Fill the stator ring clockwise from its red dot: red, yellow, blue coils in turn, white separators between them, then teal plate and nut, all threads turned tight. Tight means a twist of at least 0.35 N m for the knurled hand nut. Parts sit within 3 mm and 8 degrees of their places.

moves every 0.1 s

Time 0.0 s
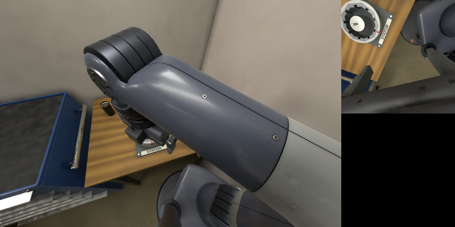C555 R487580281500600499586500449110e557524233

R501500500
B500500503
B501501511
B502502522
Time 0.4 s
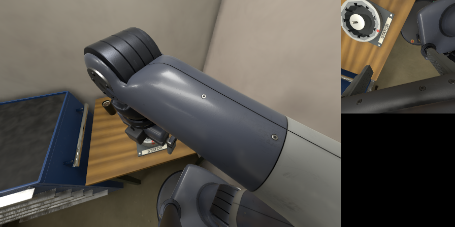C555 R487580281500600499586500449110e557524233

B503503533
B503504543
B504505553
B505506559
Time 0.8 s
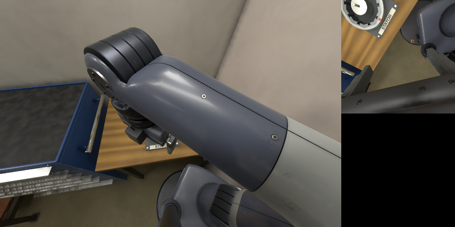C555 R487580281500600499586499449110e557524232

B505507566
B505507572
B506507575
B506508579
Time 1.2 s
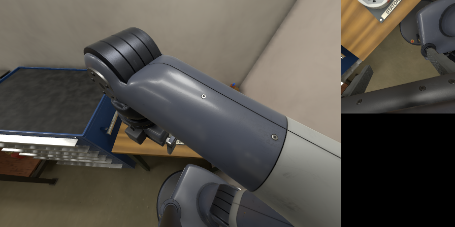C555 R487580281500600499586499449110e557524232

B506508580
B506508579
B506508575
B505507570
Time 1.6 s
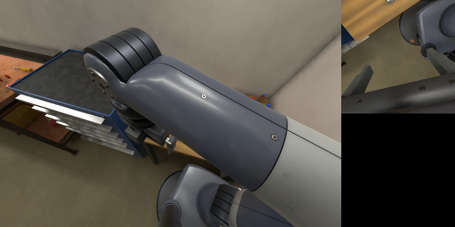C555 R487580281500600499586499449110e557524232

B505506565
B504506559
B504505549
B503504540
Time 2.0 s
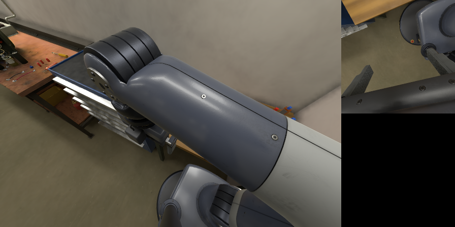C555 R487580281500600499586499449110e557524232

B502503529
B501502519
B501500508
hold
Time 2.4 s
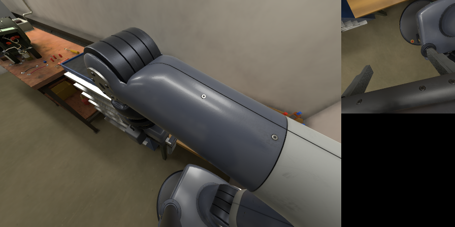C555 R487580281500600499586499449110e557524233

hold
hold
R506501508500503500500
R513503517500507501500
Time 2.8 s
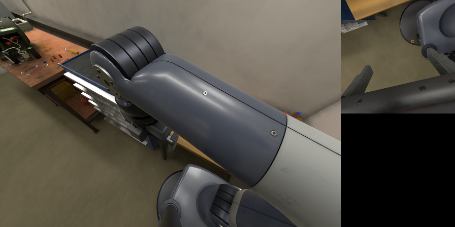C555 R489580283500600499584500446110e557524233

R521506526500512501500
R528507533501515500500
R532508534501516499500
R535508533500516499500
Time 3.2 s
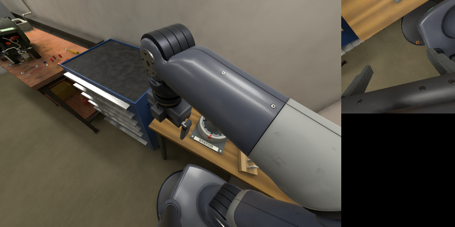C555 R500584297500600499571500429110e555523232

R537508530500516500500
R539508528501516500500
R541508525501516499500
R543508522501516499500
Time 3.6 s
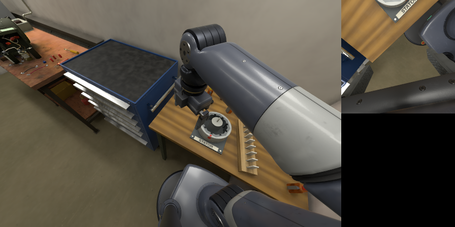C555 R517587309499600499552500414110e552523232

R545508520501516499500
R546507517500516499500
R548508514500516500500
R549508511500516500500
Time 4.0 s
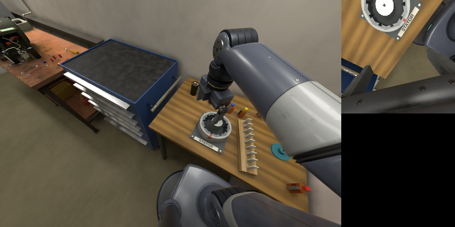C555 R537591316499600500530500404110e550523233

R550508507500516499500
R548507505501515499500
R539506502501513499500
R528504499500509499500
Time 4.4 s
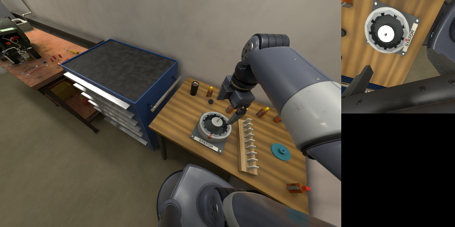C555 R555594318499600500509500400110e548523234

R515502499500505499500
hold
hold
hold
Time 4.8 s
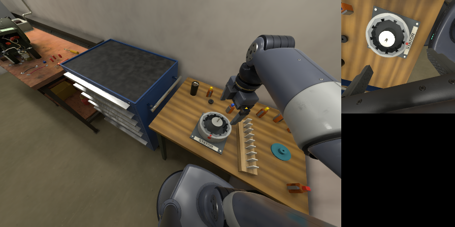C555 R557594318500600500506500400110e548523234

R513503489500501500460
R527507478500502500460
R535510470500503500460
R537514468500503500460
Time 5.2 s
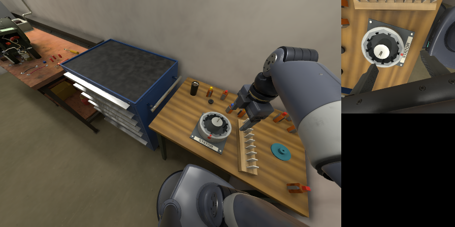C555 R568598308500600500503500400081e546524229

R540517467500503499460
R541518466499504499460
R541518465499504500460
R542519465500503500500
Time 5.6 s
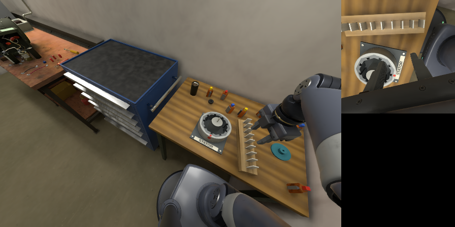C555 R586606294499600500497500400045e541524226

R542520465500503499500
R542520465499503499500
R542520465499503499500
R542520466499503499500
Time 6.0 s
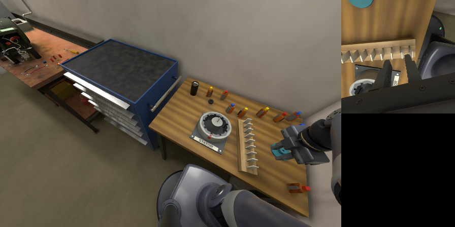C555 R604614279500600501493501400028e540524232

R541521466499504500500
R541521466500504500500
R542521466500503499500
R541521466499503499500
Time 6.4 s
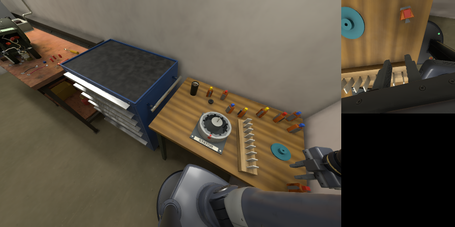C555 R621624265500600501487501401028e550523239

R540521467499503499500
R537521470499503499500
R529518476499503499500
R520514483500503500500
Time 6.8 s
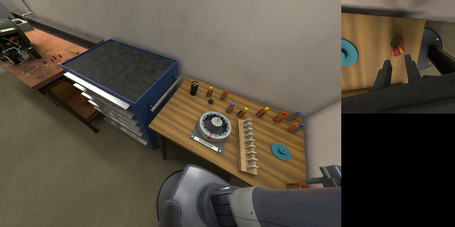C555 R635632253500600500483500401028e565525241

R511507492500502500500
hold
R500500500
R500500500
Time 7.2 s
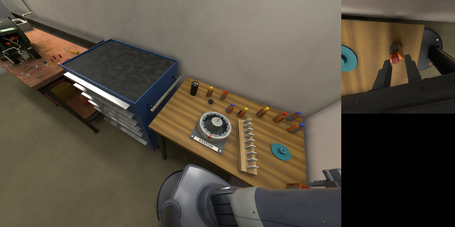C555 R636633252500600500482500402028e569525241

hold
R500503503500501499500
R500507506
R500510505
R500511501
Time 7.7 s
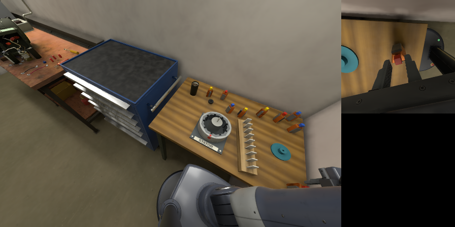C555 R637636254501600500481500402028e570526242

R500510500
R500509500
hold
hold
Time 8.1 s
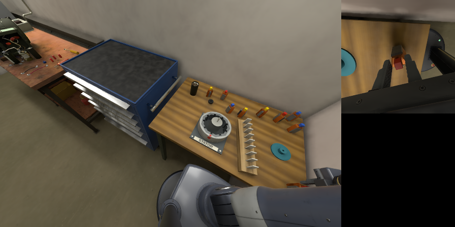C555 R637639254500600500481500402028e572526243

R500500499500500500472
hold
R500500500
hold
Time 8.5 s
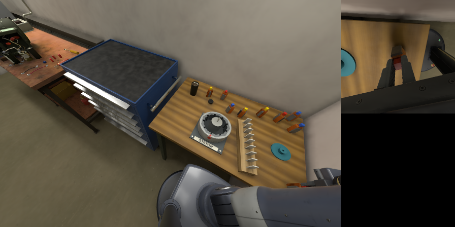C555 R637639253500600500481500402014e573526242

hold
hold
R500498500
R499490500
R498479501500499500500
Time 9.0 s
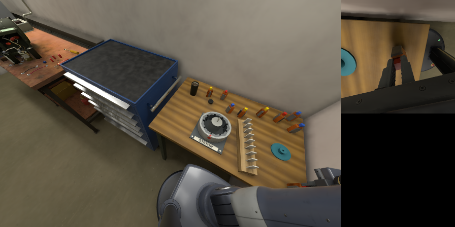C555 R636638253500600500481500402013e571526242

R493469506500494500500
R485462511500487500500
R475463519500484500500
R467468526500484500500
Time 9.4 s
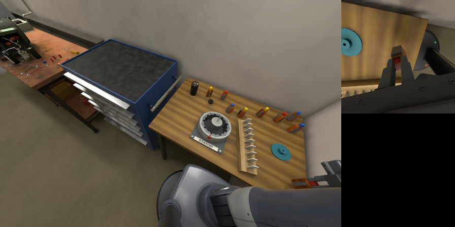C555 R630623258501600500496500400013e558524241

R461475531500484500500
R459481532500484501500
R458485533500483501500
R458488533500484501500
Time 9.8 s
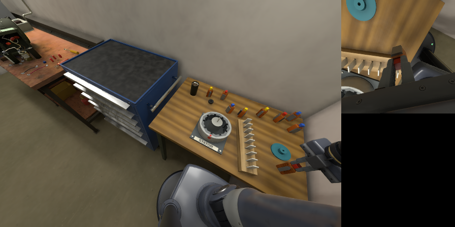C555 R613614272501600500521499402013e544523236

R457490534501484500500
R456493535501483501500
R457495535500484501500
R457496535500484501500
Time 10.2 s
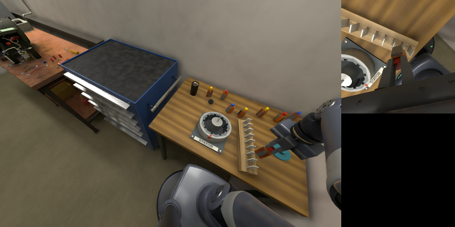C555 R594611287501600499544499410013e540524229

R456497535501484501500
R456498535501484500500
R456500536501483500500
R457501536500483501500
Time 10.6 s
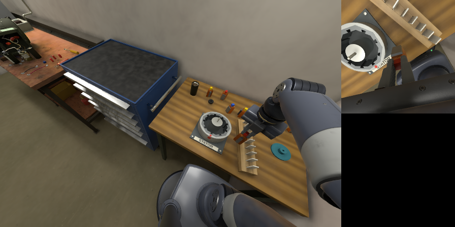C555 R575610301501600500565499424013e544524227

R458503535500484501500
R460504533501484501500
R468505525501484501500
R477505518500485501500
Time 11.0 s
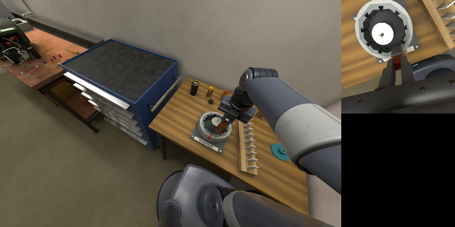C555 R558612314501600500581500442013e548523235

R489503509500491500500
R497501503500496500500
hold
hold
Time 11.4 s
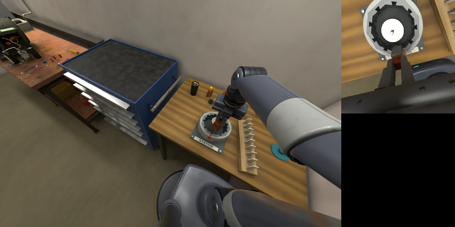C555 R555613316500600500586500449013e549523238

hold
hold
hold
R502499499
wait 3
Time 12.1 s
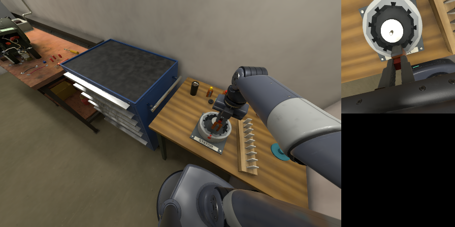C555 R556613316500600500586500449013e549523238

R500513501
R499525502
R500524501
R500516499
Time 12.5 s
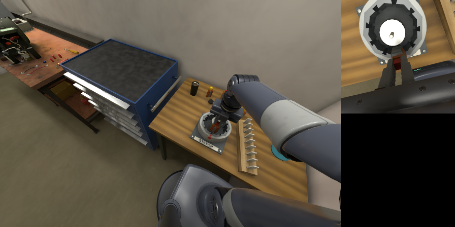C555 R556621317500600500586500449013e549523242

R501512499
R501514500
R501522500
R500530500
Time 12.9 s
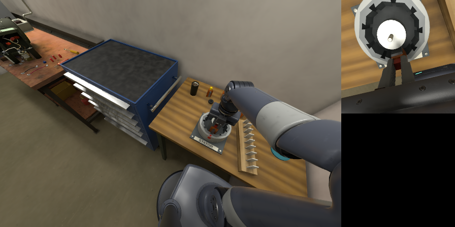C555 R556627317501600500586499449013e549523246

R500527500
R500518499
R500513499
R500510500
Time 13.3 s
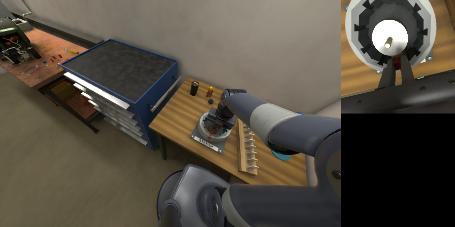C555 R556635317501600500586499449013e550524251

R500509500
R500508500
hold
hold
R500503499
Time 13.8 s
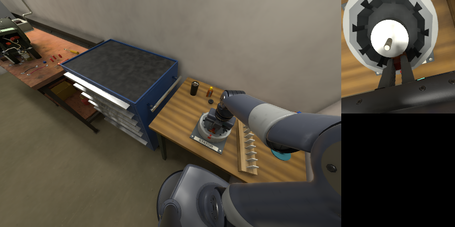C555 R556636317501600500586499449013e550524252

R500500499500500501510
R500500499500500501506
hold
hold
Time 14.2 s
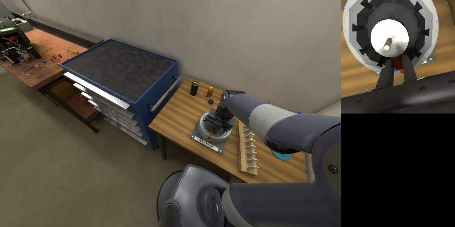C555 R556636317500600500586500449019e550524251

R501496500
R500482500
R498470502500500500509
R490475517501497500500
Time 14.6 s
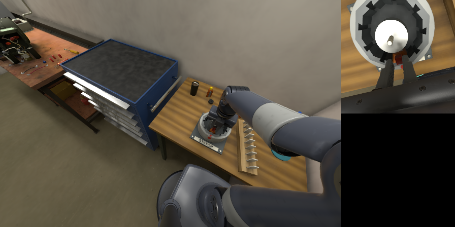C555 R555629317500600500586500449022e550523247

R484489534500494500500
R489497546499493500500
R500500551500493500500
R508502552501493500500
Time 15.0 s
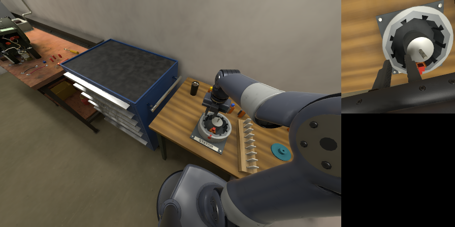C555 R551626335500600500591500458028e550526261

R511502551500492500500
R513502550500492500500
R514503549501493500500
R516504549501493500500
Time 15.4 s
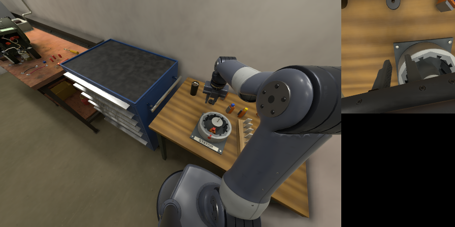C555 R556627358500600500595500468028e552534281

R516504549501493500500
R517504549501493500500
R518504548500492500500
R519505547500492500500
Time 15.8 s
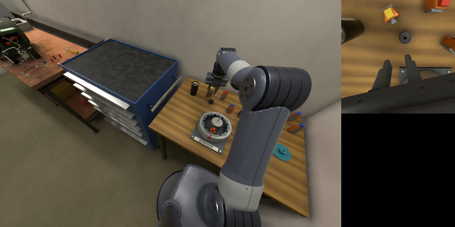C555 R563629379500600499598500479028e555546298

R518506546501493500500
R514506536501493500500
R510505524501493500500
R506502512
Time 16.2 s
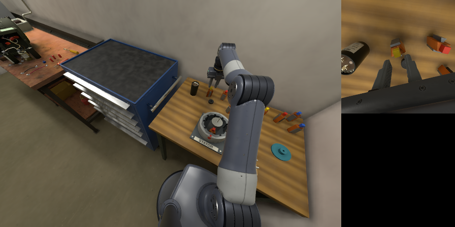C556 R569633395500600499599500490028e559562312

hold
hold
hold
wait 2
R499498498
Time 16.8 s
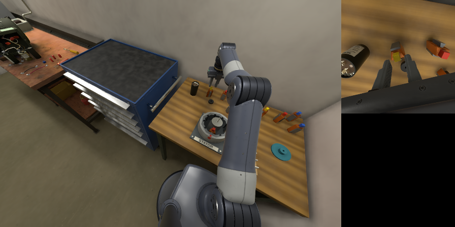C555 R570633396500600500600500491028e559563313

hold
hold
hold
R500507500500499500500
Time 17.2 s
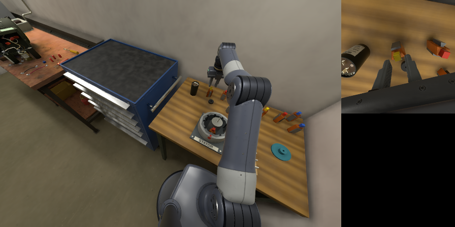C555 R569633396500600500600500491028e559563313

R499514500500498500500
R499515500
R500510499
R500505498
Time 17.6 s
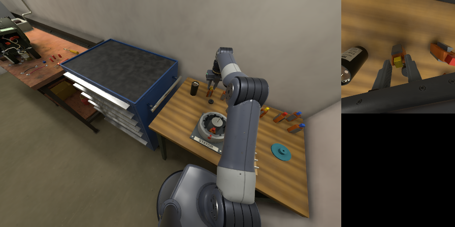C555 R569639397500600500600500492028e559565314

hold
hold
R501499499501500500472
hold
R500499498500500500500
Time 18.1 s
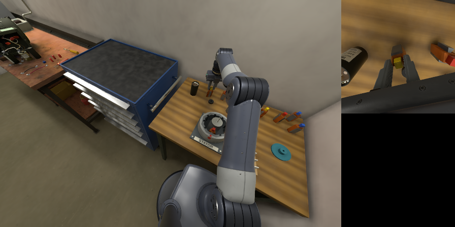C555 R569639397500600500600500492019e559564314

hold
hold
hold
R501497499
R501489498
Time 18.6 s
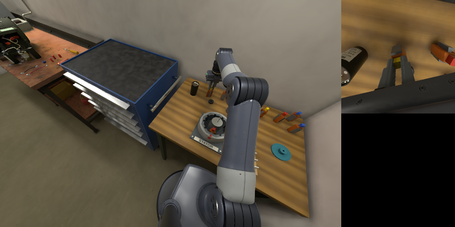C555 R569639397500600500600500492013e559565314

R500480495500501500500
R496472484500508500500
R493468472500515500500
R491468461501519500500
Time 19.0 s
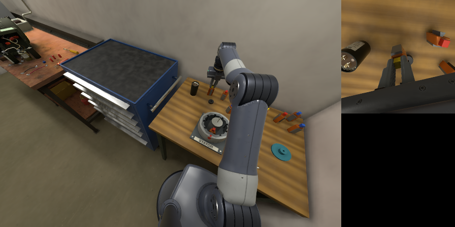C556 R567629391500600500598500481013e558556307

R490474456500519500500
R488478454500519500500
R488481453500519500500
R488482451500519500500
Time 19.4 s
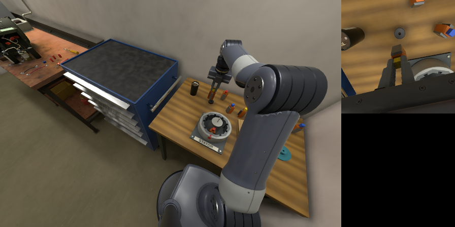C555 R562619372500600501589500454013e554539289

R488483450500519501500
R488485451500519501500
R488487451499519500500
R488488450499519500500
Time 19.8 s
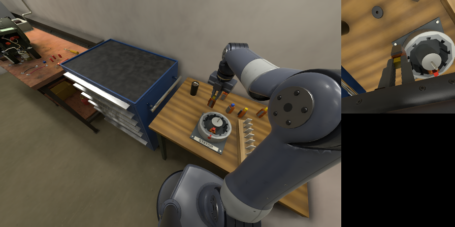C555 R557613351500600500571500430013e551529270

R488490450500519500500
R488492449500519500500
R488495451500519500500
R491502463500519501500
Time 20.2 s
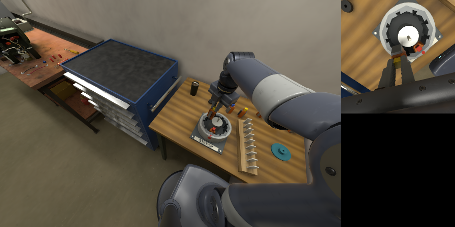C555 R552610329501600501549500413013e549524249

R494506475500518501500
R498505488499511500500
hold
hold
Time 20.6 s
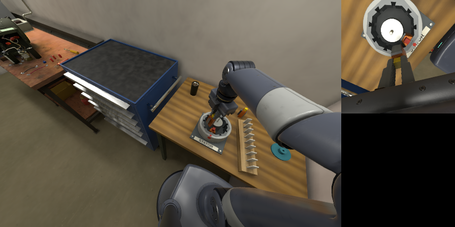C555 R550612323501600500533500406013e549523244

hold
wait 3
R501500500
hold
hold
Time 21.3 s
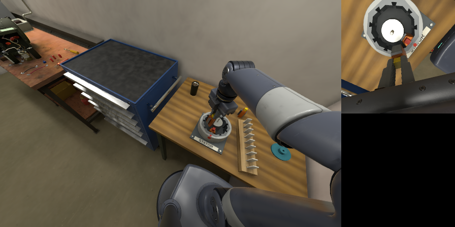C555 R550612323500600500533500406013e549523244

hold
R501512499
R501525499
R501524499
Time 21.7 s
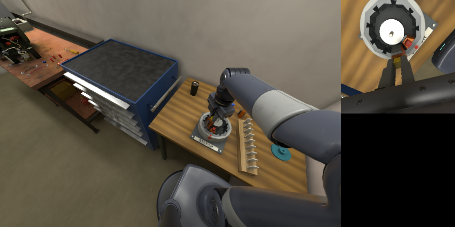C555 R550619323501600500533500406013e549523246

R501516499
R500513500
R500514499
R500521500
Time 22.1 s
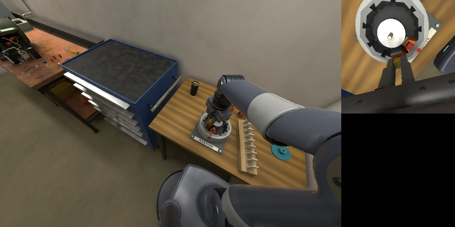C555 R550625323501600500533500406013e549524250

R501531499
R501528499
R501519499
R500512500
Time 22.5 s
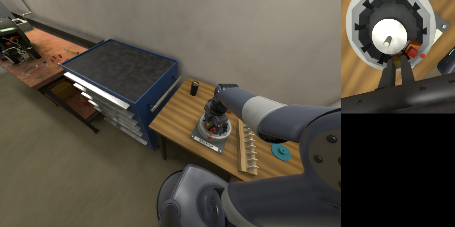C555 R550634323501600500533500406013e549525255

R500510500
R501509499
R501508499
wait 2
R501503499
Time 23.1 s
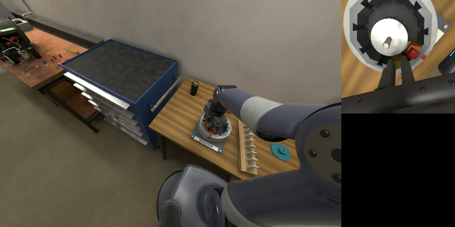C555 R550635323501600500533500406013e549525256

R501500499500500500510
R501500499500500500506
hold
R500499499
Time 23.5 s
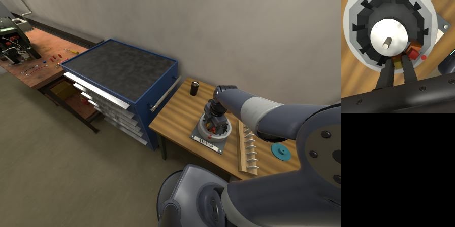C555 R550635323501600500533500406019e549525256

R500496499
R501482499
R502467500500500500509
R509457500
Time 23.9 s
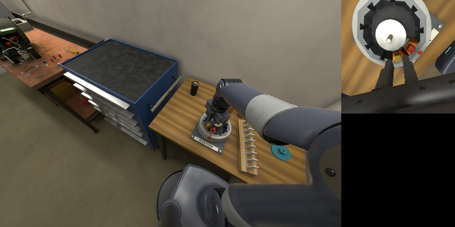C555 R551626323501600500533500406025e549524251

R519454501501500499500
R533461504
R544471506500499498500
R551482507500499498500
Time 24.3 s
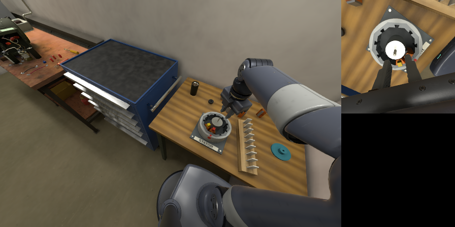C555 R566610325502600501534500406028e550523246

R555490507500500498500
R556496507500500498500
R557499508501499498500
R556502508501499498500
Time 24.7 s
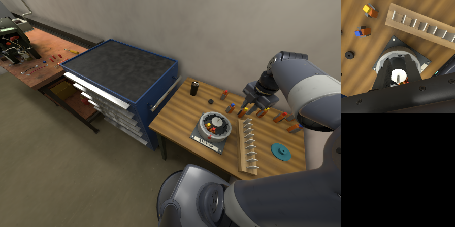C555 R590608329504600502535501406028e555524252

R557505508500499497500
R556507508
R555508508501500498500
R555509507501499498500
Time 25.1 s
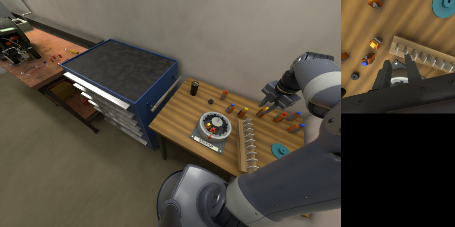C555 R614611333507600503535500406028e564528262

R556510507501499497500
R555511508
R554512508501500498500
R554513508501499498500
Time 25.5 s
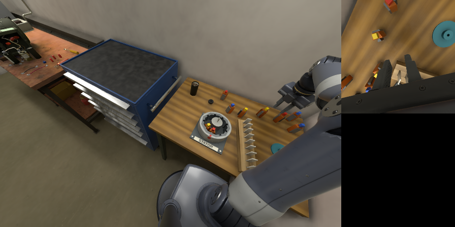C555 R638616336509600504536500407028e577534271

R554513507501499497500
R553514507
R554515507501499498500
R552516508501499498500
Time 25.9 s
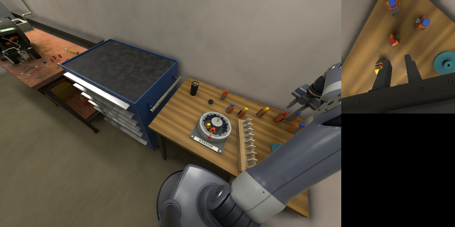C555 R662623340511599505538500407028e592546279

R552516507501500497500
R550516507501500497500
R546515506
R536514505501499498500
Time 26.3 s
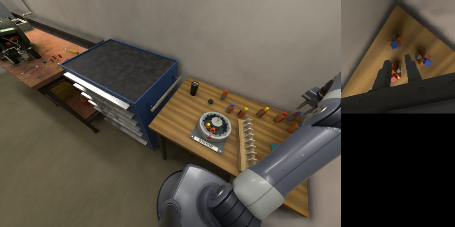C555 R683630343514599506538500407028e607563286

R526512503
R512504502501500498500
R503501500
hold
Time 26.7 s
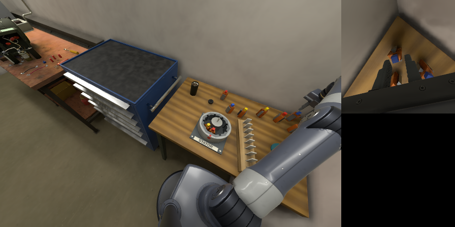C555 R687632344515599507538500408028e612571287

hold
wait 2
R499499500
R498498500
hold
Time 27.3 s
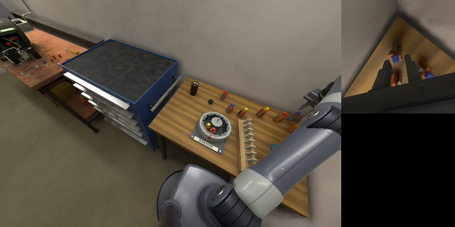C555 R687632344516599507538500408028e612571288

hold
hold
R500503502500499500500
R499507505
R499510504500499500500
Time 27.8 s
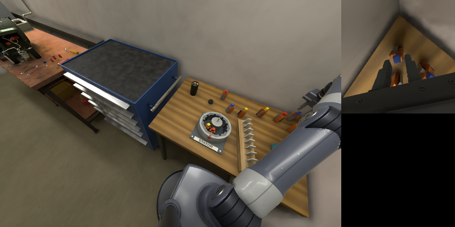C555 R687634345515599507539500408028e612572288

R499510501
R500510499
R500509499500500500472
hold
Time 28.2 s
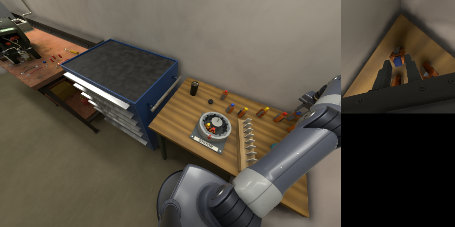C555 R687638346515599507540500408024e612573289

hold
hold
R499499499
hold
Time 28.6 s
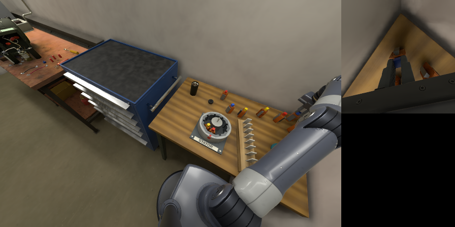C555 R687639346515599507540500408013e612573289

R499497500
R499489500
R498478499500498500500
R496466499500491500500
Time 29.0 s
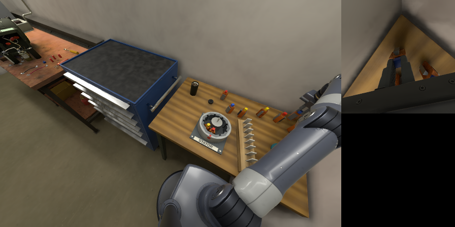C555 R687634346515599507541500409013e612573289

R493457500500482500500
R486450500500478500500
R478448500500478500500
R468452500500477500500
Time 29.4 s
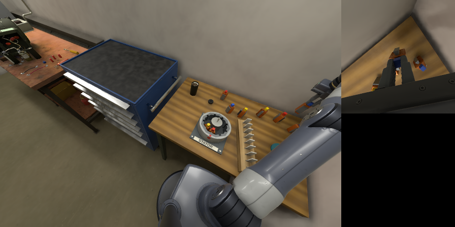C555 R681615346513599511565500424013e609566287

R460459501500477500500
R453468501500478500500
R447475501500477500500
R444482500500477500500
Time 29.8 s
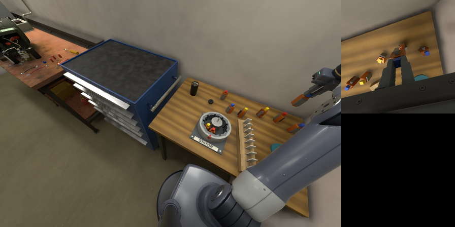C555 R662600347508598515587500451013e595548281

R444487500500478500500
R444492500500478500500
R442495500500477501500
R441497499499477501500
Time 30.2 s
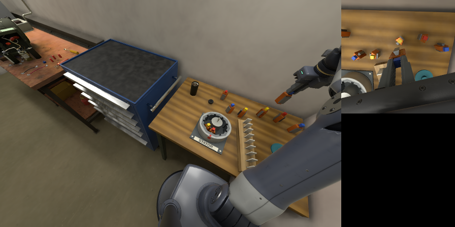C555 R637597347503598517599500484013e580536273

R442499499499478500500
R442501498500478500500
R442503498500477501500
R443504497500477501500
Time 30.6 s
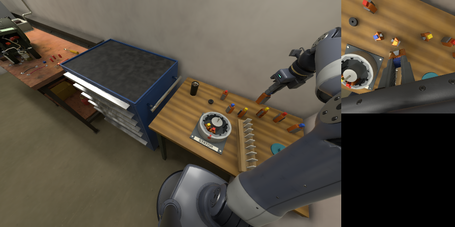C555 R612598347497599517598500517013e568530267

R443505497500478500500
R443506496500478500500
R443507496500477501500
R444508495500477501500
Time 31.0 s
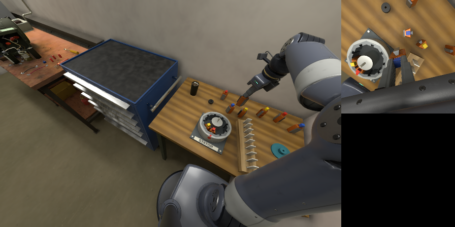C555 R587601345492599515587500550013e559526261

R445509493500478500500
R445510491500478500500
R446511488500478501500
R450513483500477501500
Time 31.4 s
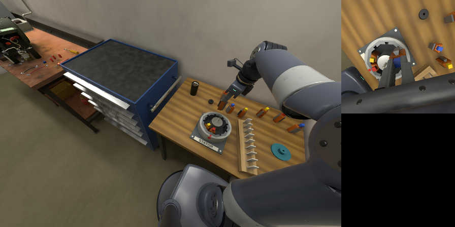C555 R563606342487599511565500576013e553525255

R458514478500478500500
R473513476500479500500
R488509478500482501500
R497504487499489501500
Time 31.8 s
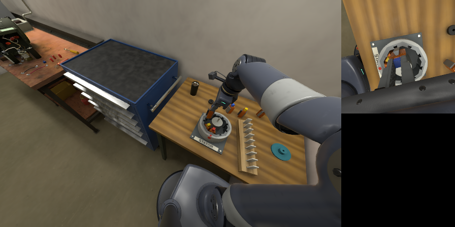C555 R550612332484598507539500592013e550524249

R500500495499496500500
hold
hold
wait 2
R502500499
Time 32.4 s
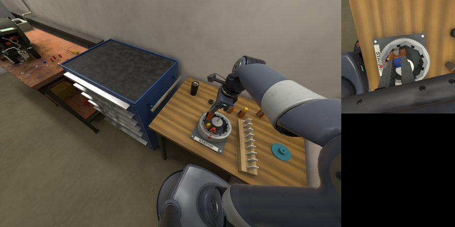C555 R550612331484599506536500593013e550524249

hold
hold
R501499499
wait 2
R500512500
R499525500
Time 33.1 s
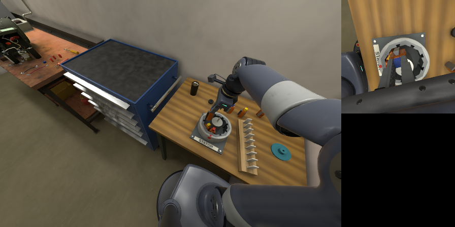C555 R550614331484599506536500593013e550524250

R499524500
R500516500
R501512499
R501514499
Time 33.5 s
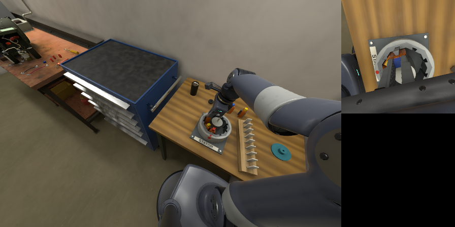C555 R550623331484599506536500593013e551524254

R501521499
R500529499
R500525500
R500516500
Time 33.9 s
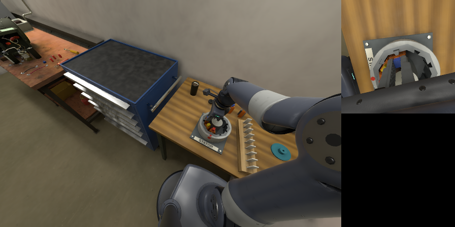C555 R550632331484599506536501593013e551526259

R500510499
R500508499501499500500
R500507500
R500506500
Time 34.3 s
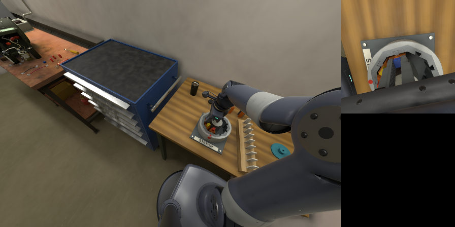C555 R550635332484599506535500594013e552526261

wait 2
R501503499
R501500499500500500510
R501500499500501500506
hold
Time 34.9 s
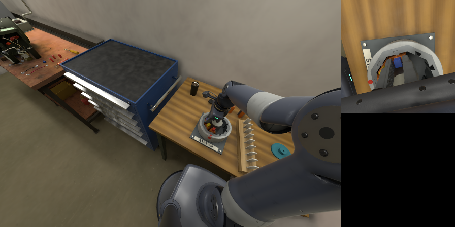C555 R550635331484598506535500594019e552526261

R500499499
R500496499
R501482499
R503470502500501500509
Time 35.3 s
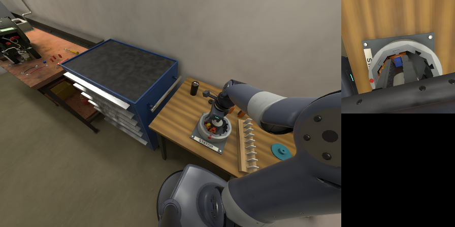C555 R550632331484599506536500593019e551525259

R512475514500510499500
R521489528499519498500
R526498535498527498500
R528501535498532498500
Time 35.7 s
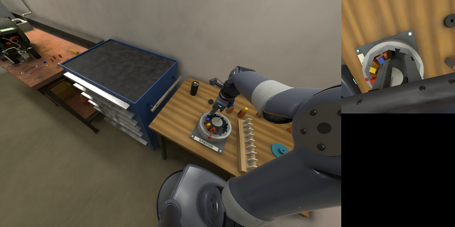C555 R558625342488599508558501581028e553527263

R528502534499533498500
R528502534499533498500
R527503533498533498500
R526503533498533498500
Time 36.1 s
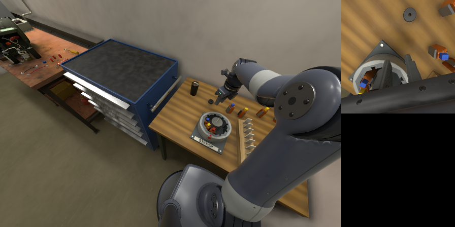C555 R569626357495600509590500544028e557532276

R527504534498534499500
R527504533497534499500
R527504532497533500500
R526504532498533500500
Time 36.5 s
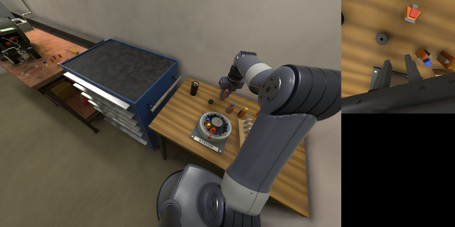C555 R581628372500600505600500495028e562541291

R526506532498534500500
R524507531498532501500
R521507526499527501500
R515506518499521501500
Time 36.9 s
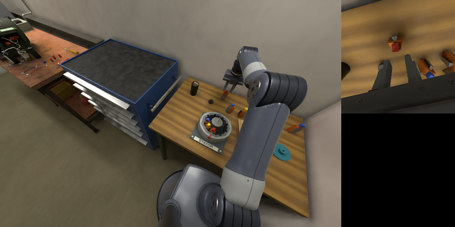C555 R591632385500600501587500451028e568555305

R508503509500512500500
hold
R500498499
R500499499500500500500
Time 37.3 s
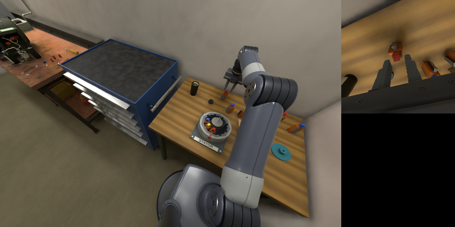C555 R593633388500600500581500442028e570559308

hold
R500499499
R500500499
R500506500
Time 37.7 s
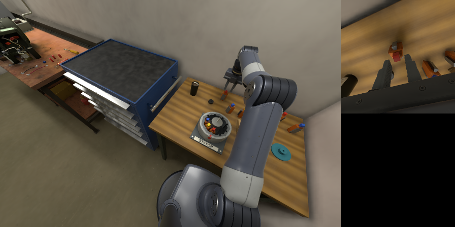C555 R593633388500600500581500441028e570559308

R499513501500499500500
R499515501
R500512499500499500472
hold
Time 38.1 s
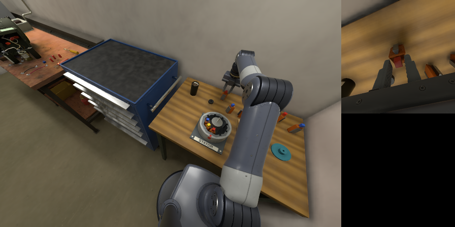C555 R593639389500600500582500442022e570561309

hold
R500499499
R500498498
R499491497
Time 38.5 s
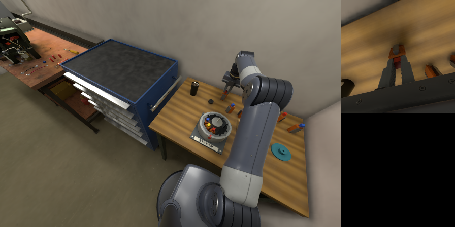C555 R593639389500600500582500443013e570561309

R496482493501499500500
R488477482501491500500
R480476471500483500500
R476476465499479500500
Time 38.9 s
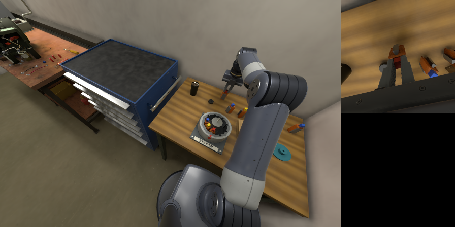C555 R588631382500600501589500454013e566551302

R475478464499479500500
R475480464500479500500
R475481464500479500500
R474481463499478501500
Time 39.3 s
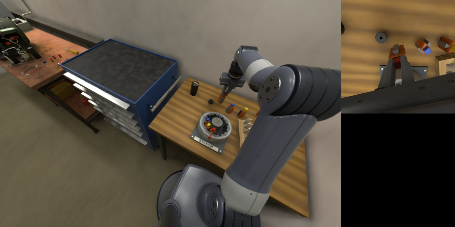C555 R577622367501600501599500484013e560538287

R474481463499478501500
R474482463500478500500
R474483463500479500500
R474485463499479500500
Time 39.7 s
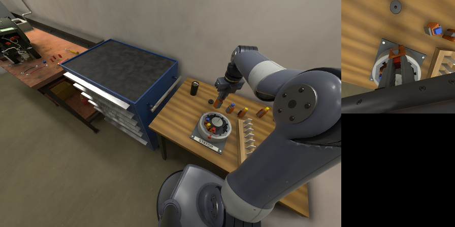C555 R566615351500600501599500517013e554529271

R475487464499479500500
R479493470500480500500
R486499478500482500500
R493501489499489500500
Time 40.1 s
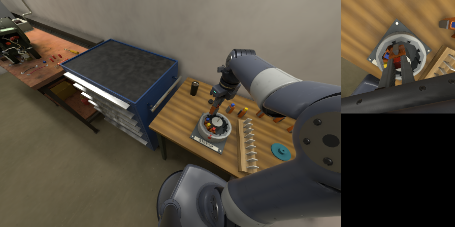C555 R557612338500600501589499546013e550525258

R498500496499496501500
hold
hold
R500512501501500500500
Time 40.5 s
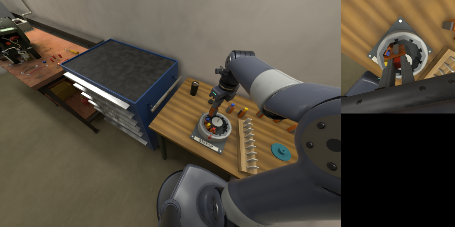C555 R556612337499600500587501549013e550525258

R500524501
R500524501
R500516500
R501512499
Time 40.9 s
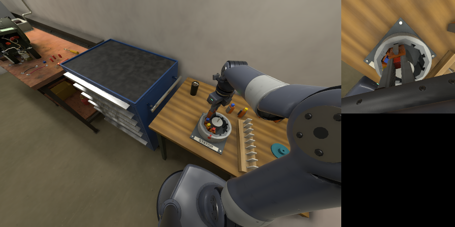C555 R556622338500600500587500549013e551526262

R501513499
R501521499
R500531500
R500528500
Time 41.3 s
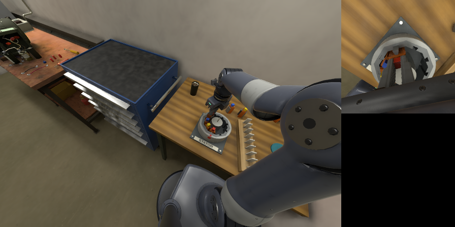C555 R556630338500600500587500549013e551527266

R500518500
R501512500
R501510500
R500509500
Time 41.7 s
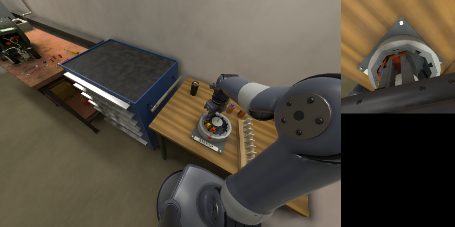C555 R556635338500600500587500549013e551528268

R500508500
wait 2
R500503500
R501500499500500500510
R501499499500500500506
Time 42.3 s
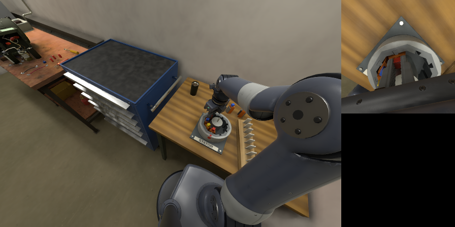C555 R556635338500600500587500549015e551528268

hold
hold
R500496499
R500482499
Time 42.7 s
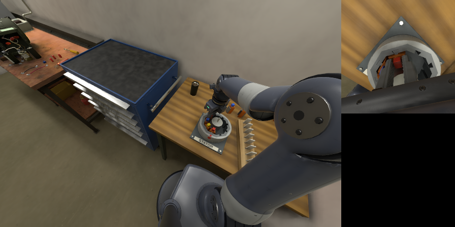C555 R556635338500600500587500549019e551528268

R504470500500499500509
R521476504500496500500
R539489508500493500500
R548498510500492500500
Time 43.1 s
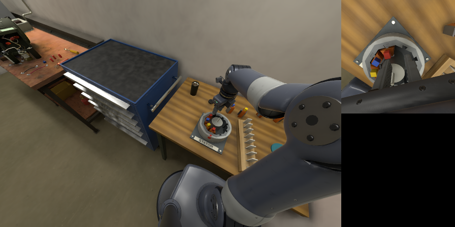C555 R564625340500600500584500554028e553527266

R548502510500492500500
R548504510500491499500
R548505510500491499500
R548505510500491499500
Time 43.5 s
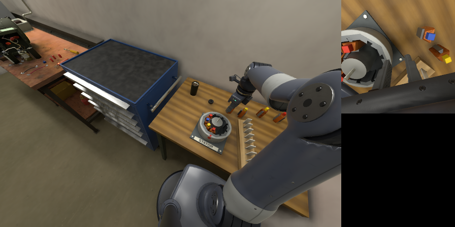C555 R585627345500600500576500564028e561531273

R548506510500491500500
R548507511500491500500
R545508510500492499500
R536508507500492499500
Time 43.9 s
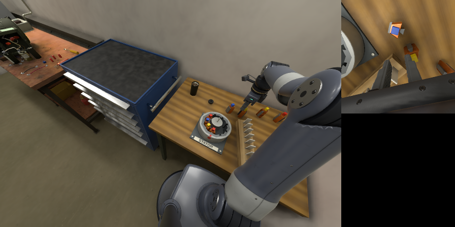C555 R605630350499600500567501574028e571537281

R526508504500492500500
R513504502
R504501500501498499500
hold
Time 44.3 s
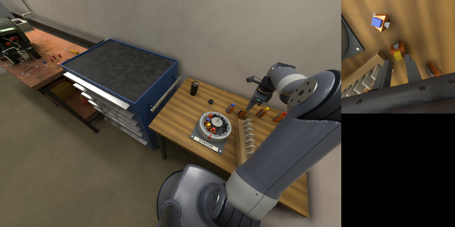C555 R612633351500600500561500579028e575540284

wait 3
R499499499
hold
R499499499
hold
hold
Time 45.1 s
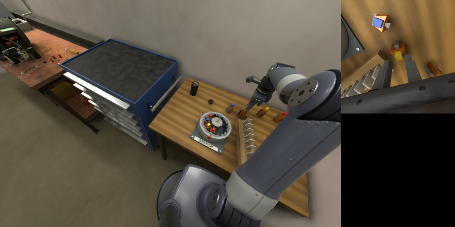C555 R612632351500600500561500579028e574539283

R499507501
R499515502
R500516501
R500511499500500500472
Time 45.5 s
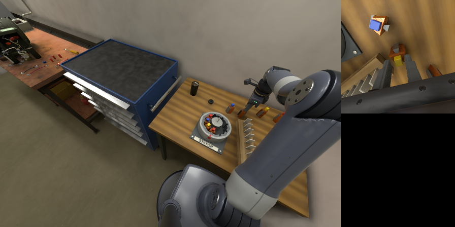C555 R612637352500600500561500579028e575541285

R500505499
hold
hold
R500498499
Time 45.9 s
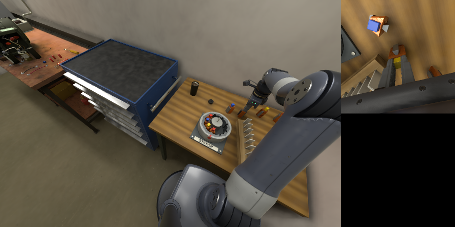C555 R612639352500600500561500579013e575541286

R499490498
R496481496500502500500
R485473490500510500500
R474471483500518500500
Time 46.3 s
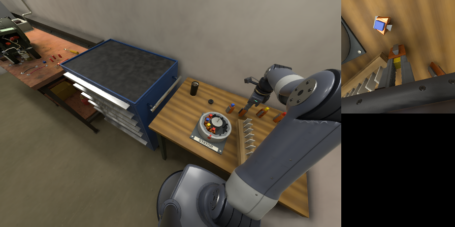C555 R609632350500600500566500575013e572538282

R466470478500524500500
R463472477500525500500
R461474478500525501500
R458475478500526501500
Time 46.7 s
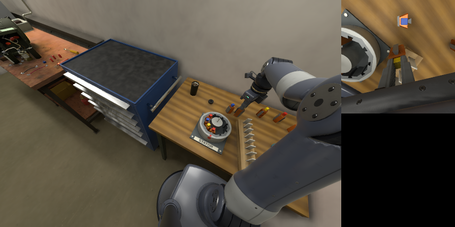C555 R593620341500600500589500546013e562530269

R457478480500526500500
R455479483500526500500
R453484490501525501500
R454489498501525501500
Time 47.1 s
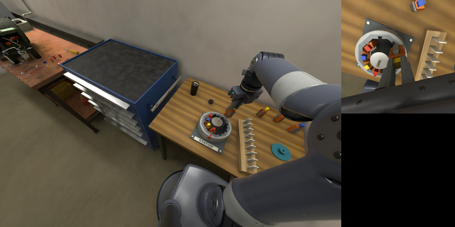C555 R574612335500600501600500509013e554525257

R466497508500523501500
R480504515500520501500
R492505511500512500500
R498501504500504500500
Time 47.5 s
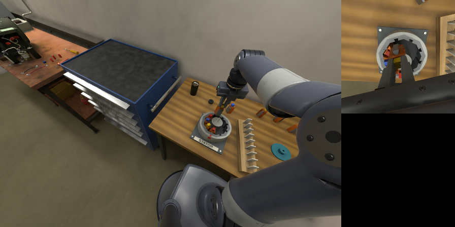C555 R564612338500600500598500481013e552526259

hold
hold
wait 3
R502500499
hold
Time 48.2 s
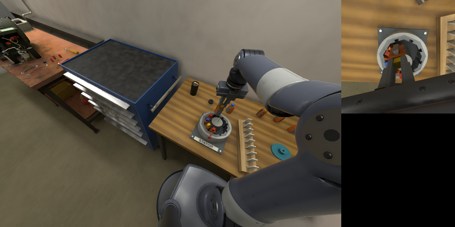C555 R564612339500600500598500481013e552526260

hold
hold
R500512499
R500524500
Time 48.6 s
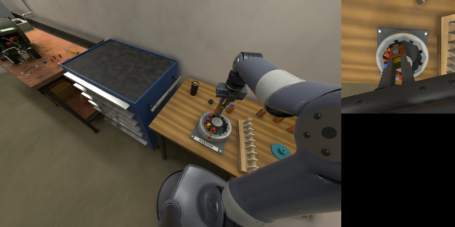C555 R564616339500600500598500481013e552526260

R500524500
R500516499
R500513499
R501514499
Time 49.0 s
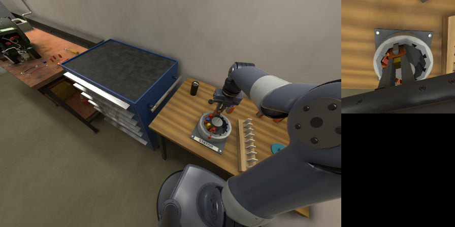C555 R564624339500600500598500481013e553527264

R501521499
R500530499
R500526499
R500518499
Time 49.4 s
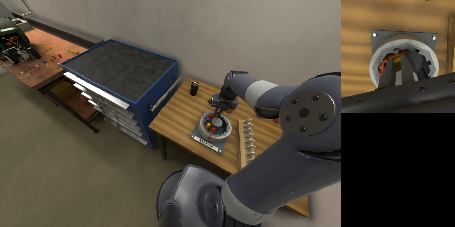C555 R564633339501600500598499481013e553528268

R500512499
R500510499
R500508499
R500507499
hold
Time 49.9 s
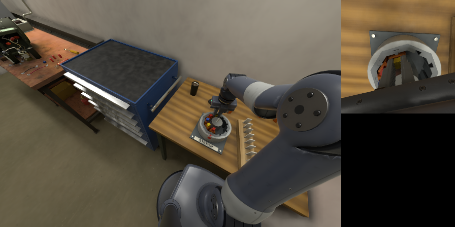C555 R564635339500600500598500481013e554529270

hold
R500503499
R500500499500500501510
R500499499500500501506
hold
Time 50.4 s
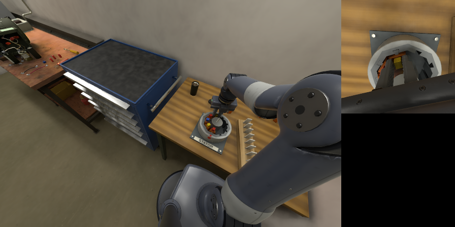C555 R564635339500600500598500481019e554529270

R501499499
R501496499
R501482499
R503470500500501500509
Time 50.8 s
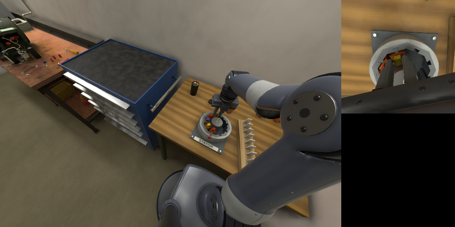C555 R564630339500600500598500481019e554528268

R513475507500510500500
R525489516500520500500
R532500520500528500500
R533504520500533500500
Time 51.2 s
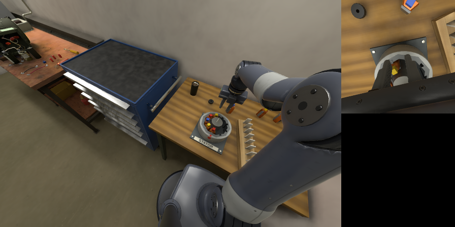C555 R575626346500600500587500450028e556529271

R532505519501535500500
R531506519501535499500
R531507519500535499500
R531509519500534500500
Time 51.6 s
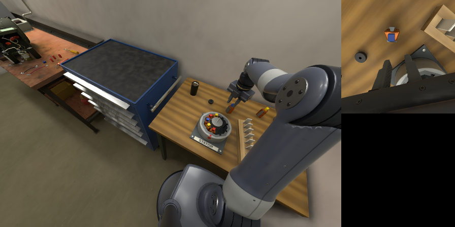C555 R588629355500600499550500413028e563535281

R526510516501528500500
R520509512501522500500
R511505506501512499500
R504501501500504499500
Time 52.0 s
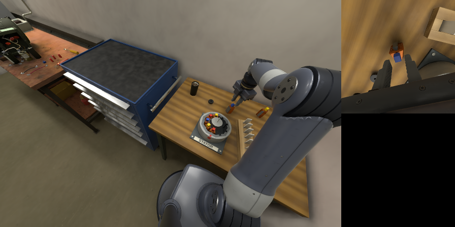C555 R595632360500600500525500403028e568540287

R500499498
hold
hold
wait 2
R499499499
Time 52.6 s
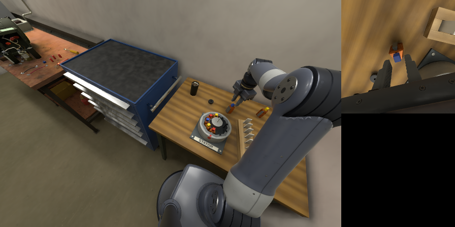C555 R595632360501600500525500403028e568540287

hold
hold
hold
R500507499
R500514500500499500500
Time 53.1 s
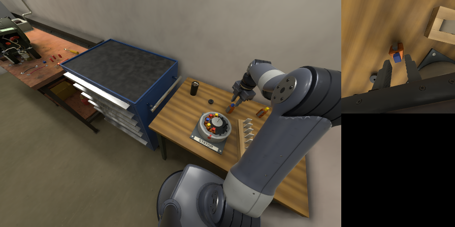C555 R595634360500600500525500403028e568540287

R500515500
R500512499
R500506499
hold
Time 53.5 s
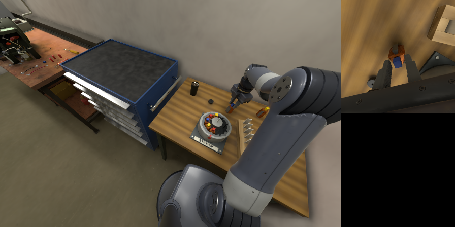C555 R595639360501600500526499403028e568541289

hold
R500499499501500500472
hold
hold
hold
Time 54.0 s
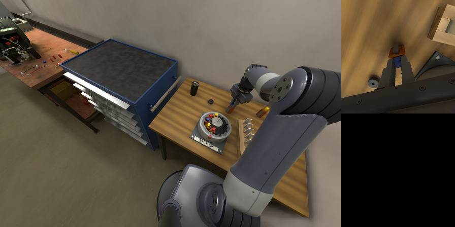C555 R595639360501600500526500403013e568541289

hold
hold
R500498498
R500490498
R498479497
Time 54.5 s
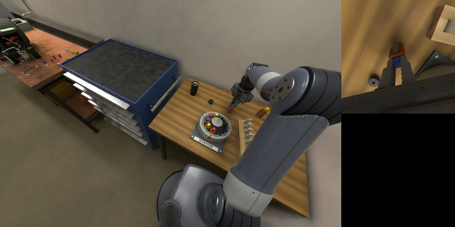C555 R595636360500600500526500403013e568541288

R492469491500495500500
R485464483500491500500
R480465477500489500500
R477469475500489500500
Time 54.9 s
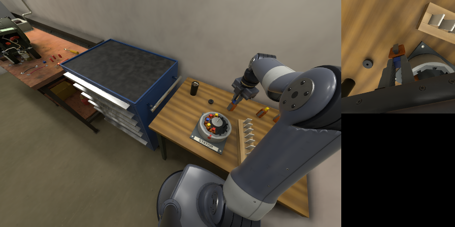C555 R588622352501600500538500408013e563534279

R475472473499489501500
R474474471499489501500
R473478470500489500500
R473483470500489500500
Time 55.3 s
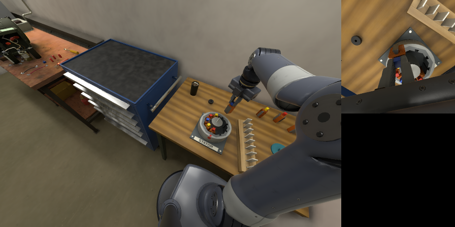C555 R576612340500600501553500415013e556527264

R478493475500488500500
R485502483500489500500
R493504492
R498502497499498501500
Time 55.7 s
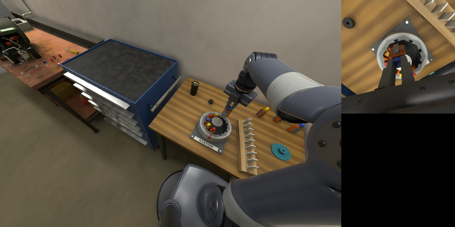C555 R571612334500600500563500422013e553525256

hold
R501499499500500500500
R500501500
R500512500
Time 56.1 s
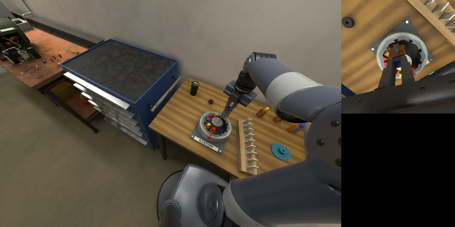C555 R571613335500600500563500422013e553525257

R501523501
R502523501
R501516500
R500513499
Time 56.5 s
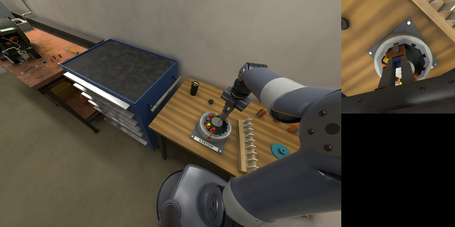C555 R571622335500600500563500422013e554526261

R500514499500499500500
R501521499
R501530499
R500527500
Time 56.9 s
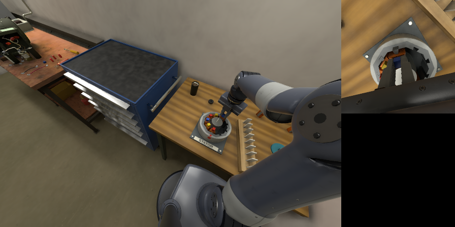C555 R571631335500600500564500423013e555527265

R500518500
R501513499
R501510500
R500508500
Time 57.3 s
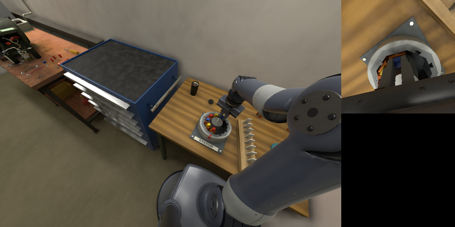C555 R571635335500600500564500423013e556528267

R500507500
hold
hold
R500503499
R500500499500500500510
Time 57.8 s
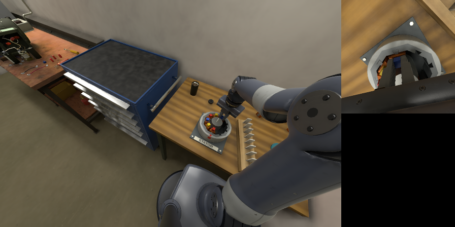C555 R571635335500600500564500423013e556528267

R500499499500500500506
R500496499
R501482499
R505469499500502500509
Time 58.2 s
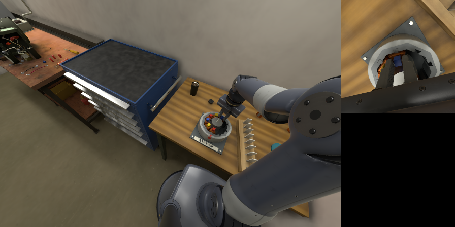C555 R571632334500600500564500423019e555527265

R522475501500510500500
R542488502500518500500
R552498503500521500500
R553500503500522500500
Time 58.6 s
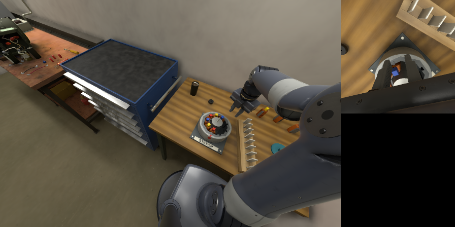C555 R586625336500600500545500411028e559528265

R552502503500522500500
R551502503501521500500
R551502503500521499500
R552502503500522499500
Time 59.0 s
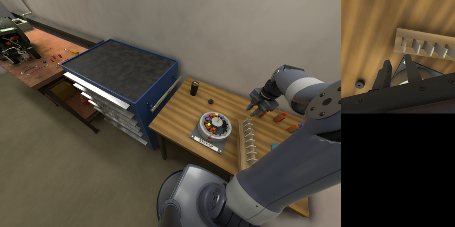C555 R608626338500600500514500401028e569532272

R551503504500522499500
R551504503500522500500
R550504503501521500500
R550503503501521499500
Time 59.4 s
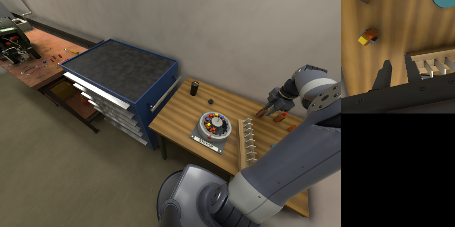C555 R631628340499600500481500402028e581539278

R550503503500522499500
R552505503500523499500
R551506503500522499500
R548506503500521500500
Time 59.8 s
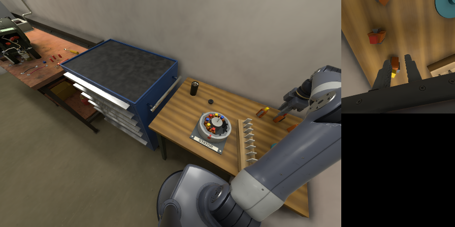C555 R653630342500600500449500414028e595550284

R539506502500520500500
R526505501501518499500
R513502500501511499500
hold
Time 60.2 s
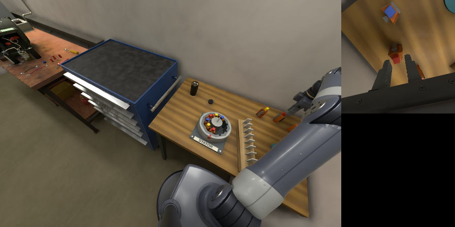C555 R666632343500600500429500429028e603560287

hold
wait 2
R499499500
hold
R499500500
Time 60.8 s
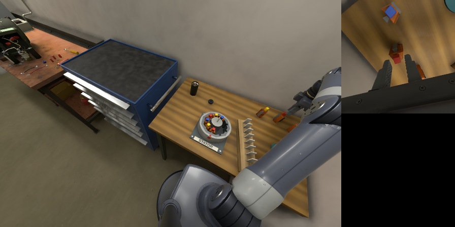C555 R666632343500600500429500429028e603560287

R499500500
hold
R499499499
hold
R499502502
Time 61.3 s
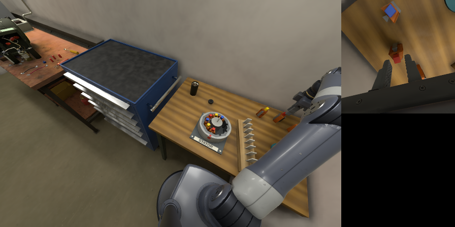C555 R665632343500600500429500429028e603560287

R499506504
R499510503
R500511500
R500510499
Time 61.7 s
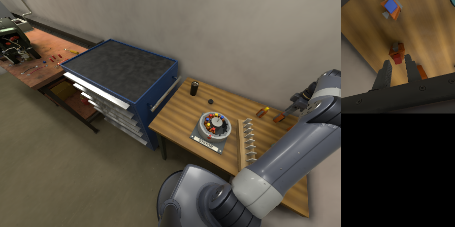C555 R665636345500600500429500429028e604562288

R500508499
R499504499
hold
hold
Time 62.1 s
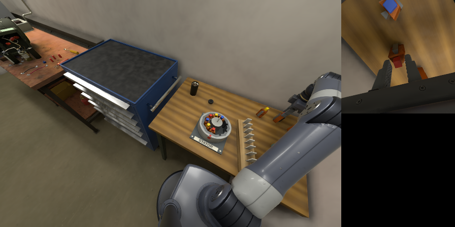C555 R665639345500600500429500429028e604562288

R500499499500500500472
hold
hold
hold
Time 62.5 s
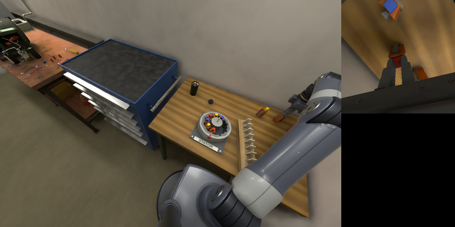C555 R665639344500600500429500429013e604563288

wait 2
R499498499
R499491497
R498481493500499500500
R491473485500495500500
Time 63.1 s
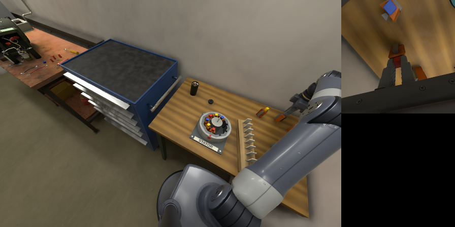C555 R665635343500600500430500429013e603561287

R481469478500492500500
R470470478500491499500
R462473482500490500500
R457478487500489500500
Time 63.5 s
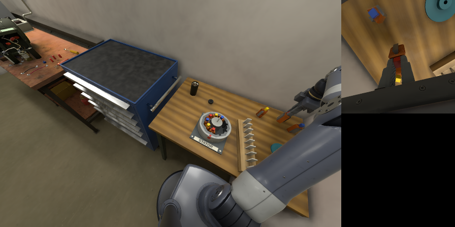C555 R654623335501600500440501420013e593545279

R455481489500490500500
R452483490500490500500
R452485491499490501500
R452487493499490501500
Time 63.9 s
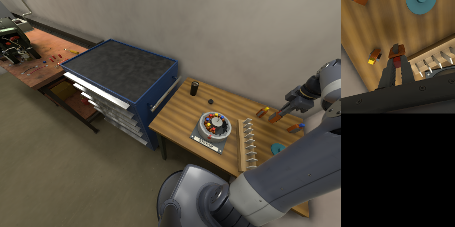C555 R634616331501600500453500412013e578534271

R451488494500490501500
R451489495500490500500
R450490495500490500500
R451492496500490501500
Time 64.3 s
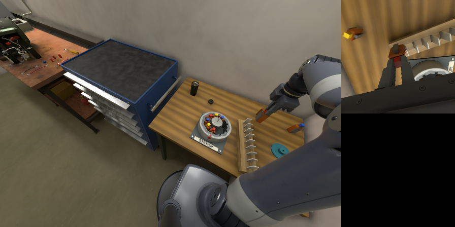C555 R612612328501600500467500406013e566528262

R451493496500490501500
R451494497500490500500
R450495498500490500500
R450498498500490501500
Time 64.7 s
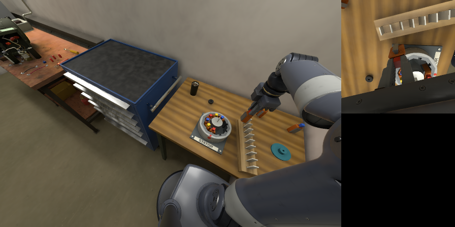C555 R591610327501600500482500402013e556525254

R453501499500490501500
R463504499500490501500
R475507499500490500500
R488506500
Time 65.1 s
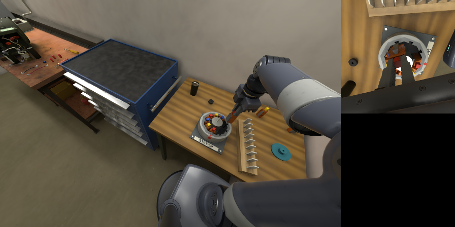C555 R574612327501600500497500400013e552524250

hold
R501499499500500501500
R501499499
hold
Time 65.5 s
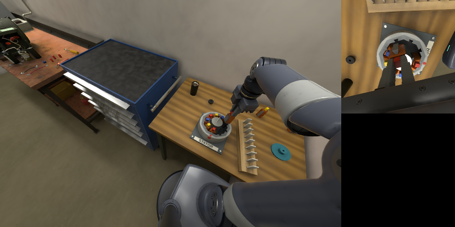C555 R573612327500600500498500400013e552524250

hold
hold
R501499499
R502499499
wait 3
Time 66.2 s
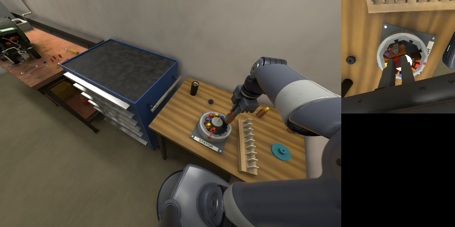C555 R574612327500600500498500400013e552524251

R500513500
R500525500
R500524500
R500516499
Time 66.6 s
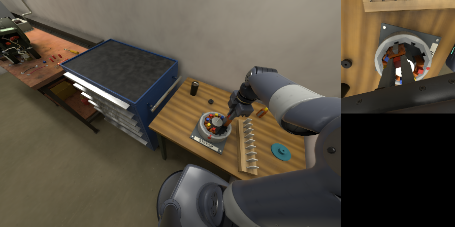C555 R574621327500600500498500400013e553524254

R500513499
R501515499
R501521499
R500529499
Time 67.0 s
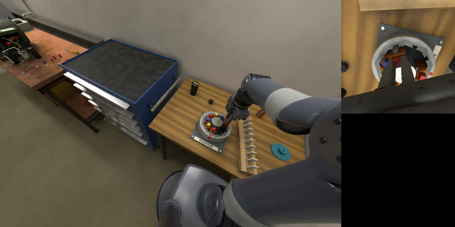C555 R574628327500600500498500400013e554525257

R500526500
R500518499
R500511499
R500508500
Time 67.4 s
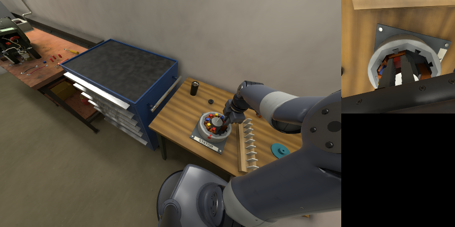C555 R574635327500600500498500400013e555526261

R500507500
R500507499
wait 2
R500503499
R500500499500499500510
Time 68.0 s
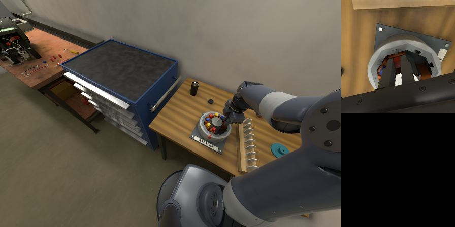C555 R574635327500600500498500400013e555526261

R500500499500499500506
hold
hold
R501496499
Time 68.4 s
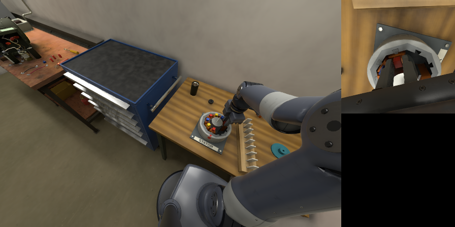C555 R574635327500600500499500400019e555526261

R501482499
R504469501500500500509
R521475507500498500500
R540489513500495500500
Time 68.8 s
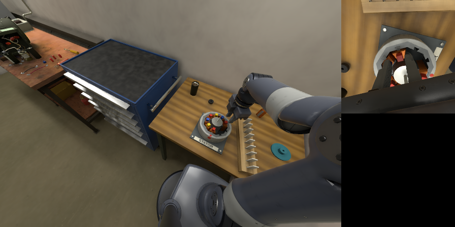C555 R577626328500600500500500400028e555525258

R551499517500493500500
R552502517500493500500
R552503517500493500500
R552503517500493499500
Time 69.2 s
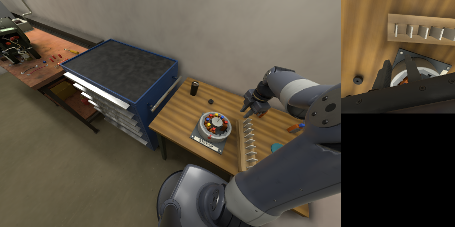C555 R599626336499600500511500401028e565530269

R550504517500494499500
R551505517500494499500
R552505517500493500500
R551505517500493500500
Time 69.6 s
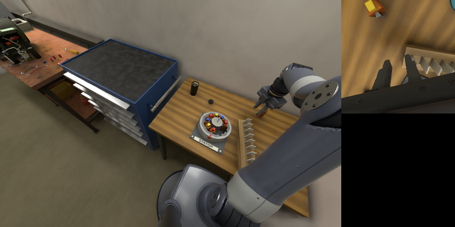C555 R621628344500600500521500402028e577538279

R549506516501493499500
R545507515501493499500
R537508512500493499500
R525507508500494500500
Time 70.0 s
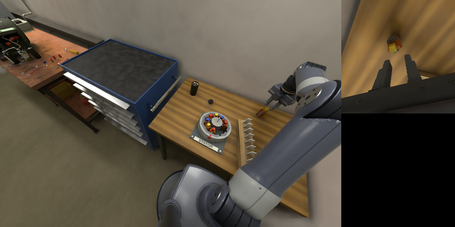C555 R641631351500600500531500405028e589549288

R512503503
R503500500
R499499499500500499500
hold
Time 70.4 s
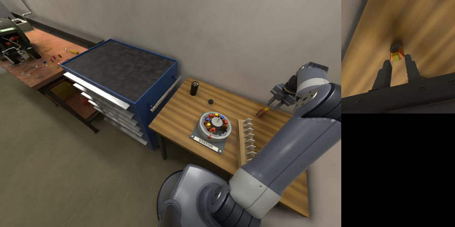C555 R644632352500600500534500406028e592552289

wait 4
R499499499
hold
hold
hold
R499507501500499500500
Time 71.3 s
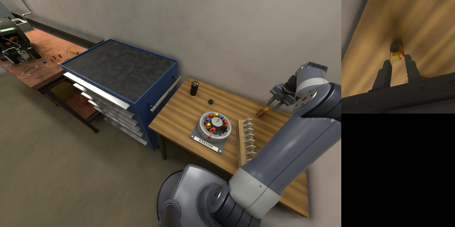C555 R644633352500600500534500406028e591552289

R499514503
R500515502
R500511500501500500472
R500506499
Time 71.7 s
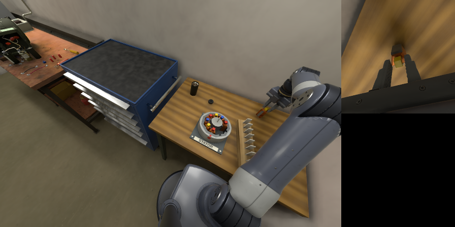C555 R644639353500600500535500406022e592554291

hold
hold
hold
hold
R499498498
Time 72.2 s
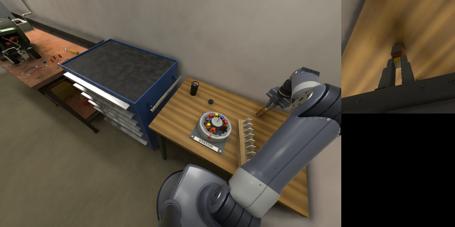C555 R644639353500600500535500406013e592554291

R499489498
R498478498500498500500
R493467496500490500500
R485461493500481500500
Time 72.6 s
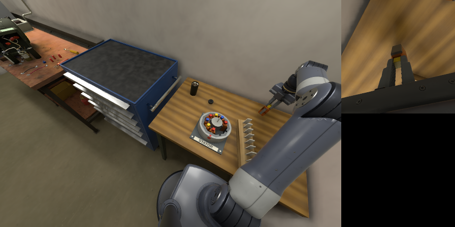C555 R642629352500600500544500410013e590551289

R475461488500473500500
R468466484500469500500
R462473482499467500500
R459479481499467500500
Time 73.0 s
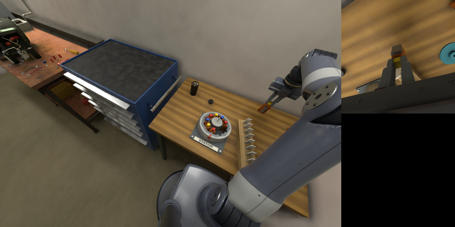C555 R627616346500600500580500440013e580539280

R458484480500468500500
R457487479500467500500
R455490478499466500500
R455492478499467501500
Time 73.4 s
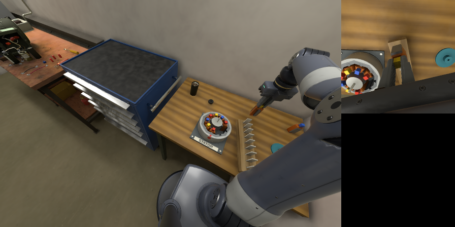C555 R608611337500600500599500485013e567530268

R456494479500468501500
R456496479500467500500
R456498479499467500500
R455499479499467500500
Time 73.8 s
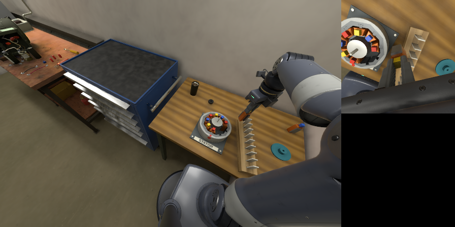C555 R589610328500600500594500535013e557525256

R456500479500467501500
R457502480500468501500
R465504483500473500500
R476505488500480500500
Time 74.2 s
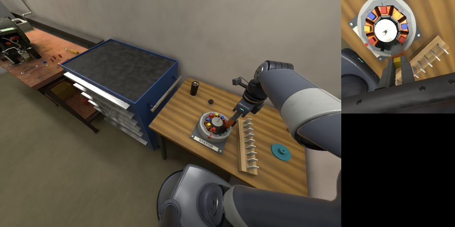C555 R572612320500600500570499571013e551523244

R488503494499488501500
hold
hold
hold
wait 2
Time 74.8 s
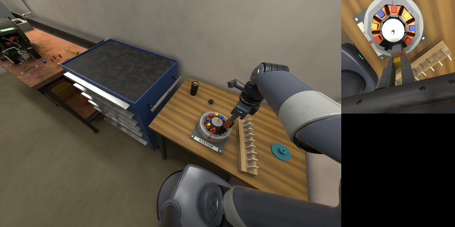C555 R570612319500600499565501576013e550523243

hold
R501500499
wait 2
R501499500
hold
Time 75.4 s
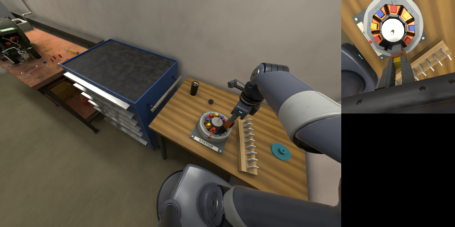C555 R571612319500600499565501576013e550523243

R500506500
R500519501
R500525501
R500520500
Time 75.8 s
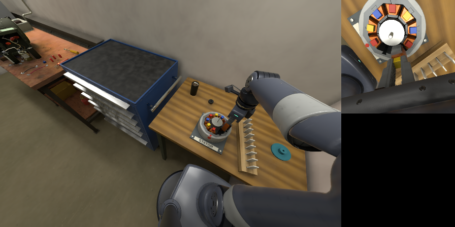C555 R571620319500600499565501576013e551523246

R500514499501500500500
R501512499
R501516500
R500526500
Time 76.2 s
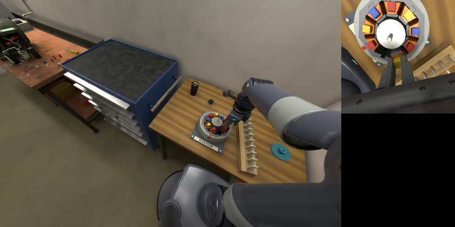C555 R571627320500600500565500576013e552524250

R500529500
R500521501
R500514501
R500510500
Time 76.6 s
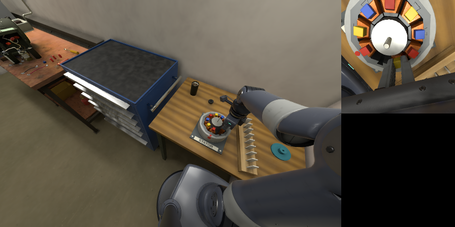C555 R571634319500600500566500575013e553525254

R500508500
R500507501
R500506501
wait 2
R500503500
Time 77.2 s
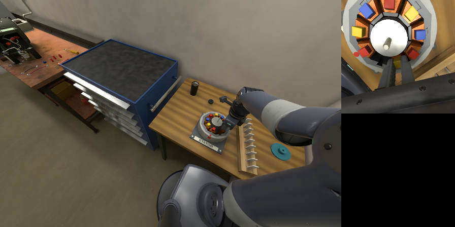C555 R571635320500600500566500575013e553525255

R500500500500500500510
R500499500500500500506
hold
R501499499
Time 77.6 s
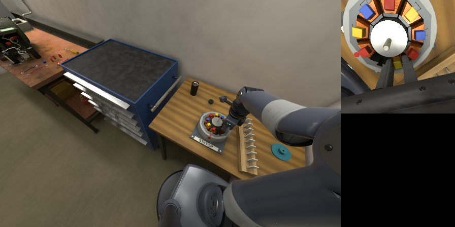C555 R571635319500600500566500575019e553525255

R501497499
R501483499
R504470499500501500509
R523475500500506500500
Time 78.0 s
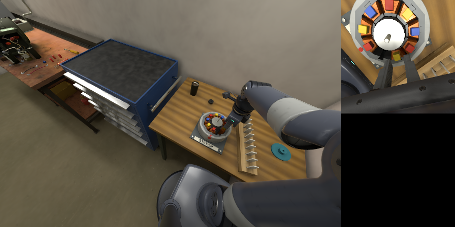C555 R572627319500600500567500574028e552524251

R543489501500512500500
R552498501500515500500
R553500501500516500500
R553501501500516500500
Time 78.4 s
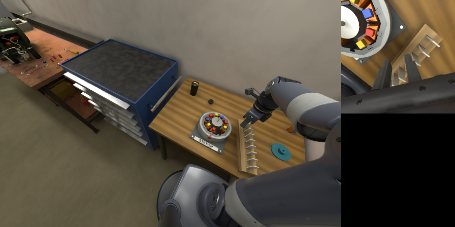C555 R594625320499600500582501558028e558525255

R554502501500516499500
R554502501500516499500
R552502502500516499500
R553503502500516499500
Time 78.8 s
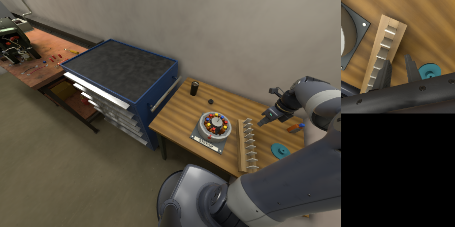C555 R617626322500600500593500536028e568528262

R552503501500515500500
R553503501500515500500
R553503501500516499500
R553504501500516499500
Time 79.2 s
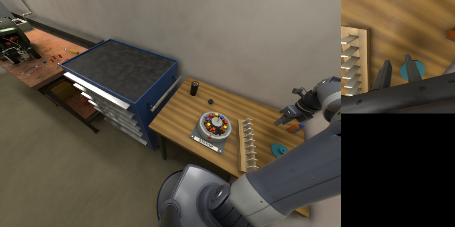C555 R640628322499600500599501514028e581535269

R551504501500516499500
R551504501500516499500
R552504502500516499500
R551504502501515500500
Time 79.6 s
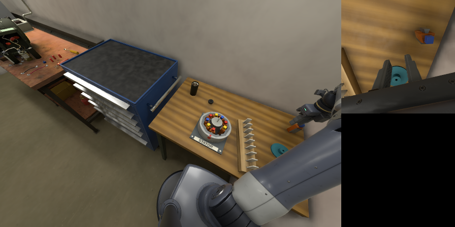C555 R663630324500600500599500490028e596545274

R549505501501515500500
R540506500500516499500
R526505500500514499500
R513502500500509499500
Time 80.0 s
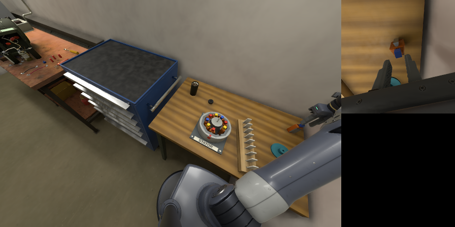C555 R678632324499600500595501469028e608558278

R504500500
hold
hold
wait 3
R498498499
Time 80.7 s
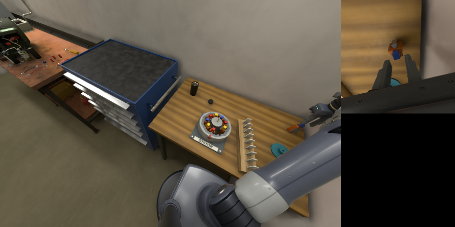C555 R679633324500600500595500468028e609559278

hold
hold
hold
R500503502
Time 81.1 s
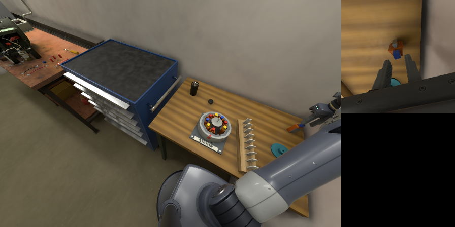C555 R678632324500600500595500468028e609559278

R500506505
R499509504
R499511501
R499511499
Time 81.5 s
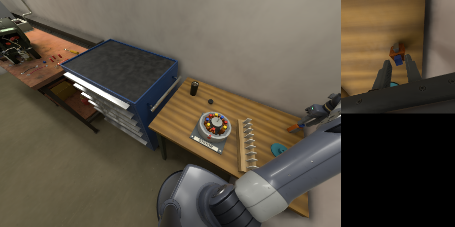C555 R678637326500600500595500468028e610561279

R499509499500500500472
hold
R500501499
hold
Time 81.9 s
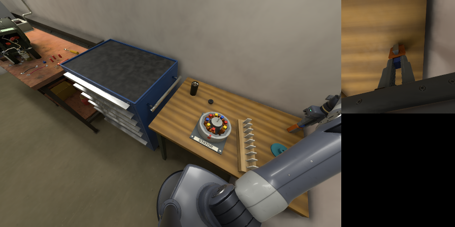C555 R679639326500600500595500468013e610561280

hold
R499499499
R499498499
R498490499
R495480499501502500500
R482473498501510500500
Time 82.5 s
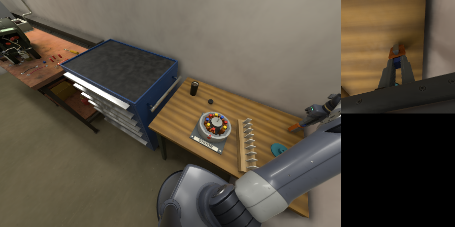C555 R678635326500600500594500467013e609560279

R468472496500520500500
R457473496500527500500
R452477495500531500500
R448480495500534500500
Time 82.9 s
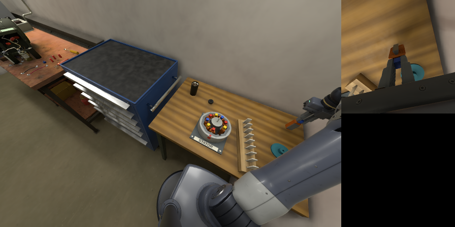C555 R661625324500600500576500435013e596545274

R448482495500535500500
R449484495501534500500
R447485495501534500500
R447486494500534501500
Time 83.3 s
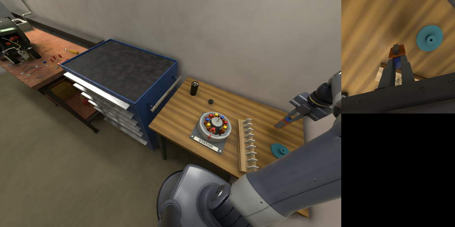C555 R639618322501600500534500406013e579533267

R447487494500535501500
R447488495500535500500
R447488495501534500500
R447489495501534501500
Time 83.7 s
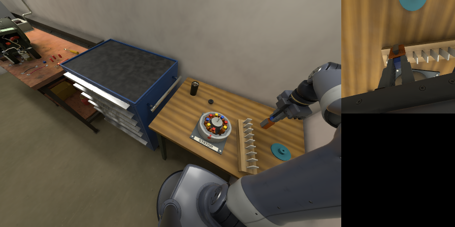C555 R616613320501600500482500402013e565527258

R447490495501535501500
R448492495500534500500
R447493495500534500500
R445494496501535501500
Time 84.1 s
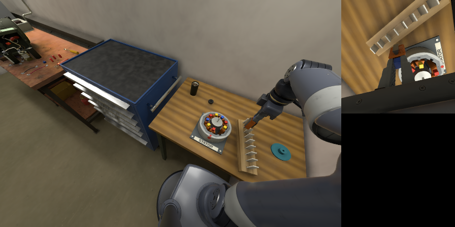C555 R592609318501600500436500423013e554524247

R447495496501534501500
R448498495500534501500
R450502496500534501500
R463507497501529501500
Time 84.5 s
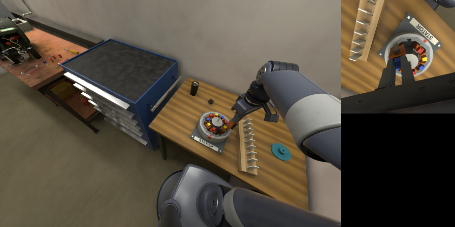C555 R570609316500600500407500464013e549523239

R476510498501522500500
R489507499500512500500
hold
hold
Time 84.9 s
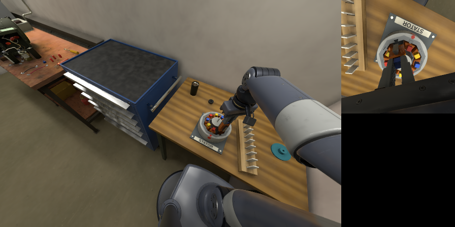C555 R563612315501600500401501484013e549523237

R501499500
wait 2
R501500500
R502500500
hold
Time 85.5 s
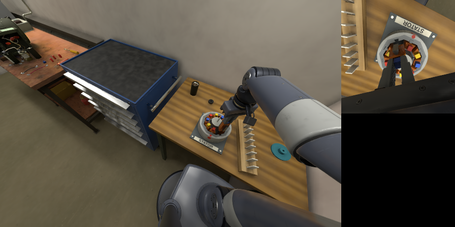C555 R564612315500600500401500484013e549523238

hold
hold
R500513499
R500525499
R500524499
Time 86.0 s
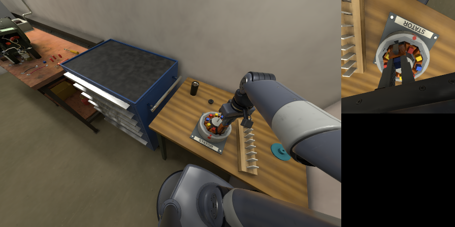C555 R563618315500600500401500484013e549523240

R500516499
R500513499
R501514499
R501521500
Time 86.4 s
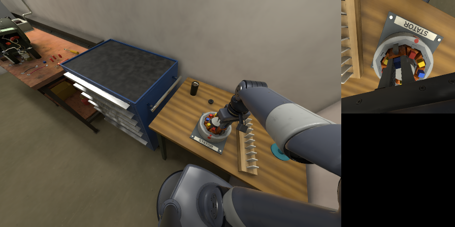C555 R563624315501600500401501484013e550523243

R500529500500500501500
R500525500
R500517500
R500512500
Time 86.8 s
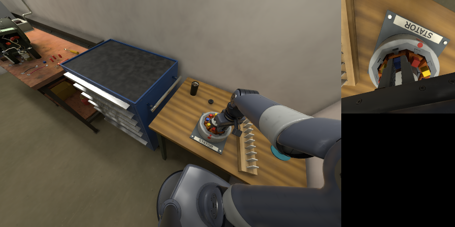C555 R564633315500600500401500484013e551524249

R500509500
R500507500
R500506500
R500507500
hold
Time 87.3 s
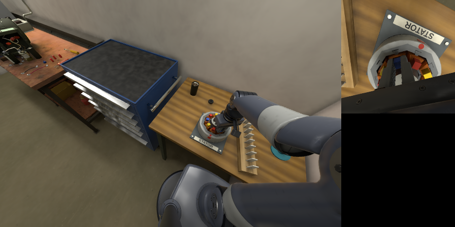C555 R564635315500600500401500484013e551524251

hold
R500503500
R500500500500500500510
R500499500500500500506
hold
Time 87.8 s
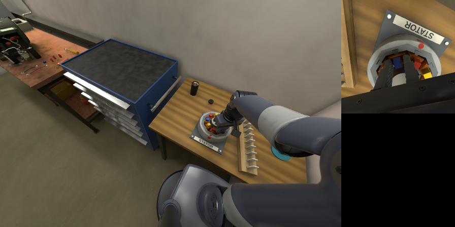C555 R563635315500600500401500484023e551524250

hold
hold
hold
R501497499
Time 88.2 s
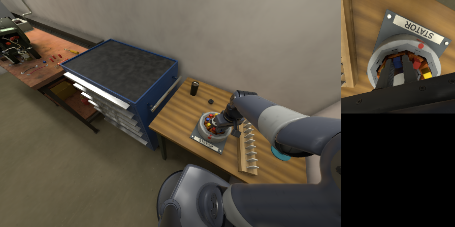C555 R563635315500600500401500484019e551524250

R501483499
R503470497500498500500
R513476488500490500500
R524488478500481500497
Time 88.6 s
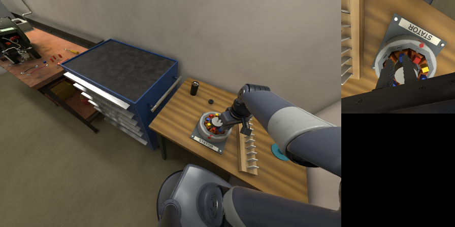C555 R567626312500600500403500474019e550523243

R530498472500472500500
R531502472499466500500
R531505472499464500500
R531506472499464499500
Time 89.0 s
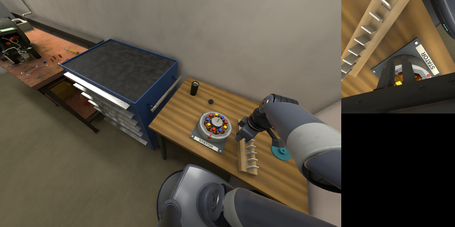C555 R580627300499600500427500431016e548523237

R530507472500464499500
R529508474499465500500
R525509478499470500500
R519509483500478499500
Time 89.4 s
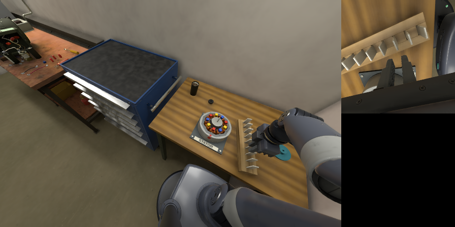C555 R591630290499600500466500406016e547523237

R510506491500488499500
R504502497
hold
hold
R501506501
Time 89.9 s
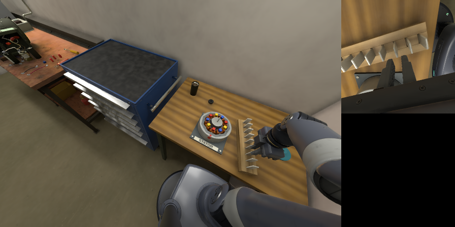C555 R593631289500600500473500404016e548523237

R501513502
R501514502
R500510500500500500484
R500506499
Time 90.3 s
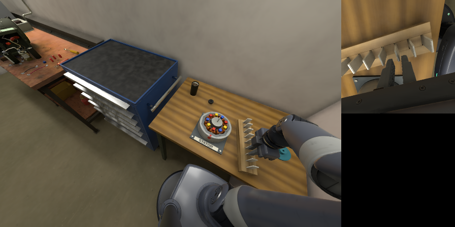C555 R593636289500600500473500404014e550523240

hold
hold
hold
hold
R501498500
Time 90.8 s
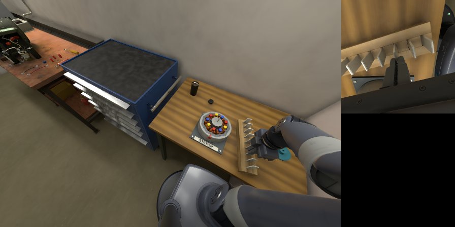C555 R593637289500600500473500404003e551523241

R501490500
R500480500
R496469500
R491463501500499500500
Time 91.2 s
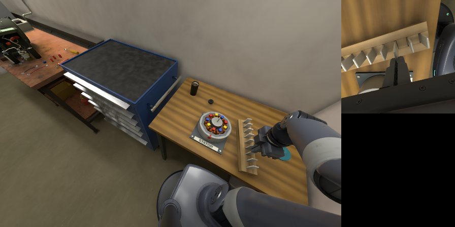C555 R593629289500600500473501404003e546523236

R478469506499491500500
R464478511499483501500
R457485513500479501500
R457487514501478501500
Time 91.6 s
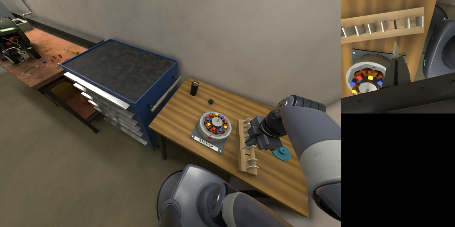C555 R579618293501600500493500400003e542524226

R457488516500478501500
R457489518500478501500
R459491520500479501500
R459492523500478501500
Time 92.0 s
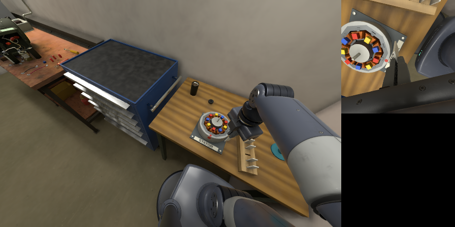C555 R561613301501600500526500403003e546524223

R463494529500478501500
R469498533500479501500
R484503531500480500500
R497505525500481500500
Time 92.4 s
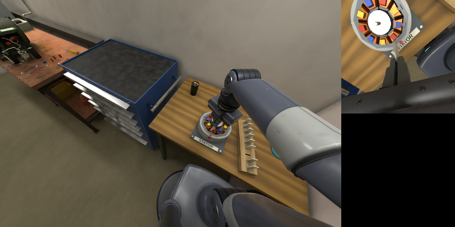C555 R548612313501600500555499416003e549523234

R502504514500488501500
hold
R501500499
R501500499501500500500
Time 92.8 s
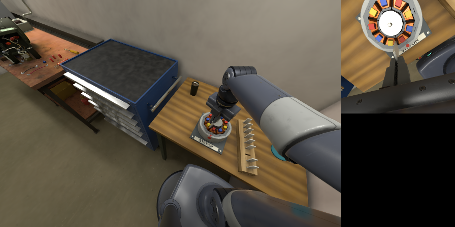C555 R549613317500600500563500422003e549523238

hold
hold
R501512499
R501524498
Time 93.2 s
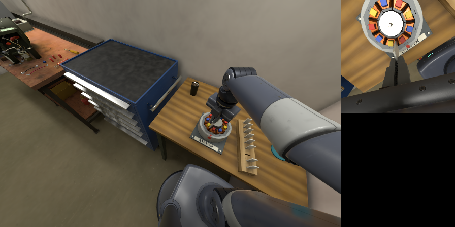C555 R549615317500600500563500422003e549523239

R501524499
R501515499
R501507499
hold
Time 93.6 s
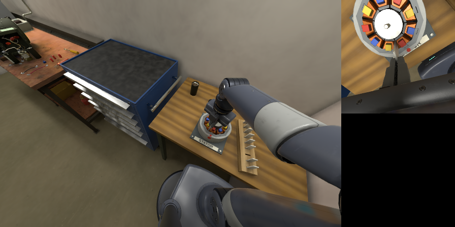C555 R549622316500600500563500422003e549523242

hold
R500511500
R500523500
R501529500
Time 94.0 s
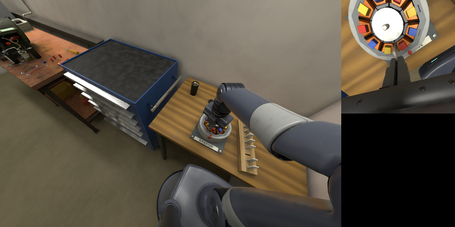C555 R549628317500600500563500422003e549523245

R501528500
R501521499
R500513499
hold
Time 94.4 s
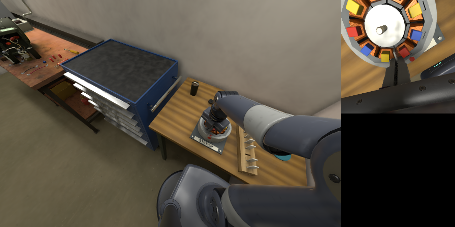C555 R549636317500600500563500422003e549524250

R500503500
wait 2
R501502500
R501500500500500500510
R500500500500500500506
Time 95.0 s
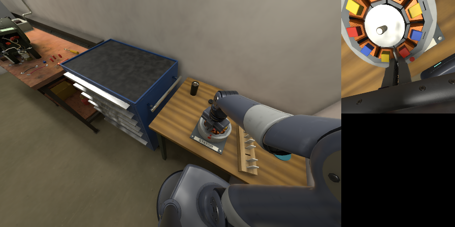C555 R549636317500600500563500422008e549524250

hold
R501499499
R501496499
R501482499
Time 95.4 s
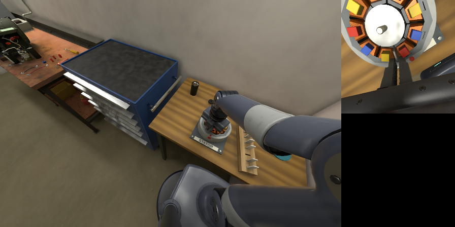C555 R549634316500600500563500422007e549524250

R502469498500498500509
R509474489500490500500
R517488481499481500500
R522497477499472500500
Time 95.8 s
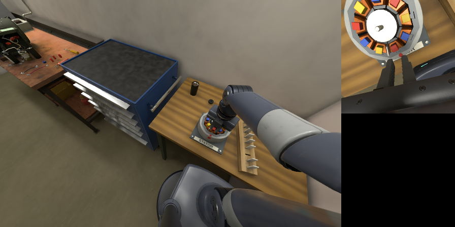C555 R554626311500600500577500437016e549523240

R522500477500467500500
R522500477500465499500
R522501476500464499500
R521502477499465500500
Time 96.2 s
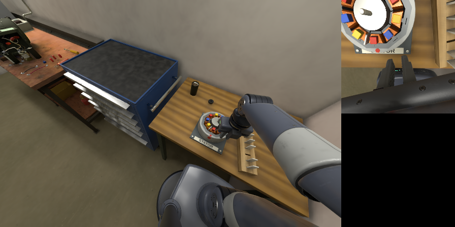C555 R563626301500600501599500484016e547523232

R521502477499465500500
R522502477499464499500
R521502477499465499500
R521502477500465499500
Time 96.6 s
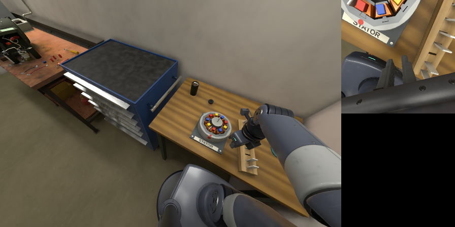C555 R572627292500600500593500536016e544524226

R522503477500465500500
R522503477499464500500
R521504478499464499500
R521504478499465499500
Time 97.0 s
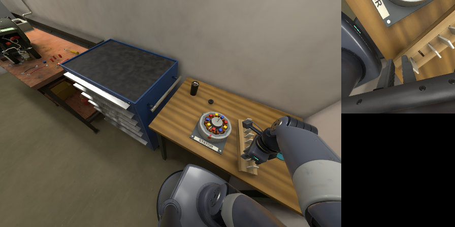C555 R581629282500600500563500578016e539525225

R521505477499465500500
R519506479499470500500
R516507483500478499500
R510505490500488499500
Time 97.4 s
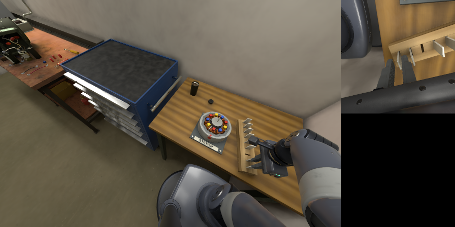C555 R589631274500600501529500596016e537525228

R504502496
hold
hold
R500506501
R500512502
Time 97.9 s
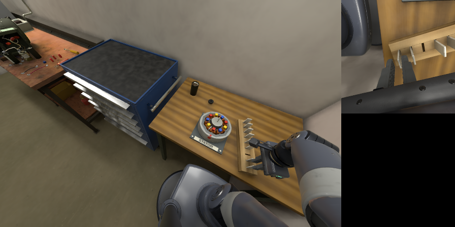C555 R589632274500600500527500596016e538524229

R500513501
R500511500500499500500
R500506500
hold
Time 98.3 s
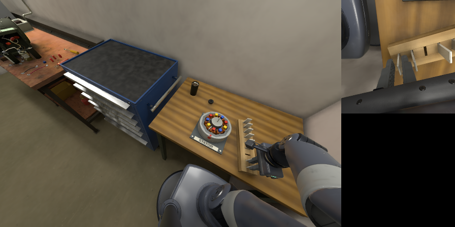C555 R589637274500600500527500596016e541524231

hold
R501500499500500500483
hold
hold
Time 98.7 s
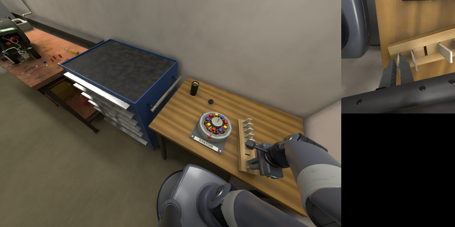C555 R589637274500600500527500596006e541524231

hold
R500498500
R500490500
R500480500
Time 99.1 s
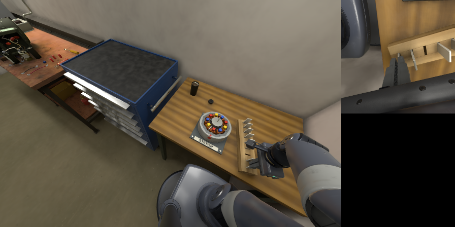C555 R589635274500600500527500596003e539524230

R496471498
R490466497
R476471504500499500500
R464477515500496500500
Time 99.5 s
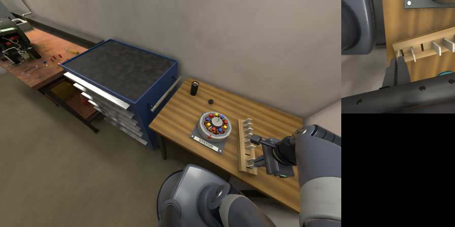C555 R584622274501600500526500597003e530527220

R461482527500495501500
R464484535500495501500
R468486541500495501500
R470486544501495501500
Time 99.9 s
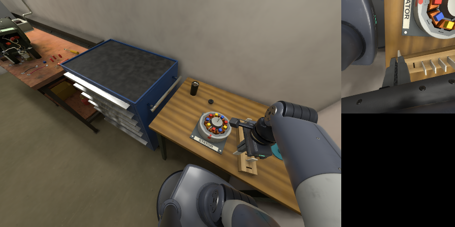C555 R568615288501600499518500598003e540527214

R471488545501495501500
R472489545500495501500
R474491546500495501500
R475493548501495501500
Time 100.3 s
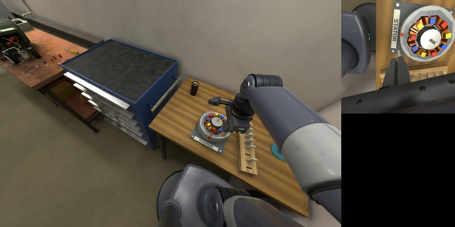C555 R556610307501600499511501599003e548524228

R475497548501495501500
R477502544501495501500
R484508534500495500500
R491512521500495500500
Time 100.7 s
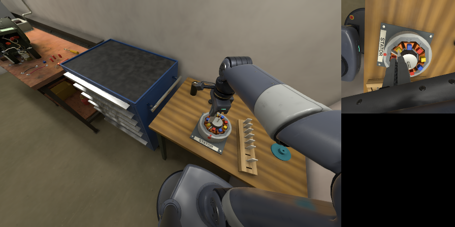C555 R546610325500600499504501600003e549523245

R496509510
hold
hold
hold
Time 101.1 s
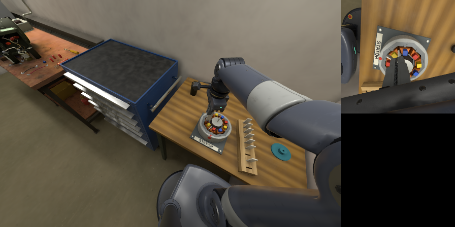C555 R545613327500600500501500600003e548524249

R501500499
hold
R501500499
hold
R501500499
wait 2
R501512499
R500524498
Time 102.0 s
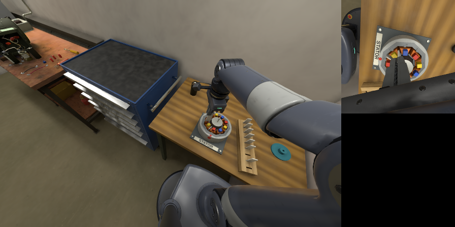C555 R545615327500600500501500600003e548524249

R500523499
R500515499
R501507499
hold
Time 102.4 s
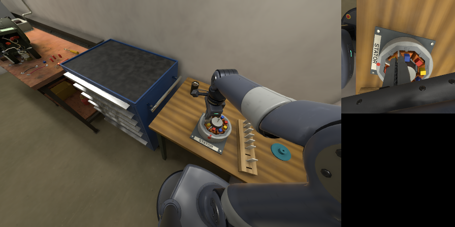C555 R545622327500600500501500600003e548524252

hold
hold
R501511499
R501522499
R501528500
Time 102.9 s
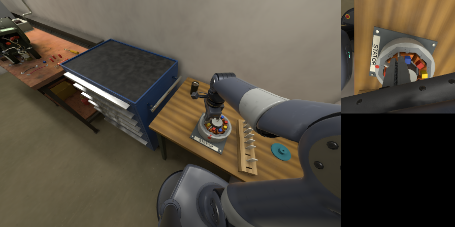C555 R545627327500600500501500600003e548524255

R501527500
R500521499
R500512499
R501505499
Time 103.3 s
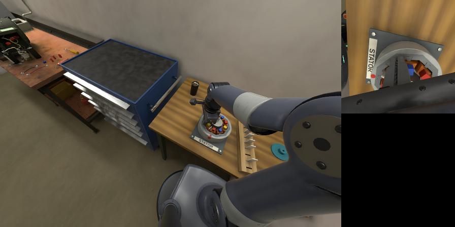C555 R545636327500600500501500600003e548526260

hold
hold
hold
R501500500500500500510
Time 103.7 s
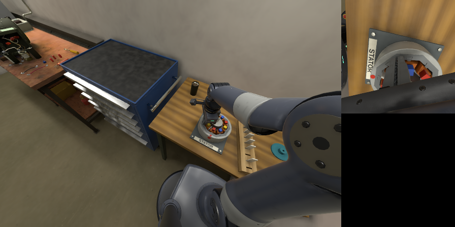C555 R545636327500600500501500600003e548526260

R501500500500500500506
R500497499
R500482499
R502466498500500500509
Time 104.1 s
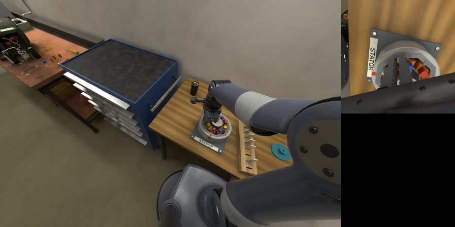C555 R545631327500600500501500600007e548525258

R511462494500502500500
R521465490500504500500
R531475486500505500500
R538487483500505500500
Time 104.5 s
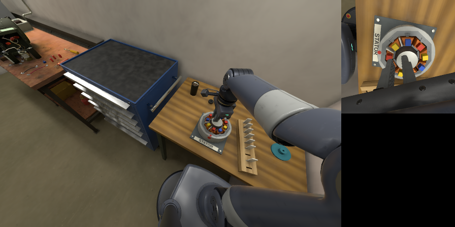C555 R555618323500600500507500600016e549523247

R542496481500505500500
R543501480500505500500
R542505480500505500500
R542508481499505499500
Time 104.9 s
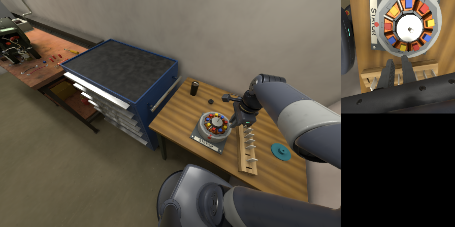C555 R574619315499600500515500599016e550523242

R541511482499505499500
R541513482500505499500
R541516481500505499500
R537519483500504500500
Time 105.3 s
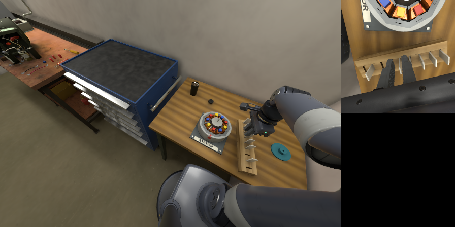C555 R591625307500600500522500598016e552523244

R528521487500504500500
R518519492500505499500
R509511496
hold
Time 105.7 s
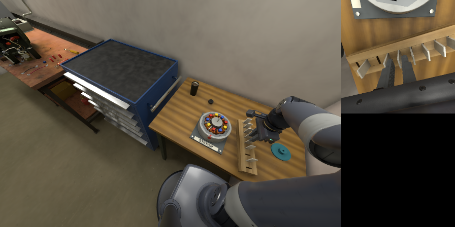C555 R598632304500600500527500596016e556524248

hold
hold
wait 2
R499499501
hold
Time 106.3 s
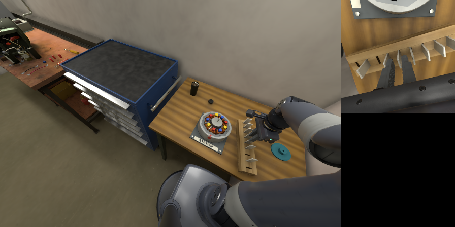C555 R597631304500600500527500596016e556524249

hold
hold
R501507500
R501513500
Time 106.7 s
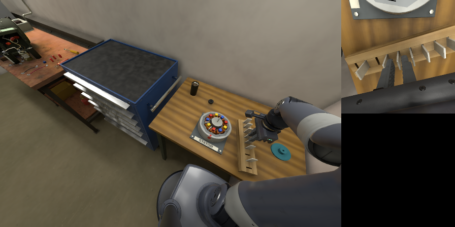C555 R597633305500600500527500596016e557524249

R500513500
R500510499
R500506499
hold
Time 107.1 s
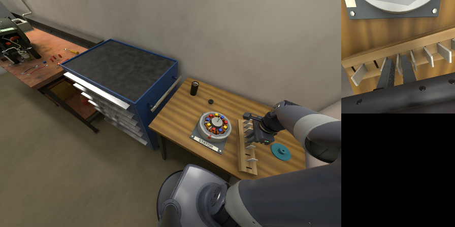C555 R597637305500600500527500596016e559525252

hold
R500499499500499500483
hold
hold
hold
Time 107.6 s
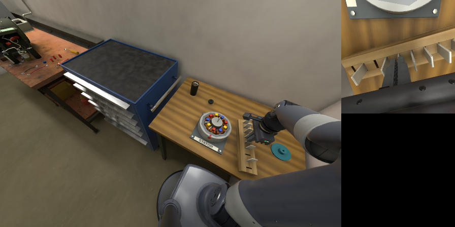C555 R597637304500600500526500597003e558525252

R500499500
R500490500
R500480500
R498468500
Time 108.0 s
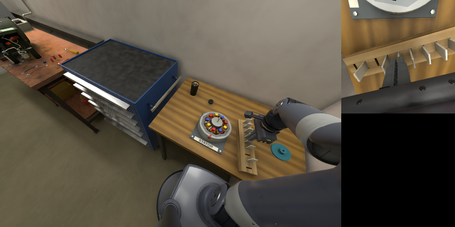C555 R597633305500600500526500597003e557524249

R493460501500501500500
R480459506500504500500
R467463512500507501500
R459465516500508501500
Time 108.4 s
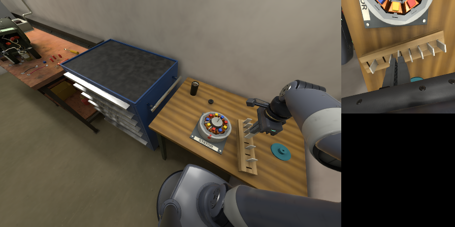C555 R589616308500600500531499595003e550523241

R457467517500509501500
R457471518500509501500
R456473521500508501500
R454476524500508501500
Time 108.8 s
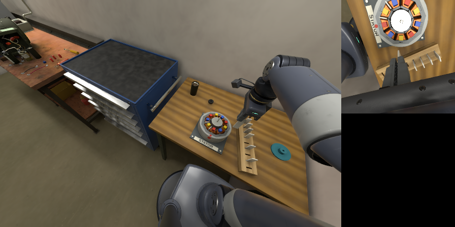C555 R570602316500600500543500590003e548523237

R455481526500509501500
R457492530500509501500
R461505534500508501500
R473522534501508500500
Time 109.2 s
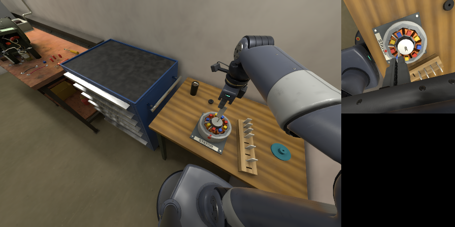C555 R552598328500600499554500584003e549523245

R487534530501509500500
R498534521501509501500
R503526512501508501500
R504513505
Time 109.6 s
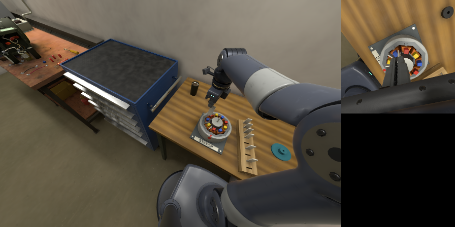C555 R549611337500600500564500577003e549525257

R502505501500501500500
hold
hold
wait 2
R501499498
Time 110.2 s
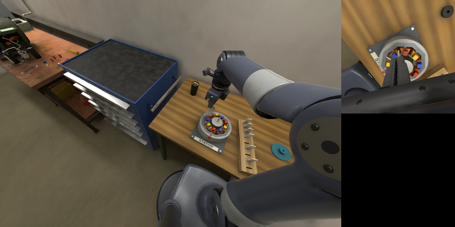C555 R549613338500600500565500576003e549525258

hold
hold
hold
R500513499
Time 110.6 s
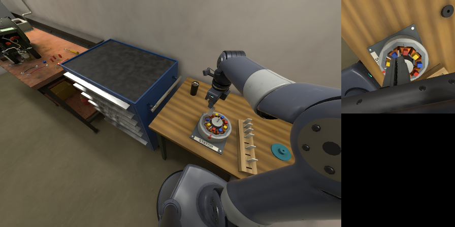C555 R549613338500600500565500576003e549525258

R500524499
R500523500
R501514499
R501507499
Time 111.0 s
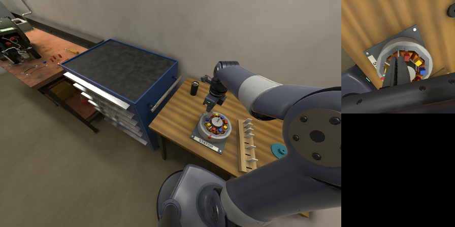C555 R549622338500600500565500576003e549526261

hold
hold
hold
R500511499
R500522499
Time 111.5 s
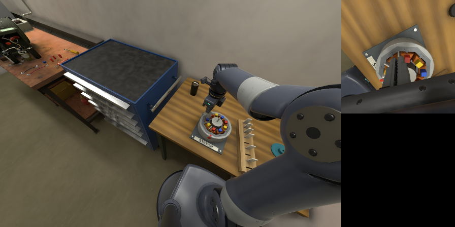C555 R549625338500600500565500576003e549526262

R501529499
R501528499
R501521499
R500513499
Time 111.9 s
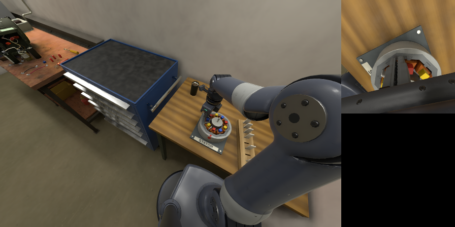C555 R549635337500600500565500576003e549528268

R500505499
hold
R501502499
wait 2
R500501499
R500500499500500500510
R500499499500500500506
hold
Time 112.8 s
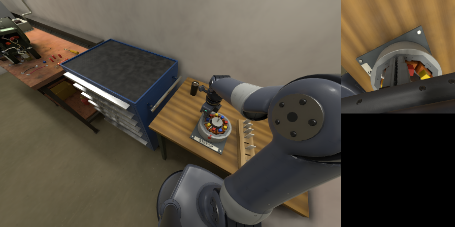C555 R549636338500600500565500576003e549528268

hold
hold
hold
R501497499
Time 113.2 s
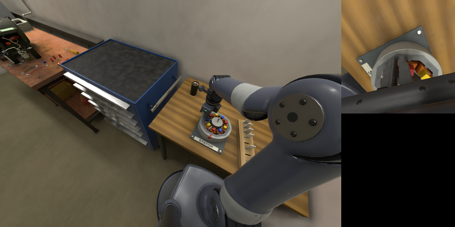C555 R549636337500600500565500576007e549528268

R501483499
R503467498500499500509
R513460494500496500500
R526463490500493500500
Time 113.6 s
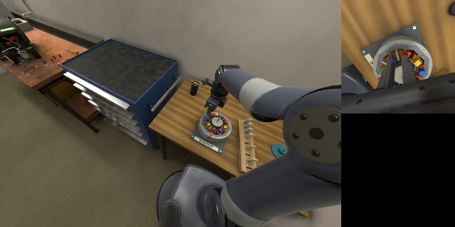C555 R553622336500600500562500579016e550526262

R540475486500491500500
R548489482500490500500
R552499480500490500500
R552506481499491500500
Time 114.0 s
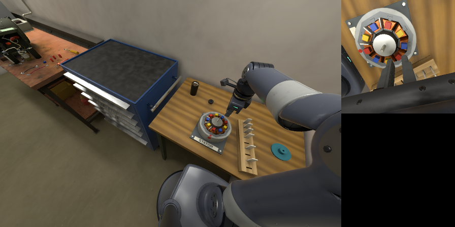C555 R573618329499600500550500587016e553525255

R552511482499491499500
R551515482500490499500
R548518482500490499500
R543521484500491499500
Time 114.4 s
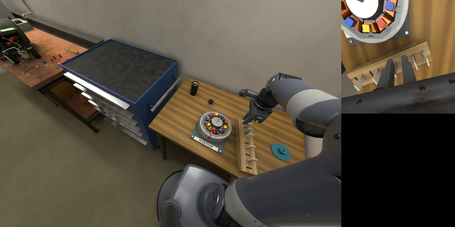C555 R594625322500600500537500593016e558525256

R532522488500491500500
R519519493500491500500
R509512496500494499500
hold
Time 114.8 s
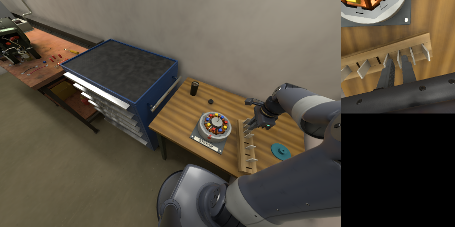C555 R601631319500600500527500596016e563527259

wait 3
R500500500
hold
R500500500
hold
hold
R500506499
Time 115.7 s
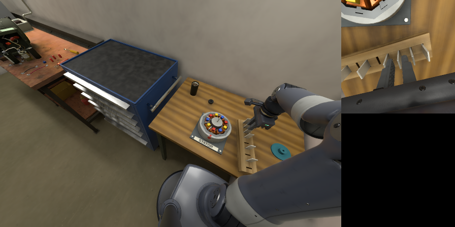C555 R601632319500600500527500596016e563527260

R501512499500499500500
R501513499
R500510499500500500483
R500505499
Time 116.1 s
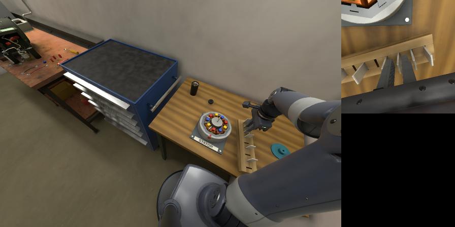C555 R602636319500600500527500596013e564528262

hold
hold
hold
hold
R500498499
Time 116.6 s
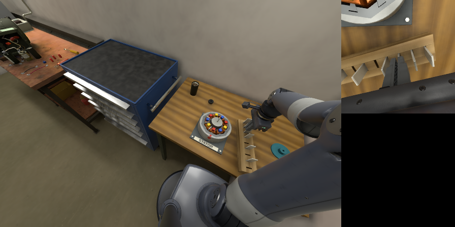C555 R602637319500600500527500596003e565528262

R500490499
R500480499
R500468499
R499458500500501500500
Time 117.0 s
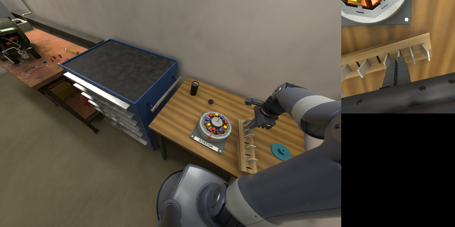C555 R602629319500600500527499596003e562526258

R498452500500509500500
R495449502500518500500
R489451505500521501500
R483455509500522501500
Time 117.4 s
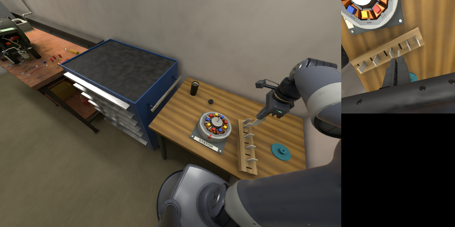C555 R599607321500600501547499588003e557524251

R474464514500522500500
R465474519500522500500
R460490523500522501500
R458503524500522501500
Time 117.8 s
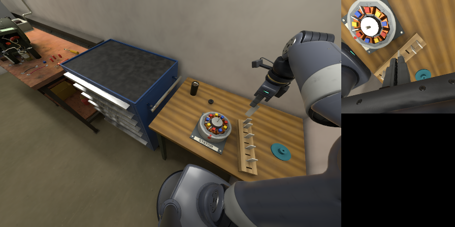C555 R585596329500600500573500569003e554524251

R458514524500522501500
R459520523501522500500
R461526522501522500500
R465528520501522501500
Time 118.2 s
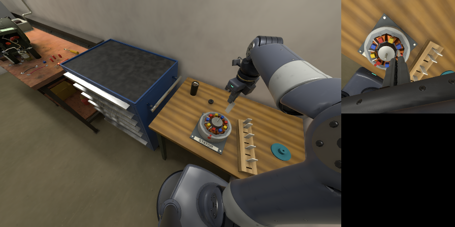C555 R567604338501600500591499542003e552525258

R473525515501522501500
R483519509501519501500
R492511504501511501500
R498503501500504500500
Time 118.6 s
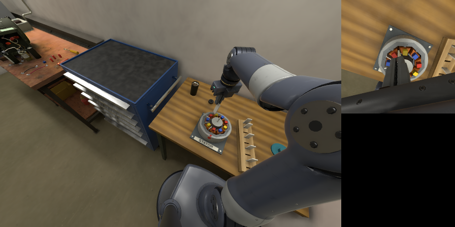C555 R559613343500600500599500517003e551527263

hold
hold
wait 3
R501499498
hold
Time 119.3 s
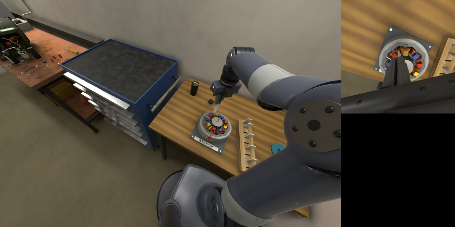C555 R559613343500600500599500516003e551527264

hold
R501500499
hold
R501507499
R500519500
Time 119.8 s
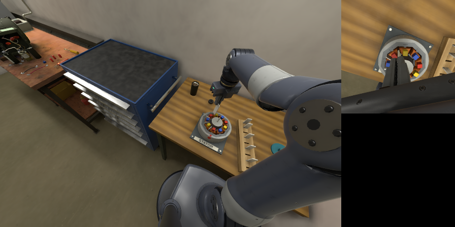C555 R559615343500600500599500516003e551527264

R500523500
R500518499
R500511499
hold
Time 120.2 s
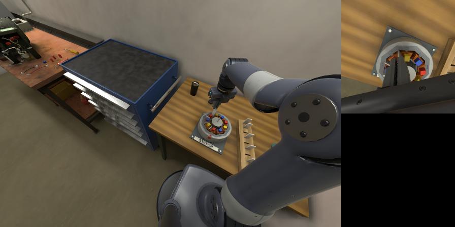C555 R559622343500600499599500516003e552528267

hold
hold
R501511499
R501522499
R500528499
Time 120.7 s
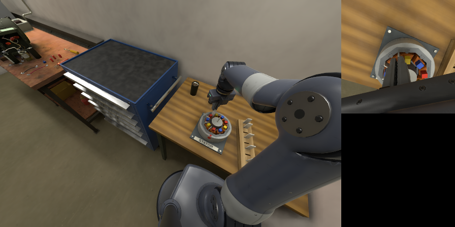C555 R559627343500600500599500516003e552528269

R500528499
R500522499
R501513499
hold
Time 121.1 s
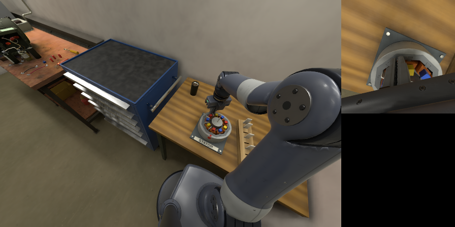C555 R559636343500600500599500516003e552530273

R500502499
hold
hold
R500500499
R501499499500500501510
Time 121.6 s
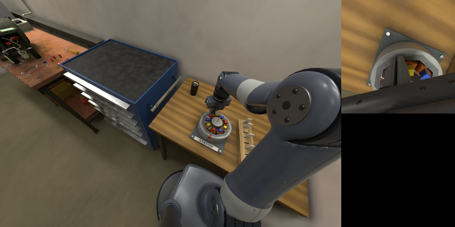C555 R559636343501600500599500516003e552530273

R501499499500500501506
hold
hold
R500496499
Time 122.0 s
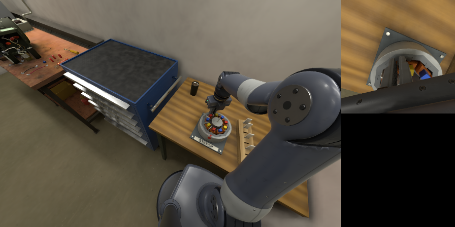C555 R559636343500600500599500516007e552530273

R500482499
R504470498501498500509
R521475495500490500500
R539488491500481500500
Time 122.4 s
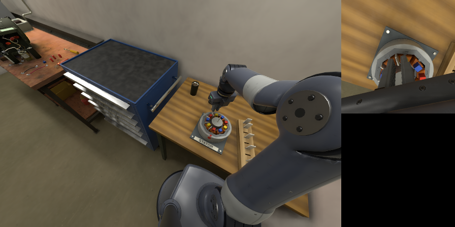C555 R563627343500600500598500522017e553528269

R549498490500472500500
R550501489500466499500
R548504490499465499500
R548505490499465499500
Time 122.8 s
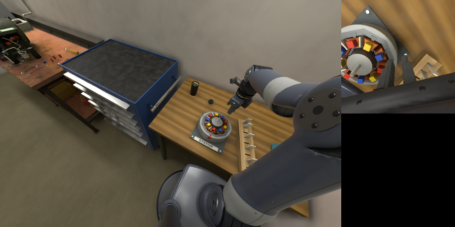C555 R583627339500600500577500564016e559529268

R549506489500464500500
R548507489500464500500
R539509492500470499500
R526508495500478499500
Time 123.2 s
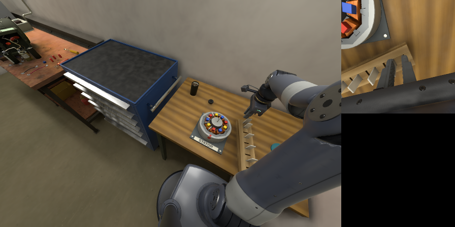C555 R603630335499600500537500593016e567531270

R512505496500488499500
R504501498
hold
R499499499500500500500
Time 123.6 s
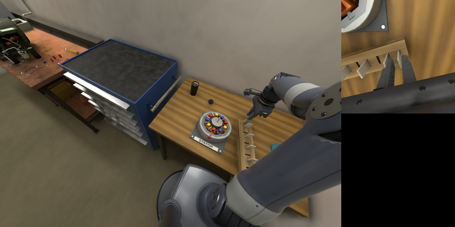C555 R606632334500600500527500596016e568531271

hold
R500501499
R500506500
R500511500
R500512500
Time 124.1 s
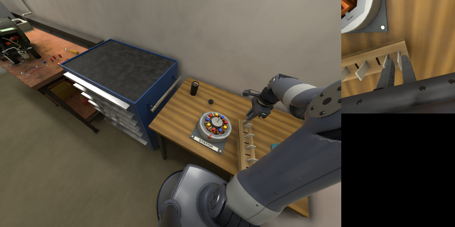C555 R606634334500600500527500596016e569532272

R500510500500500500483
R500505500
R500501499
hold
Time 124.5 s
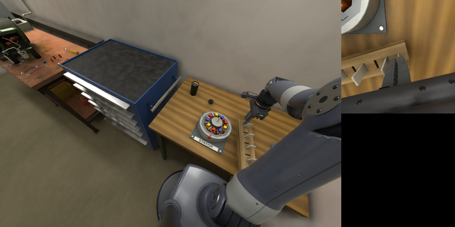C555 R606637335500600500527500596003e570533273

R500498499
R500490499
R500479499
R499467499
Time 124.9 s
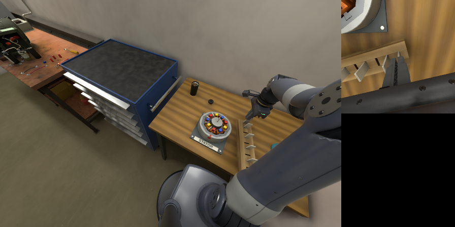C555 R606633335500600500527500596003e568532271

R497461499500502500500
R493467501500510500500
R488478501500519500500
R483485502500527500500
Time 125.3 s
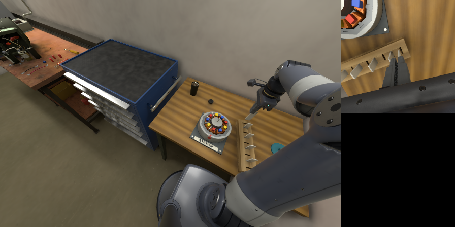C555 R603619335500600500541500591003e565529266

R481488503500531500500
R480490503500533501500
R480492503501534501500
R479493503501534500500
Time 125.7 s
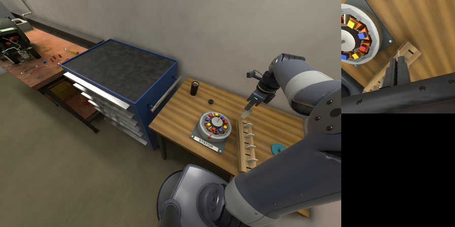C555 R594615337500600500579500562003e561528264

R479494503500533500500
R479495503500533501500
R479496503501533500500
R478496503501533500500
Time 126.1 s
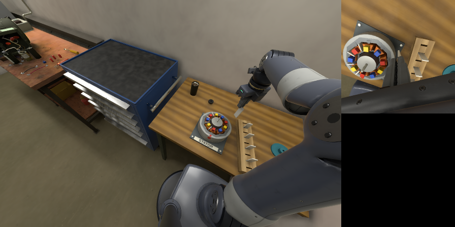C555 R585613338500600500599500516003e558527263

R478496504500533501500
R479497504500534501500
R479499503500533500500
R479501503501527500500
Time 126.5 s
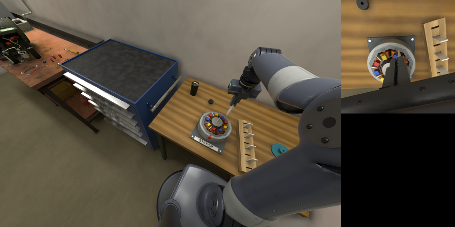C555 R576612340500600500595500467003e555527262

R481503503501521500500
R489502501500512501500
hold
hold
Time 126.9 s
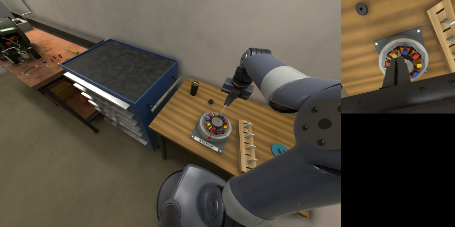C555 R570613341500600500586500449003e554526263

R500513500
R500525501500501500500
R500523500
R500514499
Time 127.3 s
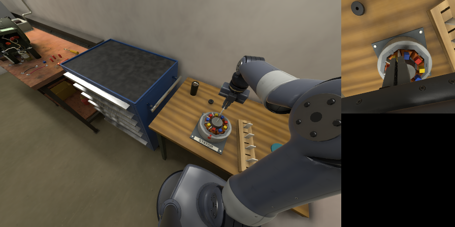C555 R570620341500600500585500448003e555527265

R500507499
hold
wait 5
R500499500
hold
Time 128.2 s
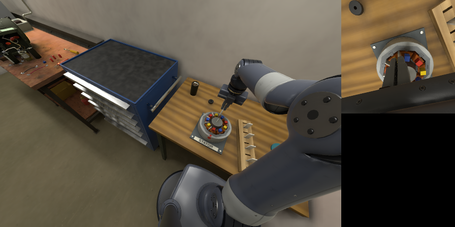C555 R570622341500600499585500448003e555528266

hold
R500510499501500500500
R500522499
R500528499
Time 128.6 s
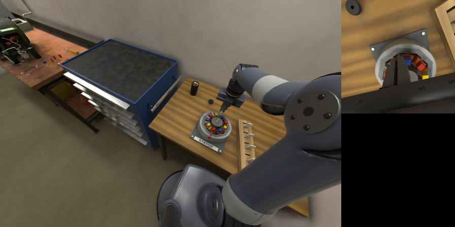C555 R570628341500600500585500448003e555528268

R500528499
R500521499
R500513499
hold
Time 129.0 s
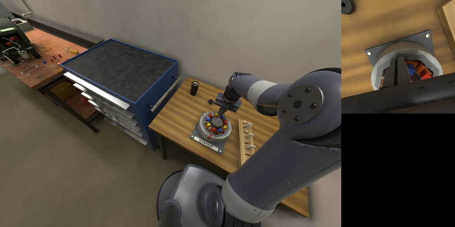C555 R570636341500600500585500448003e556530272

R500501499
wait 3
R500500500500500500510
R500499500500500500506
R500499499
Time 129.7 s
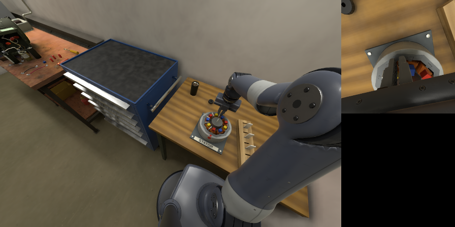C555 R570636341500600500585500448007e556530272

hold
R500496499
R501482499
R503470498500501500509
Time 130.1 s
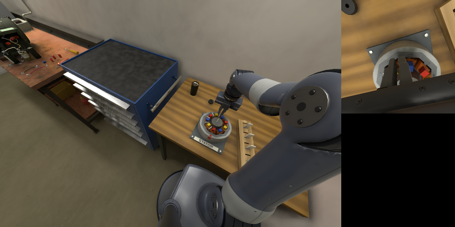C555 R570631341500600500585500448008e556529271

R514475493500510500500
R526487489500520500500
R533497486500526500500
R534501485500530500500
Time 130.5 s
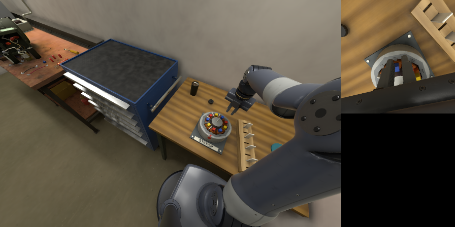C555 R581626337500600500566500425016e557528266

R534502485500533500500
R533503485500532500500
R533504486501532500500
R533504486501532499500
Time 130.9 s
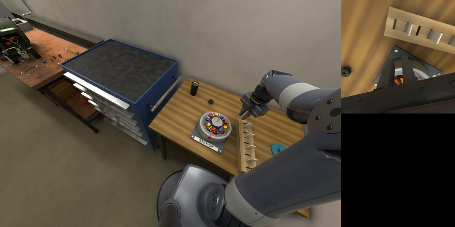C555 R595628331500600501522501402016e562528265

R532505486500531499500
R532506486500531500500
R528508488500527500500
R522508490500521500500
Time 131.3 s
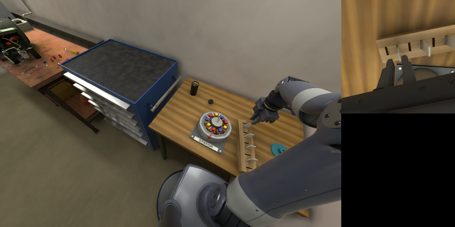C555 R608631326500600500479500402016e567529265

R512505494500511500500
hold
hold
R499499499500500499500
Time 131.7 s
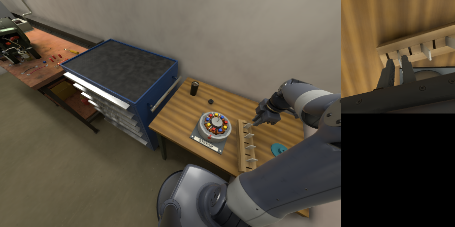C555 R610632325500600500473500404016e568530266

hold
hold
R501506500
R502512500
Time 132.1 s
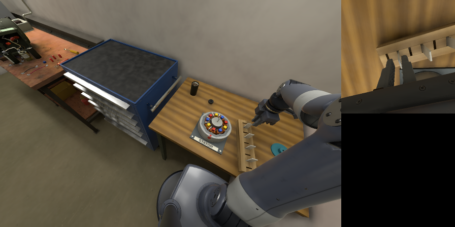C555 R610633325500600500473500404016e568530266

R502513499
R501510499500500500483
R500505499
hold
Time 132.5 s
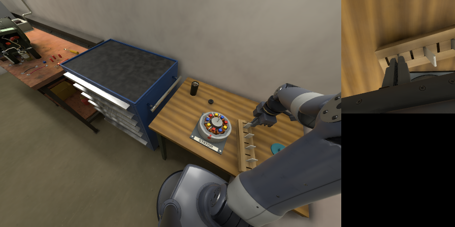C555 R610637325500600500473500404003e570531268

hold
R500498499
R500490499
R499479499
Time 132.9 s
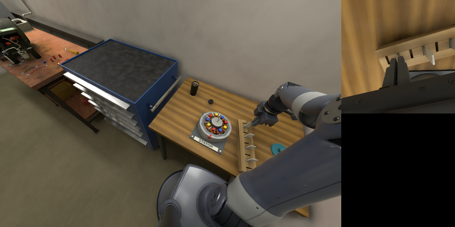C555 R610634325500600500473500404003e569530267

R497468500
R493461501500498500500
R480466504500491500500
R466473507500484500500
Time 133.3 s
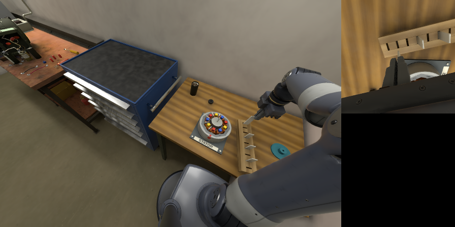C555 R604620327501600500482500402003e564527261

R459480508500481500500
R457481508500480501500
R457485509500480501500
R459489509500480501500
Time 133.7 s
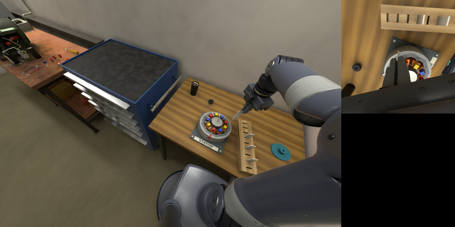C555 R586612331501600500512500401003e557525257

R466496507500480500500
R477502505500482500500
R488503503500488501500
hold
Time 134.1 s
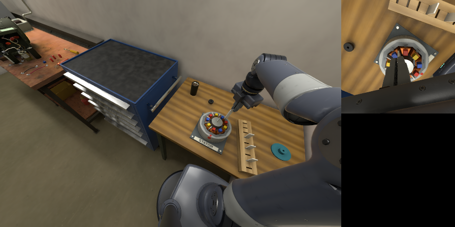C555 R577613333500600500533500406003e554525256

R500500499
hold
R500502499
R501513499
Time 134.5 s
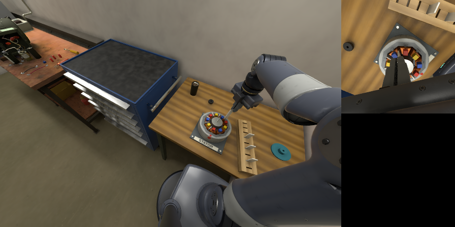C555 R577614333500600500533500406003e554525256

R502523499500501500500
R502522499
R501515499
R500506499
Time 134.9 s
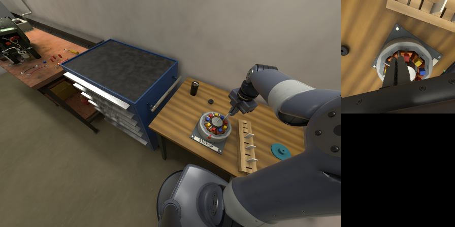C555 R577622332500600500532500405003e555526259

hold
hold
R500511499
R500523499
R500529500
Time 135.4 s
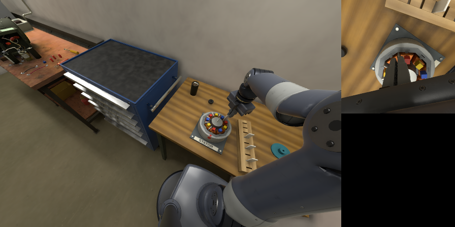C555 R577627332500600500532500405003e556526262

R501528500
R501521499
R500512499
R500505499
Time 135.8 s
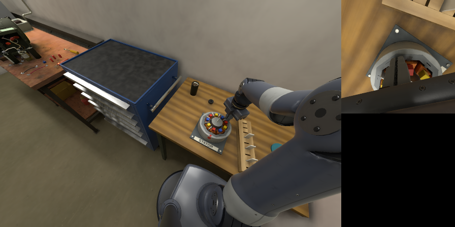C555 R577636332500600500532500405003e557528266

hold
hold
R500501499
R500500499500500500510
R500500499500500500506
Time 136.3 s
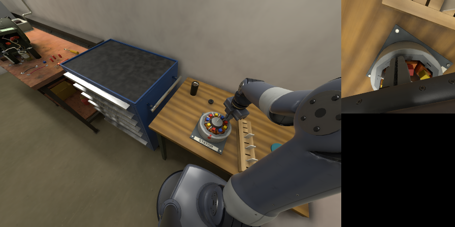C555 R577636332500600500532500405007e557528266

R500496499
R501481499
R504469497500501500509
R516476486500508500500
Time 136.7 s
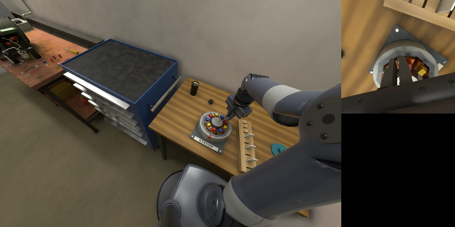C555 R578629332500600500532500405011e556527262

R531489475500516500500
R538499470500520500500
R539503469500520500500
R539506469500520500500
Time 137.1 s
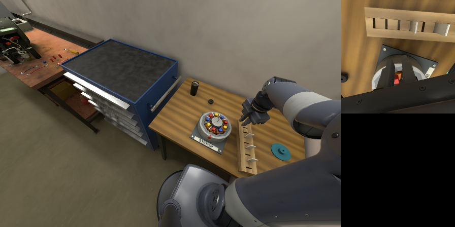C555 R592627321500600501506501400016e558525256

R537509469499520500500
R529510475499520499500
R521509483500519499500
R510506492500511499500
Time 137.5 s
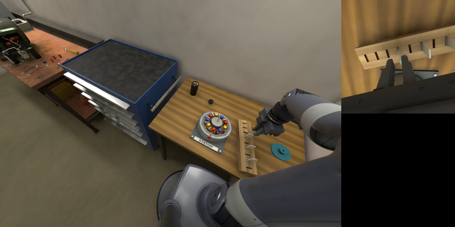C555 R605631310500600500476500403016e562525255

hold
R500500499
R500499499500500500500
R500500500
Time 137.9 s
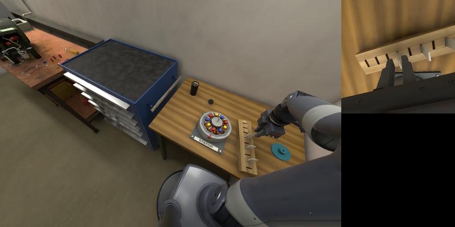C555 R606631310500600500473500404016e562526255

R501506501
R501512501500499500500
R501513500
R500510499
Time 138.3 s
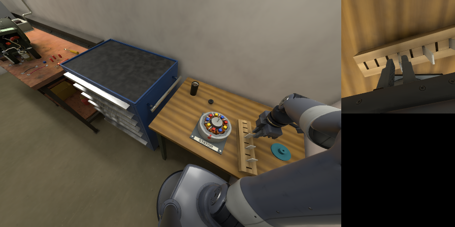C555 R606635310500600500473500404016e564526257

R500505499
hold
hold
R500499499500500500483
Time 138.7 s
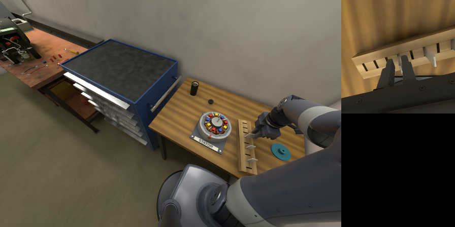C555 R606637310500600500474500404016e564527258

hold
hold
hold
hold
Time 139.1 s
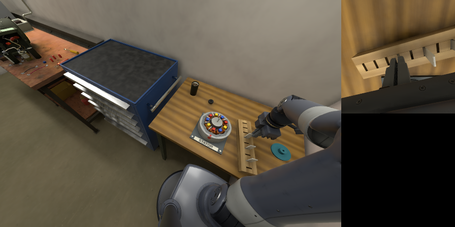C555 R606637310500600500474500404003e564526258

hold
R500498500
R500490500
R499480499
R498469499
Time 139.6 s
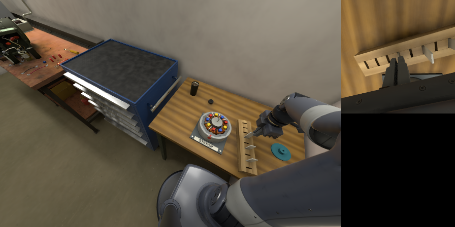C555 R606633310500600500474500404003e563526255

R495462501
R483467506500502500500
R471474511500503500500
R465479513500503500500
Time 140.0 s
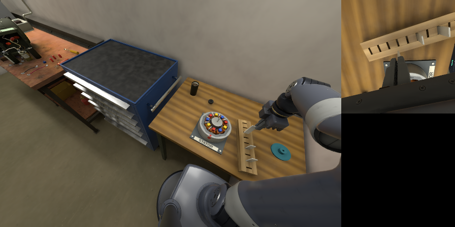C555 R599619313501600500471500404003e556524249

R464482514500503501500
R463485514500503501500
R462488514500503501500
R469495511501503501500
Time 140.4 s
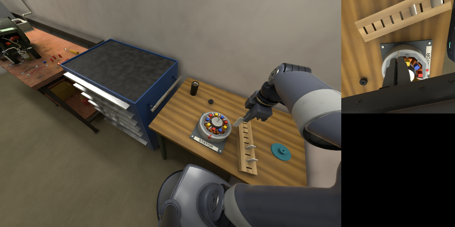C555 R583612319501600499467500406003e552523246

R479503508501503501500
R489504504
hold
R500500499500500500500
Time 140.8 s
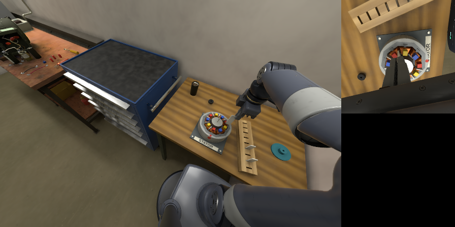C555 R577613321500600500465500407003e552523246

R501500499
R501502500
R501512499
R502523498
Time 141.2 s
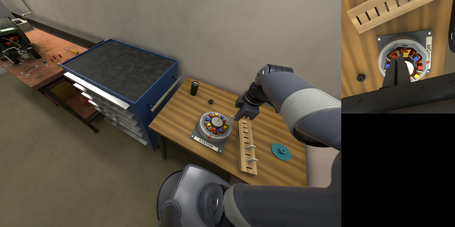C555 R577616321500600500465500407003e552524247

R502522499
R501515500
R500506499
R500502499
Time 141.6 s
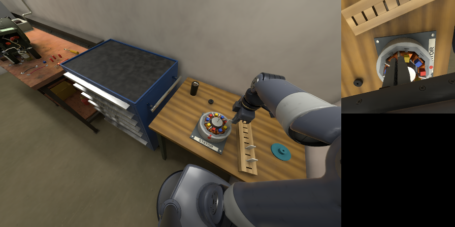C555 R577622321500600500464500407003e553524250

hold
hold
R500511499
R500522499
R500528500
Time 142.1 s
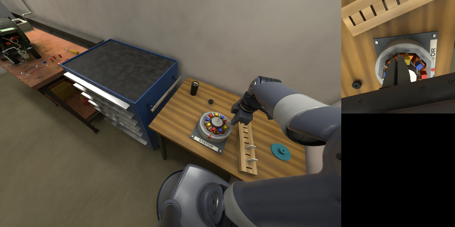C555 R577626321500600500464500407003e554524252

R500529500
R500521499
R501513499
R501506499
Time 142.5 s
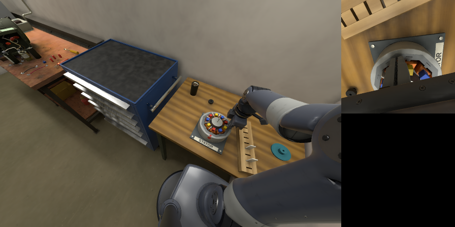C555 R577636321500600500464500407003e555525257

hold
hold
R500501499
R500500499500500500510
R500499499500500500506
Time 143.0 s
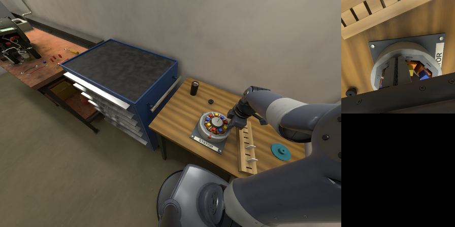C555 R577636321500600500464500407008e555525257

hold
hold
R501497500
R501483499
R503469496500500500509
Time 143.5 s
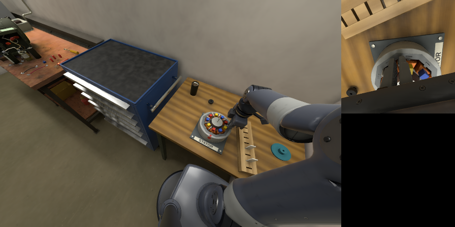C555 R577633321500600500464500407007e555525255

R514474484500499500500
R526490472500498500500
R533500465499497500500
R533504464499497500500
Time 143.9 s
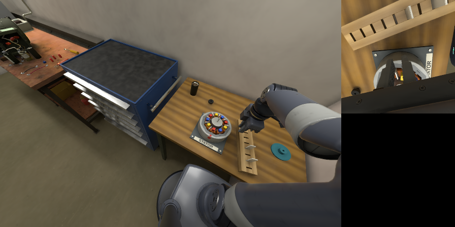C555 R587626311500600500467500406016e553524247

R533507465500497500500
R533509466500497499500
R525510472499497499500
R518510480499497500500
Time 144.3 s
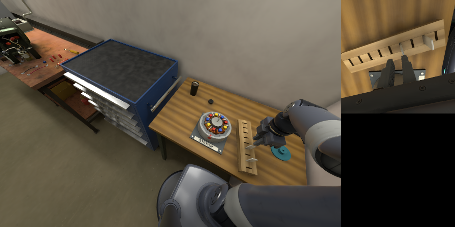C555 R600630297500600500471500404016e554523244

R509506490
R503502497500499499500
hold
hold
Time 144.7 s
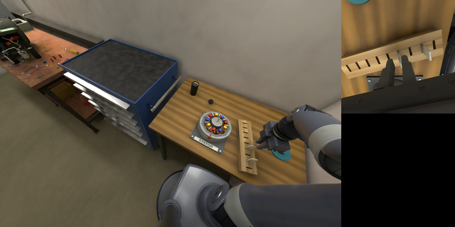C555 R602631295500600500473500404016e555523245

hold
R501500499
R501503499
R500510500
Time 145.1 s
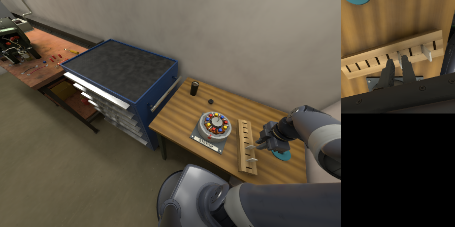C555 R602632295501600500473500404016e555523245

R500513500
R500512500
R500508499500500500483
hold
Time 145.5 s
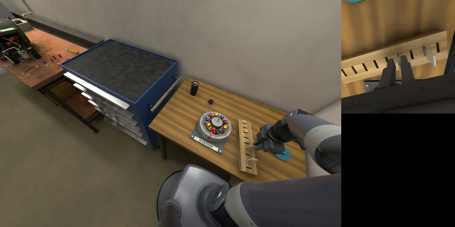C555 R602637295500600500473500404009e557524247

hold
hold
R500494500
R500485500
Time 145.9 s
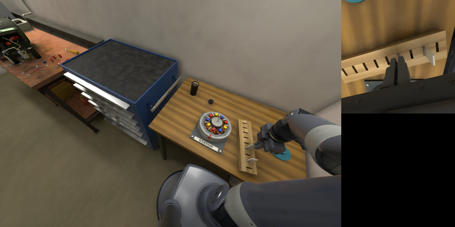C555 R602635295500600500473500404003e557524247

R499474500
R497464501
R487463507500505501500
R473469515500515501500
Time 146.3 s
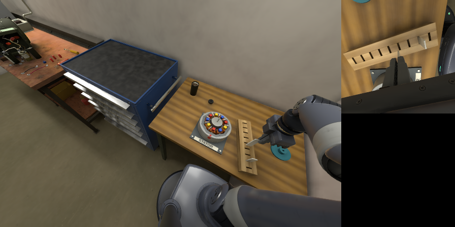C555 R598621297500600500468500405003e550523241

R463477520500523500500
R458480522500528500500
R458484523501530501500
R457487524501531501500
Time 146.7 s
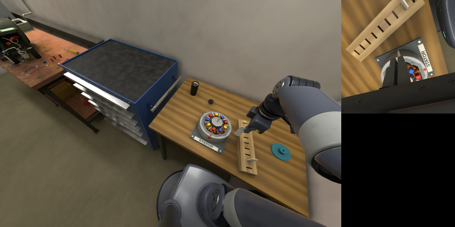C555 R580613307500600500432500427003e547523235

R463493521501529501500
R472501516501525501500
R484504510500517501500
R493503504
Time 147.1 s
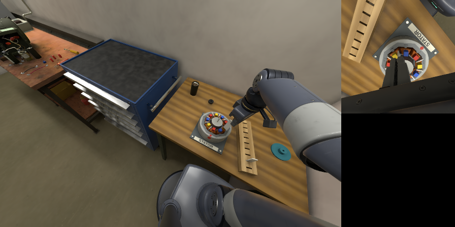C555 R570613313500600499413500451003e548523237

hold
hold
hold
R501512500
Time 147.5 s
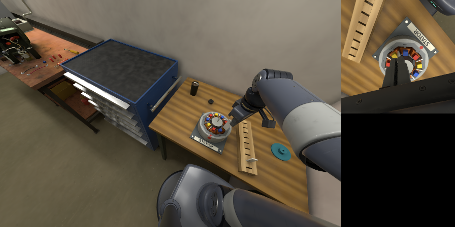C555 R570613313500600500413500451003e548523237

R501524500
R500524499
R500515499
hold
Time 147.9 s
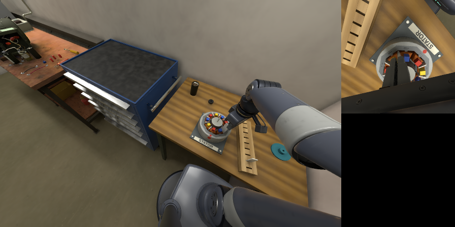C555 R570622312500600500413500451003e549523241

R501502499
hold
hold
R500511500
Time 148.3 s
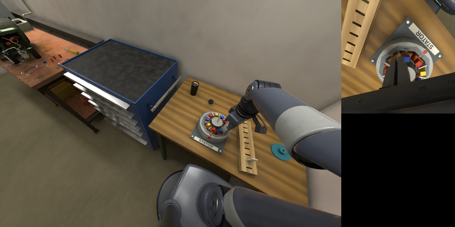C555 R570622312500600500413500451003e550523241

R500523500
R500529500
R500528500
R500521500
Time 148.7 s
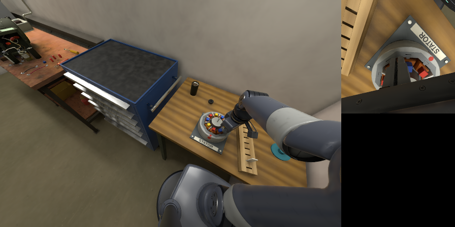C555 R570634313500600499413500451003e551524248

R500513499
R500505499
hold
R500502499500500500500
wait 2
R500501499
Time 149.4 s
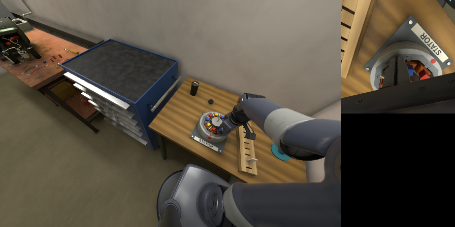C555 R570636313500600500413500451003e552524249

R500500499500500500510
R500499499500500500506
hold
R501499500
R501497500
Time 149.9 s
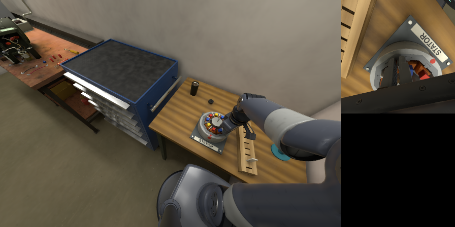C555 R569636312500600500413500451007e552524249

R501483499
R502469496500499500509
R512475482500490500500
R524489466500481500500
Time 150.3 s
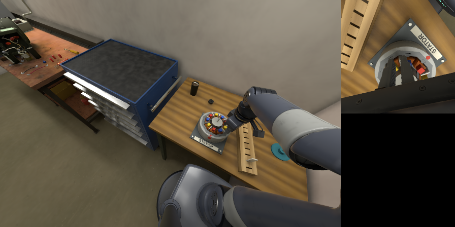C555 R572627309500600500416500446016e550523241

R529499458500474500500
R529504457499471500500
R529507458499469500500
R528509460499470500500
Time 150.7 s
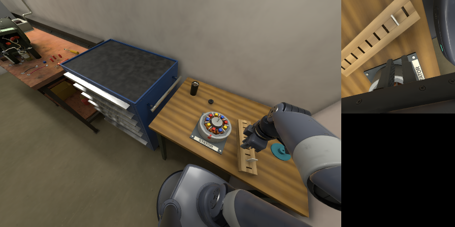C555 R584628292500600500445500417016e545523232

R523510467499473499500
R516510477499479499500
R508506489499488500500
R503502497
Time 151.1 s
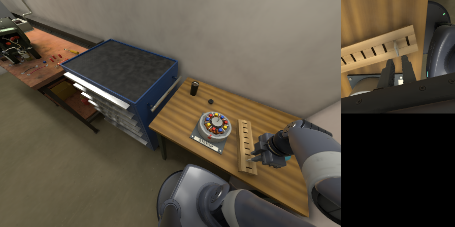C555 R591631282500600500473500404016e543523233

hold
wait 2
R501500500
hold
R501501500
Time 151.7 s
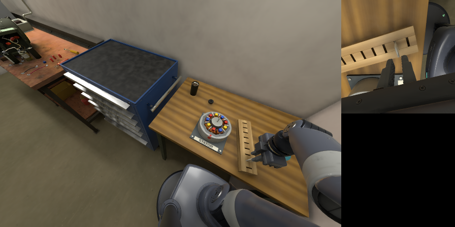C555 R591631282500600500473500404016e543523233

hold
hold
hold
R500506500
R501512500
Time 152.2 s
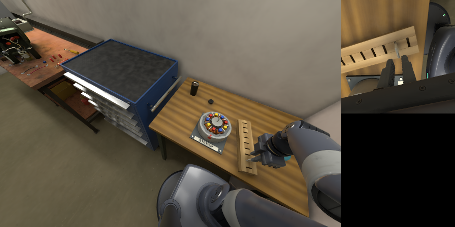C555 R591633282500600500473500404016e544523234

R501513499
R500510499500500500483
R500506500
R500502500
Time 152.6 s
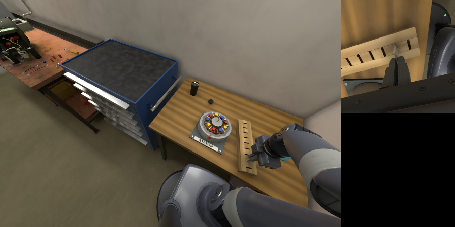C555 R591637282500600500473500404003e546523236

hold
R500498500
R500490500
R500480500
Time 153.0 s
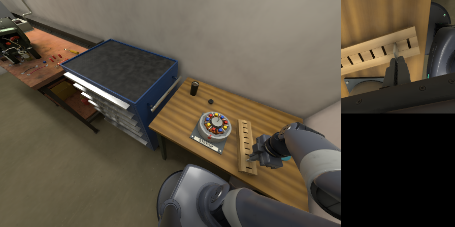C555 R591634282500600500473500404003e545523235

R499468501
R496462503500498500500
R490469508500490500500
R484479514500480500500
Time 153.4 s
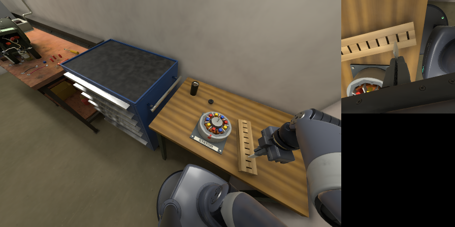C555 R588620284501600500483500401003e539524228

R481487518500472500500
R480490519500468501500
R479491520500466501500
R478492520500464501500
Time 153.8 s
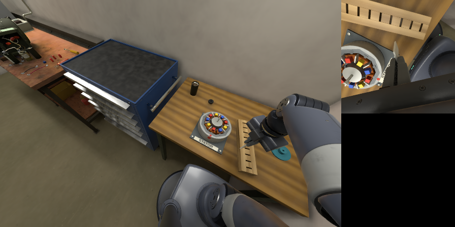C555 R579616293500600500532500405003e541524225

R478493520500465500500
R479494520500465500500
R479495519500466501500
R478495520500465501500
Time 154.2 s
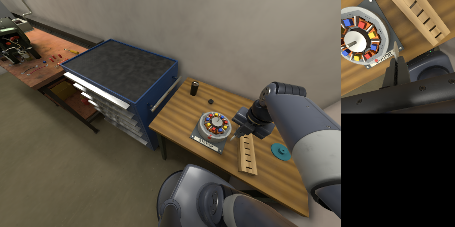C555 R569613301500600500575500434003e544524226

R478496520500465500500
R479497519500467500500
R480499518500472501500
R483502516500479501500
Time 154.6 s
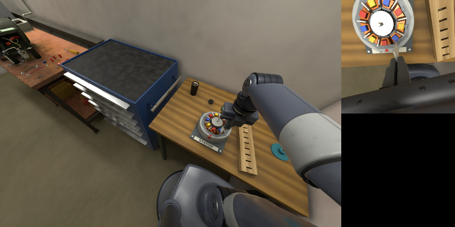C555 R560612309500600500597500475003e547523231

R490502510500488500500
hold
hold
hold
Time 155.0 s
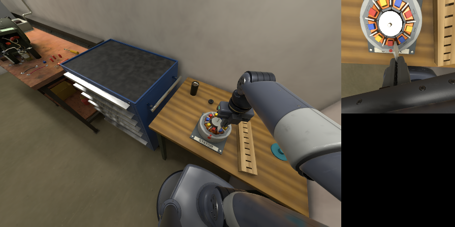C555 R558613311500600500598500481003e548523233

hold
hold
R501513499
R501524500
R501522500
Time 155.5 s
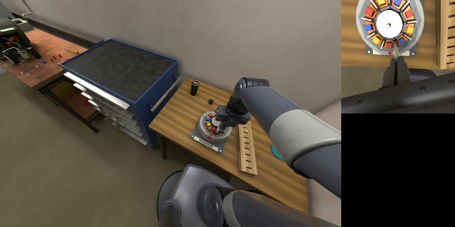C555 R559619311500600499598500481003e548523235

R500514499
R500507499
hold
R501500500500500501500
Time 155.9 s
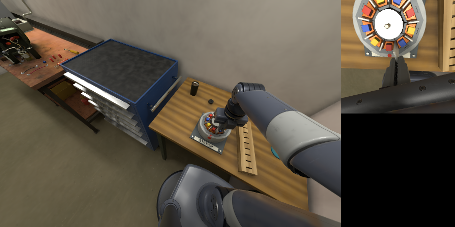C555 R559622311500600500598500481003e549523237

hold
hold
R500511500
R500523500
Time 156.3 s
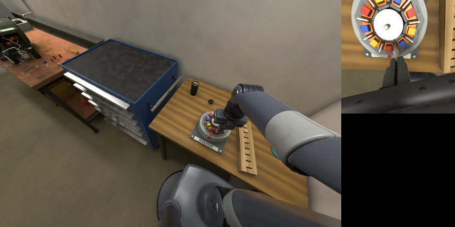C555 R559625311500600500598500481003e549523239

R500528500
R501527500
R501521500
R500513500
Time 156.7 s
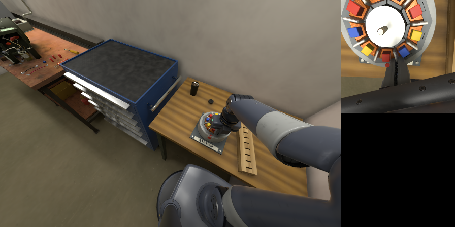C555 R559635311500600500598500481003e550523246

R500506499
hold
hold
R500501500
R500500500500500500510
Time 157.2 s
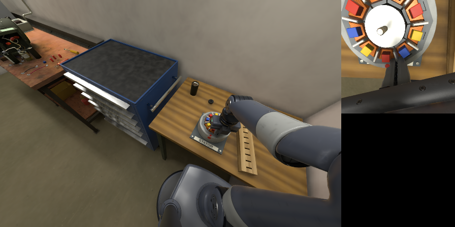C555 R559636311500600500598500481003e550523246

R500500500500500500506
hold
R501499499
R501496499
R501482499
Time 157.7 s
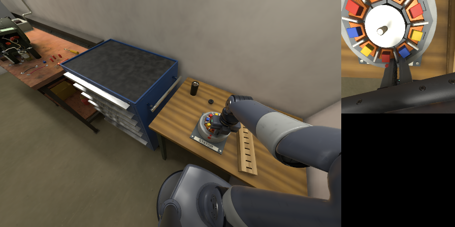C555 R559635311500600500598500481007e550523246

R504470499500500500540
R521476495500501500500
R540490491500502500500
R549501490500503500500
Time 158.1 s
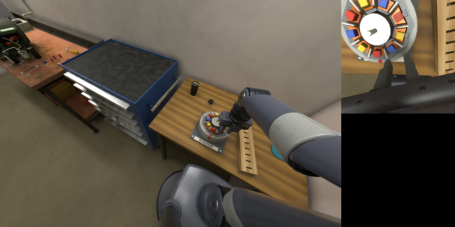C555 R567626309500600500598500480030e549523240

R550506490500503500500
R550510490499503500500
R550511489499503499500
R551512489500503499500
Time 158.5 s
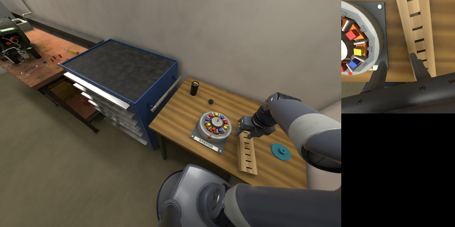C555 R589630305499600500597501475047e553523245

R549512490500502499500
R549512490500502499500
R550513490500503499500
R550514490500503500500
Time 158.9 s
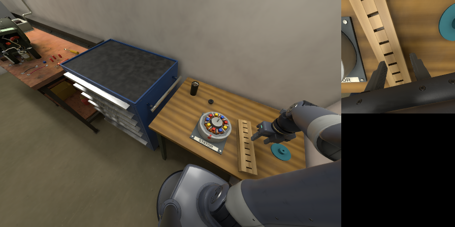C555 R610635301500600500596501471047e563525253

R550514490500503500500
R549514490499503499500
R549515490499503499500
R549516490500503499500
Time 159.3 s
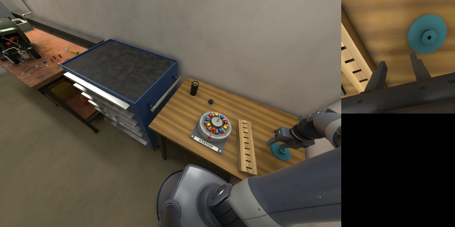C555 R631641297499600500594501467047e577530259

R546515490
R536514492500502499500
R525511495500503499500
R512506497
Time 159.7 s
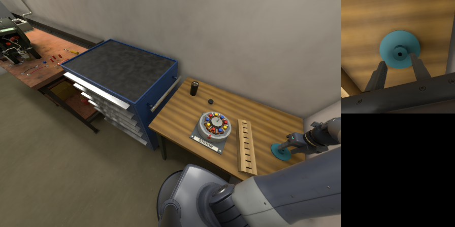C555 R647647294500600500593500464047e589536261

R504502499
R500500500500500500500
hold
hold
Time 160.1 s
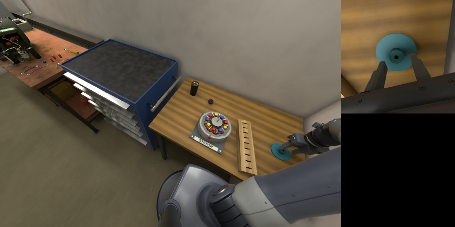C555 R648648294500600500593500463047e590537261

R499499499
hold
R498499499
R498499499
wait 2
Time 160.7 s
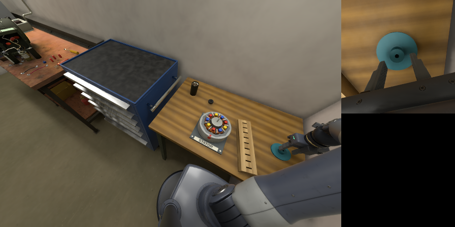C555 R647648294500600500593500463047e590536261

R500508502
R500515504
R500516503
R500512501500500500460
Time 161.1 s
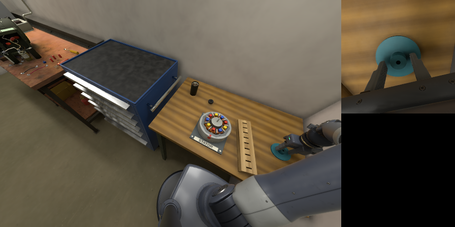C555 R647653295500600500593500463047e592538263

R500507500500500500460
R499502499500500500460
R499500499500500500462
hold
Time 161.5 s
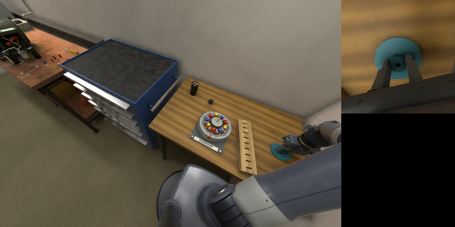C555 R647654295500600500593500463030e593539264

hold
R500498500
R498490500
R494481502500499499500
R482476506500490499500
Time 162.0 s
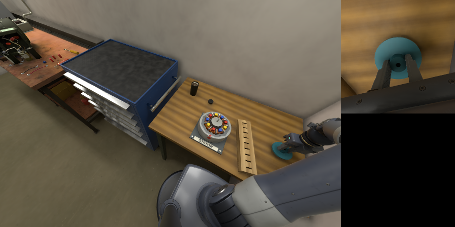C555 R645649296500600500594500465030e591537263

R469474511500481500500
R460474514500477501500
R455474516500475501500
R453475517500475500500
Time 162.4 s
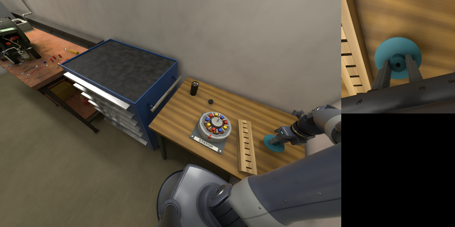C555 R628638302500600500600500500030e577530260

R453476517500475500500
R452477517500475501500
R452479518500475501500
R451479518500475501500
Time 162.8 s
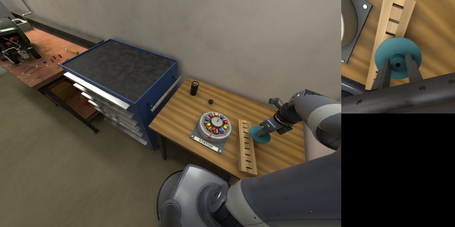C555 R607629310500600500593500537030e563526255

R451480518500475501500
R451481518500475501500
R451482519500475501500
R450483519500475500500
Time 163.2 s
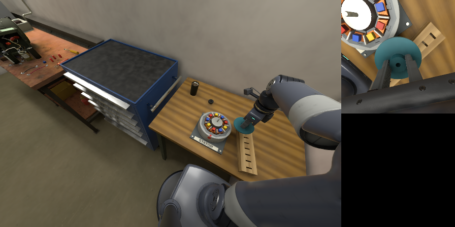C555 R586621318500600499572500569030e555524250

R450484519500476500500
R450487519500475501500
R455493517500475501500
R465501514500477501500
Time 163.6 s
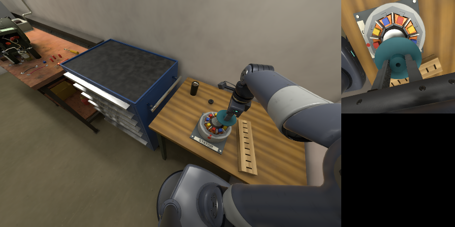C555 R566616325501600499542500591030e551524249

R478507509500481501500
R489506504500489501500
R497502501
hold
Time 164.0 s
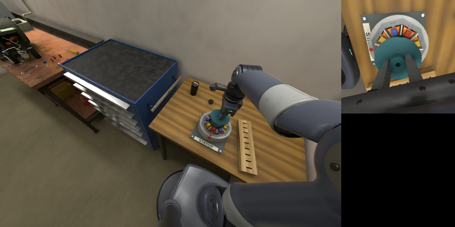C555 R561618327500600499529501596030e551524251

R501500500501500500500
hold
hold
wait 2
R502499499
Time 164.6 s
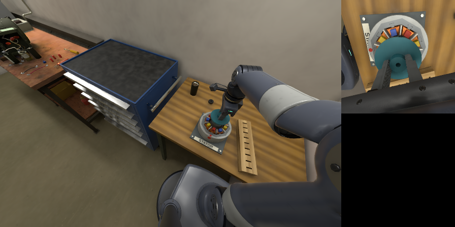C555 R561618327500600500529500596030e551524251

hold
hold
hold
R501505500
R500509500
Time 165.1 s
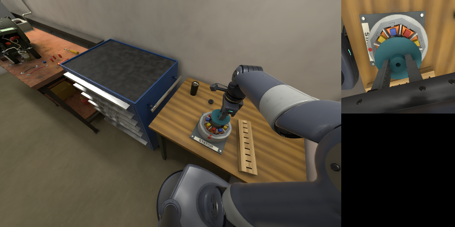C555 R562619327500600500529500596030e551524251

R500512499
R500514499
R500518499
R501519500
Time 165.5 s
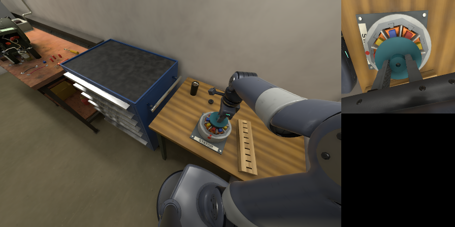C555 R561626327500600500529500596030e551524254

R501515499
R500508499
R500502499
hold
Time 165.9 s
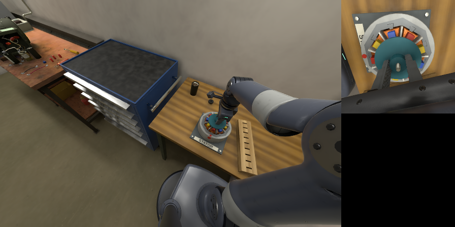C555 R561630327500600500529500596030e552525257

hold
R501502499500500500511
hold
hold
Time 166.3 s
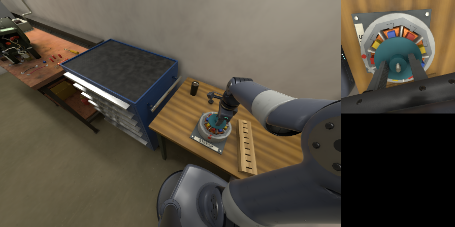C555 R562630327500600500529500596041e552525257

hold
R500490499
R500474499
R501461505500497500510
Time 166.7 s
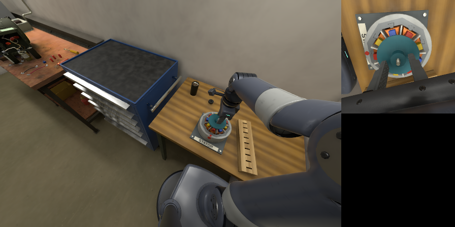C555 R562623327500600500529500596041e551524254

R503458515500491500500
R505470527500487500500
R508492539499486500500
R509511546499487500500
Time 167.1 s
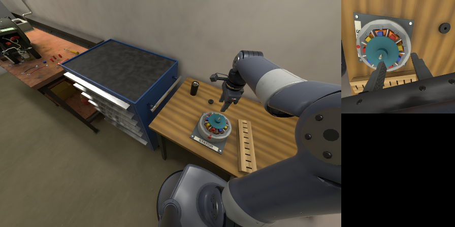C555 R564614341500600499510501599051e552526260

R508522546500487500500
R508527543501486500500
R508531541501486500500
R507534539501486500500
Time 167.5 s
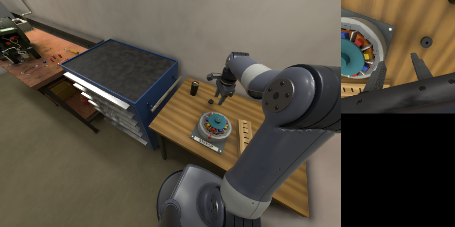C555 R567626360500600499490501599051e555534280

R507535538500486500500
R507535536500487500500
R507537534501487500500
R505534528501486500500
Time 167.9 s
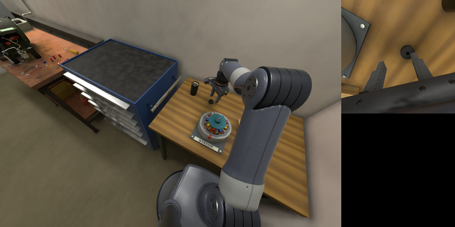C555 R570642375500600499470501595051e558546298

R503528519501486500500
R502518510501489500500
hold
R501500499
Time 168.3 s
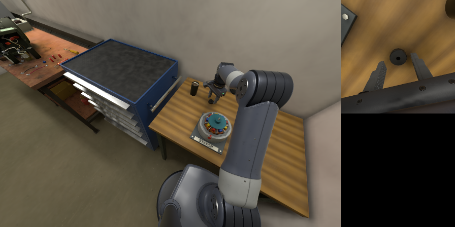C555 R570649379500600500458500591051e559553304

hold
hold
R499508499
R499516499
R499517499
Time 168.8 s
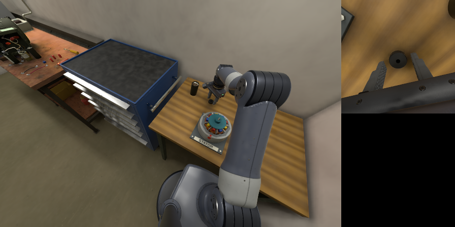C555 R570652380500600500458500591051e559554306

R500512499
R500507499
hold
hold
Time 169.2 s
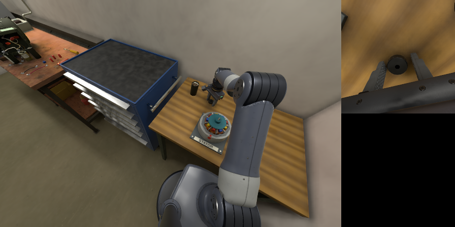C555 R570656380500600500458500591051e559555307

R501499498500500500460
R501499498500500500460
R500499498500500500460
R500499499500500500460
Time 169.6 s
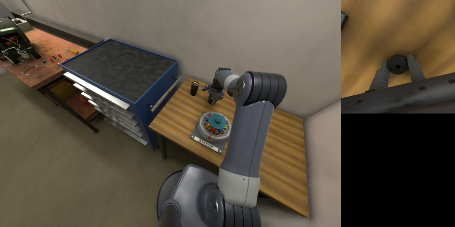C555 R570656380500600500458500591035e559555307

hold
hold
R500497498
R500489498
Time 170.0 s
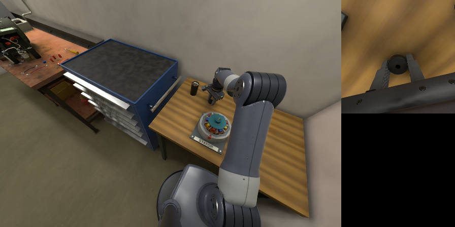C555 R570656380500600499458501591034e559555307

R500479497501499500500
R499468490501494500500
R498462481500489500500
R496462473499486500500
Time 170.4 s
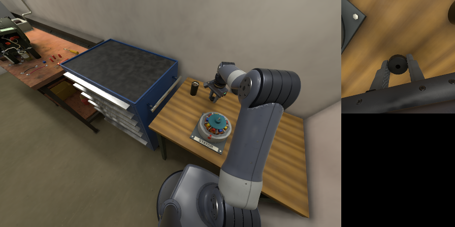C555 R569644376500600500451500587034e558548300

R495465467499486500500
R495469462500486500500
R495472461500486500500
R494474460499486500500
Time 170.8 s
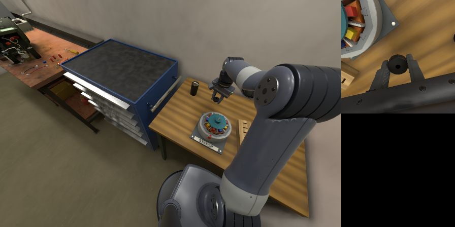C555 R567630361500600501433500574034e556536285

R493476458499486500500
R493479457500486500500
R494481456500486500500
R493484455499486500500
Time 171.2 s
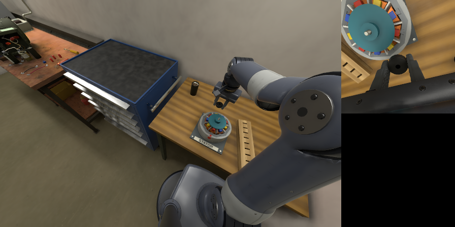C555 R564621343500600501419500558034e553528266

R493488456499486500500
R495497464499486500500
R497504475499487500500
R499505488500492501500
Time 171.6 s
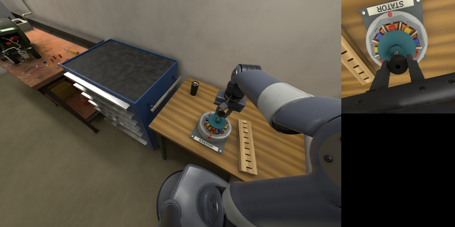C555 R562619328501600500409500541034e551524253

hold
R501500499500500500500
hold
R500500499
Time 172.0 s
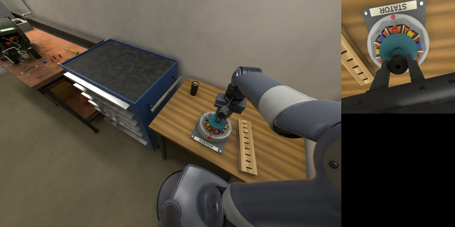C555 R562620327500600500408500538034e551524252

R500504500
R500509500
R500510500
R500508499
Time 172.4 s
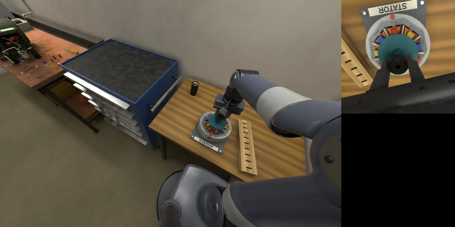C555 R562623327500600500408500539034e551524253

R500507499
R500509499500504500500
R500504499500524501500
R500504499500546501500
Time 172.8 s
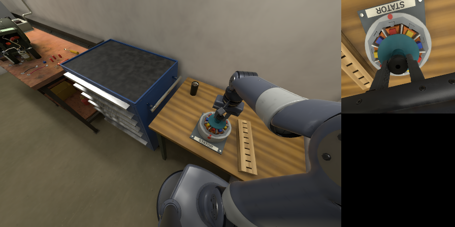C555 R562624327500600500414500552034e551524254

R500504498500558501500
R500504498500561501500
R500504498501560501500
R499504498501559501500
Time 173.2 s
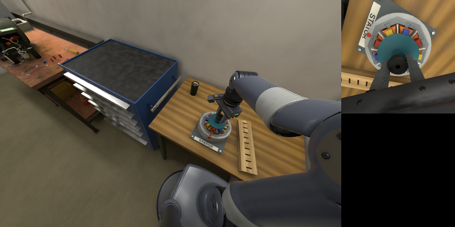C555 R562624327500600500485500599034e551524254

R499504498501560501500
R499504498501560501500
R499504498501561500500
R499504499501559500500
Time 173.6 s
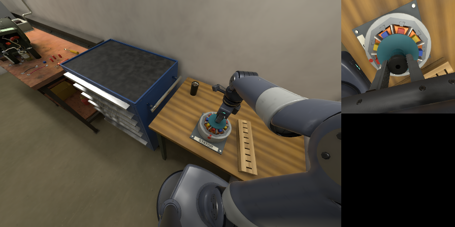C555 R562624327500600499567501574034e551524254

R499504499501559500500
R499504499501561500500
R499504499501561500500
R499504499501561500500
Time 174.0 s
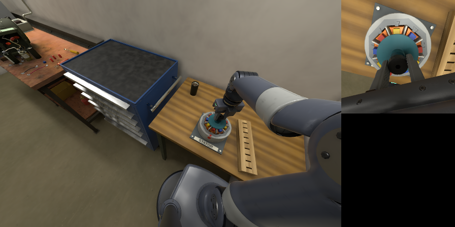C555 R562624327500600499600500495034e551524254

R499504499501561499500
R499504499501561499500
R499504499501560500500
R499504499501560500500
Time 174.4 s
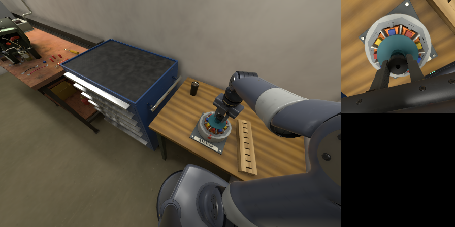C555 R561624327500600500559500419034e551524254

R499504499500560500500
R499504499501560500500
R499504499501560500500
R499504499501560501500
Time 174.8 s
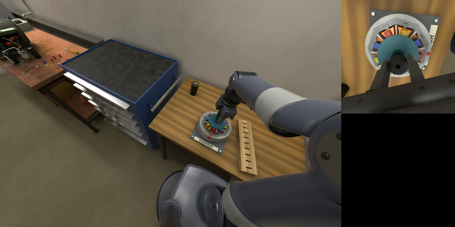C555 R561624327501600500475500403034e551524254

R499504499501561501500
R499504499501561500500
R500504499501560500500
R500504499501557500500
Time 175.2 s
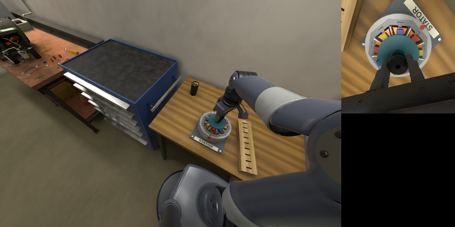C555 R561624327500600499408499460034e551525254

R500504499501535500500
R499504499501513500500
hold
hold
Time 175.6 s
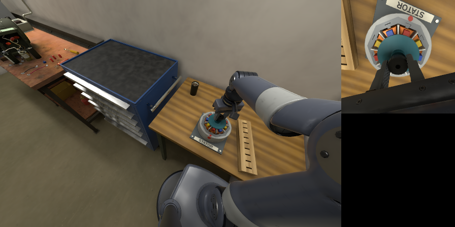C555 R562624327500600500401500489034e551525254

R500502499500501499510
R500500499500497499507
R500498499501475500500
R501498499500453500500
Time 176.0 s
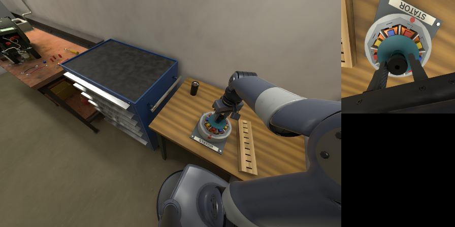C555 R561624327500600500403500474041e551524254

R501499499500443500500
R500500500500441500500
R501500499500440500500
R501500499499441500500
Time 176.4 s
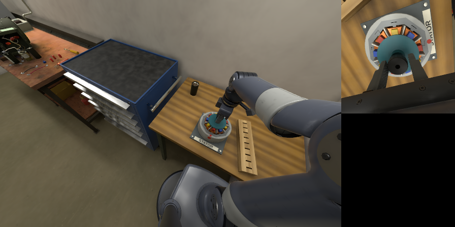C555 R562624327500600500457500410041e551524254

R501499499499441500500
R500499500500440500500
R500500500500440500500
R500500499500440500500
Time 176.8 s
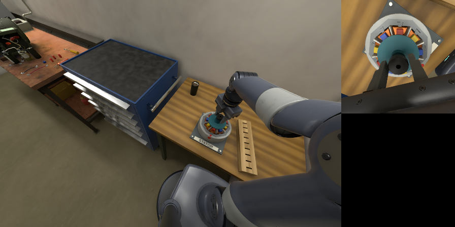C555 R562624327500600500544500410041e551524254

R501500499499441500500
R501500499499440500500
R500500500500440500500
R500499499500441500500
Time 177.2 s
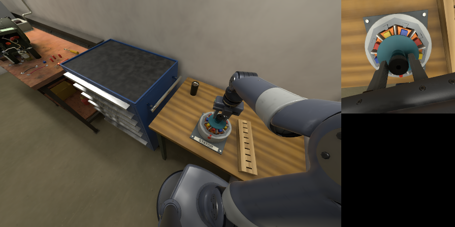C555 R562624327500600500597500477041e551524254

R501499499500441500500
R501500499500441500500
R500500499500440499500
R500500499499439499500
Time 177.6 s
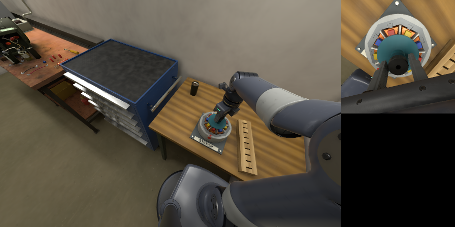C555 R562624327500600500580500561041e551524253

R500500500499440500500
R501500500500441500500
R501499499500442500500
R501499499500440500500
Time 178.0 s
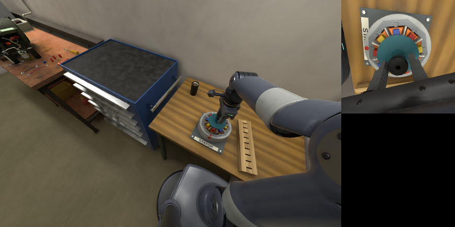C555 R562624327500600500503500600041e551524254

R500500499500440500500
R500500499500440499500
R500500499500440499500
R501500499499445500500
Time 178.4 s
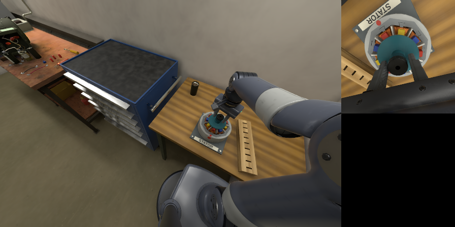C555 R561624327500600500423500564041e551524254

R501499500499466500500
R501499500500488500500
hold
hold
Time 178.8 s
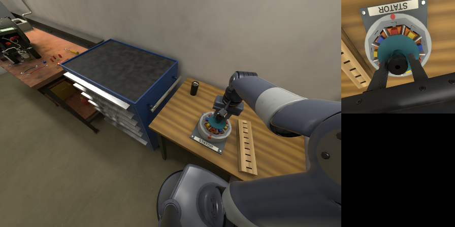C555 R562624327500600500407500538041e551524254

R500500499500501500460
hold
hold
hold
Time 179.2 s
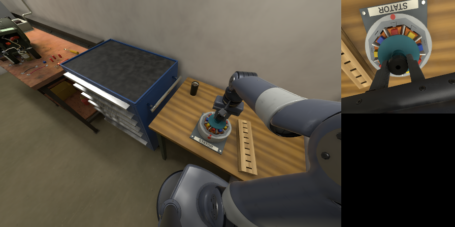C555 R562624327500600500408500538034e551524254

R500500500500504500500
R500500500501525500500
R500500500501547500500
R500500500501558501500
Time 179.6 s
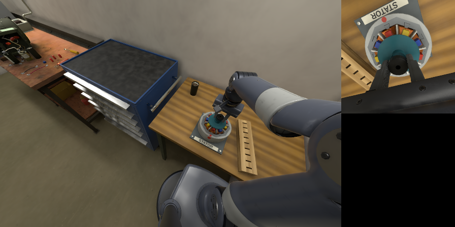C555 R562624327500600499427501569034e551524254

R500500500501559501500
R500500500501560500500
R500500500501560500500
R500500500502560500500
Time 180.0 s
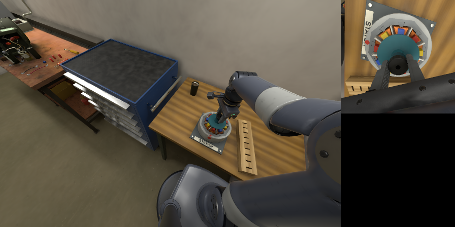C555 R562624327500600499507501600034e551525254

R500500500502560500500
R500500500502559500500
R500500500502560499500
R500500500502559499500
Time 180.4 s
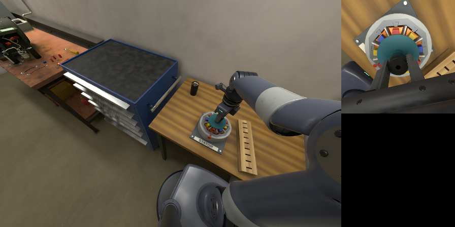C555 R562624327499600499582501558034e551525254

R500500500502560499500
R500500500501560499500
R500500500501559499500
R500500499501560499500
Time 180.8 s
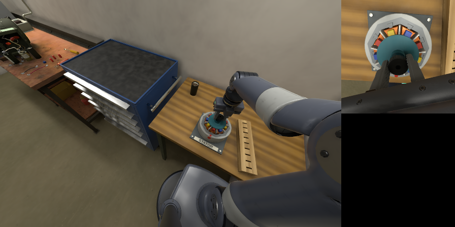C555 R562624327499600499596501472034e551524254

R500500499501560499500
R500500499501560499500
R500500499500559499500
R500500499500559500500
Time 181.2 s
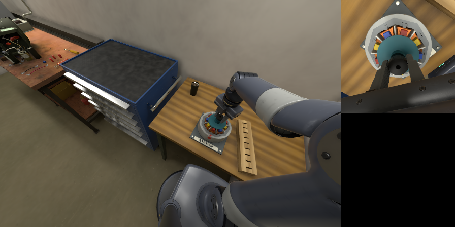C555 R562625327500600500539500408034e551524254

R500500499500560500500
R500500499500559500500
R500500500500559500500
R500500500500559500500
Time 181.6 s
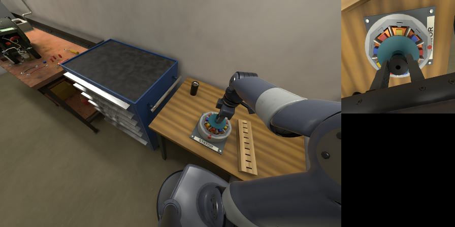C555 R562625327500600500453500412034e551524254

R500500500501560500500
R500500500501560500500
R500500500501555500500
R500499500501534500500
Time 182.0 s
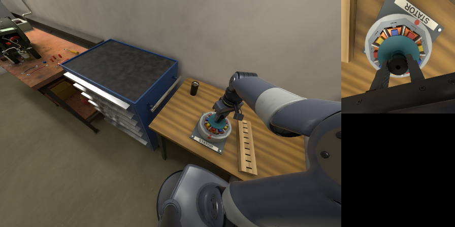C555 R562625327500600500402500480034e551524254

R500499500501512500500
hold
hold
R500499500500500500510
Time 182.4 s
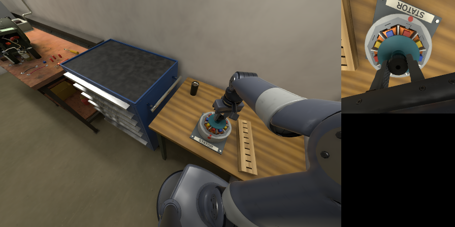C555 R562625327500600500400500490034e551524254

R500499500500500500507
hold
hold
R501500499501486500500
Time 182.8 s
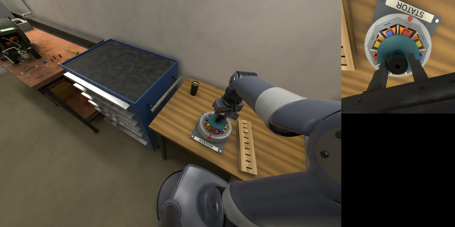C555 R562624327500600499400500490041e551524254

R501500499500463500500
R500500499500447500500
R500500499500442500500
R500500499500440500500
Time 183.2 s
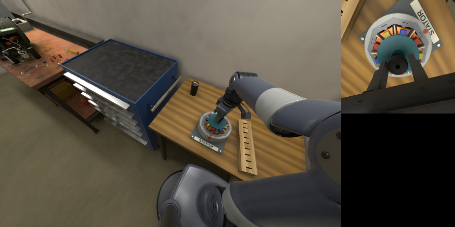C555 R562625327500600500430500429041e551524254

R501499499500440499500
R501499499500440499500
R500500499499441500500
R500500500499441500500
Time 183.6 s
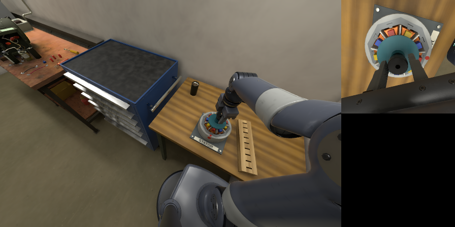C555 R562625327500600500511500401041e551524254

R501500500500441500500
R501499499500440500500
R500499499499441500500
R500500499499440500500
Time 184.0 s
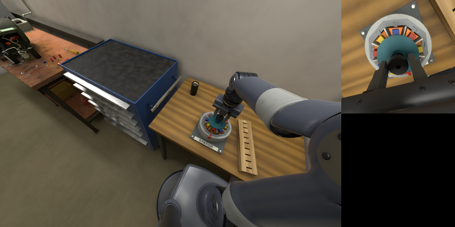C555 R562624327500600500584500446041e551524254

R501500499500440500500
R501500499500440500500
R500499499500441500500
R500500500499441499500
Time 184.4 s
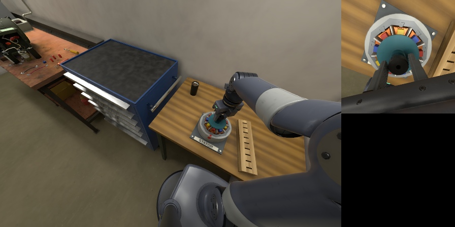C555 R562625327500600500595500532041e551524254

R501500500500441499500
R501500499500441500500
R501499499499440500500
R500499499499441500500
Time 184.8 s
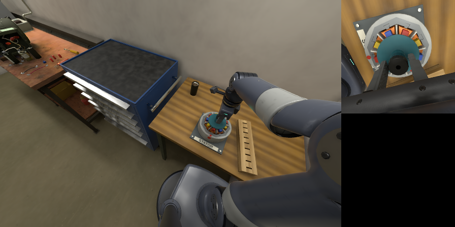C555 R562625327500600500534500594041e551524254

R500500499500441500500
R500500499500440500500
R501499499500441500500
R501499500500441500500
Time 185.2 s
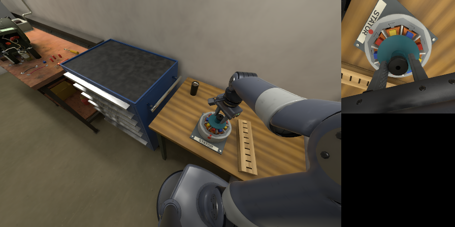C555 R562625327500600500450500586041e551524254

R501500499500440500500
R500500499500454500500
R500500499500478500500
hold
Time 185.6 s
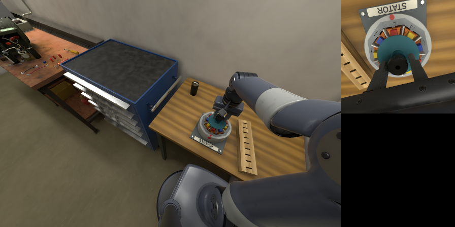C555 R562625327500600500408500539041e551524254

hold
R501499500500501500460
hold
R500500499500500500500
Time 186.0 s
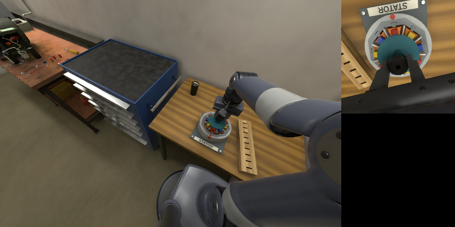C555 R562625327500600500408500539035e551524254

hold
R500500499500504500500
R500500499500525500500
R500500499500547500500
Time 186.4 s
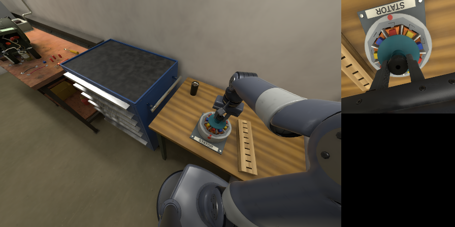C555 R562625327500600500415500552034e551524254

R500500499501557500500
R500500499501559500500
R500500500501559500500
R500500500501559500500
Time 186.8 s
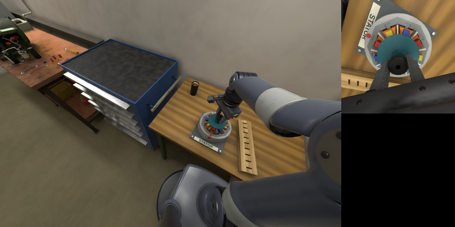C555 R562625327500600500485500599034e551524254

R500500500501559500500
R500500500501560500500
R500500500501560500500
R500500500501559500500
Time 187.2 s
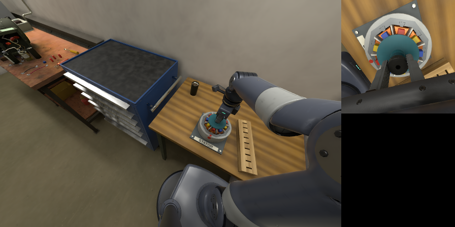C555 R562625327500600499568501574034e551525254

R500500500501559500500
R500500500501559499500
R500500500501561499500
R500500500501559499500
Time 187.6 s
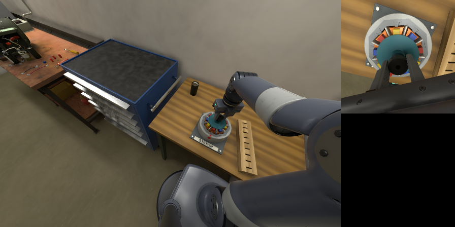C555 R562625327499600499600501494034e551525255

R500500500501559499500
R500500500501559499500
R500500500501561499500
R500500500501559499500
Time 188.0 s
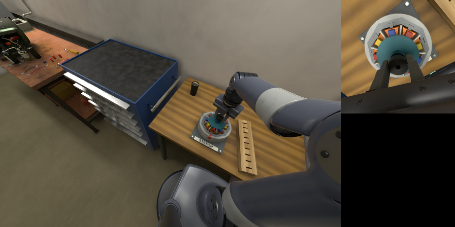C555 R562625327499600500558500418034e551524254

R500500500500559499500
R500500500500560500500
R500500500501560500500
R500500500501560500500
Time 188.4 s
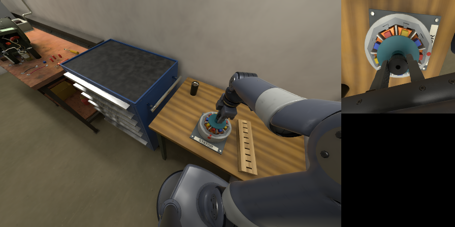C555 R562625327500600500474500403034e551524254

R500500500500560500500
R500500500501559500500
R500500500501560500500
R500500500501556500500
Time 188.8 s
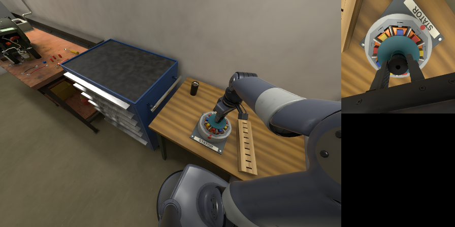C555 R562625327500600500408500460034e551525254

R500500500501535500500
hold
hold
hold
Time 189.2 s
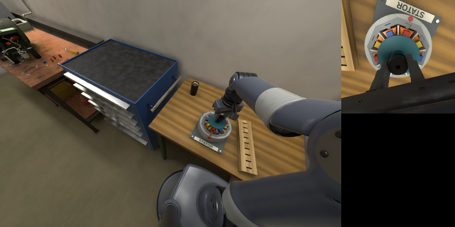C555 R562625327500600500400500490034e551525254

R500499500500500500510
R500499500500500500507
R500500499
hold
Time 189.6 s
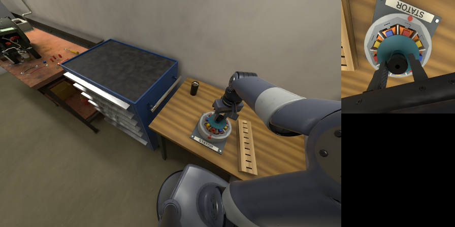C555 R562625327500600499400500490041e551525254

R501500499501487500500
R501499499500463500500
R500499499500446499500
R500500500500442500500
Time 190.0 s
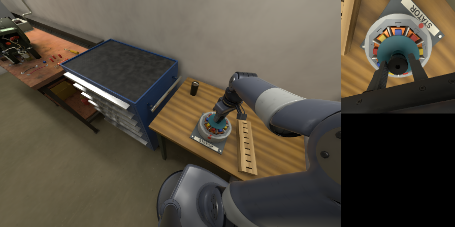C555 R562625327500600500416500447041e551524254

R501500499500440500500
R501500499500440500500
R500499499499440500500
R500499500499441500500
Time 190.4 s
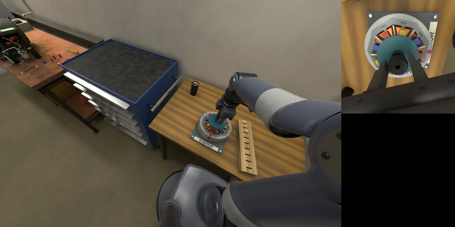C555 R562625327500600500488500401041e551524254

R501500500500440500500
R501500499500440500500
R501500499500440500500
R500500499500440500500
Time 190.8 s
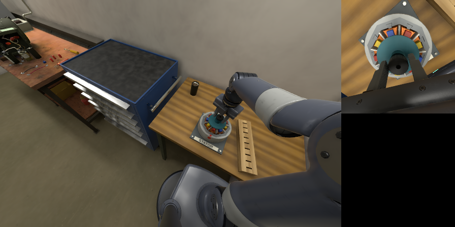C555 R562625327500600500570500429041e551524254

R500499499500441500500
R500499499500441499500
R501500500499440499500
R501500499499441500500
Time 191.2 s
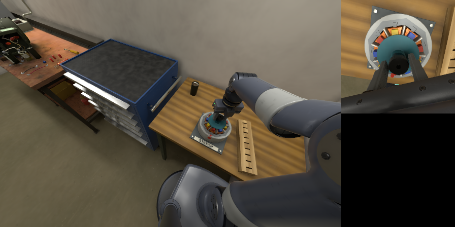C555 R562625327500600500600500509041e551524254

R501500499499440500500
R500499499500440500500
R500499500500440500500
R500500499500440500500
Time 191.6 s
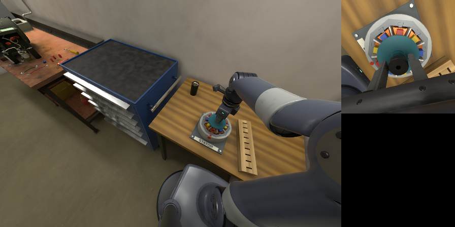C555 R562625327500600500554500584041e551524254

R501500499500441500500
R501499499500441500500
R501499500500440499500
R500500500500441499500
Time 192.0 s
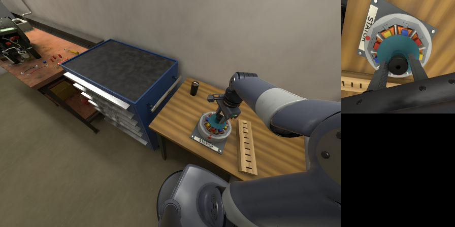C555 R562625327500600500470500595041e551524254

R500500499499440500500
R501500499499441500500
R501500499500454500500
R500499499500477500500
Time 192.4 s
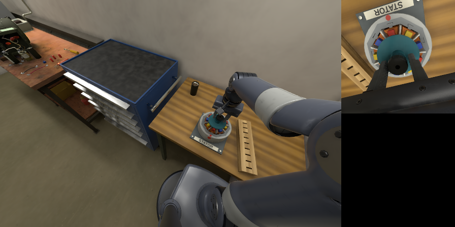C555 R562625327500600500410500543041e551524254

R500499499
hold
hold
R501500499500500500460
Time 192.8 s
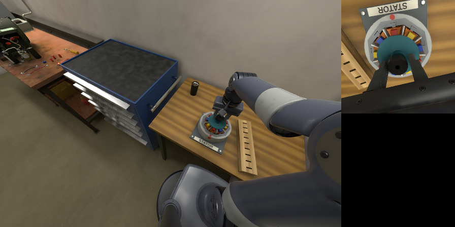C555 R562625327500600500408500539041e551524254

hold
hold
hold
R500500500500513500500
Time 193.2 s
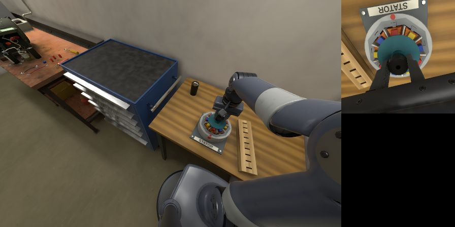C555 R562625327500600500409500540034e551524254

R500500500501537500500
R500500500501554500500
R500500500501559500500
R500500500501560500500
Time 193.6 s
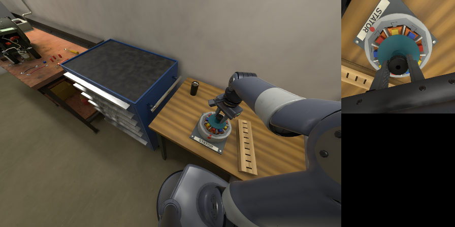C555 R562625327500600499463501593034e551525254

R500500500501560500500
R500500500501559500500
R500500500502560500500
R500500500502559500500
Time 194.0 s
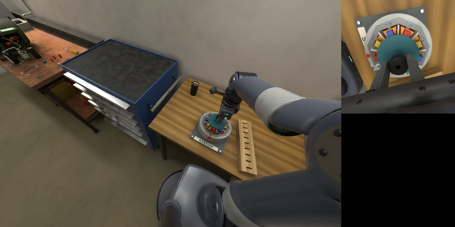C555 R562625327499600499549501587034e551525255

R500500500502559499500
R500500500502561499500
R500500500501561499500
R500500500501560499500
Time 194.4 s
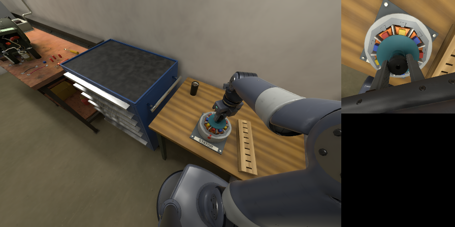C555 R562625327499600499599501516034e551525255

R500500499501559499500
R500500499501559499500
R500500499501560499500
R500500499501559499500
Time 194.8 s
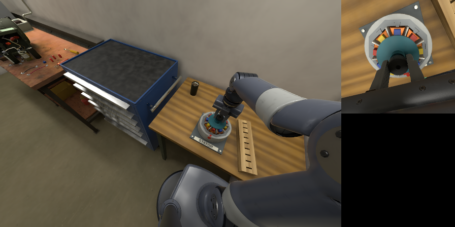C555 R562625327499600500574501433034e551525254

R500500499500559499500
R500500499500559499500
R500500499500559499500
R500500499500559500500
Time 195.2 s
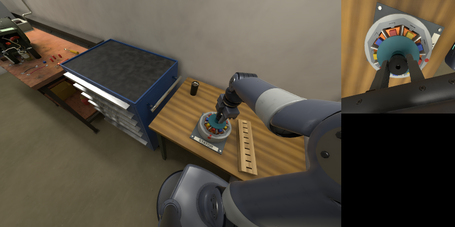C555 R562625327500600500496500400034e551524254

R500500500500560500500
R500500500500560500500
R500500500500560500500
R500500500501559500500
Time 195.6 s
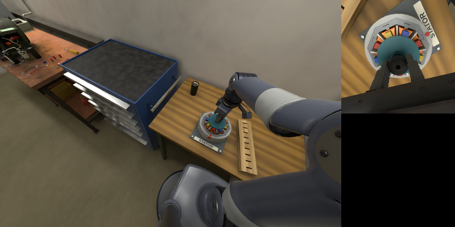C555 R562625327500600500420500440034e551525254

R500500500501560500500
R500500500501547500500
R500500500501524500500
hold
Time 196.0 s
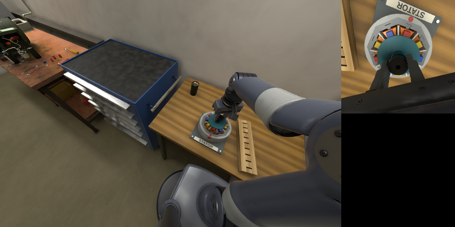C555 R562625327500600499400500491034e551525255

hold
R500500500501499500510
R500500500501499500507
hold
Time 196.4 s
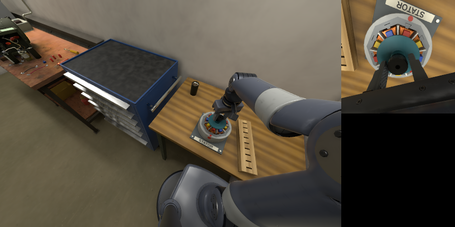C555 R562625327500600500401500490041e551525254

R500499499500500500500
R500499499500496500500
R501499499500475500500
R501500499500453500500
R501500499500443500500
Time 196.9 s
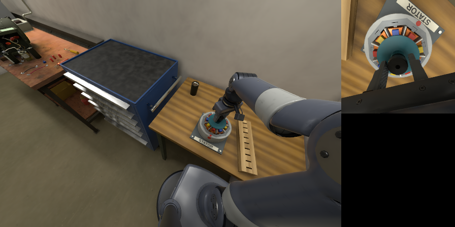C555 R562625327500600500410500456041e551524254

R500500499500440500500
R500499500500441500500
R500499500500441499500
R501500499500440499500
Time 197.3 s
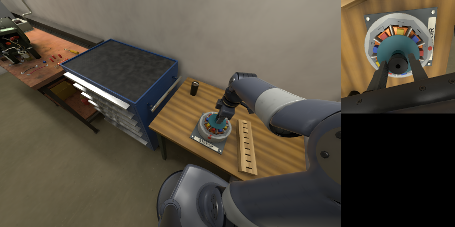C555 R561625327500600500478500403041e551524254

R501500499499439500500
R501500499499440500500
R500500500500441500500
R500499499500440500500
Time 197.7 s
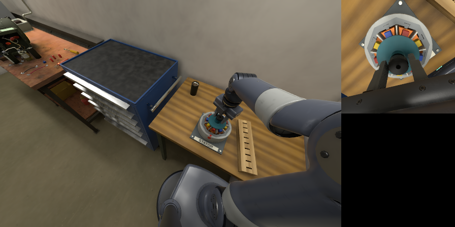C555 R562625327500600500563500422041e551524254

R501499499499441500500
R501500499499440500500
R500500500500440500500
R500500499500441500500
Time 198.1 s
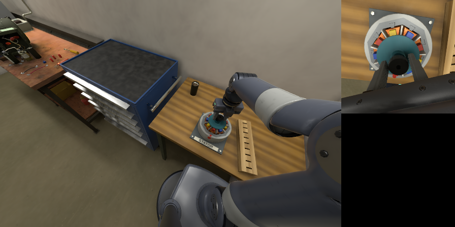C555 R562625327500600500600500501041e551524254

R501499499500441499500
R501499499500441499500
R500500499499440500500
R500500499499440500500
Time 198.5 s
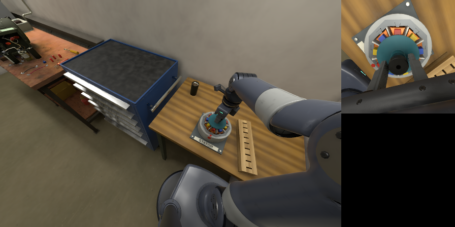C555 R562625327500600500562500579041e551525254

R501500500500445500460
R501499499500465500500
R500499499500487500500
hold
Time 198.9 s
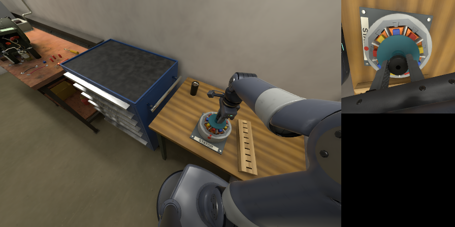C555 R562625327500600500513500599034e551524254

R500499499500504500500
R500499499500525500500
R500500499500547500500
R500500499501557500500
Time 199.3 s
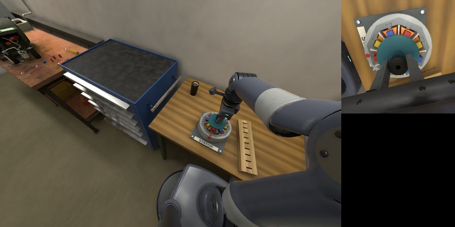C555 R562625327500600500547500588033e551525254

R500500499501558500500
R500500499501559500500
R500500499501559500500
R500500499501560500500
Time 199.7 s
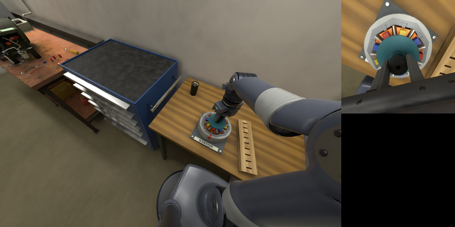C555 R562625327500600499598501520033e551525255

R500500499501559500500
R500500499501559500500
R500500499501558499500
R500500499501551499500
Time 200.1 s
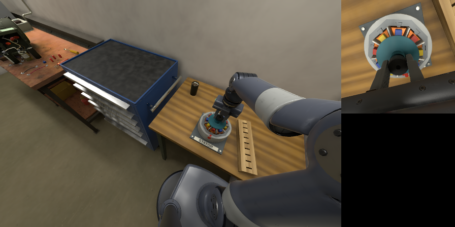C555 R562625327499600499578500438033e551525255

R500500499501544499500
R500499499501535499500
R500499499501527499500
R500499499501516499500
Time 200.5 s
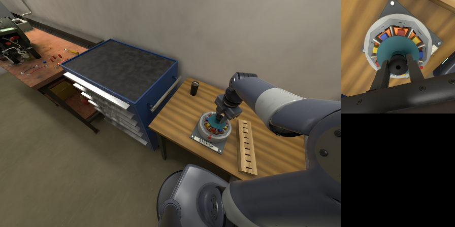C555 R562625327499600500534500406033e551525254

hold
hold
R499499500501516499500
R499499499501533499500
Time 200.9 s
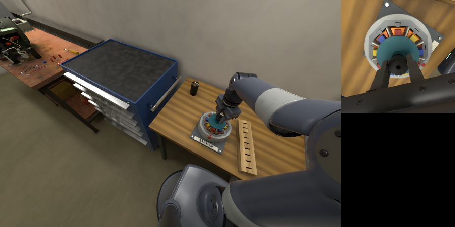C555 R562625327499600500520500402033e551525254

R499500500501539499500
R499500500501538499500
R500499500501535500500
R500499500501527500500
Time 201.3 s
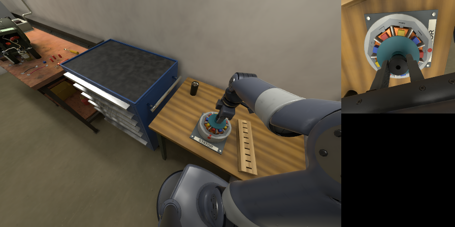C555 R562626327499600500465499406033e551525255

R500499500501516499500
hold
hold
hold
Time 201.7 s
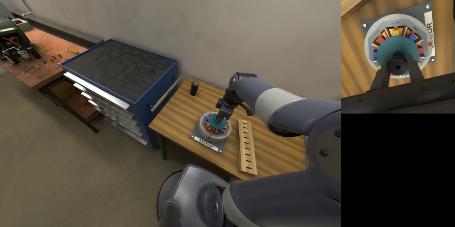C555 R562626327500600500452499412033e551525255

R499499500501516499500
R499499500501533500500
R500500500501539500500
R500500500501539499500
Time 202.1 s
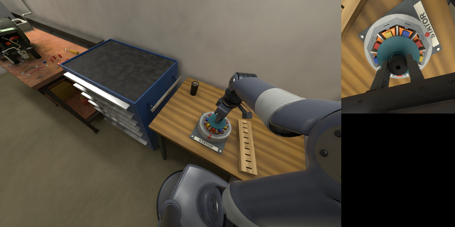C555 R562626327500600500423499437033e551525255

R500499500501535499500
R500499500501527499500
R500499500501516499500
hold
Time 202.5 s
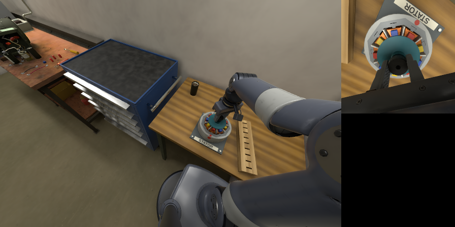C555 R562626327500600499404499472033e551525255

hold
hold
R500499500501504499500
R500499500501509499500
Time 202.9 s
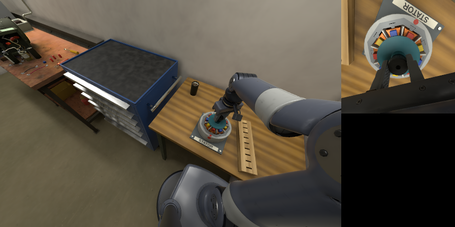C555 R562626327500600500403499476033e551525255

R500499500501511499500
R500499500501511499500
hold
R500499500501502499500
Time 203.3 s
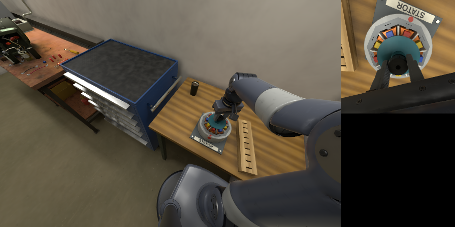C555 R562626327499600499401499490033e551525255

hold
hold
R500499500501499499510
R500499500501499499507
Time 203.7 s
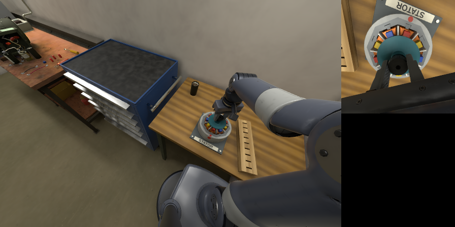C555 R562626327499600500400499490035e551525255

hold
R501500499500500500500
R501500499500487500500
R501499500500463500500
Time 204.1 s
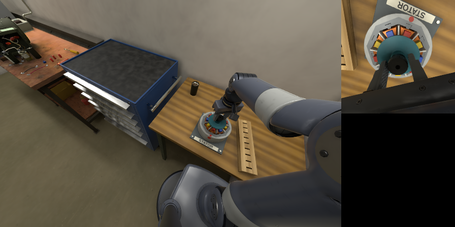C555 R562626327500600500402500483040e551525254

R500499500500446500500
R500500499500440500500
R500500499500441499500
R501499499500440499500
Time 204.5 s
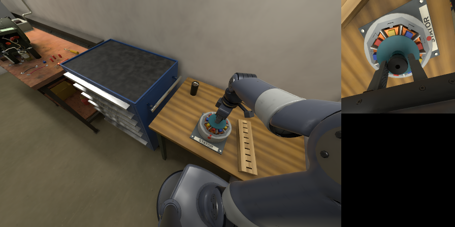C555 R561625327500600500447500415040e551524254

R501499499499440500500
R501500499499441500500
R500500500499440500500
R500500499500441500500
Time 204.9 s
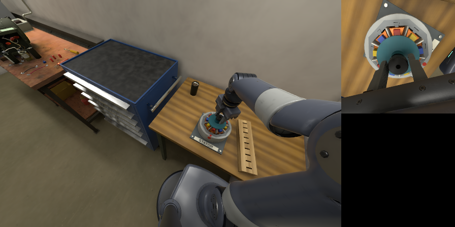C555 R562625327500600500533500406040e551525254

R500500499500440500500
R501499499500440500500
R501499500499441500500
R501500500499440500500
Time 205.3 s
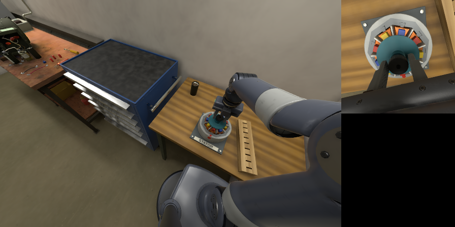C555 R562625327500600500594500466040e551525254

R500500499500440500500
R500499499500440500500
R500499499500440499500
R501500499500441499500
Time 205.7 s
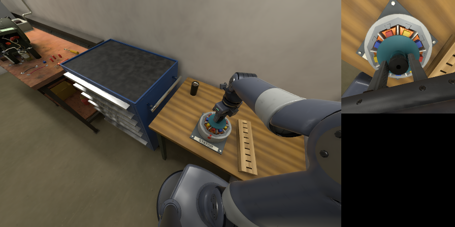C555 R561625327500600500585500553040e551524254

R501500499499440500500
R501500499499439500500
R500500500500441500500
R500499499500440500500
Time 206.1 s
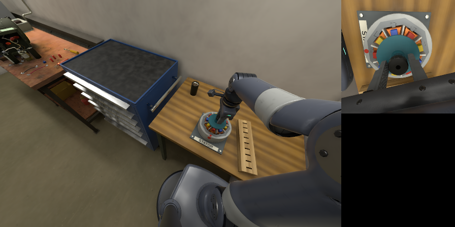C555 R562625327500600500511500599040e551525254

R500499499500454500460
R501500499500478500500
hold
R501500500
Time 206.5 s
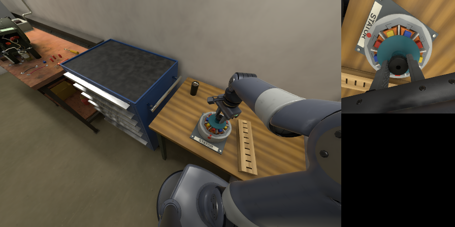C555 R562625327500600500470500595034e551524254

R501500500500513500500
R501500500500536500500
R501500500501553500500
R501500500501558500500
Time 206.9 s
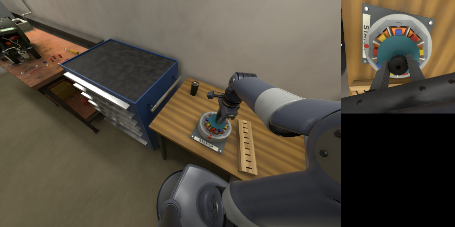C555 R562625327500600500516500599034e551525254

R501500499501558500500
R501500499501559500500
R501500499501559500500
R501500499501559500500
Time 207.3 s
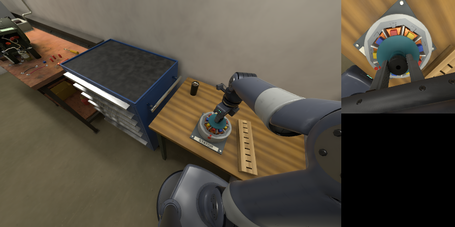C555 R562625327500600499586501551034e551525255

R500500499501558500500
R500500499501559499500
R500500499501559499500
R500500499501559499500
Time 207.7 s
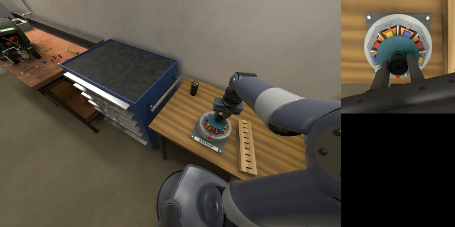C555 R562625327499600499594500466034e551525255

R500500499501559499500
R499500499501559499500
R499500499501555500500
R499500499500549500500
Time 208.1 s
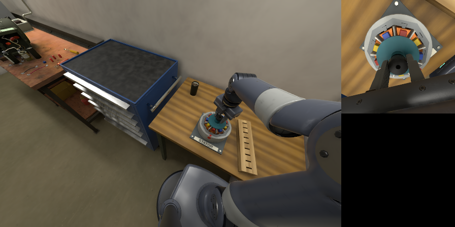C555 R562626327500600500538500408034e551525254

R500500499500541500500
R500500500501535500500
R501500500501526500500
R500500500500514501500
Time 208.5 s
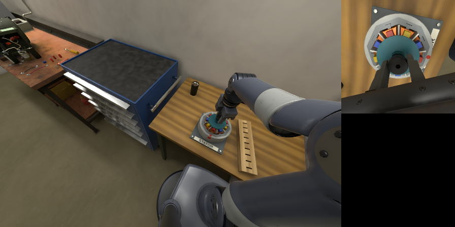C555 R562626327501600500492500400035e551525254

hold
hold
R501500499500502500517
hold
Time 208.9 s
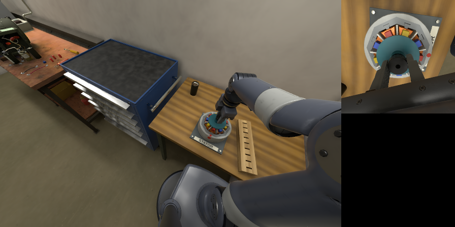C555 R562626327500600500488500401034e551525255

hold
hold
R500498500
R500487500
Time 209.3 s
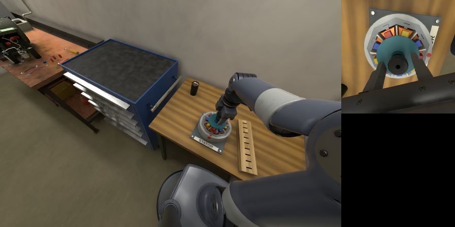C555 R562625327500600500487500401051e551525254

R500475499
R500464498
R501457499
R501454499
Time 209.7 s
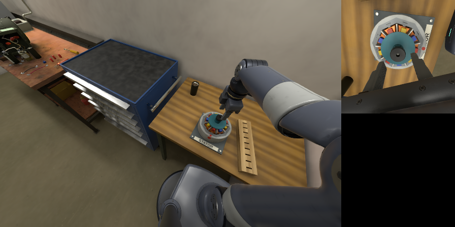C555 R562611327500600500487500401051e550524248

R501456499
R500461499
R500470499
R500484499
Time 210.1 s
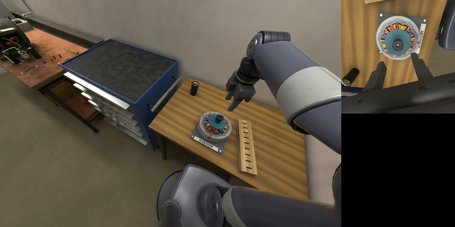C555 R561594327500600500487500401051e550523244

R501495499
hold
hold
hold
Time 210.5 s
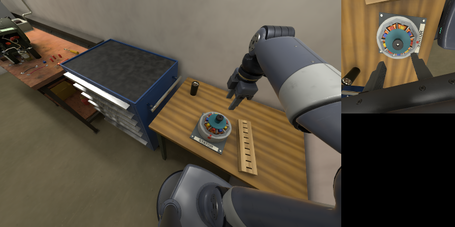C555 R562593327500600500487500401051e550523244

hold
hold
hold
hold
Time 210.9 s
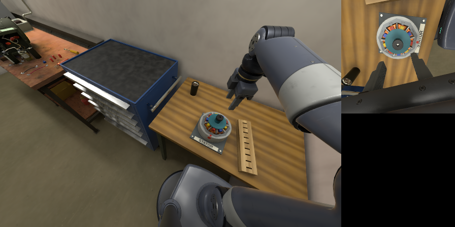C555 R562593327500600500487500401051e550523244

done
